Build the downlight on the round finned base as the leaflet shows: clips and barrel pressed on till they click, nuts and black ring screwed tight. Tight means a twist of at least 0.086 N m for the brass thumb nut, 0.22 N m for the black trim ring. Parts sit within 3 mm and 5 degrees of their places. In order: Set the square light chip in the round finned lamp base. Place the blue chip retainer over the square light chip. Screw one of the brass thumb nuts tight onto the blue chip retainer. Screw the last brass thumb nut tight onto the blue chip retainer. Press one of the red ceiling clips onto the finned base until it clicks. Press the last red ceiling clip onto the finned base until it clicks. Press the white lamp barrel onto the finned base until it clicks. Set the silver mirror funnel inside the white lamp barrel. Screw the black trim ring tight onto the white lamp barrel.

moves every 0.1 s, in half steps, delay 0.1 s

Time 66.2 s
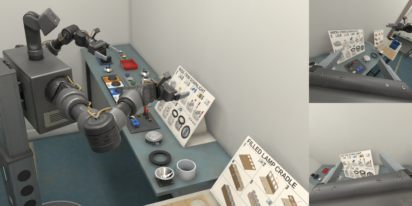C529 R534659587564520574570524433110e468645476 L452672702584527453452496412110e347690752

hold
R500496500 L500496500
R500488500e500488500 L500488500e500488500
R500476500e500476500 L500476500e500476500
R500464500e500462500 L500464500e499464498
R498452501e500454500 L498454501e500454500
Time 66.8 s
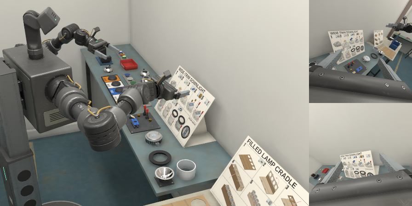C529 R534656587564520574570524433110e468643476 L453670702584527453452496412110e347687752

R498442501e501452502 L500442500e504446502
R500446500e500454500 L500446500e502448503
R500452500e500458500 L500452500e503454501
R500456500e500458500 L500456500e500456500
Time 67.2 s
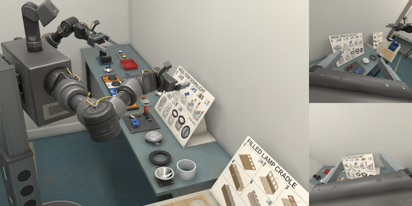C529 R534646587564520574570524433110e468634476 L453660702584527453452496412110e348678752

R500456500e500456500 L500456500e500456500
R500458500e500456500 L500458500e499458498
R500454500e500454500 L498454501e500454500
R498452501e500456500 L500452500e500454500
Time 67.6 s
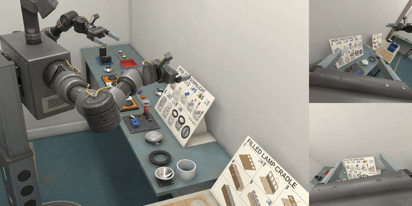C529 R534637587564520574570524433110e468623476 L453651702584527453452496412110e348667752

R500456500e500454500 L500456500e500456500
R500458500e499456498 L500458500e499458498
R500452500e500452500 L500452500e500454500
R500452500e500454500 L499452498e500452500
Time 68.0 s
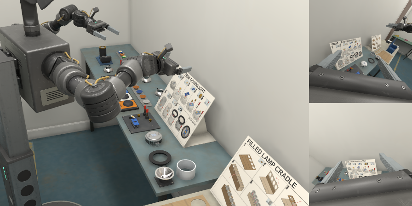C529 R534629587564520574570524433110e468617476 L453643702584527453452496412110e348661752

R499452498e500452500 L499452498e500452500
R499452498e499452498 L500452500e497452499
R500452500e500450500 L500452500e497452499
R498454501e500450500 L500454500e497452499
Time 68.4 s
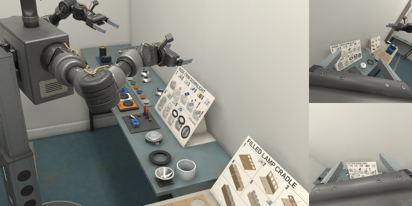C529 R534619587564520574570524433110e468605476 L453632702584527453452496412110e348649752

R500462500e500450500 L498462501e496458498
R500472500e499462498 L498472501e496470498
R500484500e500478500 Le499484498
L500494500
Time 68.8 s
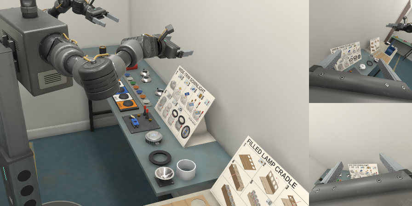C529 R534612587564520574570524433110e468598476 L452626702584527453452496412110e347643752

R500498500
hold
hold
hold
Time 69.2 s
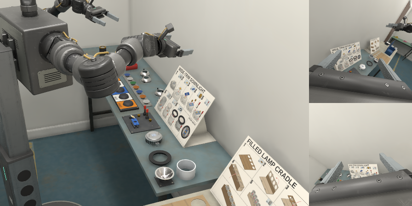C529 R534612587564520574570524433110e468598476 L452625702584527453452496412110e347643752

B500500503
B500500514
L500500500 B500500532
R499500506 L498500504 B500500546
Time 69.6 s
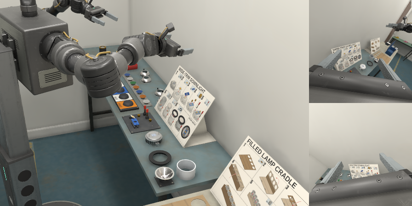C529 R535612593561520577573524436110e473598480 L449625704586527456455496411110e341643751

B500500547
L496500505 B500500535
hold
R502500492 L504498492
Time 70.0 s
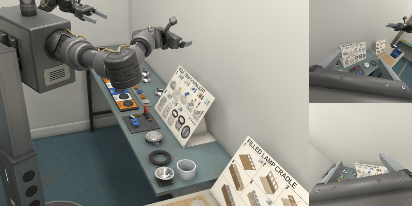C529 R534611612553520582579524443110e484598490 L437626713590527465465496406110e327643747

hold
hold
hold
hold
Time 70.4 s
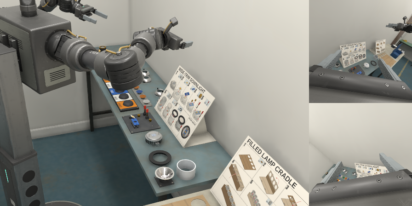C529 R534612609553520582579524443110e484598491 L438625711590527465464496407110e327643747

hold
hold
hold
hold
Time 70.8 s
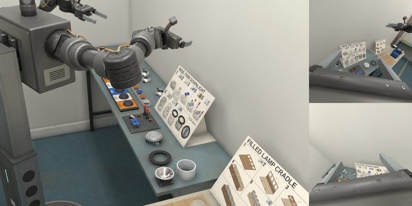C529 R534612610553520582579524443110e484598491 L438625712590527465464496407110e327643747

hold
hold
R501502504
R505512507501500504500
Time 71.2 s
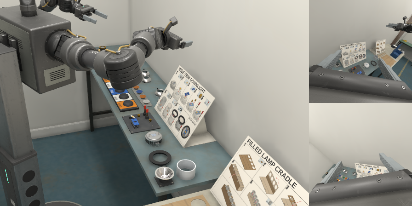C529 R534612610553520582579524443110e484598491 L438625712590527465464496407110e327643747

R512526511500500507500
R518542519499502513500e533530519
R522556528499502516500e544542528
R521570541498500518500e551544538
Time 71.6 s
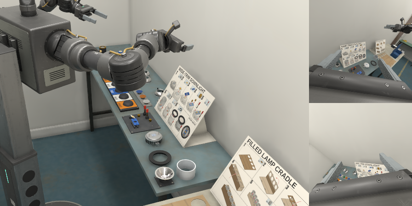C529 R536617612553523582577528443110e487600493 L438625712590527465464496407110e327643747

R520586550496500522500e557548548
R515602560493500525500
R506614571491498526500
R495626581489496527500e567564583
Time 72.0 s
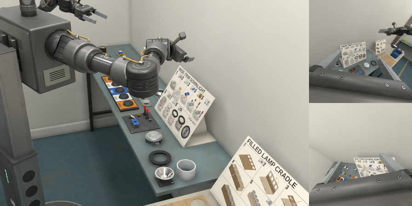C529 R540634623548533581572538442110e498610501 L438625712590527465465496407110e327643747

R484634589485494527500e564564597
R471638598481492525500e563562609
R451644602477490523500e557564621
R436646605473488521500e551564633
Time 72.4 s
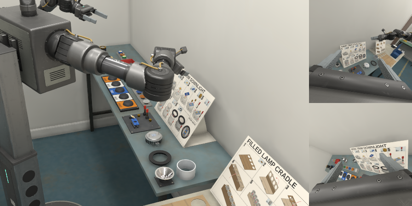C529 R537660640537549579568544441110e511623519 L438625712590527465465496407110e327643747

R422642602471486515500e542554641
R413636596469484512500e531550644
R406628589469482507500e520542649
R404616579468480503500e509536647
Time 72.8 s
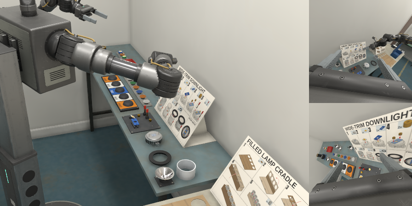C529 R522688660524567571569539439110e519634546 L438625712590527465465496407110e327643747

R402606570469478497500e500528644
R406594560470478492500e491522638
R413582553473480489500e483514631
R420570543476480487500e477512618
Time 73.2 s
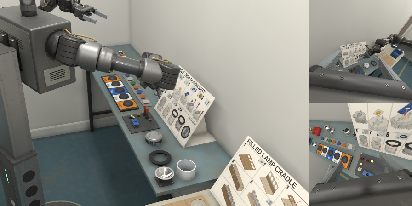C529 R503708673517579559578525443110e520640573 L438625712590527465465496407110e327643747

R430558536478482486500e473508609
R440548529483482485500e471502595
R449538525485484486500
R460530520488486486500
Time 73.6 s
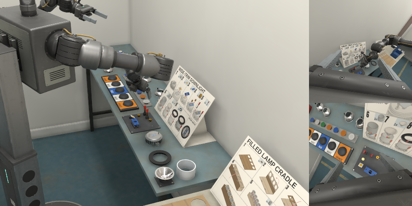C529 R489720681518585549587509452110e514642598 L438625712590527465465496407110e327643747

R470522516489490488500e475502556
R478516510493492490500e481496542
R486508507495494493500
hold
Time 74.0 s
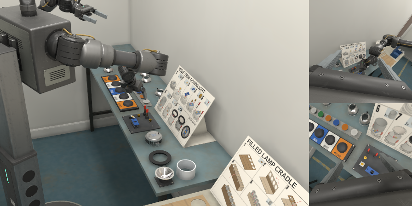C529 R485723684521586546590501457110e510642606 L438625712590527465464496407110e327643747

hold
hold
R501518497495516511460
R498538494486532522460
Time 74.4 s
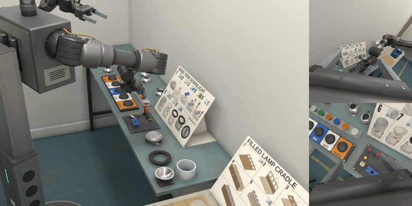C529 R484724684521587545590500457110e509642608 L438625712590527465464496407110e327643747

R494560492477554533460
R496572491472566537460
R495578489468572534460
R495572489468568527461
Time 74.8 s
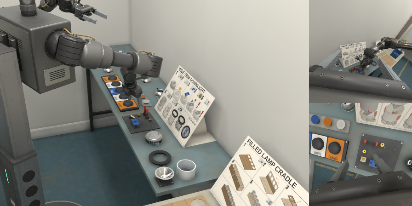C529 R484736682514596524568508427070e504647613 L438625712590527465465496407110e327643747

R494562492472556519500
R497550492479542512500
R498534494489526505500
R499522496495512503500
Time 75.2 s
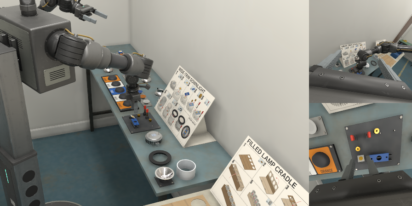C529 R483748681507600503536500407034e492655624 L438625712590527465465496407110e327643747

R502512499
R503508501500500500500
hold
hold
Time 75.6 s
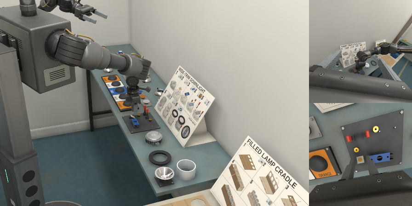C529 R483750681506600503535500406034e490656625 L438625712590527465464496407110e327643747

hold
hold
hold
R498514501501500497500
R497526502
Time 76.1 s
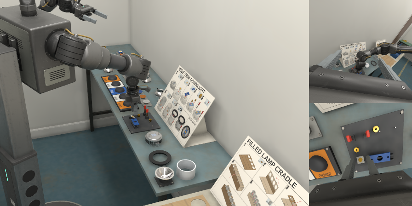C529 R483750681506600503535500406034e491656625 L438625712590527465464496407110e327643747

R494530502501500497500
R497524502
R498516501
R500510500
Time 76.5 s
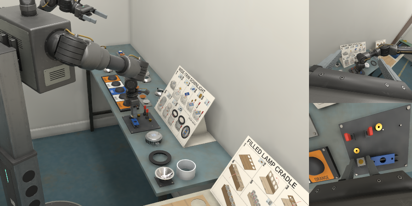C529 R483755681508600503535500406034e488658626 L438625712590527465464496407110e327643747

hold
hold
hold
R502500499500500500497
hold
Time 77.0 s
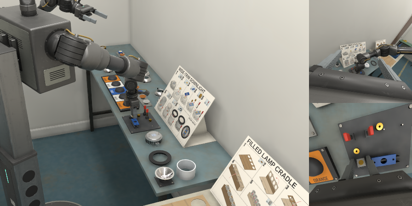C529 R483756681508600503535500406034e487659626 L438625712590527465464496407110e327643747

R500500500500500500497
hold
R500500500500500500497
hold
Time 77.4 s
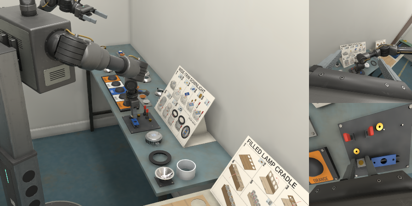C529 R483756681508600503535500406025e487659626 L438625712590527465464496407110e327643747

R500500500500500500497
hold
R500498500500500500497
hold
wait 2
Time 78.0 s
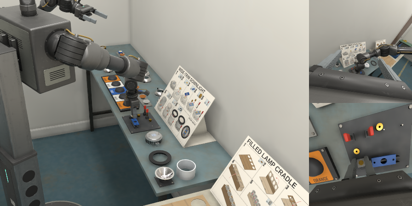C529 R483756681508600503535500406023e487659626 L438625712590527465464496407110e327643747

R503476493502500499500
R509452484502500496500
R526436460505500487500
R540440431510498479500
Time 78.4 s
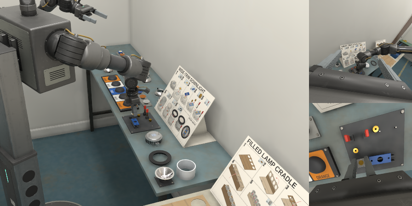C529 R484750679510599504535500406023e490657624 L438625712590527465464496407110e327643747

R554452406512498472500e578478412
R561462395513498469500e573466416
R561474392510500469500e560468422
R563478391510500469500e551478416
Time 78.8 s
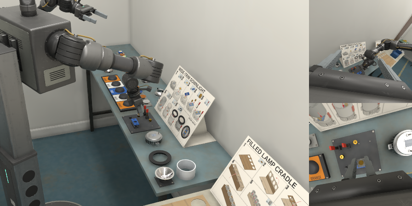C529 R494741662528595512536501407023e504652609 L438625712590527465464496407110e327643747

R561484392510500469500e541492411
R561486392512498468500e536498405
R558494397511498470500e526502404
R552506406511498473500e519508397
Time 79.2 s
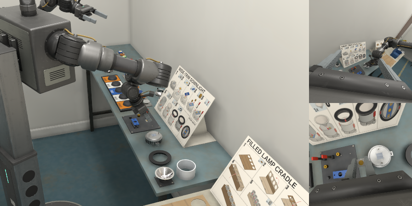C529 R506738641547586519537501407023e513649592 L438625712590527465464496407110e327643747

R538520432508500480500e511510417
R524532457504500488500
R512530482503500493500
R504520495
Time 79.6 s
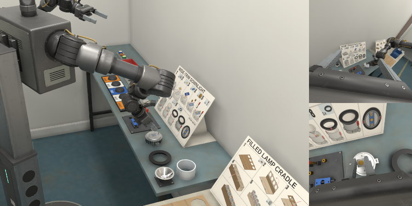C529 R512742629557579523537500407023e516650576 L438625712590527465464496407110e327643747

R500512500
hold
R500502500
hold
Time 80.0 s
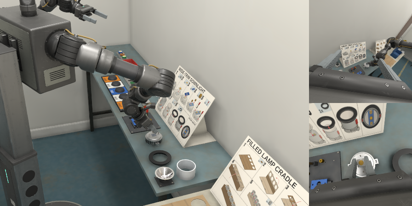C529 R513744629557579523537500407023e516650576 L438625712590527465464496407110e327643747

hold
hold
hold
hold
hold
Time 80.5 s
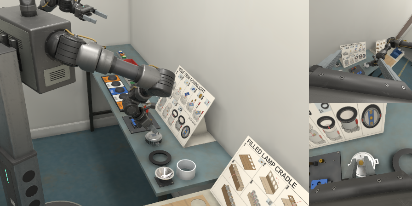C529 R513744629557579523537500407023e516650576 L438625712590527465464496407110e327643747

R499512498498500501500
R499524498
R499526498
R500518500
R500510500
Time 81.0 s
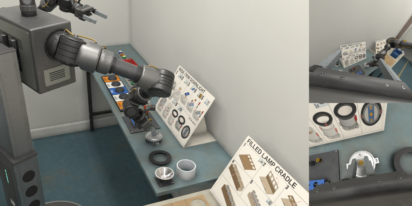C529 R512748629557579523537500407023e516651577 L438625712590527465464496407110e327643747

R500506500
R499504498
hold
hold
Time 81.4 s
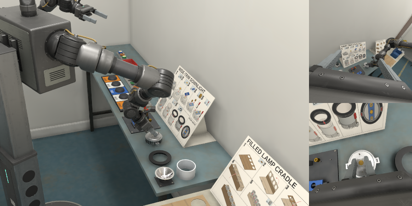C529 R512749629557579523537500407023e515651578 L438625712590527465464496407110e327643747

R499498498
hold
hold
R499502498
hold
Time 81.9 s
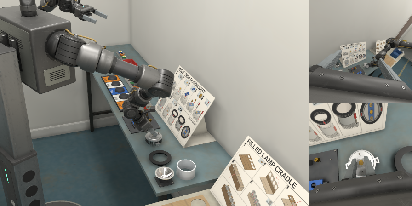C529 R512749628557579523537500407023e515651577 L438625712590527465464496407110e327643747

hold
hold
R500500500500500500508
hold
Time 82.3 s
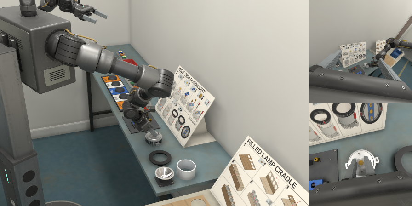C529 R512749628557579523537500407023e515651577 L438625712590527465464496407110e327643747

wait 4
R500500500500500500497
hold
hold
R500500500500500500497
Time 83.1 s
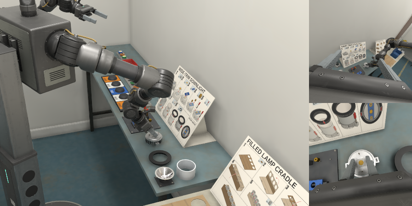C529 R512749628557579523537500407028e515652577 L438625712590527465464496407110e327643747

R500500500500500500497
hold
R500500500500500500497
hold
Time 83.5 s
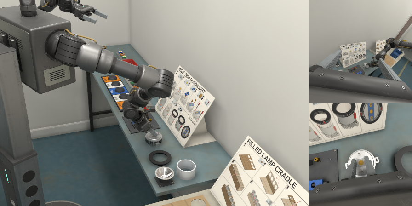C529 R512749628557579523537500407023e515652577 L438625712590527465464496407110e327643747

R500500500500500500497
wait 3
R501498502
hold
hold
R500502500
hold
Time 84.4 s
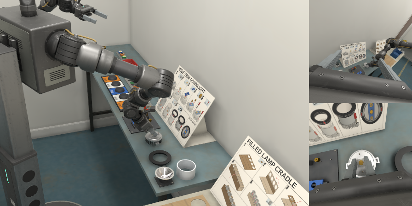C529 R512749629557579523537500407023e515651578 L438625712590527465464496407110e327643747

R500502500
hold
hold
R500500500500500500508
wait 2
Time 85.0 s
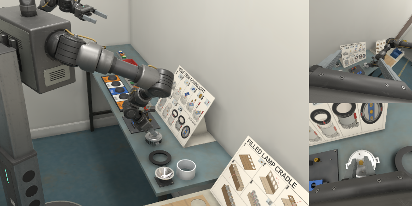C529 R512749629557579523537500407023e515652578 L438625712590527465464496407110e327643747

hold
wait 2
R492482510495490503500
R483468524490476507500
R466470550482448513500
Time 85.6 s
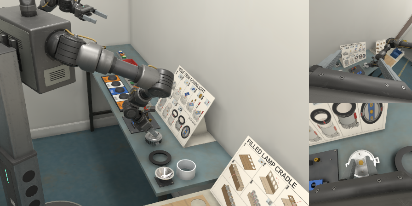C529 R512747630555580524541499409031e516649578 L438625712590527465464496407110e327643747

R450488569477426516508
R440498585477408516500e507468524
R437502588481402515500e501484519
R437504585489400512500e499488520
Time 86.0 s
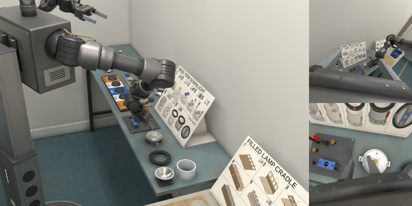C529 R502745643533588533579493440039e518643583 L438625712590527465465496407110e327643747

R437502585496400512500
R438502579502406510500e494500526
R446500574507416507500e491508526
R454506556509432506500
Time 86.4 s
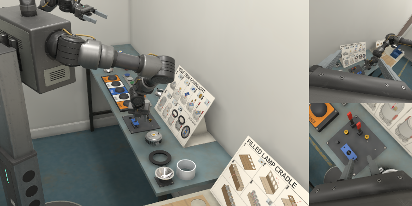C529 R490745659502591542600499499039e517642589 L438625712590527465465496407110e327643747

R468508542511450505500
R480512524507470503500
R491514511504484502500
R496510505
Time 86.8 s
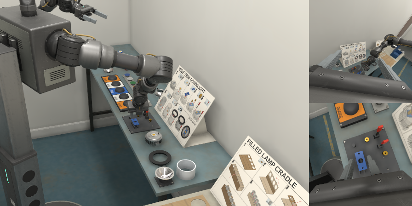C529 R485747666487588545596500528039e515643593 L438625712590527465464496407110e327643747

R498508501
hold
hold
hold
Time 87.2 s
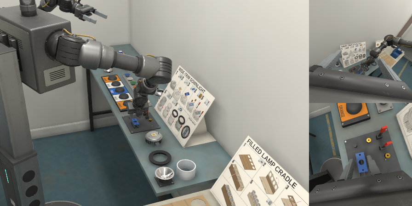C529 R484748667485588545595501531039e515644593 L438625712590527465464496407110e327643747

R499512498502498499500
R499524498
R499528498
R500520500
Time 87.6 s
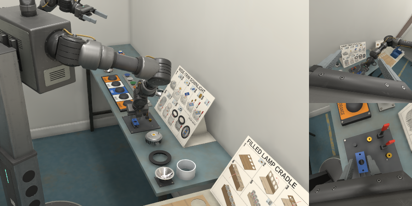C529 R484751667485588546595500532039e514646593 L438625712590527465464496407110e327643747

R499514498
R500508500
R500504500
hold
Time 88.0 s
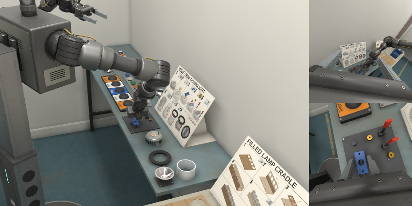C529 R484754666485588546595500531039e513648594 L438625712590527465464496407110e327643747

R500500500500498500495
hold
R501500502499500498495
hold
R501500502500500500495
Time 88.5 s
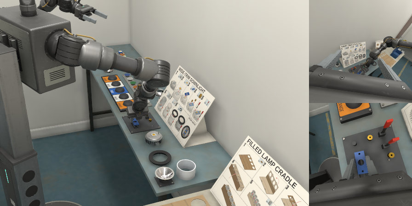C529 R484754666485588545595500532030e513648594 L438625712590527465464496407110e327643747

R500500500
hold
hold
R506484491497510499495
R514466481493524500500
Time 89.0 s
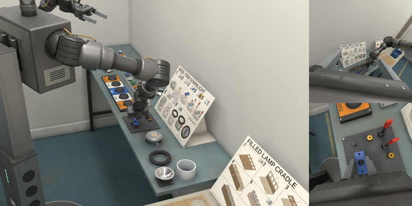C529 R484754666485588545595500532029e513648594 L438625712590527465464496407110e327643747

R530454462488548501500
R542458444485566503500
R552466430486580500500e518478459
R554474426489584498500e513482466
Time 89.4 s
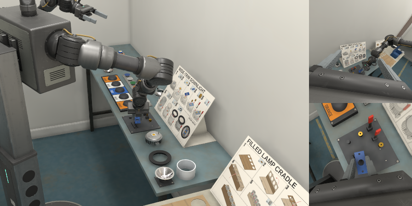C529 R490746658499591541600502498029e517642586 L438625712590527465464496407110e327643747

R554480426492586496500
R555482425497586495500
R557486424501588494500
R554492426504584492500
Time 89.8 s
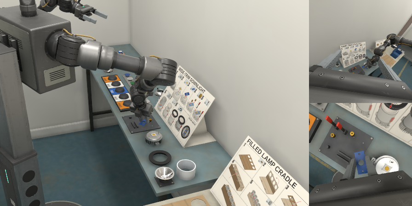C529 R501742644522592531583499444029e519641579 L438625712590527465464496407110e327643747

R548500433508574490500
R542504442509564489500
R533512456508548490500
R523514470505534494500e494514499
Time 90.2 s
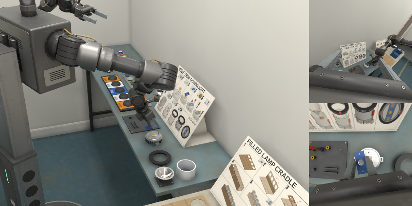C529 R510741632540589521548499412029e518645575 L438625712590527465464496407110e327643747

R512516482502520496500
R504512492502510499500
R501510497
hold
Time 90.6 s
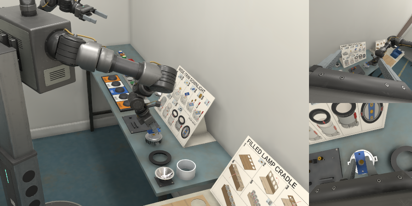C529 R512744629544588518537500407029e518646576 L438625712590527465464496407110e327643747

hold
R500502500
hold
hold
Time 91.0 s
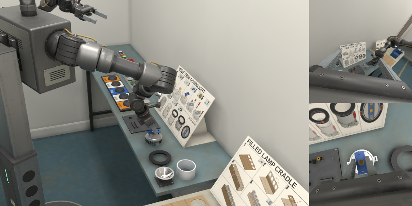C529 R512745629544588518537500407029e517647576 L438625712590527465464496407110e327643747

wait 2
R500502500500498500500
R500504500
R500506500500498500500
R500508500500498500500
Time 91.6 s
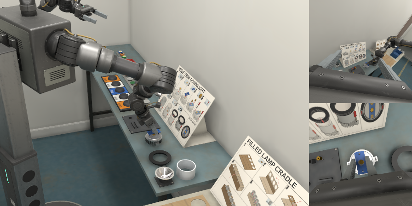C529 R512745629544588518538500407029e517647575 L438625712590527465464496407110e327643747

R500510500
R500512500
R500512500
R500512500
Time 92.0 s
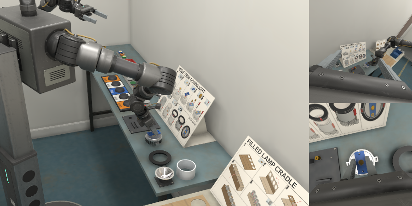C529 R512747629544588518539500408029e517648575 L438625712590527465464496407110e327643747

R500510500
R500510500
R500508500
R500500500
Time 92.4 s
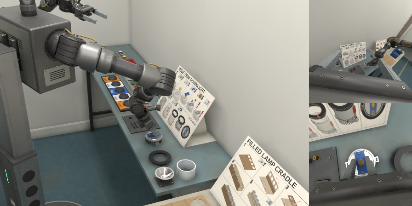C529 R512749629544588518538500408029e517649575 L438625712590527465464496407110e327643747

hold
hold
hold
hold
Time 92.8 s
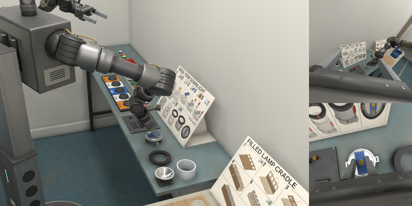C529 R512749629544588518539500408029e517649575 L438625712590527465464496407110e327643747

hold
R500500500500500500510
hold
hold
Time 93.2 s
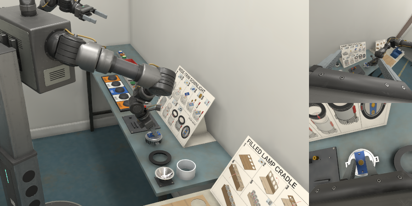C529 R512749629544588518538500408029e517649575 L438625712590527465464496407110e327643747

hold
hold
hold
R487480495498496501500
R473460492495492503500
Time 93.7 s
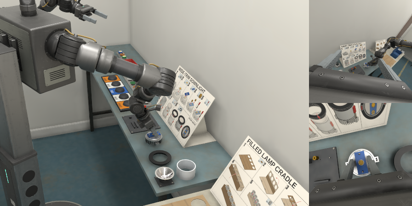C529 R512749629544588518539500408039e517648575 L438625712590527465464496407110e327643747

R446452496487482506500
R426462505481474511485
R421480537479468515500
R432492571477468516500
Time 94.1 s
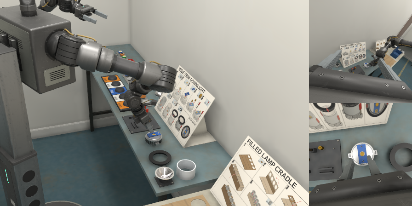C529 R501741628537592516550495414036e517646583 L438625712590527465464496407110e327643747

R443502598480466516500e471490613
R450506610480466516500e465492612
R455508614483466517500e460494603
R459508616484466519500
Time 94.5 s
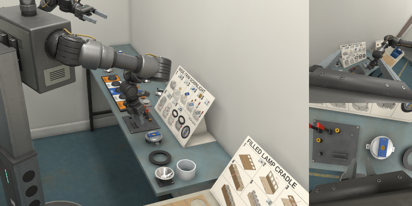C529 R491742647524597510569490428024e510645604 L438625712590527465465496407110e327643747

R470512615486464519500
R485518615486464519500
R500522609488466518500
R509524598490470517500
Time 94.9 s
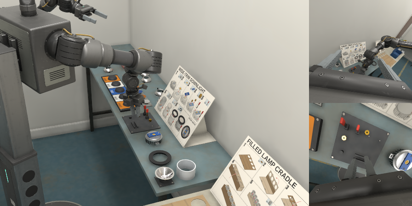C529 R486744669510599504585494448024e500645621 L438625712590527465465496407110e327643747

R515526575493476515500
R513524554497484509500
R510520529499492506500
R505514514501496502500
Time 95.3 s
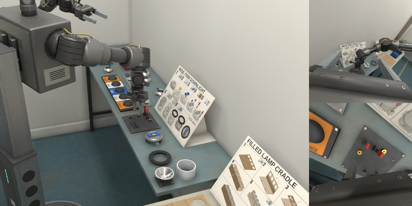C529 R488749683501600500592500461024e488647632 L438625712590527465465496407110e327643747

R504510502
R503506501
R502504499
R500502500
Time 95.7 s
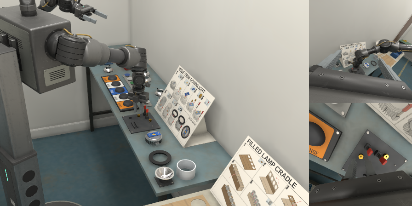C529 R489751684500600500592500462024e487648633 L438625712590527465464496407110e327643747

hold
hold
hold
R502512499
R503524501
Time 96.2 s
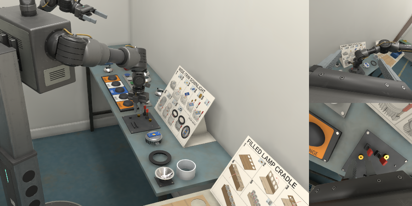C529 R489751684500600501592500462024e487648633 L438625712590527465464496407110e327643747

R503530501
R501522502499500498500
R500514500
R500508500
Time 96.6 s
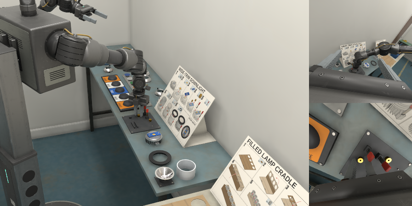C529 R489756684501600500592499462024e482652635 L438625712590527465464496407110e327643747

hold
hold
hold
R500500500500500500476
hold
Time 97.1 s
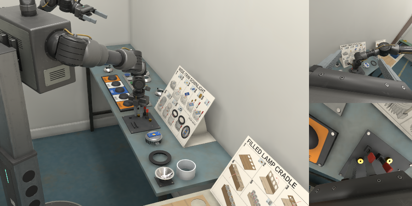C529 R489757684501600500592499462024e482652635 L438625712590527465464496407110e327643747

hold
hold
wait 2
R500488500
R499476498500498500500
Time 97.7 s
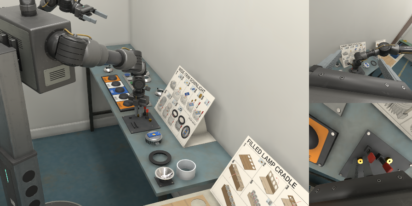C529 R489757684501600500592499462014e482652635 L438625712590527465464496407110e327643747

R499468491500494500500
R495468479499488503500
R492468457501476502500
R486468434500464500500
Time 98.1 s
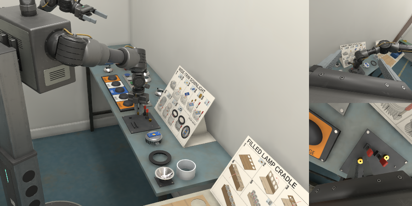C529 R488751682500600500594500467014e491647630 L438625712590527465464496407110e327643747

R486468417500452500500
R495468411498448501500
R510472408498446501500
R522478409498446501500
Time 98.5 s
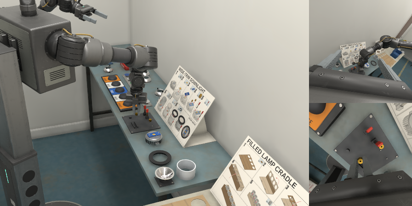C529 R487746669501600500600499493014e501642621 L438625712590527465464496407110e327643747

R533482411499446503500e552460435
R543484412499446503500
R552486413498446501500
R555490421500446500500
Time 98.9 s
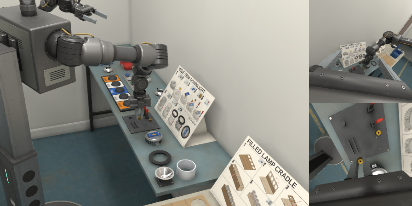C529 R492742652500600500596500529014e512634608 L438625712590527465464496407110e327643747

R563496430500446500500
R570502437500446500500e526494429
R574506449500450500500e519498440
R569510459500456500500e512508448
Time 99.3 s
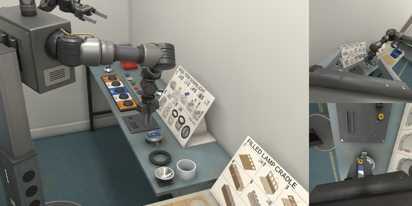C529 R506741636500600500577500564014e519630591 L438625712590527465464496407110e327643747

R558514472500466500500e507514464
R542516480500476500500e503516476
R525516487500484500500
R511512495
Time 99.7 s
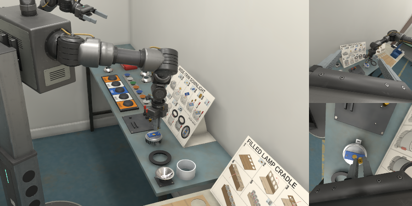C529 R516744631500600500561500579014e520632586 L438625712590527465464496407110e327643747

R502510499
R500506500
hold
hold
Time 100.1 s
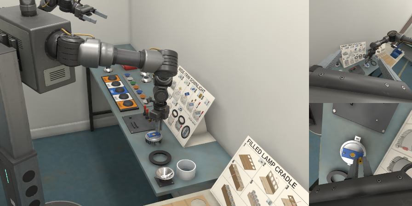C529 R517745630500600500560500580014e520633586 L438625712590527465464496407110e327643747

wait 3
R498506501
R497514499
R497520499
R499518498
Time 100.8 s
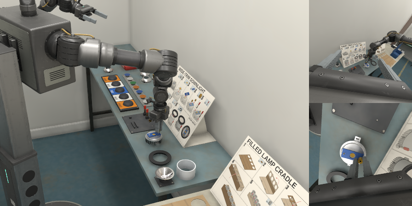C529 R517747630500600500560500580014e519635587 L438625712590527465464496407110e327643747

hold
hold
hold
hold
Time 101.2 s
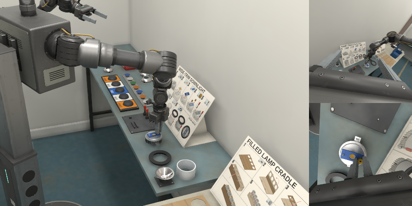C529 R517748630500600500560500580014e519635587 L437625712590527465464496407110e327643747

R500508500500542500500
R500508500500586500500
R500508500500616500500
R500508500500622500500
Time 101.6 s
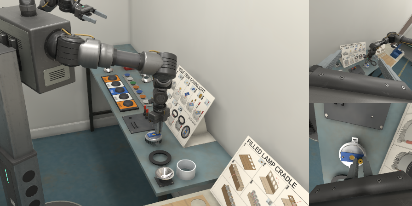C529 R517748630500600500578500563014e519637585 L437625712590527465464496407110e327643747

R500508500500620500500
R500508500500620500500
R500508500500620500500
R500508500500622500500
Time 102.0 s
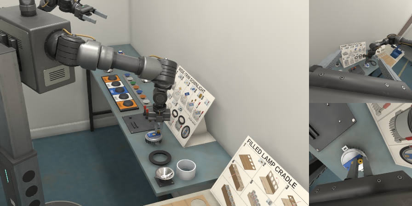C529 R517748630500600500598500480014e518643581 L437625712590527465464496407110e327643747

R500508500500622500500
R500508500500620500500
R502508499500620500500e493522493
R502508499500620500500
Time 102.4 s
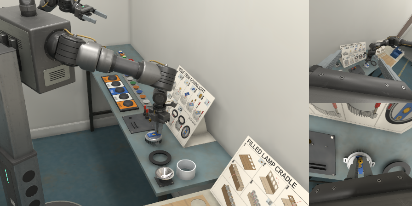C529 R517748630500600500562500422014e517646579 L437625712590527465464496407110e327643747

R502508499500620500500
R502508499500622500500
R502508499500622500500
R502508499500620500500
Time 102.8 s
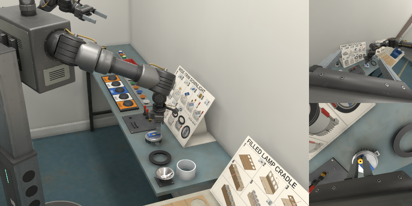C529 R517748631500600500488500401014e516650577 L437625712590527465464496407110e327643747

R502508499500620500500
R502508499500620500500
R502508499500620500500e492520496
R502508499500620500500
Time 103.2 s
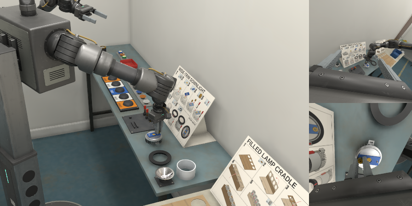C529 R517748631500600500421500439014e514655575 L437625712590527465464496407110e327643747

R502508499500622500500
R502508499500622500500e493514497
R501508497500620500500e496508501
R501508497500614500500e498502501
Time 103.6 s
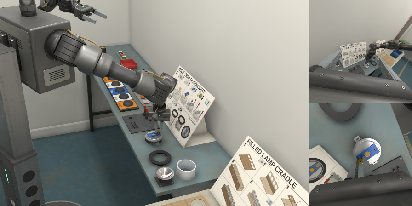C529 R517748631500600500403500523014e513658574 L437625712590527465464496407110e327643747

R501504497500592500500e500498500
R501500497500562500510
R501500497500534500509
hold
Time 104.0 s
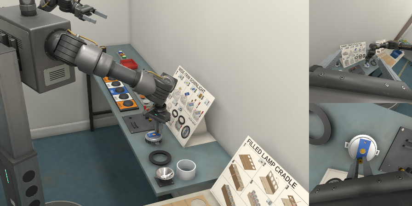C529 R517748630500600500427500568018e513657574 L438625712590527465464496407110e327643747

hold
R498498501500492500500
R498500501500454500500
R501500502500412500500
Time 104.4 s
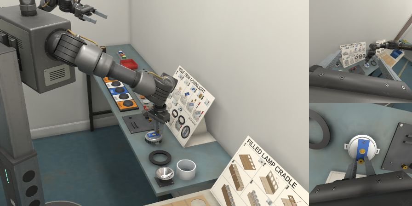C529 R517748630500600500430500572023e513658574 L438625712590527465464496407110e327643747

R500500500500386500500
R500498500500378500500e513474508
R500500500500376500500
R500498500500376500500
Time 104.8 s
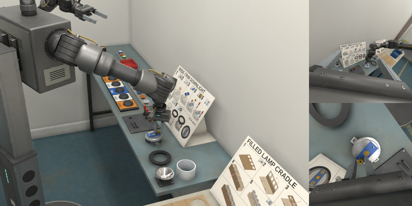C529 R517748630500600500401500514023e514655575 L438625712590527465464496407110e327643747

R500500500500378500500
R500500500500378500500
R500500500500380500500e508476512
R500500500500378500500
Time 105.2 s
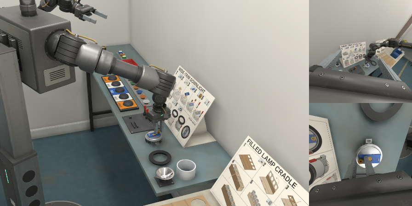C529 R517748630500600500429500430023e516649577 L438625712590527465464496407110e327643747

R500500500500376500500
R500500500500378500500
R498500501500378500500
R500498500500378500500e507472517
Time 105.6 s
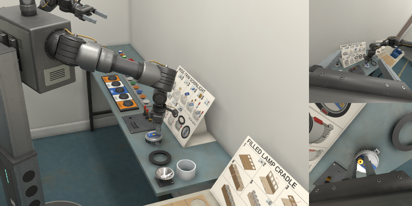C529 R517748630500600500502500400023e517645579 L438625712590527465464496407110e327643747

R500498500500376500500
R500498500500376500500
R499500498500378500500
R500500500500378500500
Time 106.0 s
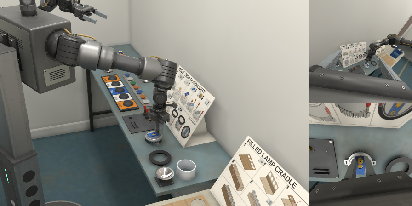C529 R517748630500600500567500426023e518641582 L438625712590527465464496407110e327643747

R500500500500378500500
R498500501500378500500e503472522
R499500498500376500500
R500500500500376500500e501486512
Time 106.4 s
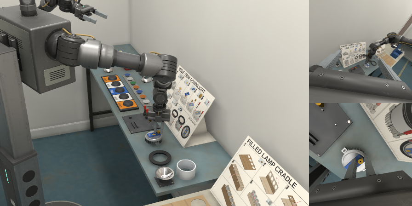C529 R517748630500600500600500497023e519637585 L438625712590527465464496407110e327643747

R500498500500378500500e500498500
R502500499500386500500
R502500499500424500500e500500500
R500500500500466500500
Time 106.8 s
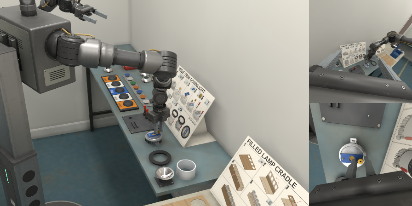C529 R517748630500600500565500576023e519634587 L438625712590527465464496407110e327643747

hold
hold
R500500500500500500477
hold
hold
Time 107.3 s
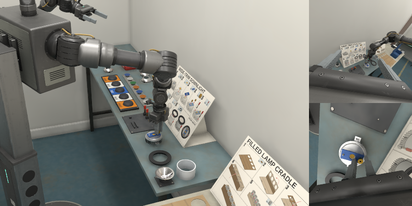C529 R517748630500600500559500580023e519635587 L438625712590527465464496407110e327643747

hold
hold
hold
R500500500500502500500
R500504500500516500500
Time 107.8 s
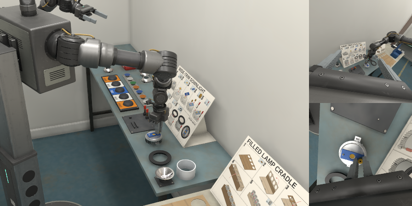C529 R517748630500600500560500580014e519635587 L438625712590527465464496407110e327643747

R500508500500536500500
R500508500500568500500
R500508500500594500500
R500508500500612500500
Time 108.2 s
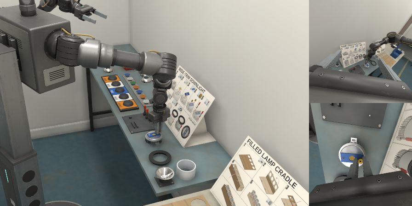C529 R517748630500600500581500559014e519636586 L437625712590527465464496407110e327643747

R500508500500616500500
R500508500500618500500
R500508500500616500500
R500508500500616500500
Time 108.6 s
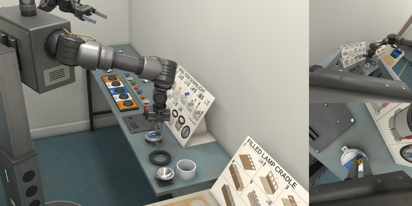C529 R517748630500600500599500488014e518641582 L437625712590527465464496407110e327643747

R500508500500618500500e495522489
R500508500500618500500
R500508500500618500500
R502508499500616500500
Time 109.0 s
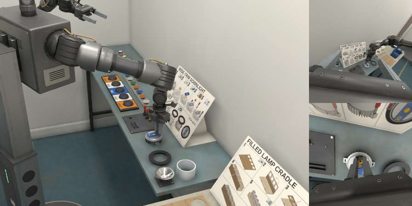C529 R517748630500600500563500422014e517645580 L437625712590527465464496407110e327643747

R502508499500616500500
R502508499500616500500
R502508499500616500500
R502508499500618500500
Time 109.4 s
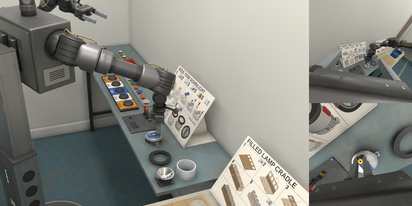C529 R517748631500600500482500402014e516651577 L437625712590527465464496407110e327643747

R502508499499618498500
R502508499499618498500e491520494
R502508499500616500500e492518496
R502508499500618500500
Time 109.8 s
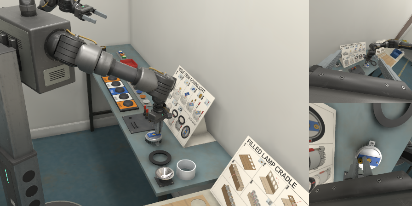C529 R517748631500600500419500442014e514654576 L437625712590527465464496407110e327643747

R501508497500616500500
R501508497500618500500
R501508497500616500500e491518494
R501508497500618500500e496508501
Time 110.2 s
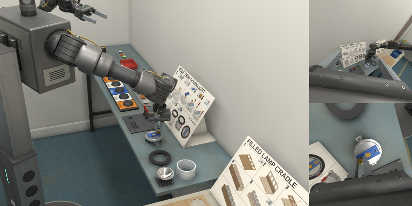C529 R517748631500600500401500515014e513658574 L437625712590527465464496407110e327643747

R501508497500612500500e497506499
R499504498500590500500e500500500
R499500498500562500510
R499500498500532500509e504492502
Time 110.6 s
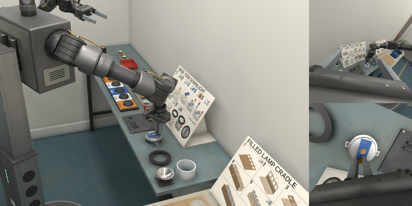C529 R517748631500600500427500569014e513658574 L438625712590527465464496407110e327643747

hold
hold
R500498500500492500500
R500498500500456500500
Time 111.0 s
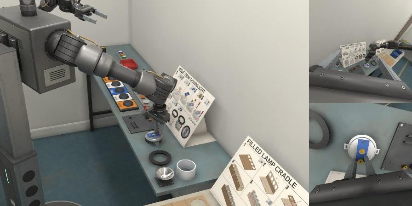C529 R517748630501600500431500572024e513657574 L438625712590527465464496407110e327643747

R500500500500412500500
R500500500498384501500
R500500500498378501500
R500498500500378500500
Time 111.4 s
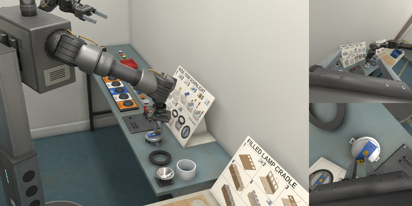C529 R517748630500600500401500514023e514654576 L438625712590527465464496407110e327643747

R499500498500378500500e510476508
R500500500500378500500
R500500500500378500500
R500500500501376502500
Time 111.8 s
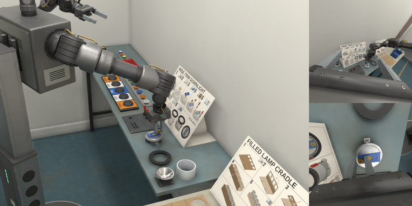C529 R517748630500600500422500438023e516650577 L438625712590527465464496407110e327643747

R500500500500376500500
R500500500500376500500e507474514
R498500501500378500500
R500498500500378500500
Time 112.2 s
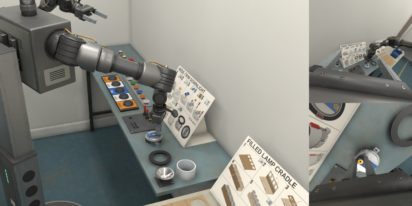C529 R517748630500600500492500400023e517645579 L438625712590527465464496407110e327643747

R499500498500378500500
R500498500500378500500
R500500500500378500500
R500500500500378500500e505472521
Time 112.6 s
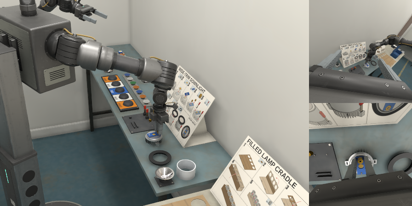C529 R517748630500600500559500419023e518642581 L438625712590527465464496407110e327643747

R500500500500378500500
R498500501500376500500
R500500500500378500500
R500500500500378500500
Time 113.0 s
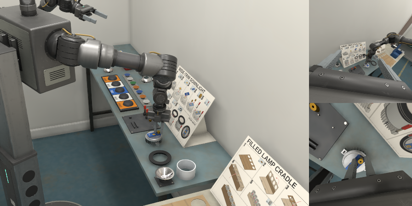C529 R517748630500600500600500498023e519636586 L438625712590527465464496407110e327643747

R500498500500376500500e501488509
R500498500500378500500e501498497
R499500498500386500500
R499500498500422500500
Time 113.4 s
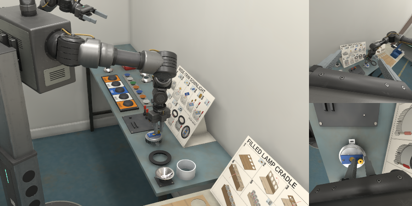C529 R517748630500600500571500570023e519635587 L438625712590527465464496407110e327643747

R500500500
hold
hold
hold
R500500500500500500477
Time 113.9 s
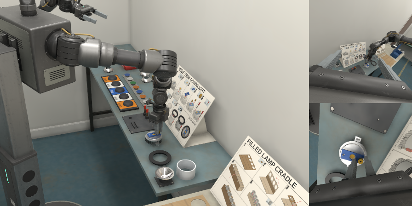C529 R517748630500600500560500580023e519634588 L438625712590527465464496407110e327643747

hold
hold
hold
hold
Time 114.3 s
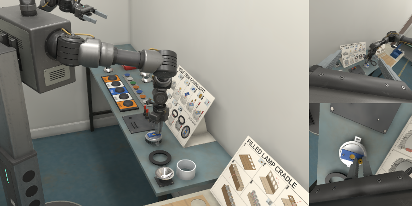C529 R517748630500600500559500580013e519634588 L438625712590527465464496407110e327643747

hold
R500502500500508500500
R500506500500524500500
R500508500500550500500
R500508500500582500500
R499508498500606500500
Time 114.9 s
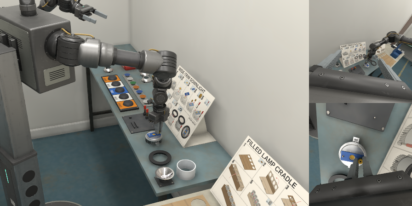C529 R517748630500600500571500571013e519635587 L437625712590527465464496407110e327643747

R499508498500616500500
R499508498500616500500
R499508498500616500500
R499508498500616500500
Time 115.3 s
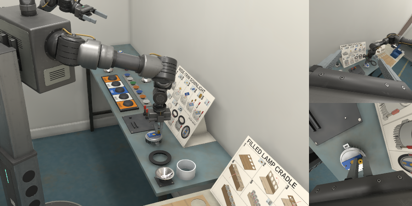C529 R517748631500600500600500506013e518640583 L438625712590527465464496407110e327643747

R499508498500616500500
R499508498500616500500
R499508498500616500500
R499508498500616500500
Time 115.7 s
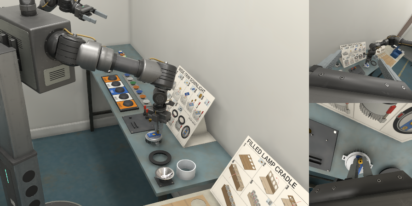C529 R517748631500600500570500429013e517646580 L437625712590527465464496407110e327643747

R499508498500618500500e493522490
R499508498500616500500
R499508498500616500500
R499508498500618500500
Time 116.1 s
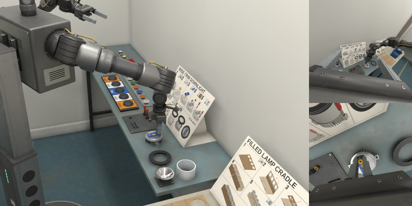C529 R517748630500600500511500401013e516648578 L437625712590527465464496407110e327643747

R499508498500616500500
R500508500500616500500
R500508500500616500500
R500508500500618500500
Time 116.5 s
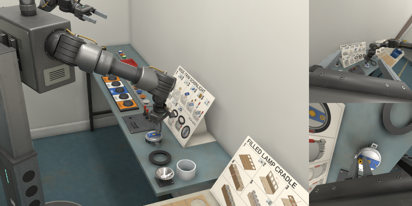C529 R517748630500600500439500421013e515653576 L437625712590527465464496407110e327643747

R500508500500618500500e492520496
R500508500500616500500
R500508500500616500500
R500508500500618500500e492516498
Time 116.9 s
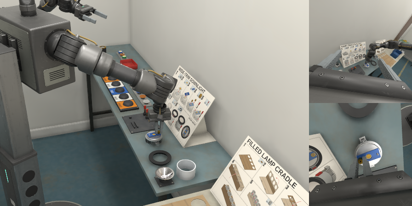C529 R517748630500600500401500486013e513656575 L437625712590527465464496407110e327643747

R500508500500616500500e496508501
R500506500500604500500e498502501
R500502500500578500500e502496503
R500500500500546500510
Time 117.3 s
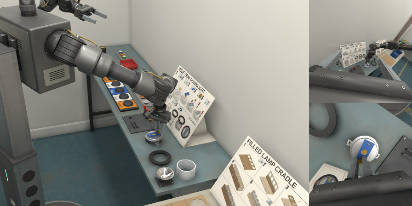C529 R517748630500600500418500557013e512658574 L437625712590527465464496407110e327643747

R500500500500522500500
hold
hold
R499498498500476500500
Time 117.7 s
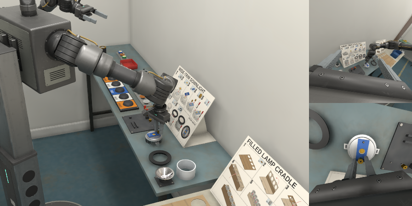C529 R517748631500600500431500573023e513657574 L438625712590527465464496407110e327643747

R499500498500434500500
R500500500500400500500e510478508
R500500500500384500500
R501498502500382500500
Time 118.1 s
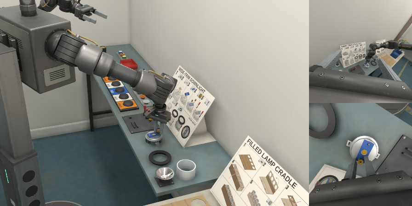C529 R517748630500600500406500535023e514654575 L438625712590527465464496407110e327643747

R500500500500382500500
R500500500500382500500
R499500498500380500500
R500500500500380500500e509474513
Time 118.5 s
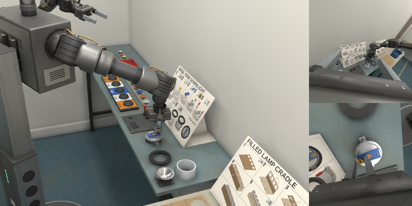C529 R517748630500600500409500459023e516651577 L438625712590527465464496407110e327643747

R500500500500380500500
R500500500500382500500
R500500500500380500500
R500500500500380500500
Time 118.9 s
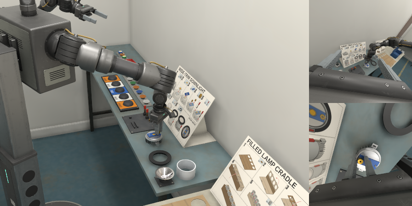C529 R517748630500600500456500410023e517647578 L438625712590527465464496407110e327643747

R500498500500380500500
R499500498500382500500e506474513
R500500500500384500500
R500500500500382500500
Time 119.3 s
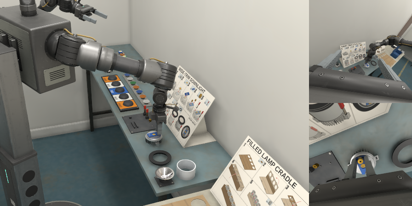C529 R517748630500600500534500406023e518643581 L438625712590527465464496407110e327643747

R498498501500380500500
R500498500500382500500
R500500500501382502500e504474519
R500500500501382502500
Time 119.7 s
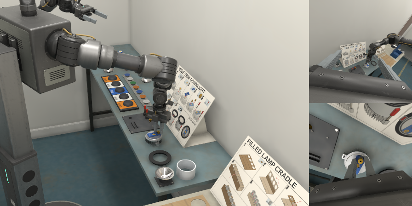C529 R517748630500600500590499457023e519639584 L438625712590527465464496407110e327643747

R500500500500380500500e501482516
R500500500500382500500e500492507
R500500500500382500500e500500500
R500500500500406500500
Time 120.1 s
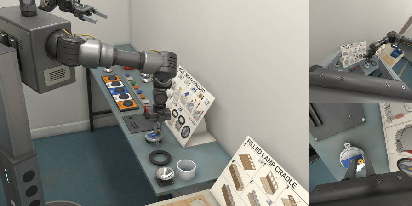C529 R517748630500600500594500534023e519635587 L438625712590527465464496407110e327643747

R499500498500448500500
hold
hold
R500500500500500500500
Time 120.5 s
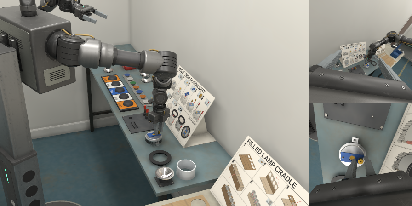C529 R517748630500600500571500570023e519635587 L438625712590527465464496407110e327643747

hold
hold
R500500500500500500477
hold
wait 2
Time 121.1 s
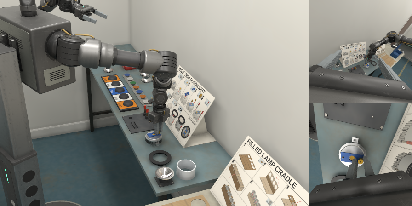C529 R517748630500600500571500570014e519635587 L438625712590527465464496407110e327643747

hold
hold
R500500500500504500500
R500504500500516500500
R500508500500530500500
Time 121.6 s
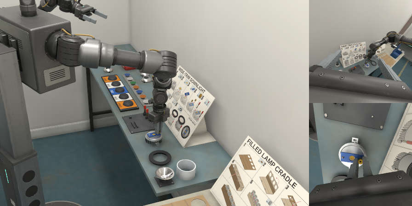C529 R517748630500600500574500568013e519635587 L438625712590527465464496407110e327643747

R500512500500540500500
R500516500500546500500
R500516500500570500500
R500516500500598500500
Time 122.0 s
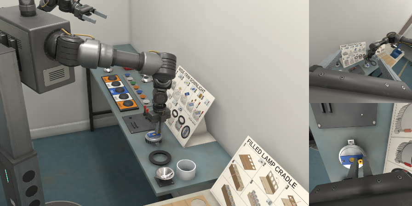C529 R517748631500600500591500541013e519637586 L437625712590527465464496407110e327643747

R499516498500616500500
R499516498500620500500
R499516498500620500500
R499516498500622500500
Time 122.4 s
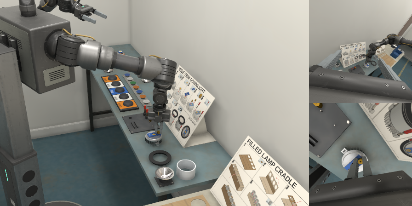C529 R517749631500600500594499465013e518642582 L437625712590527465464496407110e327643747

R499516498501620502500
R499516498501618502500
R499516498500620500500
R499516498500620500500
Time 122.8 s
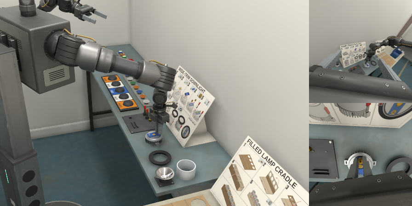C529 R517749631500600500542500409013e517647579 L437625712590527465464496407110e327643747

R499516498500620500500e490526492
R499516498500620500500
R499516498500620500500
R500516500501622502500
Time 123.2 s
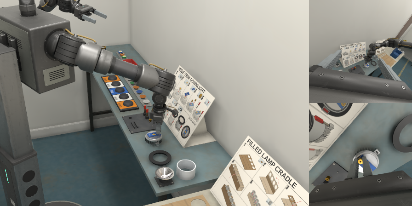C529 R517749630501600500474500403013e516650577 L437625712590527465464496407110e327643747

R500516500501620502500
R500516500501622502500
R500516500500620500500
R500516500500614500500
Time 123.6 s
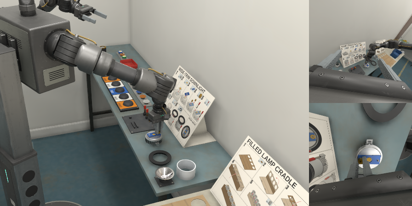C529 R517749630500600500413501450013e514655575 L437625712590527465464496407110e327643747

R500516500500576500500
R500516500500536500500
hold
hold
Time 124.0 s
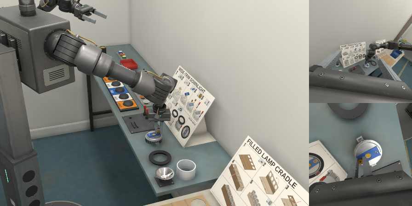C529 R517749630501600500400501492013e512658575 L437625712590527465464496407110e327643747

hold
R500516500501512502500
R500516500501526502500
R500516500500534500500e497506502
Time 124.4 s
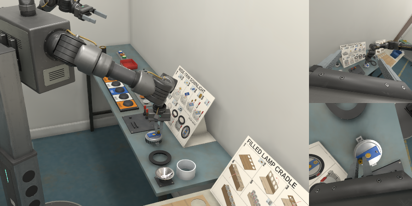C529 R517749630500600500400500496013e512658574 L437625712590527465464496407110e327643747

R500516500500536500500
R500516500500536500500
R500516500498536501500
R500516500500536500500
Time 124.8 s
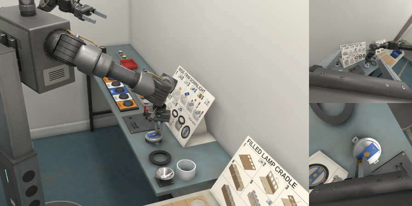C529 R517749630500600500403500522013e512659574 L437625712590527465464496407110e327643747

R500516500500534500500
R500516500500528500500
R500516500501520502500
R500516500501516502500
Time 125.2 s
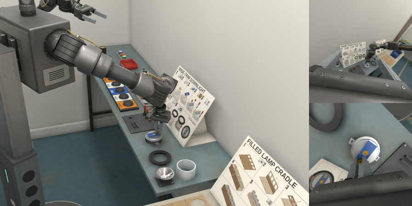C529 R517749630501600500408501538013e512659574 L437625712590527465464496407110e327643747

R500516500500514500500
R500516500498514501500
R500516500498512501500
R503502501500500500500
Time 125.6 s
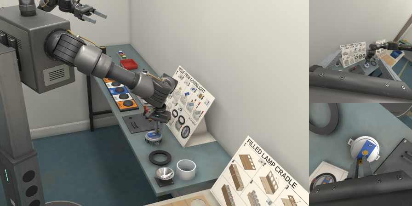C529 R517749631500600500411500546013e511660574 L437625712590527465464496407110e327643747

hold
hold
hold
hold
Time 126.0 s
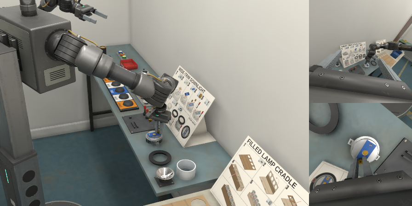C529 R517749631500600500411500545013e511660574 L438625712590527465464496407110e327643747

R500502500500500500510
hold
hold
hold
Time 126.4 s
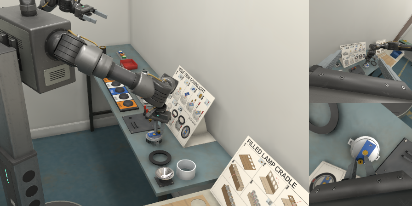C529 R517749631500600500411500545023e511660574 L438625712590527465464496407110e327643747

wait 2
R498478501500494500500e510480500
R497458507500482500500e521460505
R495454521500452500500e527440525
R489470534500424500500e522440543
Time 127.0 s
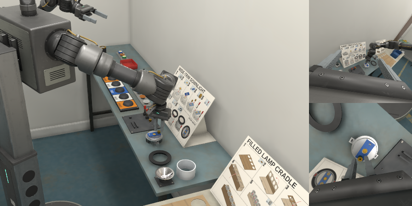C529 R517743632501600501405500533023e514654575 L438625712590527465464496407110e327643747

R488486542500404500500e512456552
R488498542498398501500
R488504542498398501500
R488504542500396500500
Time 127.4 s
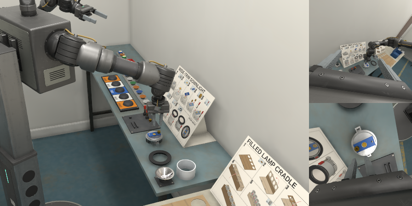C529 R514742640500600500405500468023e516648585 L438625712590527465465496407110e327643747

R488504542500396500500
R488504542500396500500
R488504542500398500500
R489504544500396500500e488480552
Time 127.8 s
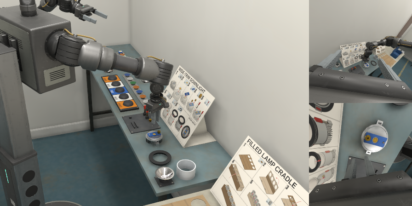C529 R512743648500600500447500415023e514645595 L438625712590527465464496407110e327643747

R486504544500396500500e486478554
R488504542502396499500e485478556
R488506542500398500500
R488504542500396500500
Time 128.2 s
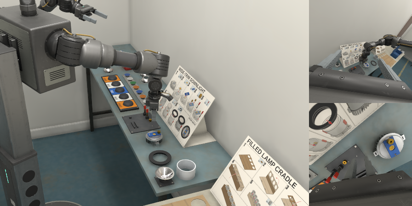C529 R510744657500600500514500401023e511641606 L438625712590527465465496407110e327643747

R488504542500398500500
R488504542500396500500
R488504542500398500500
R487504541500398500500
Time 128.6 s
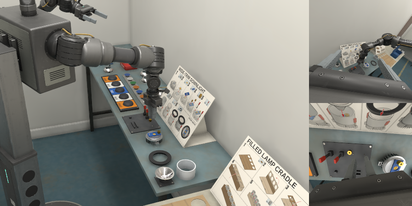C529 R508745665500600499573500432023e506639616 L438625712590527465465496407110e327643747

R487508538501406502500
R491512533500418500500
R494522523500440500500
R497528517502460499500
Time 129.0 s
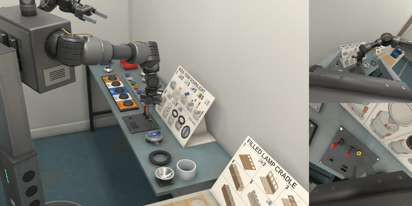C529 R506746671500600499597500477023e501638623 L438625712590527465465496407110e327643747

R497528507500480500500
R498520501500492500500
R500510500
R502506499e499512496
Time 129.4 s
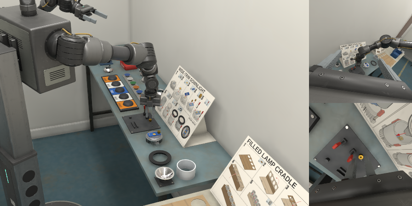C529 R505751673500600499600500490023e497641626 L438625712590527465464496407110e327643747

R500502500
hold
hold
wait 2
R500512500
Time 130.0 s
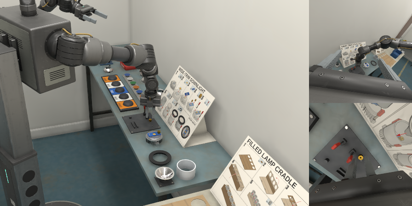C529 R506751673500600500599500490023e497642626 L438625712590527465464496407110e327643747

R502524499503500501500
R500528500
R500522500
R500514500
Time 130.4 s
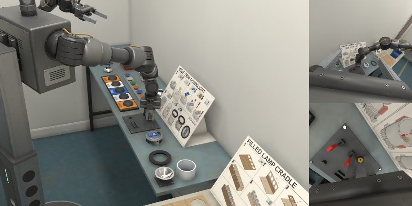C529 R506756673500600501599500490023e495646626 L438625712590527465464496407110e327643747

R500508500
hold
hold
hold
R502500499500500500477
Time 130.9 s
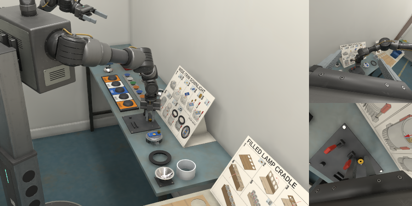C529 R506757673500600501600500490023e494647626 L438625712590527465464496407110e327643747

hold
hold
hold
hold
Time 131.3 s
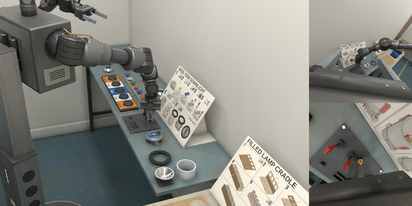C529 R506757673500600501599500490014e494647626 L438625712590527465464496407110e327643747

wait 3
R499488498
R499476498500498500500
R500468493500494500500
R500468483498486501500
R500466461498470501500
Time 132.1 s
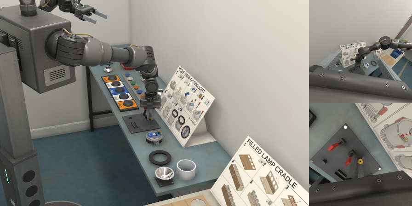C529 R506753672500600501600500493014e498642624 L438625712590527465464496407110e327643747

R501464441500454500500
R499466421500442500500e561460431
R497470412500436500500e560476417
R498474409498434501500e551482416
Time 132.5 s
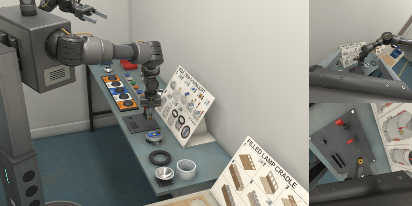C529 R506746660500600500597499524014e509634612 L438625712590527465464496407110e327643747

R498478409498432501500e546484415
R499482411498434501500e539480422
R498486409498434501500e534488418
R500494415500440500500e527492423
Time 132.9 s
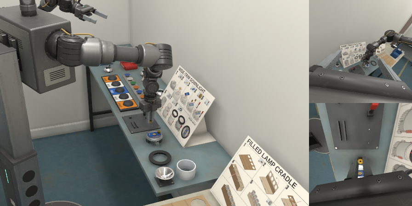C529 R505742643500600500577500563014e517631596 L438625712590527465464496407110e327643747

R498502423500446500500e519500433
R500510440498458501500
R499512457498470501500
R500516476498482501500
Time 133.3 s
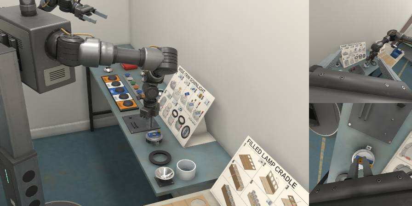C529 R505742630500600500554500584014e520631587 L438625712590527465464496407110e327643747

R498514490
R499510498500498500500
hold
R502502499
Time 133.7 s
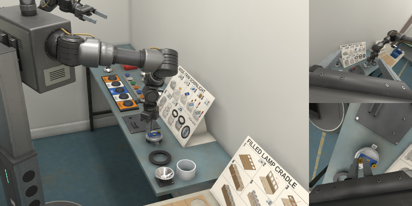C529 R505745627500600499547501588014e520632586 L438625712590527465464496407110e327643747

hold
hold
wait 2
R500508500502500499500
R500516500
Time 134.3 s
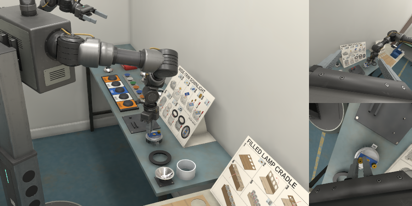C529 R505745627500600499547501588014e520633585 L438625712590527465464496407110e327643747

R499520498
R500518500
hold
R500508500
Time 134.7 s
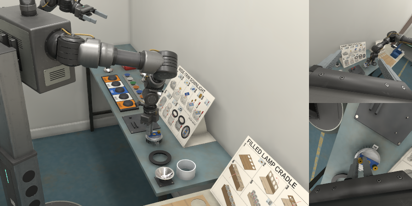C529 R505748626500600500547500588014e519634586 L438625712590527465464496407110e327643747

hold
hold
R500508500500542500500
R500508500500588500500
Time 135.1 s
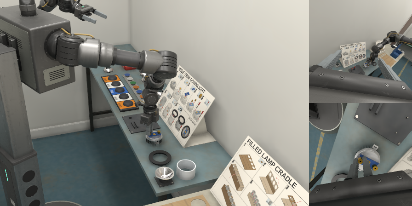C529 R505748626500600500547500588014e519634586 L437625712590527465464496407110e327643747

R500510500501616502500
R500510500501620502500
R500510500500622500500
R500508500500620500500e495524486
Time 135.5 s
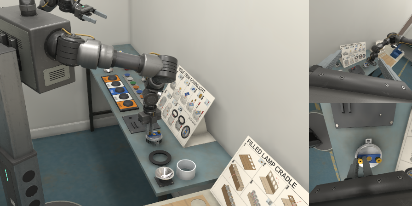C529 R505748627500600500591500542014e519638582 L437625712590527465464496407110e327643747

R500508500500620500500e495522486
R500508500500620500500e495522486
R500508500500620500500e494526485
R500508500502620499500e494526485
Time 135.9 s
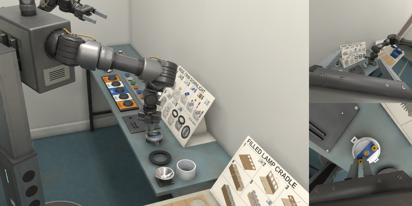C529 R505748627500600500594500465013e518642579 L437625712590527465464496407110e327643747

R500508500502622499500e494524485
R500508500501622502500
R500508500501620502500
R500508500501620502500
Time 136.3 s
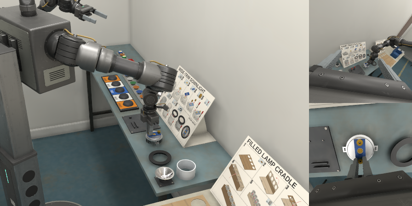C529 R505748627501600500541500409013e518646576 L437625712590527465464496407110e327643747

R500508500500622500500
R500508500500620500500
R500508500500622500500
R500508500501620502500e492518491
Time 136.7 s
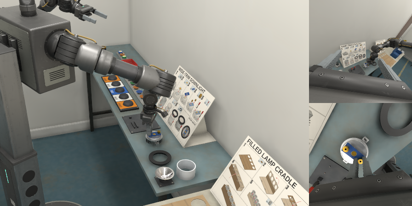C529 R505748627501600500464500407013e516651574 L437625712590527465464496407110e327643747

R500508500501620502500
R500508500500620500500
R500508500500620500500
R500508500500620500500
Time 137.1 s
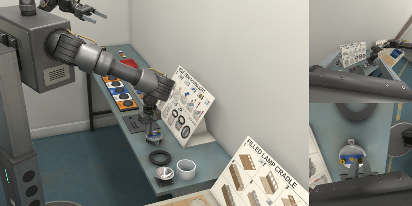C529 R505748627500600500405500469013e514655572 L437625712590527465464496407110e327643747

R500508500500620500500
R500508500502616499500e493516493
R500504500502592499500e499502496
R500500500500564500510e506492501
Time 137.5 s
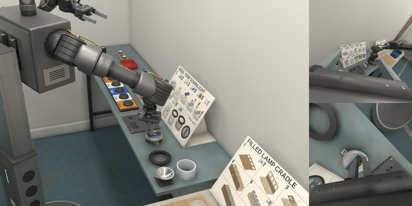C529 R505748627500600500407500536013e513658571 L437625712590527465464496407110e327643747

R502500499501532502500
R500500500500514500500
R500498500
R498498501500492500500
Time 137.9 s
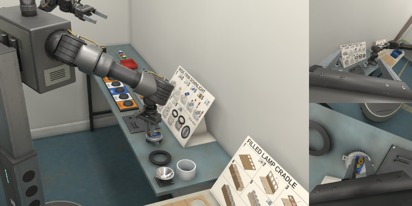C529 R505748626500600500421500561023e514657571 L438625712590527465464496407110e327643747

R500498500500454500500
R500500500500412500500
R500500500500386500500e508478509
R500500500500378500500
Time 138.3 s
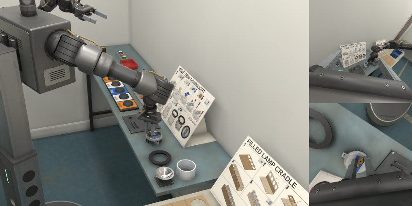C529 R505748627500600500408500538023e514656571 L438625712590527465464496407110e327643747

R500498500500376500500
R499500498500376500500
R500500500500378500500
R500500500500378500500e508480512
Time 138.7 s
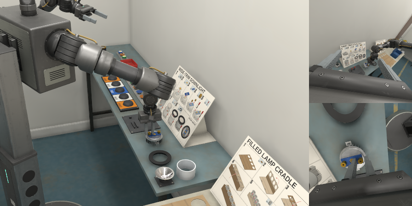C529 R505748627500600500413500450023e516651573 L438625712590527465464496407110e327643747

R501500502500378500500
R500500500500378500500
R500500500500378500500
R499500498500378500500e507476514
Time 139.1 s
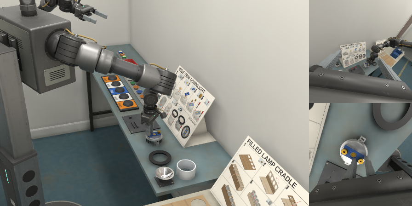C529 R505748627500600500477500403023e517647575 L438625712590527465464496407110e327643747

R499500498500378500500
R500500500499378498500
R500500500500378500500
R500500500500378500500
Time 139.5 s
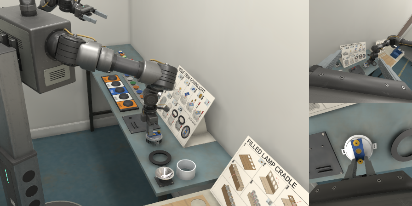C529 R505748627500600500555500416023e518643579 L438625712590527465464496407110e327643747

R500498500500376500500e504478517
R498498501500376500500
R500498500500378500500
R499500498500380500500e504474517
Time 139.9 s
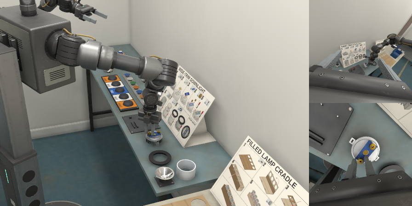C529 R505748627500600500599500483023e519639582 L438625712590527465464496407110e327643747

R500500500500378500500
R500500500500378500500
R500500500500378500500e500492507
R500500500500384500500
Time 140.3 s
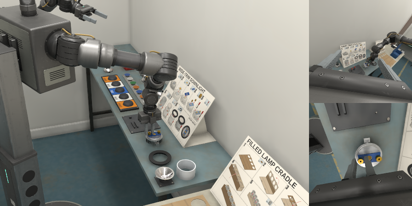C529 R505748627501600500581500559023e519635585 L438625712590527465464496407110e327643747

R499500498500422500500
R502500499500464500500
hold
hold
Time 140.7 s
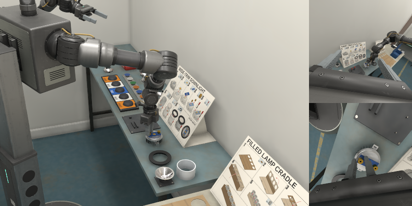C529 R505748626500600500547499588023e519634586 L438625712590527465464496407110e327643747

hold
R500500500500502500477
hold
hold
hold
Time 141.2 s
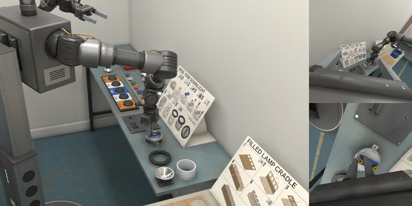C529 R505748627500600500547500588015e519634586 L438625712590527465464496407110e327643747

hold
hold
R500502500500508500500
R500506500500522500500
R500508500500550500500
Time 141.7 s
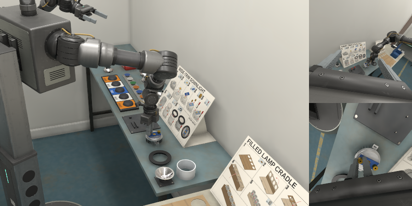C529 R505748627500600500550500587014e519634586 L438625712590527465464496407110e327643747

R500508500500582500500
R500508500501606502500
R500508500501614502500
R500508500500618500500
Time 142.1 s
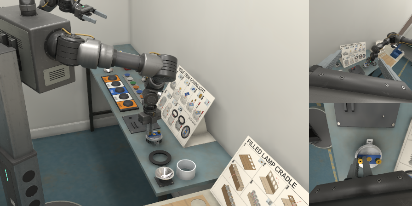C529 R505748627500600500587500549013e519637583 L437625712590527465464496407110e327643747

R500508500500618500500
R500508500500618500500
R500508500502618499500e495522486
R500508500500616500500
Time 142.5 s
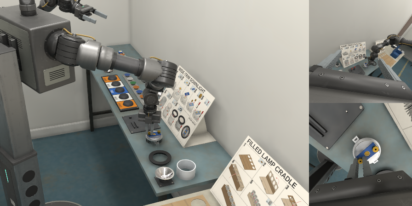C529 R505748627500600500597500474013e518642579 L437625712590527465464496407110e327643747

R500508500500618500500
R500508500500618500500
R500508500500616500500
R500508500500616500500
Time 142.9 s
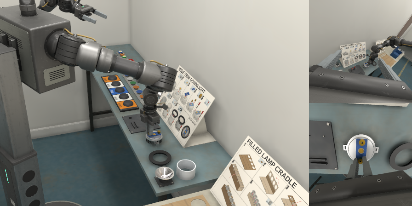C529 R505748627500600500543500410013e517647576 L437625712590527465464496407110e327643747

R502508499502618499500
R502508499502616499500e494520487
R502508499500618500500e493518490
R502508499501616502500e492522491
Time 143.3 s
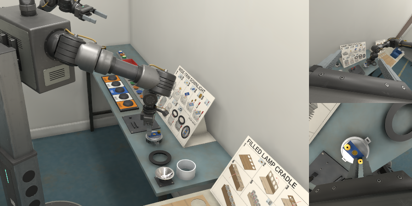C529 R505748627501600500469500405013e516650574 L437625712590527465464496407110e327643747

R502508499501618502500e490524490
R502508499500618500500e492522491
R502508499500618500500e492520491
R502508499500618500500
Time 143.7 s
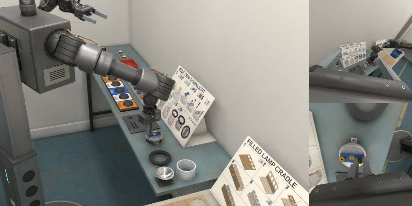C529 R505748627500600500411500454013e515654572 L437625712590527465464496407110e327643747

R502508499500616500500
R502508499500618500500
R502508499500616500500
R501506497500602500500e495510496
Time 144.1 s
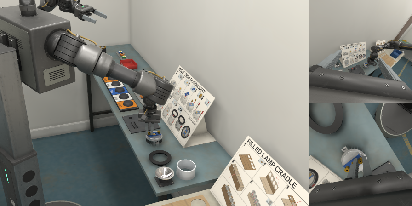C529 R505748627500600500402500519013e513657571 L437625712590527465464496407110e327643747

R501502497500576500500e502496499
R501500497500546500510
R499498498500522500500
hold
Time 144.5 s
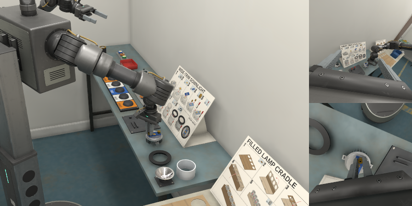C529 R505748627500600500420500560019e513657571 L438625712590527465464496407110e327643747

R500500500
R500500500500476500500
R500500500500432500500e509484506
R501500502500396500500
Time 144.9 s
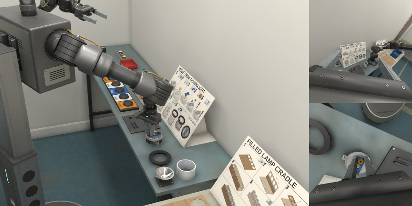C529 R505748626500600500416500554023e513657571 L438625712590527465464496407110e327643747

R501500502500378500500
R500500500500378500500
R500498500500376500500
R499500498500378500500e508478509
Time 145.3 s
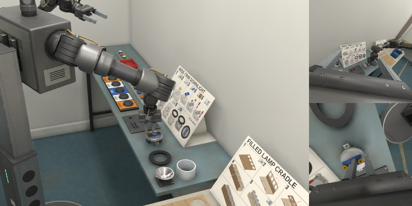C529 R505748627500600500402500479023e515654572 L438625712590527465464496407110e327643747

R498500501500376500500
R500500500500378500500
R500500500500376500500
R500498500500378500500
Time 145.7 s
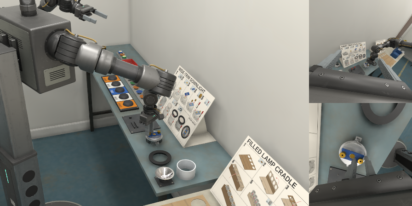C529 R505748627500600500458500409023e517649575 L438625712590527465464496407110e327643747

R499500498500378500500e507476514
R500500500500378500500
R500500500500376500500
R500500500500378500500
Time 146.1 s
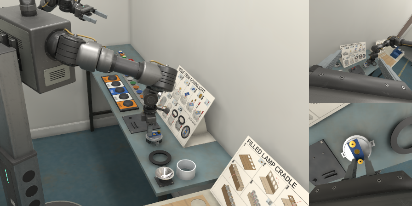C529 R505748627500600500537500407023e518645577 L438625712590527465464496407110e327643747

R500498500500378500500
R500500500500380500500e506474515
R500500500500378500500
R500500500500378500500
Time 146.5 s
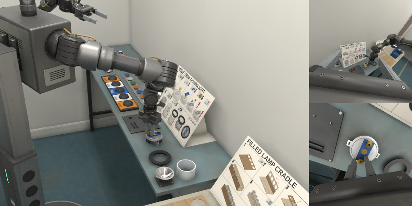C529 R505748627500600500589500453023e519642579 L438625712590527465464496407110e327643747

R500500500500376500500
R500498500500378500500
R499500498500378500500
R498500501500378500500
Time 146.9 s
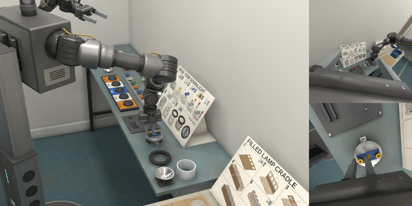C529 R505748627500600500595500533023e519638583 L438625712590527465464496407110e327643747

R500500500500378500500e501488509
R500498500500402500500
R499500498500446500500
hold
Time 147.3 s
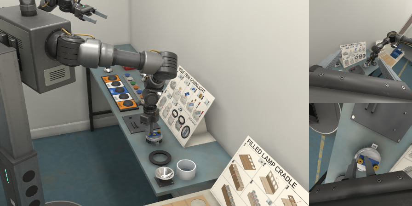C529 R505748627500600500548500588023e519635585 L438625712590527465464496407110e327643747

R500500500
R500500500500500500500
hold
hold
R500500500500500500477
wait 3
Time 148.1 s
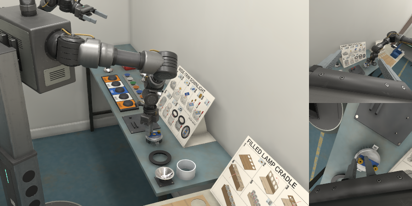C529 R505748627500600500547500588021e519635585 L438625712590527465464496407110e327643747

hold
hold
R500500500500502500500
R500504500500516500500
R500508500500536500500
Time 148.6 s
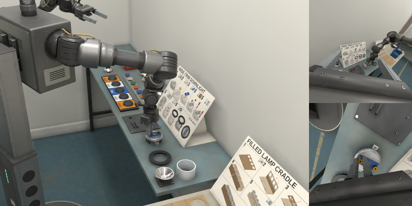C529 R505748627500600500547500588014e519635585 L438625712590527465464496407110e327643747

R500508500500568500500
R500508500500594500500
R502508499501612502500
R502508499501616502500
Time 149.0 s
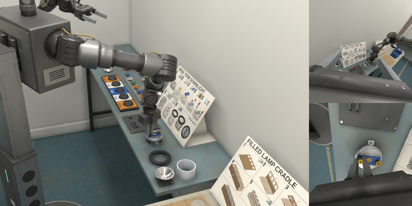C529 R505748627501600500582500557014e519637584 L437625712590527465464496407110e327643747

R501508497500616500500
R501508497500616500500
R501508497500618500500
R499508498500616500500e495520489
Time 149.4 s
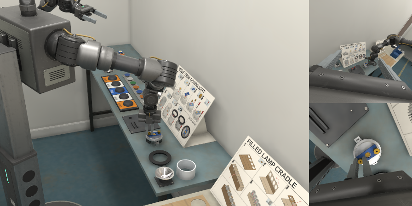C529 R505748627500600500597500475013e518643579 L437625712590527465464496407110e327643747

R499508498500618500500
R499508498500616500500
R499508498500618500500
R499508498501616502500
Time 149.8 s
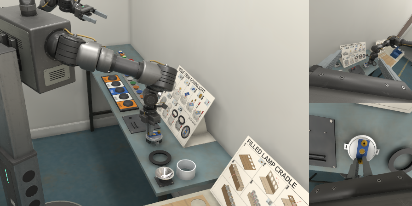C529 R505748627501600500552500414013e517646576 L438625712590527465464496407110e327643747

R499508498501618502500
R499508498501616502500
R499508498500616500500e493520493
R497508499500618500500e493518493
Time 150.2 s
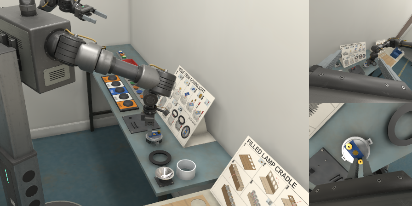C529 R505748627501600500488501401013e516650574 L437625712590527465464496407110e327643747

R497508499501618502500e493520493
R498508501501616502500
R498508501501618502500
R498508501501618502500
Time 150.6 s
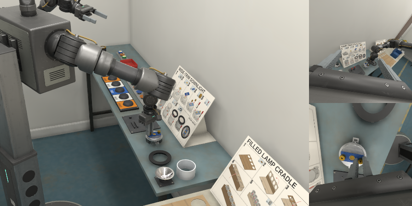C529 R505748626501600500416501445013e515654572 L437625712590527465464496407110e327643747

R498508501501618502500
R500508500501618502500
R500508500500618500500
R500506500500612500500e492514496
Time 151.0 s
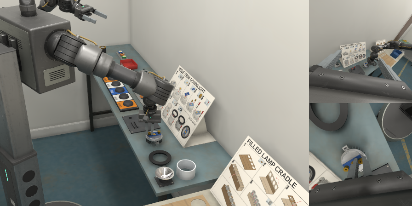C529 R505748626500600500402500519013e513658571 L437625712590527465464496407110e327643747

R501504502500590500500e498500501
R501500502500562500510e505490504
R501498502500532500500
hold
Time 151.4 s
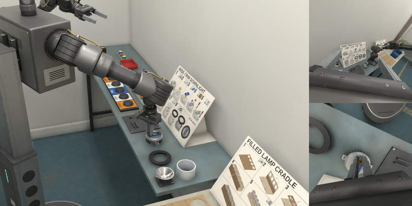C529 R505748627500600500420500560016e513657571 L438625712590527465465496407110e327643747

hold
R499500498500494500500
R499500498500458500500
R500500500500416500500
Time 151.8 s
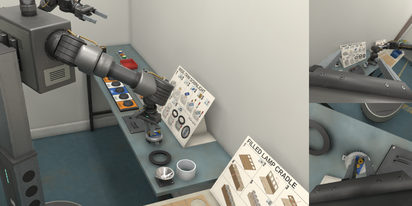C529 R505748627500600500419500559023e513657571 L438625712590527465464496407110e327643747

R500500500500388500500e509480506
R500500500500382500500
R500500500500380500500
R500500500500382500500
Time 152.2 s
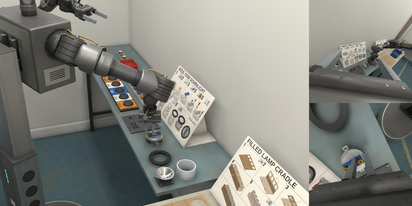C529 R505748627500600500400500492023e515654572 L438625712590527465464496407110e327643747

R500500500500380500500
R500500500500382500500e509476513
R500500500500382500500
R498498501500382500500
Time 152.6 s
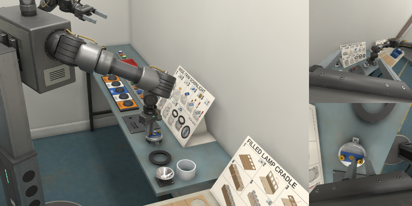C529 R505748627500600500444500417023e516649574 L438625712590527465464496407110e327643747

R498498501500382500500
R500500500500380500500
R500500500500380500500
R501500497500382500500e506478515
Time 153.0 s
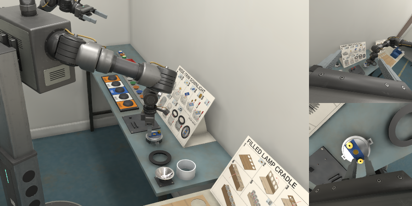C529 R505748627500600500520500402023e517646576 L438625712590527465464496407110e327643747

R500498500500382500500
R500500500500382500500
R498500501500380500500
R500500500500380500500
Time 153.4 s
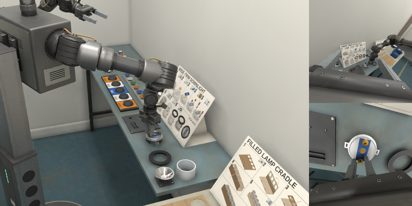C529 R505748627500600500577500436023e518643579 L438625712590527465464496407110e327643747

R500500500500380500500e504478519
R500500500500382500500
R500500500500382500500
R500500500500380500500
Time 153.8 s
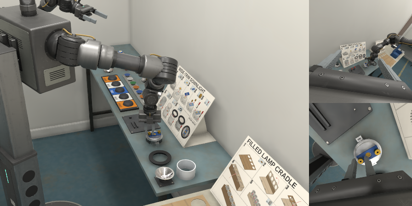C529 R505748627500600500598500520023e519638583 L438625712590527465464496407110e327643747

R500500500500382500500
R499498498500388500500e502488506
R499498498500424500500
hold
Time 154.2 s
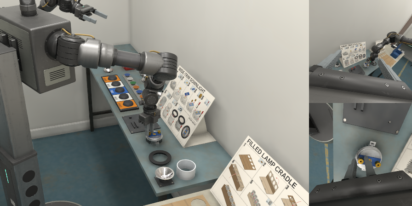C529 R505748627500600500565500576023e519636585 L438625712590527465464496407110e327643747

hold
hold
R500500500500500500477
hold
hold
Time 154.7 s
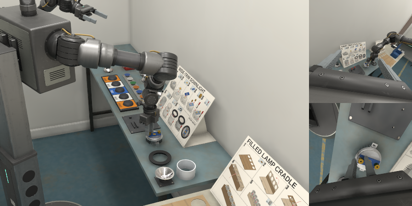C529 R505748627500600500560500580023e519636585 L438625712590527465464496407110e327643747

hold
hold
hold
R500502500500504500500
R500504500500516500500
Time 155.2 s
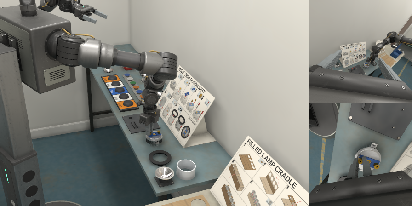C529 R505748627500600500560500580013e519636585 L438625712590527465464496407110e327643747

R500510500500530500500
R502514499500540500500
R502518499500548500500
R502518499500572500500
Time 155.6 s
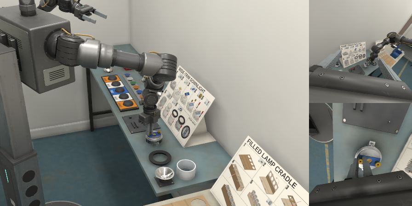C529 R505748627500600500574500567013e519637584 L437625712590527465464496407110e327643747

R502518499500598500500
R502518499501614502500
R502518499501620502500
R500518500500620500500
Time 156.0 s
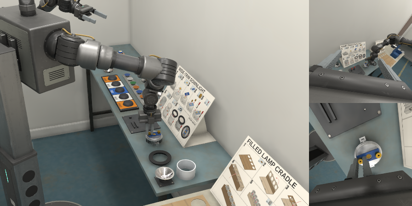C529 R505748627500600500600500500013e519641580 L437625712590527465464496407110e327643747

R500518500500620500500
R500518500500622500500
R500518500501620502500e492526488
R500518500501620502500
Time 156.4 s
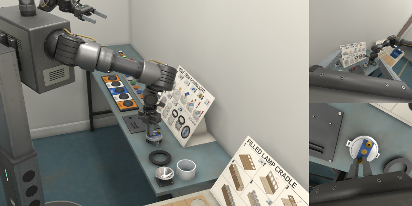C529 R505748627501600500570500429013e517646577 L437625712590527465464496407110e327643747

R500518500501620502500
R500518500500622500500
R500518500500622500500
R500518500500620500500
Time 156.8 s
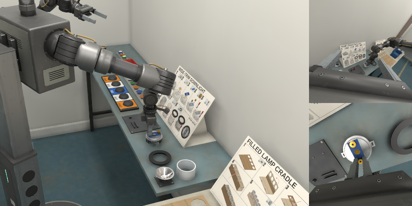C529 R505748627501600500509500400013e517649575 L437625712590527465464496407110e327643747

R500518500501620502500
R500518500501620502500e490524490
R500518500501620502500e490522492
R500518500500622500500
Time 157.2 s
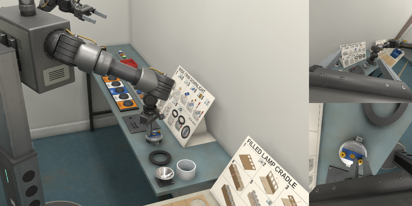C529 R505748626501600500428501430013e515653573 L437625712590527465464496407110e327643747

R500518500500614500500
R500518500500576500500
hold
R501518502501508502500
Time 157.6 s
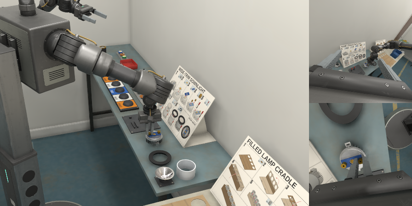C529 R505748626501600500403501476013e514656572 L437625712590527465464496407110e327643747

hold
hold
R500518500500514500500
R500518500500526500500
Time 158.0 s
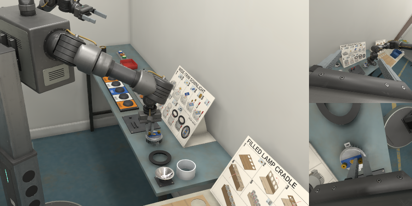C529 R505748626500600500403500477013e514656571 L437625712590527465464496407110e327643747

R500518500500534500500
R501518502500536500500
R501518502500536500500
R501518502500536500500
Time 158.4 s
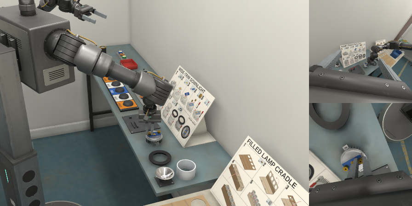C529 R505748626501600500400501502013e513657571 L437625712590527465464496407110e327643747

R501518502500534500500
R501518502500534500500
R501518502501536502500
R501518502501536502500
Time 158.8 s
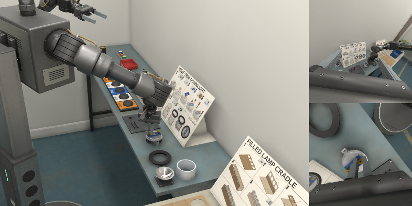C529 R505748626501600500402501522013e512658571 L437625712590527465464496407110e327643747

R501518502500536500500
R501518502500536500500
R501518502500536500500
R501518502500536500500e497506499
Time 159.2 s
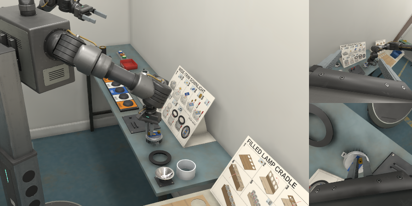C529 R505748626501600500411500546013e512660570 L437625712590527465464496407110e327643747

R501518502500536500500e501498502
R501518502501536502500e504494502
R501518502501528502500e501498502
R501516502500520500500
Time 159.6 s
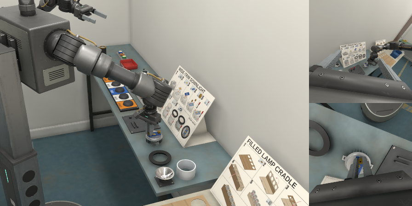C529 R505749626500600500423500564013e513658570 L437625712590527465464496407110e327643747

R501516502500514500500
R501516502500514500500
R501516502500514500500
R503502501500498500500
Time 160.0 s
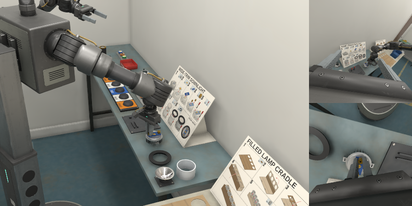C529 R505749626501600500429501570013e512658571 L437625712590527465464496407110e327643747

hold
hold
hold
hold
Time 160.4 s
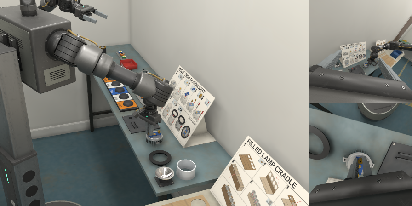C529 R505749627501600500427500568013e513658570 L438625712590527465464496407110e327643747

R500502500500500500510
hold
hold
hold
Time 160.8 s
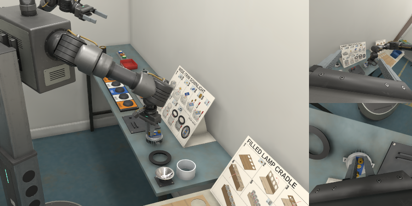C529 R505749627500600500427500568023e513658570 L438625712590527465464496407110e327643747

R498500501
hold
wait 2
R501478504500496500500e511480505
R499458513501486497500e519460514
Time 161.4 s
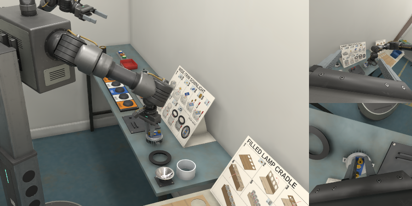C529 R505749627501600500427500568023e512658571 L438625712590527465464496407110e327643747

R498450536502458492500e523444540
R493458556503430486500e514454559
R491472575500410483500e502470574
R491482579498404480500e491484579
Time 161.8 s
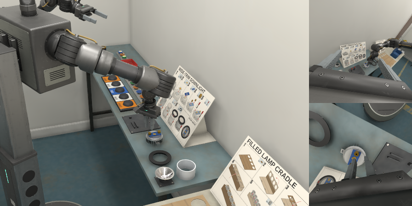C529 R504740634506600503409505541023e516649580 L438625712590527465465496407110e327643747

R493490581494400477500e486486582
R493490581491400477500
R493490581488402476500
R491488579487404475500
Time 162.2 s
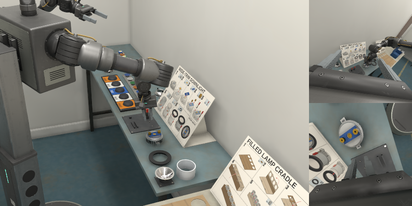C529 R503738648517598506403517485023e514647592 L438625712590527465465496407110e327643747

R491490579483404473500
R493488581481404472500e467474586
R491490582478404472500e461472591
R491488582475406471500
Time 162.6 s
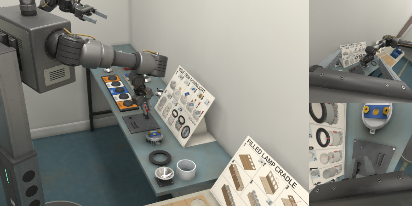C529 R502736665530595511442527423023e507641613 L438625712590527465465496407110e327643747

R490488580473408468500
R490488577471410469500
R492494569471420472500
R493500561473432475500
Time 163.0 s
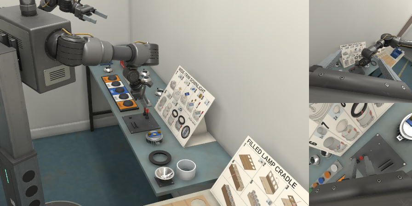C529 R500734679540591515495518402023e500638624 L438625712590527465465496407110e327643747

R495512545479450480500
R498522528488468486500
R499524513494484492500
R499518503498494497500
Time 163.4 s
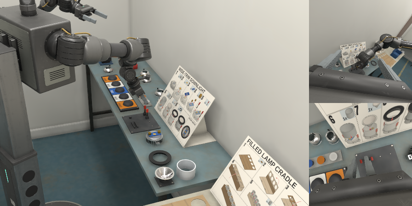C529 R499736688546587517532501405023e491638634 L437625712590527465465496407110e327643747

R497510499
hold
R500502500
hold
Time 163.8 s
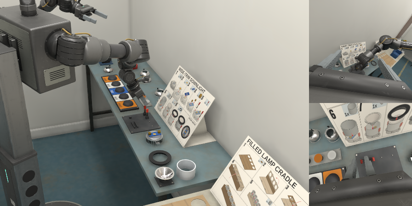C529 R499738689547586517535500406023e489639635 L438625712590527465464496407110e327643747

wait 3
R502518499
R502534499500498500500
R501540497
R500528500e490514502
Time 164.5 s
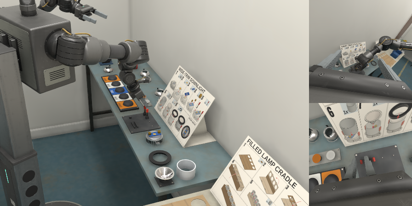C529 R499743689547587518535500406023e488643634 L438625712590527465464496407110e327643747

R498518501
R497510499
R499506498
hold
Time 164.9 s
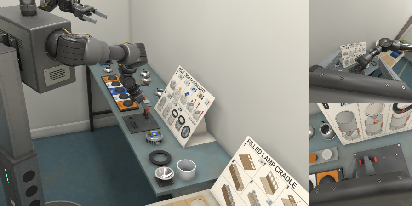C529 R499746689547586518536500407023e487644635 L438625712590527465464496407110e327643747

hold
R500500500501500502477
hold
R500498500500500500500
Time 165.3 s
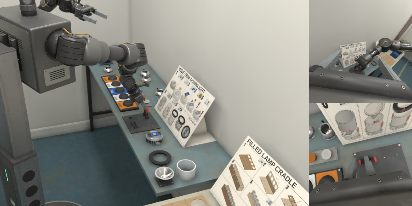C529 R499746689547587518536500407023e487644635 L438625712590527465464496407110e327643747

hold
hold
hold
hold
hold
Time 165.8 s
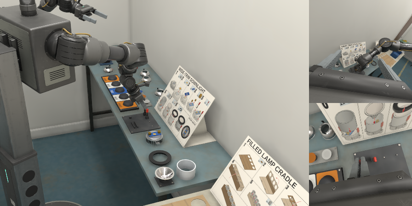C529 R499746689547587518536500407005e487644635 L438625712590527465464496407110e327643747

R500480500
R497462499
R487448495
R473450485
R457456462
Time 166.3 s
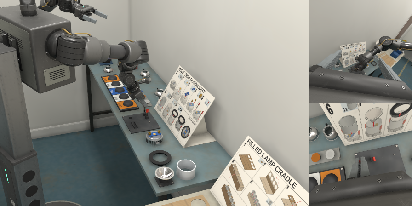C529 R498740689547587518536500407005e489640634 L438625712590527465464496407110e327643747

R451464436
R470476407e536484471
R499486389e549486454
R521494379
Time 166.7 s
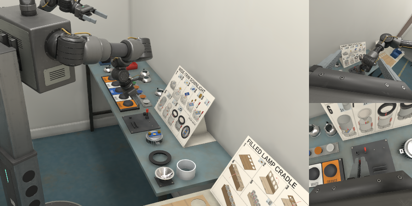C529 R490733678547586518536501407005e494636632 L437625712590527465464496407110e327643747

R530498377
R532498378
R532498381
R536500383e553494415
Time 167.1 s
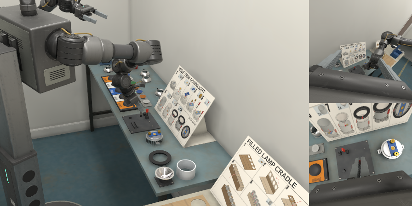C529 R495732655547587518536500407005e505635618 L438625712590527465464496407110e327643747

R544504384e553494400
R559510391e555502369
R567516400e552510340
R571524412e538512337
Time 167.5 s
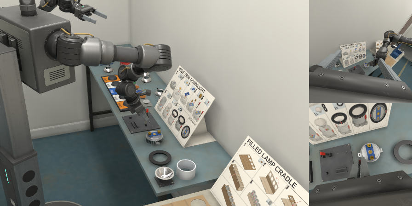C529 R505733631547587518535500406005e518635591 L437625712590527465464496407110e327643747

R565528428e522516346
R547536453e507522388
R529538472
R510532490
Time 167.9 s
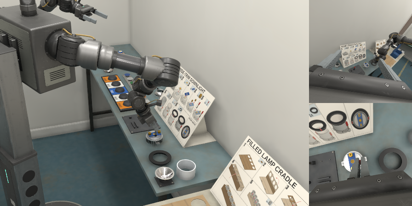C529 R516739618547587517535500406005e520638569 L438625712590527465464496407110e327643747

R503522498
R500512500
R500506500
hold
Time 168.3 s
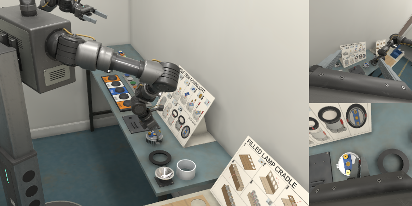C529 R517743618547587518535500407005e520640568 L438625712590527465464496407110e327643747

hold
hold
hold
hold
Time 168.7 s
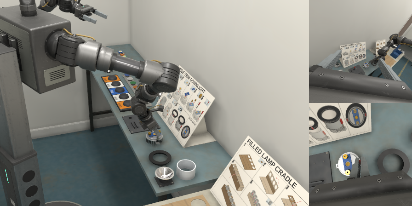C529 R517743617547587518535500407005e520640568 L438625712590527465464496407110e327643747

hold
R500500500
R500504500
R503510501502502499500
R503512501
R502512499
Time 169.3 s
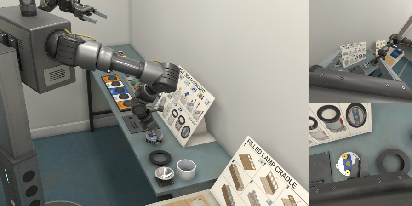C529 R517744618547587518535500406005e520641568 L438625712590527465464496407110e327643747

R500512500
R499514498
R498512501
R500512500
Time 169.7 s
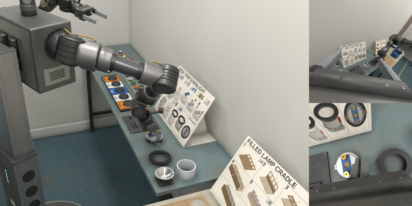C529 R517747618547586518535501406005e519643568 L438625712590527465464496407110e327643747

hold
R500500500
hold
hold
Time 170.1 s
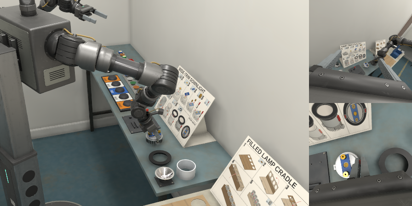C529 R517747618547586518535501406005e519643568 L437625712590527465464496407110e327643747

hold
R500500500
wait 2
R500502500
R500506500
R500510500
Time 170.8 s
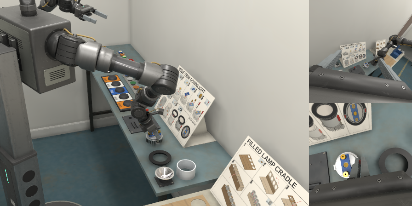C529 R517747618547586518535501406005e519643568 L438625712590527465464496407110e327643747

R500512500
R500516500498500501500
R500520500
R500524500
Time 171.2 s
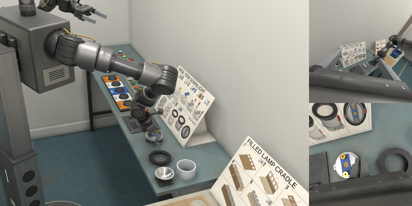C529 R517747618548586518534500406005e519643569 L437625712590527465464496407110e327643747

R502526499
R500526500
hold
hold
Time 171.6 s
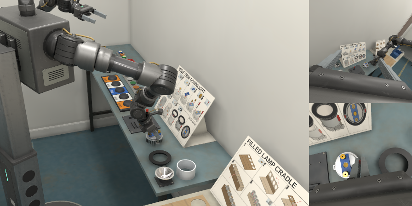C529 R517748618549585518534500406005e519644569 L436625712590527465464496407110e327643747

hold
R502520499
R502512499
R502506499
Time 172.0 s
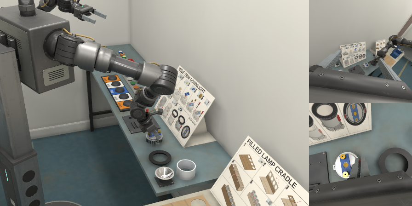C529 R517748618549586518534500406005e519644569 L437625712590527465464496407110e327643747

R500502500499500503517
R500500500
hold
hold
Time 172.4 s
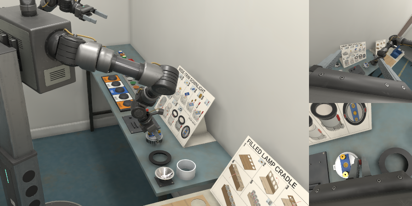C529 R517748618547586517534500406022e519643568 L438625712590527465464496407110e327643747

hold
hold
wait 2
R496480498
R488458496
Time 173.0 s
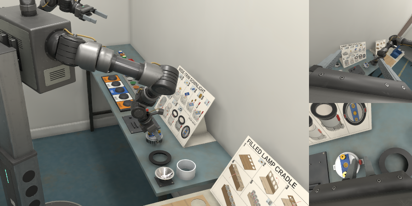C529 R517747617547586517535500406022e519643568 L438625712590527465464496407110e327643747

R461442493
R433446495e499496544
R427458528e489508600
R440470571e477510642
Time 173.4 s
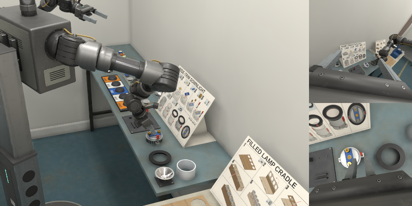C529 R508737616547587518535501406022e520641569 L438625712590527465464496407110e327643747

R457482603e468496661
R466488613499500498500e462482653
R473492611e457470639
R474492610e455472618
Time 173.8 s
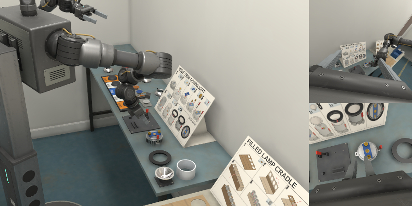C529 R500734635547586518535500406022e515640597 L438625712590527465465496407110e327643747

R480494611
R488498613
R501502614
R513506610
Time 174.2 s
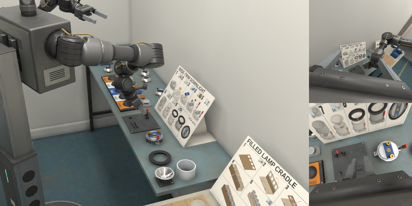C529 R497733657548586518535500406022e506637616 L437625712590527465465496407110e327643747

R521512597500498500500
R522514582
R519516560
R512516543
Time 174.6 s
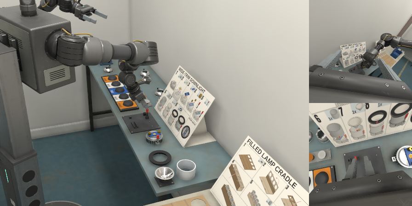C529 R501735675547586517535499406022e500638624 L438625712590527465465496407110e327643747

R506516523
R504512509
R502508503
R500506500
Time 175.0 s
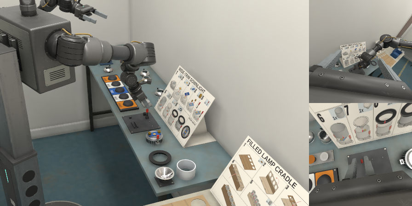C529 R502738680547586518536500407022e497640627 L438625712590527465464496407110e327643747

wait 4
R502500499
hold
hold
hold
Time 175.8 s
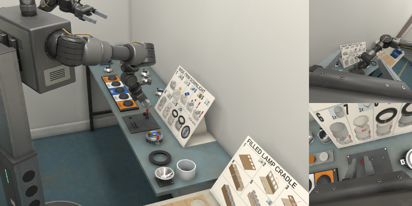C529 R502739680547586518536500407022e497640627 L438625712590527465464496407110e327643747

R502516499499500503500
R502532499
R502538496
R502528499
R500518500
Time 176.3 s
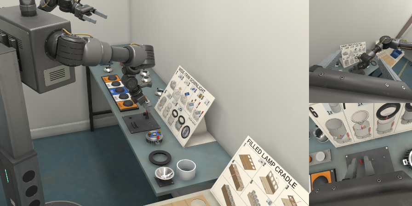C529 R502743679546587518536500407022e496643626 L438625712590527465464496407110e327643747

R497510499
hold
R500500500
R502500499500502500500
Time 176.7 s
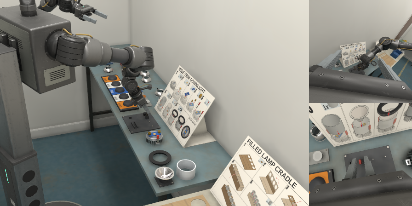C529 R502746679546587518536500407022e495645626 L438625712590527465464496407110e327643747

R502500499500502500478
R500500500
hold
hold
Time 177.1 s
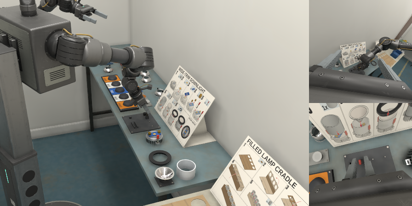C529 R503746679547587517535500406007e495645626 L438625712590527465464496407110e327643747

hold
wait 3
R500480500
R501462497
R503454483
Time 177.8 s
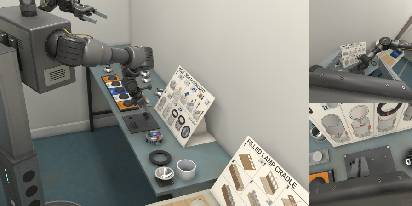C529 R502744680547587518535500406005e496643626 L438625712590527465464496407110e327643747

R505462462
R511474432
R515484402
R517492384
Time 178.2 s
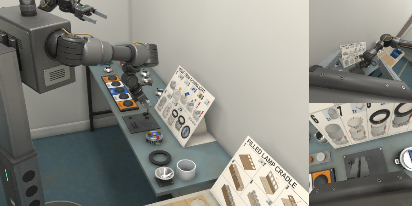C529 R504737671547587517535500406005e504639618 L437625712590527465464496407110e327643747

R518494383
R517500391500500500500
R513510403e533498431
R509522433499500498500
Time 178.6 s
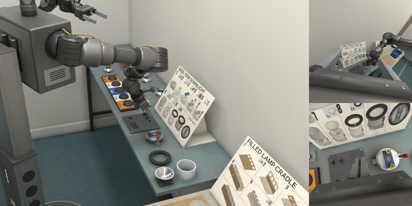C529 R507736651547587518535500406005e512638606 L438625712590527465464496407110e327643747

R506532459
R503530483
R500522493
R500512500
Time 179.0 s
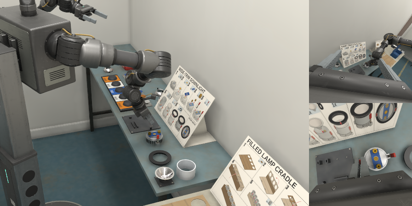C529 R508742641547586517535500406005e514641599 L438625712590527465464496407110e327643747

hold
hold
hold
hold
hold
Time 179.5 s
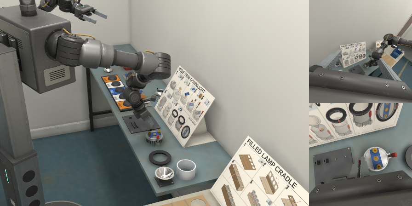C529 R508743641547586517535500406005e514641599 L438625712590527465464496407110e327643747

hold
R500502500
R499506498
R499510498
R499510498
R500510500
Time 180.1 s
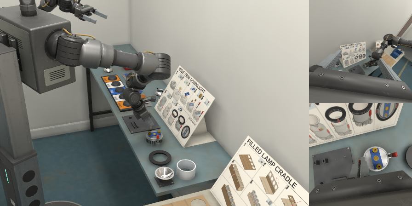C529 R508744641547586517535500406005e513642598 L438625712590527465464496407110e327643747

R500510500
R498510501
R498510501503500501500
R500510500
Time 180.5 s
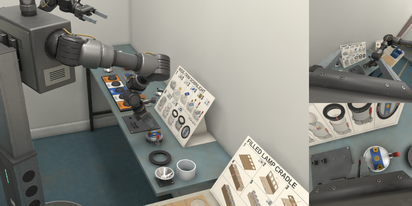C529 R508746641547586517535500406005e513644598 L438625712590527465464496407110e327643747

R502510499
R499508498
R500500500
hold
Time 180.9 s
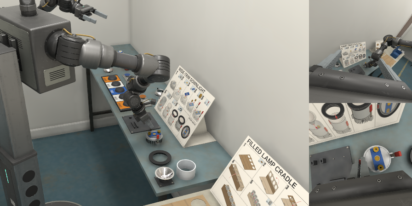C529 R508747641547586518535501406005e513644598 L438625712590527465464496407110e327643747

hold
hold
hold
hold
hold
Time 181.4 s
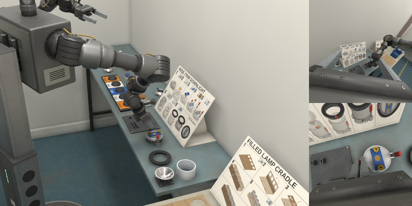C529 R508747641547586518535501406005e513644598 L438625712590527465464496407110e327643747

R499504498
R499508498
R499510498
R499514498
R499518498
R500522500
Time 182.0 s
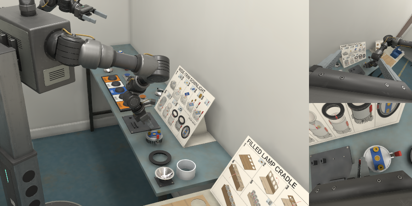C529 R508747641548586519535501406005e513645598 L437625712590527465464496407110e327643747

R500522500
R502526499
hold
hold
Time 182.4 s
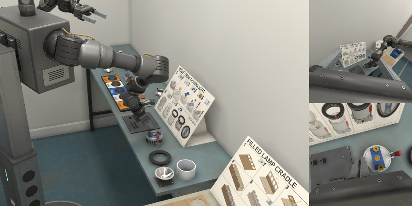C529 R508747641548585519535501406005e513645598 L437625711590527465464496407110e327643747

hold
R502520499
R502512499
R502506499
R502502499498500501517
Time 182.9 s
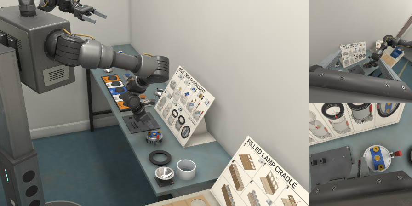C529 R508747641548586518535501406005e513645598 L437625712590527465465496407110e327643747

R500500500498500501500
hold
hold
R500500500
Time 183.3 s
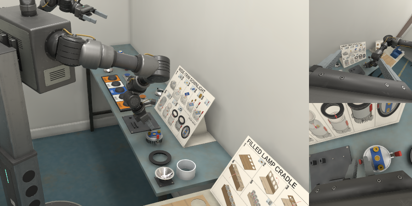C529 R508747641547586518535500406022e513645598 L438625712590527465464496407110e327643747

hold
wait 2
R496478498
R487458492
R464442479500506500500
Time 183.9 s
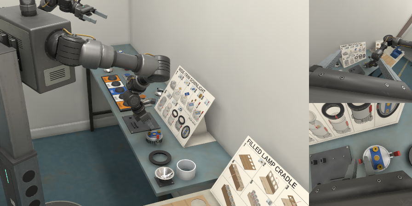C529 R507745641547586518535500406022e513644598 L438625712590527465464496407110e327643747

R449448458498510501540e494488526
R468458432500512500540e503492501
R506476406500514500540e521486456
R537490392498516501540
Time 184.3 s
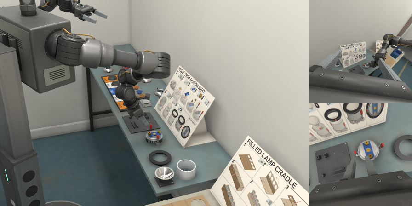C529 R501735629548587515528501404043e515641596 L437625712590527465464496407110e327643747

R551496391498514501540
R557500392498512501540
R558498394500512500533
R555498396501512502500
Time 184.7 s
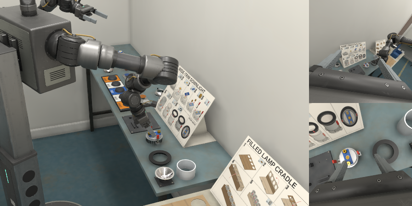C529 R510735611548587510521500402089e520638580 L438625712590527465464496407110e327643747

R555496396501512502500e497478330
R559498399500512500500e486478339
R564500400500512500500
R569502406500512500500
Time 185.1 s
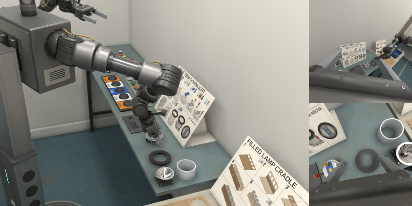C529 R523735589548587506511500401100e519633542 L438625712590527465464496407110e327643747

R573506413500512500500
R580510418500512500500
R584512425500510500500
R581514434500510500500
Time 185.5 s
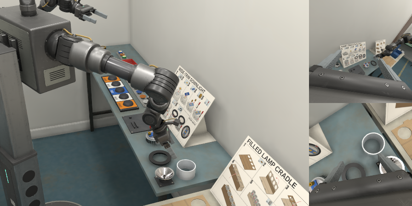C529 R536736574548588502504500400100e515629528 L438625712590527465464496407110e327643747

R571514444500508500500
R552516459500508500500e499494496
R536516471
R520514486
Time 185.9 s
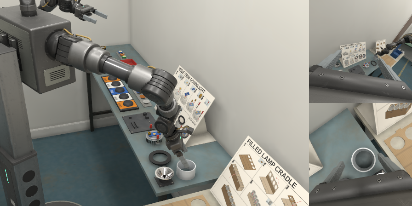C529 R549740564548588500498500400100e513628523 L438625712590527465464496407110e327643747

R509512492
R503508498
R500506500
R498504501500502500500
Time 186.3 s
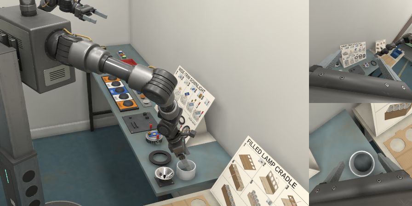C529 R550741563548587499498500400100e513628524 L438625712590527465464496407110e327643747

hold
hold
hold
hold
R498518501
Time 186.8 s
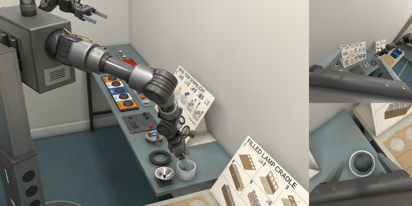C529 R550742563548587499497500400100e513629524 L438625712590527465464496407110e327643747

R498536501e500528510
R497548499
R497544499
R498536501
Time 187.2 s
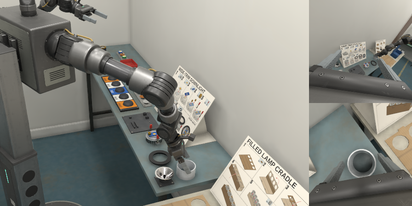C529 R550748563548588499497500400100e513634527 L438625712590527465464496407110e327643747

R500526500
R500516500
R500508500
R499504498
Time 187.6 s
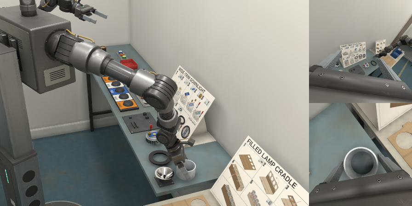C529 R550753563548588499497500400100e513637529 L438625712590527465464496407110e327643747

hold
hold
R500500500500498500460
R500498500500498500460
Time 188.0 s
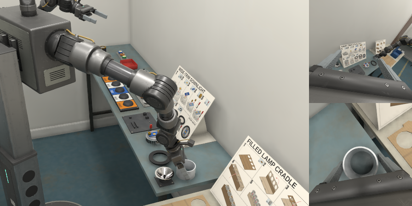C529 R550754563548588499497500400100e513637529 L438625712590527465464496407110e327643747

R500498500500500500460
R500498500500500500460
R500500500500500500490
R500500500500500500490
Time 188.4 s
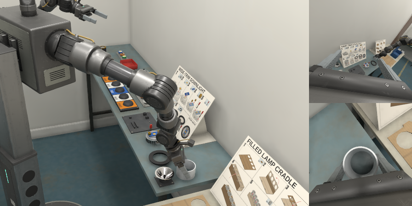C529 R550753563548588499498500400085e513637529 L438625712590527465464496407110e327643747

R500500500500500500490
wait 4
R494478509498496501500
R488456521498490501500
R474444547498478504500
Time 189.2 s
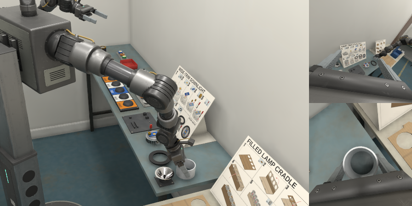C529 R549751564548588500500500400085e513636529 L438625712590527465464496407110e327643747

R461450571499466506500
R454458588499460506500
R450468593499458506500e512490524
R448474597499458506500e516492533
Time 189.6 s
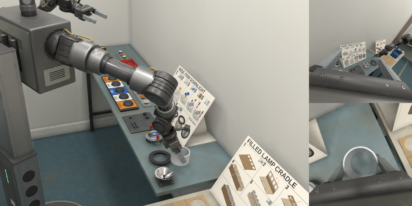C529 R541741580544589510525499403085e514631528 L438625712590527465464496407110e327643747

R448478597499456506500e516496537
R448478597501456504500e515500539
R447478592501456502500e513502540
R447478595503458501500e514502544
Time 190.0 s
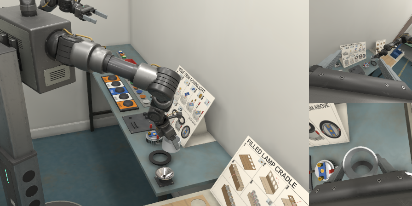C529 R531737598537590522552499415085e517631536 L438625712590527465464496407110e327643747

R447480595503458501500e515502546
R450480596503458498500e514504551
R448482594505458497500e510508554
R451490587505460497500e509510552
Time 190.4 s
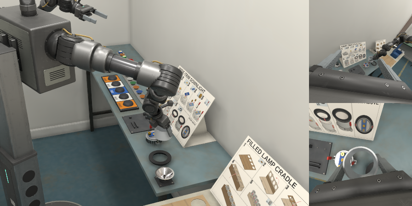C529 R522734614531590532571500430085e519631543 L438625712590527465465496407110e327643747

R454496581505464497500e506514551
R464506564505470497500e502518545
R474512547503480498500
R485516525502488499500
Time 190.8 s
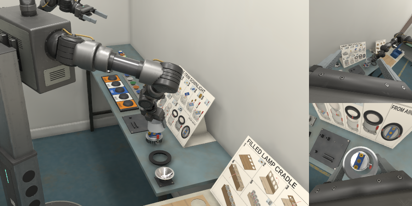C529 R514734629525588540585500448085e521633553 L438625712590527465464496407110e327643747

R492512513502494499500
R497508502
R498506501
hold
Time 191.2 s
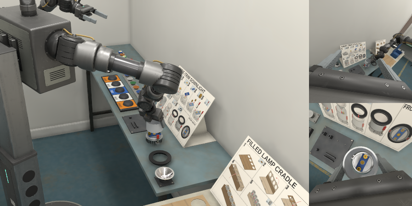C529 R513736631524588542587500451085e521636556 L438625712590527465464496407110e327643747

hold
hold
R499514498
R498528497
R498536497
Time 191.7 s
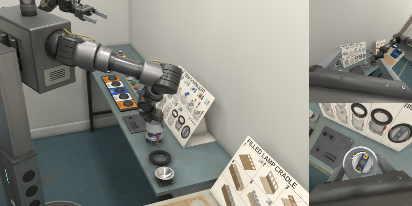C529 R512738631524588542587500451085e520638556 L438625712590527465464496407110e327643747

R501532497
R502526499
R500522500
R500520500
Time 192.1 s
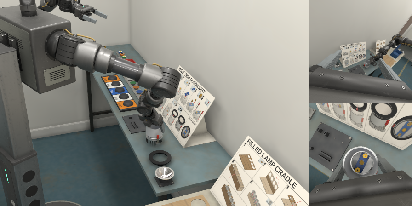C529 R512744631524588542587500451085e519641557 L438625712590527465464496407110e327643747

R500520500
R500526500
R500528500
R502526499
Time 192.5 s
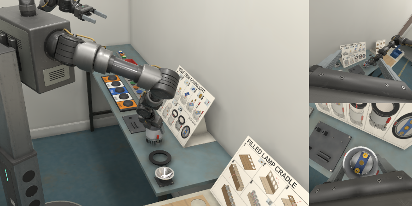C529 R512746631524587542587500451085e519643557 L437625712590527465464496407110e327643747

R502528499
R502530499
R502532499
hold
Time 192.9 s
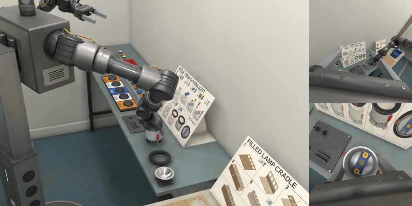C529 R512747631524587543587500451085e519644558 L437625712590527465464496407110e327643747

hold
hold
hold
R502520499
R500512500
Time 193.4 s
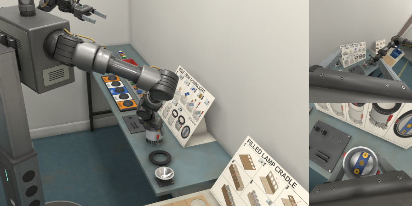C529 R512747631524587543587500451085e519644558 L437625712590527465464496407110e327643747

R500506500
R500502500498500501515
R500500500
hold
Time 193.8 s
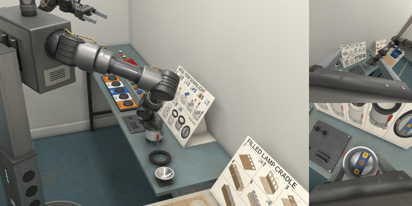C529 R512747631524587543587500451085e519644557 L438625712590527465464496407110e327643747

hold
hold
hold
R502474499e506478498
R501448497
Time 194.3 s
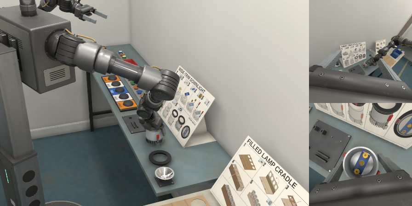C529 R512747631524588542587500451100e519642557 L438625712590527465464496407110e327643747

R504420488498506501500
R504410471497512502496
R510410444495524503500
R514422418496534505500
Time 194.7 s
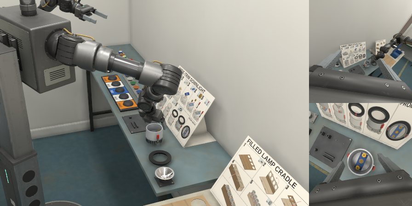C529 R513734629525588541585500448100e521635553 L438625712590527465464496407110e327643747

R517446398496540505500
R520466384496542505500e483462419
R521486376495544503500
R521496376495544503500
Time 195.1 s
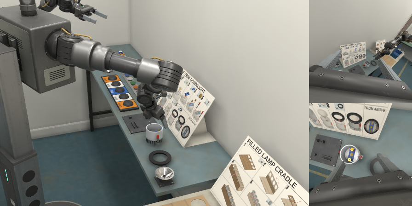C529 R516722611531590532570501429096e519626539 L438625712590527465464496407110e327643747

R521502371496542501500
R521504371497542499500
R521506369499544498500
R521510371499544498500
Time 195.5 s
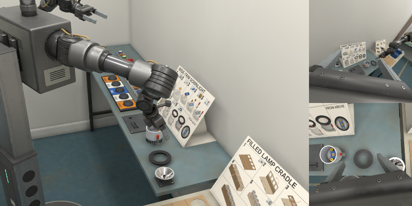C529 R520722584538591519544500410096e509622516 L438625712590527465464496407110e327643747

R520520377499544496500
R517534388499542496500
R516552404499538496500
R514566422501534494500
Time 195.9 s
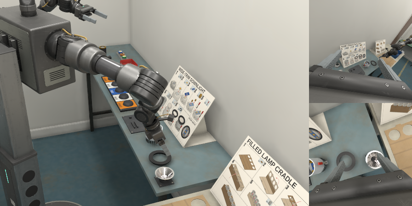C529 R524727561543590507517500401096e502621506 L437625712590527465464496407110e327643747

R510564447501524494500
R506556467501514497500
R503538486
R499524496500502500500
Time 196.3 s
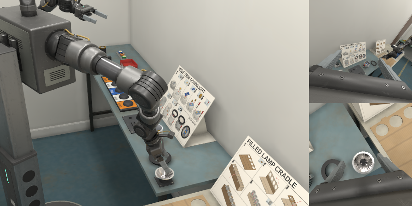C529 R526737551546589501503500400096e503624508 L438625712590527465464496407110e327643747

R497512499
hold
R500502500
hold
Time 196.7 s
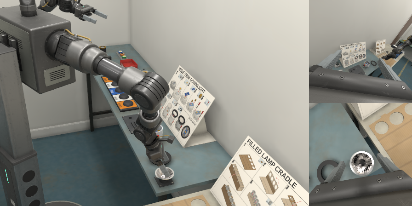C529 R526741551546589500502500400096e504626510 L438625712590527465464496407110e327643747

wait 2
R496516501
R494532502e506526515
R494536502e505528514
R498528501500502500500e502524510
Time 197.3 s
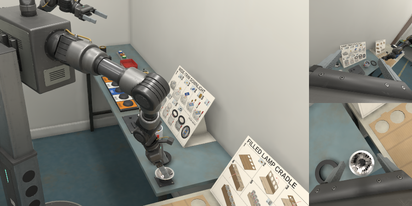C529 R525744551546589500502500400096e505628512 L438625712590527465464496407110e327643747

R501518502
R500510500
R500504500
hold
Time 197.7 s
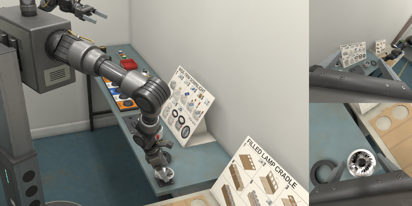C529 R525748551546589500501500400096e506631513 L438625712590527465464496407110e327643747

hold
R500500500500500500497
hold
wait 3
R498500501500500500497
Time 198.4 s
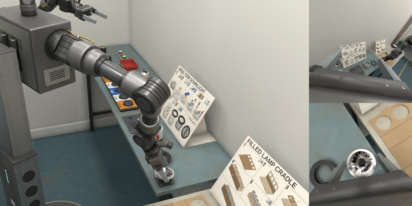C529 R525748551546589500501500400093e506631513 L438625712590527465464496407110e327643747

R500500500500500500497
hold
R500500500500500500497
hold
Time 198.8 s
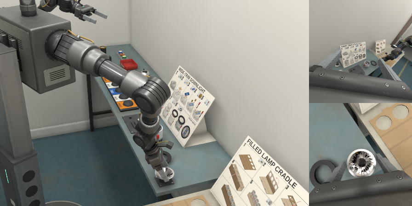C529 R525748551546589500501500400087e506631513 L438625712590527465464496407110e327643747

R500500500500500500497
hold
R500500500500500500497
hold
R500498500500500500497
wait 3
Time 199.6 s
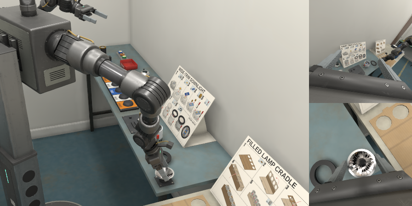C529 R525748551546589500501500400082e506631513 L438625712590527465464496407110e327643747

R500484500
R498468501
R497456507500498500500
R494458519500494500500
R494458548500488500500
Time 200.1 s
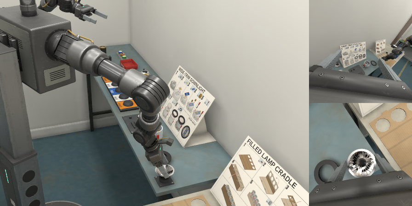C529 R525743551546589500501500400082e505628511 L438625712590527465464496407110e327643747

R490460577501482502500
R487462601499476503500
R483470609499474503500
R482474615499474503500
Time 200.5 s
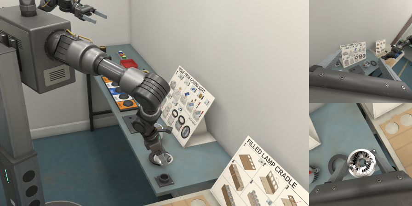C529 R523735564545589506512500401082e506627513 L438625712590527465464496407110e327643747

R482478617501474502500
R483478616500474500500e541518591
R482480617500472500500e539514599
R482478617500472500500e536510601
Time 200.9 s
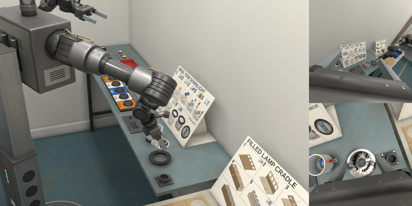C529 R519730589542589514532500405082e515632532 L438625712590527465465496407110e327643747

R482482617500474500500e532512602
R482482617502474499500e524508605
R482486615502474499500
R482492605502476499500
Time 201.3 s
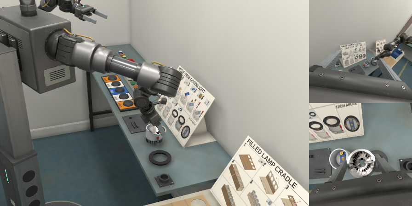C529 R516727609540589521546500411082e520633546 L438625712590527465465496407110e327643747

R485500591501480497500
R487508570501484497500
R493514549502488499500
R497516527
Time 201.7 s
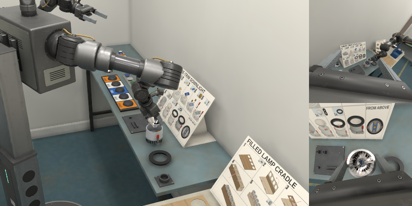C529 R513727627538589527559500419082e521635562 L438625712590527465465496407110e327643747

R498514511500496500500
hold
R500504500
R500502500
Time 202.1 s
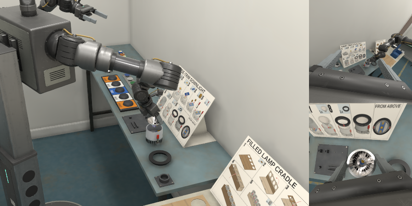C529 R513729631537589528561500421082e521637564 L438625712590527465464496407110e327643747

hold
hold
hold
hold
R500516500
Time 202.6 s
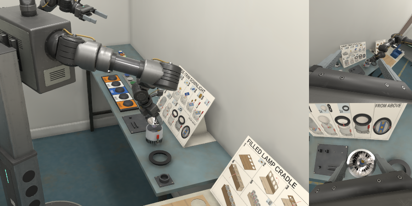C529 R513730631537589528561500421082e521638564 L438625712590527465464496407110e327643747

R500532500
R500542500
R498536501
R500526500
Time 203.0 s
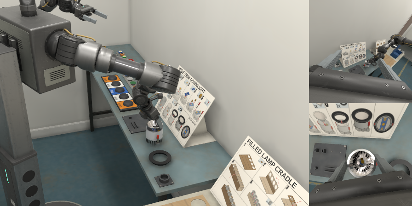C529 R513736631537589528561500421082e520642564 L438625712590527465464496407110e327643747

R497518499
R500510500
hold
R500502500
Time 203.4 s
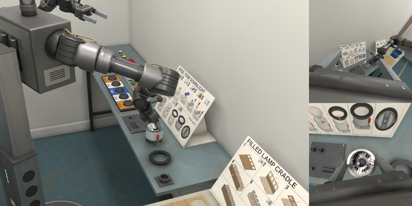C529 R513739631537589528561500421082e519643564 L438625712590527465464496407110e327643747

hold
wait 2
R499500498500500500510
hold
hold
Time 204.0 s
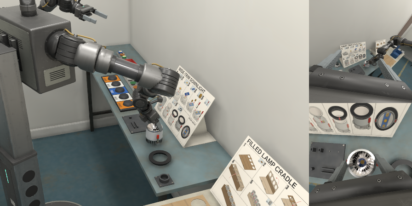C529 R513739631537589528561500421082e519644564 L438625712590527465464496407110e327643747

R500500500
Re502494506
hold
hold
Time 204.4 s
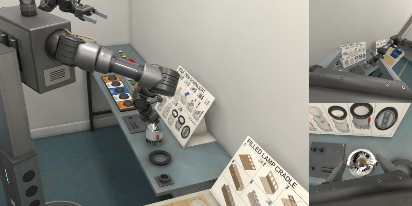C529 R513739631537589528561500421092e519643564 L438625712590527465464496407110e327643747

hold
R502482489496494501500
R503468473490486502500
R509464450482472505500
R510478430474462508460
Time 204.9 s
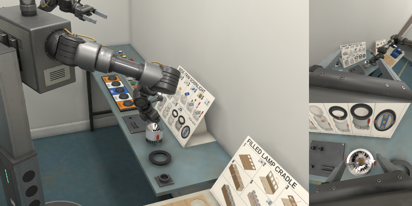C529 R513736629535590527564498423092e520640563 L438625712590527465464496407110e327643747

R514494415470454509460
R512508412469450512460
R513520410472448512460
R513526413473448514468
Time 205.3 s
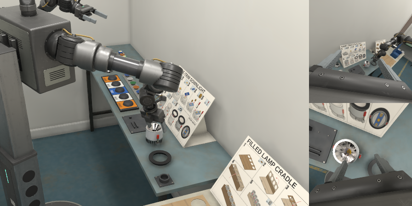C529 R515735612521596517586490450067e521632550 L438625712590527465464496407110e327643747

R512536416476448514500
R510542423477450516500
R508548434481454515500e498506497
R507548447485460513500e500508507
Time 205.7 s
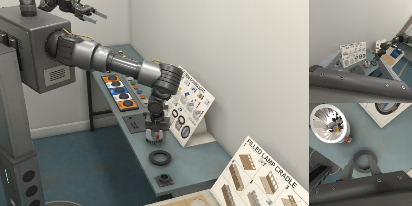C529 R518742596508599507598494483042e520632545 L438625712590527465464496407110e327643747

R507542464490470510500
R503536473491478508500
R501524487
R500516493
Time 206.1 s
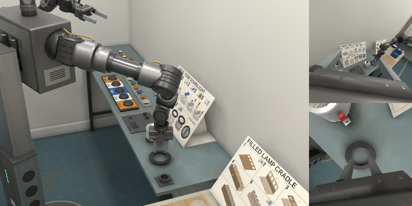C529 R519750589500600501600500502042e520634547 L438625712590527465465496407110e327643747

R499508498500498500500
R499506498
hold
hold
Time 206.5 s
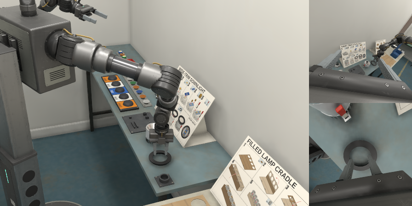C529 R519751589500600500600500504042e520635548 L438625712590527465464496407110e327643747

hold
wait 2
R501512502
R499524503
R498526501
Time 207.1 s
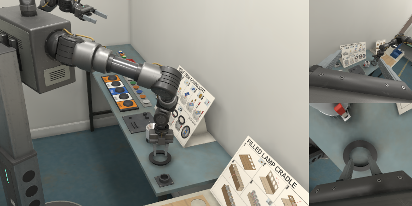C529 R519753589500600500600500503042e519636548 L438625712590527465464496407110e327643747

R497520499
R500512500
R500508500500500500512
R500504500
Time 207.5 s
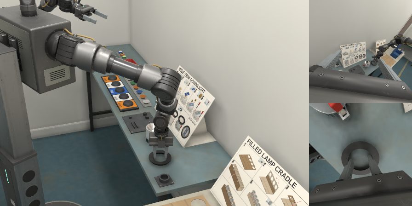C529 R519757589500600500600500504044e519639550 L438625712590527465464496407110e327643747

hold
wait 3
R498480504500496500500
R498458511500490500500
R495432525500476500500
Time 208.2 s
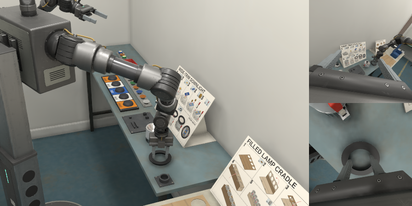C529 R518755589500600500600500505051e519637549 L438625712590527465464496407110e327643747

R493422536500466500505
R491418547500458500500
R489424554500456500500e513454533
R487432562500456500500
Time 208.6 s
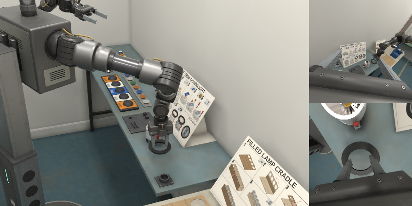C529 R517740596500600500596500527052e522628552 L438625712590527465464496407110e327643747

R488440567500456500500
R487448572499456498500
R485456576499456498500
R484468579500456500500
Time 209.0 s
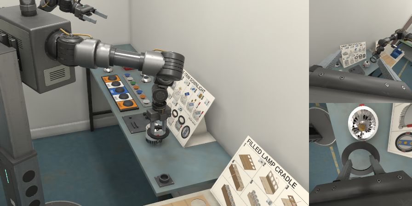C529 R515729610501600500584499554052e523622563 L438625712590527465465496407110e327643747

R484482579498456501500
R486504568498462501500
R489520561500466500500
R491530543500476500500
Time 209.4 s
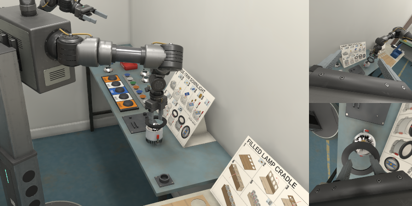C529 R512727624500600499566500575052e523622577 L438625712590527465465496407110e327643747

R493528529500482500500
R497522514
R499516506
R499510503
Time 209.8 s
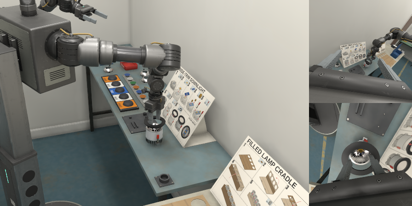C529 R511732629500600499558500582052e522625582 L438625712590527465464496407110e327643747

hold
hold
hold
hold
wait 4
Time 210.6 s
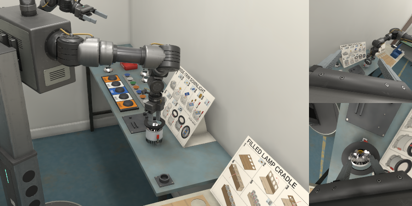C529 R511733629500600500558500582052e522626582 L438625712590527465464496407110e327643747

R498508497505498494500
R495516493509498492500
R495518493509500492500
R498514497505500494500
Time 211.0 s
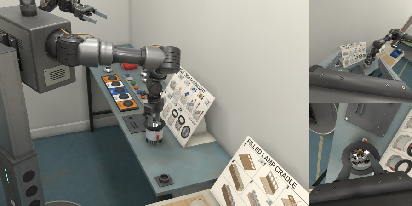C529 R510735629504600504557495582052e522628580 L438625712590527465464496407110e327643747

R500512500
R501508502502500499500
R501506502
R503504501
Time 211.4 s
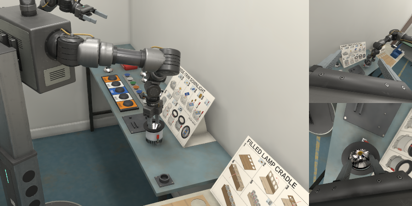C529 R510737629506600505557492582052e522629580 L438625712590527465464496407110e327643747

R503504501
R503502501498500501500
R501502502496500505500
R501504502494500509500
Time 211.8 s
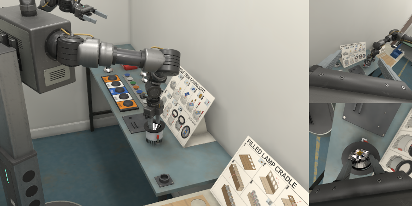C529 R511738629505600504557493582052e521629580 L438625712590527465464496407110e327643747

R501506502494500509500
R500506500495500506500
R500506500
R500506500498500501500
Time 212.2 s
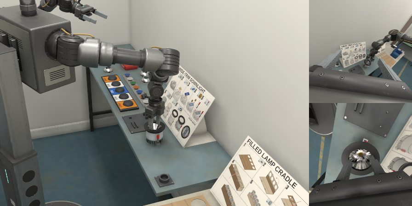C529 R511739629500600500557500582052e521630583 L438625712590527465464496407110e327643747

hold
R499506498
hold
hold
R499508498500544500500e499508496
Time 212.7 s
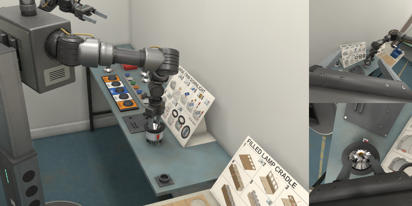C529 R511739629500600500557500582052e521630583 L438625712590527465464496407110e327643747

R499508498500586500500e499516491
R499508498500616500500e498522487
R499508498500618500500
R499508498500618500500
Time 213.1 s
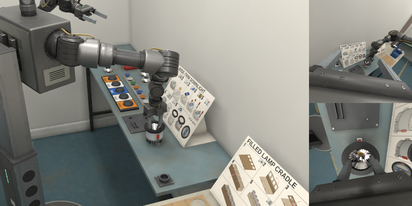C529 R511739629500600500591500540052e521632582 L437625712590527465464496407110e327643747

R499508498500618500500
R498508497500620500500
R498508497500620500500
R498508497500618500500
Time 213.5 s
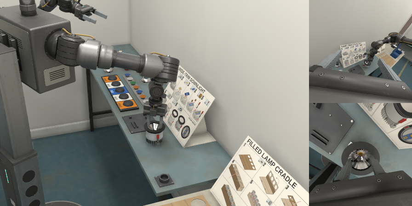C529 R511739629500600500589500455052e520637578 L438625712590527465464496407110e327643747

R497508499500614500500e495520493
R497504499500590500500
R497502499500562500492
R499500498500532500500
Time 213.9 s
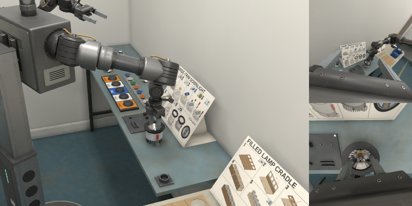C529 R511739629500600500547500412052e520640577 L438625712590527465464496407110e327643747

R500500500
hold
R500498500500498500500
R500494500500486500500
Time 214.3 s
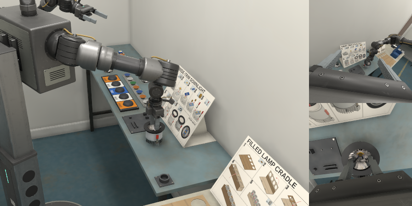C529 R511739629500600500543500410044e519640576 L438625712590527465464496407110e327643747

R500490500500466500500
R500492500500432500500
R500496500500402500540
R498500501500382500500
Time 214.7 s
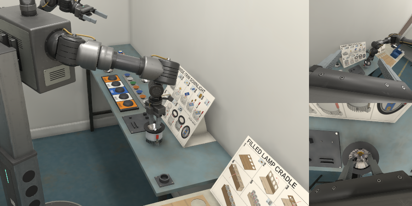C529 R511738629500600500568500426044e520639577 L438625712590527465464496407110e327643747

R498500501500378500500e505476514
R500500500500380500500
R500498500500378500500
R500498500500378500500
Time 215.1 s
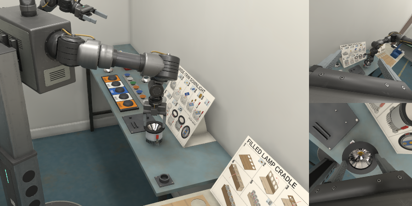C529 R511738629500600500600500508084e521634580 L438625712590527465464496407110e327643747

R500500500502388499500
R499500498500424500500
R499500498500466500500
R500500500
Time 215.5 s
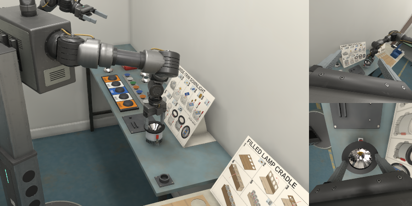C529 R511738629500600500582500558084e521631581 L438625712590527465464496407110e327643747

hold
hold
R500504500500516500500
R500508500500532500500
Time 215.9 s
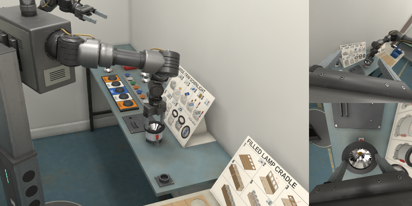C529 R511738629500600500583500556084e521632581 L438625712590527465464496407110e327643747

R500512500500540500500
R500514500500542500500
R500518500500542500500
R500522500500548500500e496518501
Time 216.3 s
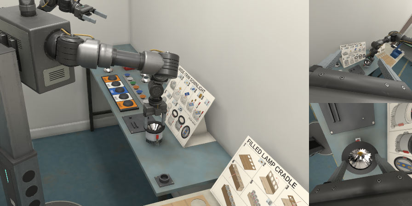C529 R511738629500600500594500534084e521633581 L437625712590527465464496407110e327643747

R500522500501572502500e496518498
R500524500501602502500
R500524500500620500500
R500524500500624500500
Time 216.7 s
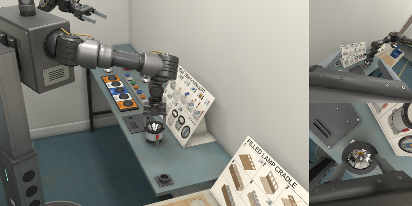C529 R511738629500600500596500472084e520636579 L437625712590527465464496407110e327643747

R500524500501626502500
R498524501501626502500
R498524501500626500500
R498524501501626502500
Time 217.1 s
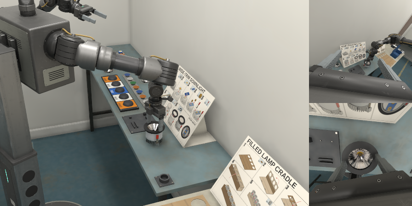C529 R511738629500600500554500416084e520639577 L437625712590527465464496407110e327643747

R499524503501628502500e493526493
R499524503501626502500
R499524503501626502500
R499524503501624502500
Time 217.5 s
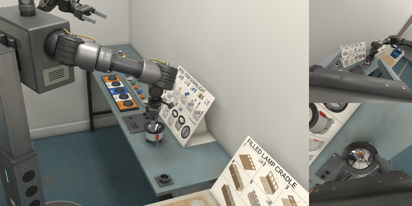C529 R511738629500600500465500406084e518644575 L437625712590527465464496407110e327643747

R501524502501626502500
R501524502500626500500
R501524502500626500500
R502524503500618500500e496512501
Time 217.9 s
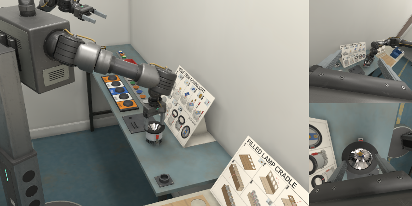C529 R511738629500600500411500454084e517647574 L437625712590527465464496407110e327643747

R502524503501578502500e499500503
R502522503501538502500
hold
hold
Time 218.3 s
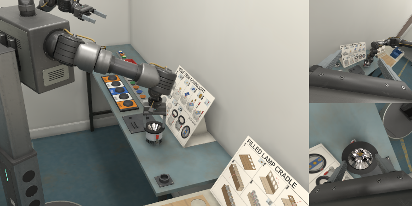C529 R511739629500600500400500498084e517647574 L437625711590527465464496407110e327643747

hold
R503522501500510500500
R503522501500522500500
R503522501500530500500
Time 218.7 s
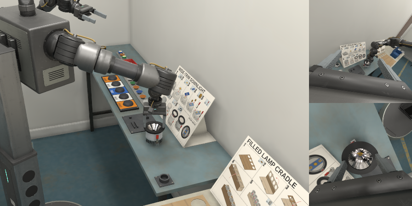C529 R511739629500600500400500502084e517647574 L437625712590527465464496407110e327643747

R503522501500532500500
R503522501500532500500
R503522501500534500500
R503522501500534500500
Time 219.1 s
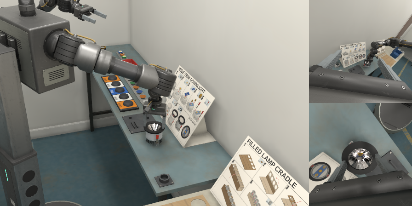C529 R511739629500600500403500525084e517649573 L437625712590527465464496407110e327643747

R503522501500532500500e498504501
R503522501500524500500e499500503
R503522501500518500500e501498504
R503522501500514500500e498504501
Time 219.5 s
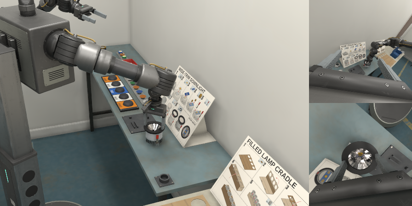C529 R511739629500600500408500539084e517648574 L437625712590527465464496407110e327643747

R504504502500500500500
hold
hold
hold
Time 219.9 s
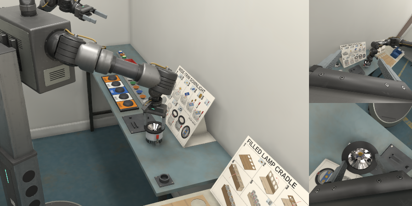C529 R511739629500600500408500539084e517647574 L438625712590527465464496407110e327643747

hold
R502500499500500500500
R502480499502494499500
R499456498502480496500e514460495
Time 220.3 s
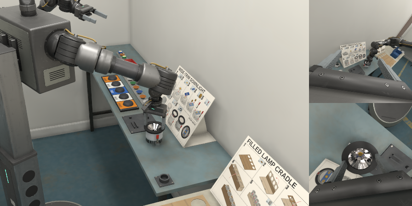C529 R511738629500600500408500538084e518646573 L438625712590527465464496407110e327643747

R493448497506450491500e521434495
R487456495507420485526
R484468491506400481500
R484474491504396478500
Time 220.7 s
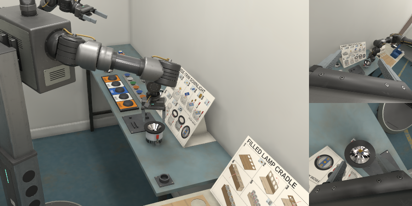C529 R509729628508600506400508494103e521637571 L437625712590527465464496407110e327643747

R487480492500396476500
R487482492498396472500e504484485
R485480493495396472500e503484491
R483478493493398469500e503488491
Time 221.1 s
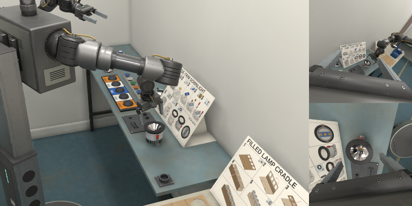C529 R507725627518597514430523432110e522634568 L438625712590527465464496407110e327643747

R484478491489398466500e503492493
R487480492488400465500e501492494
R487480492485400461500
R484480491483404461500
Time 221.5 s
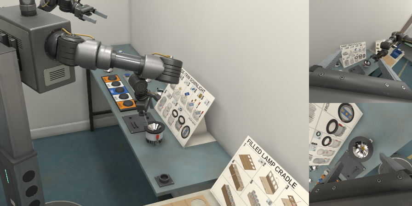C529 R504721626527594521485526405110e522632567 L438625712590527465464496407110e327643747

R485480493481412462500
R487482495482420464500
R489486495484438470500
R492490496487454475500e501500519
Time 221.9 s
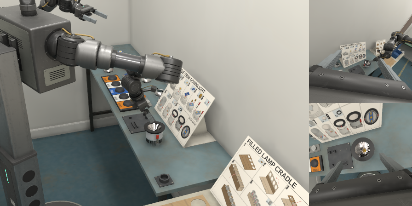C529 R501718624536589529545511411110e522632567 L438625712590527465464496407110e327643747

R496494498491472484500e502494520
R497496499496482491500e502488513
R500498500497490495500
R500498500e502488510
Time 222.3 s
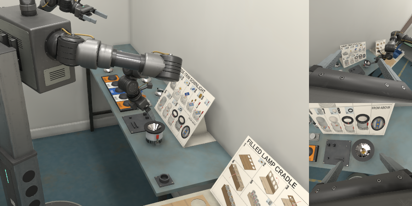C529 R501716624539587531561501421110e522631571 L438625712590527465464496407110e327643747

Re503490508
R500500500500500500500
hold
hold
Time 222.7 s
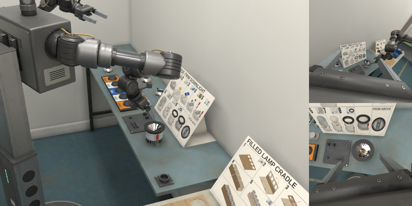C529 R501716624539587531563500422110e522630572 L438625712590527465464496407110e327643747

hold
R499500498
hold
hold
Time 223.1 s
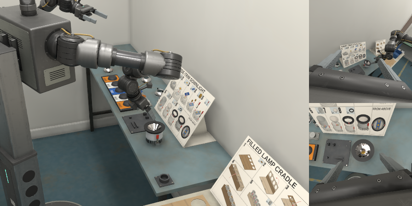C529 R501716624539587531562500422110e522630572 L438625712590527465464496407110e327643747

hold
hold
hold
hold
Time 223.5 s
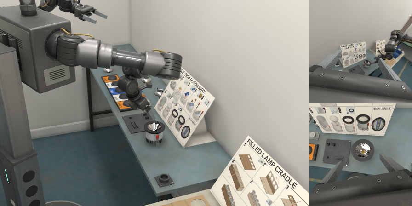C529 R501716624539587531562500422110e522630572 L438625712590527465464496407110e327643747

done
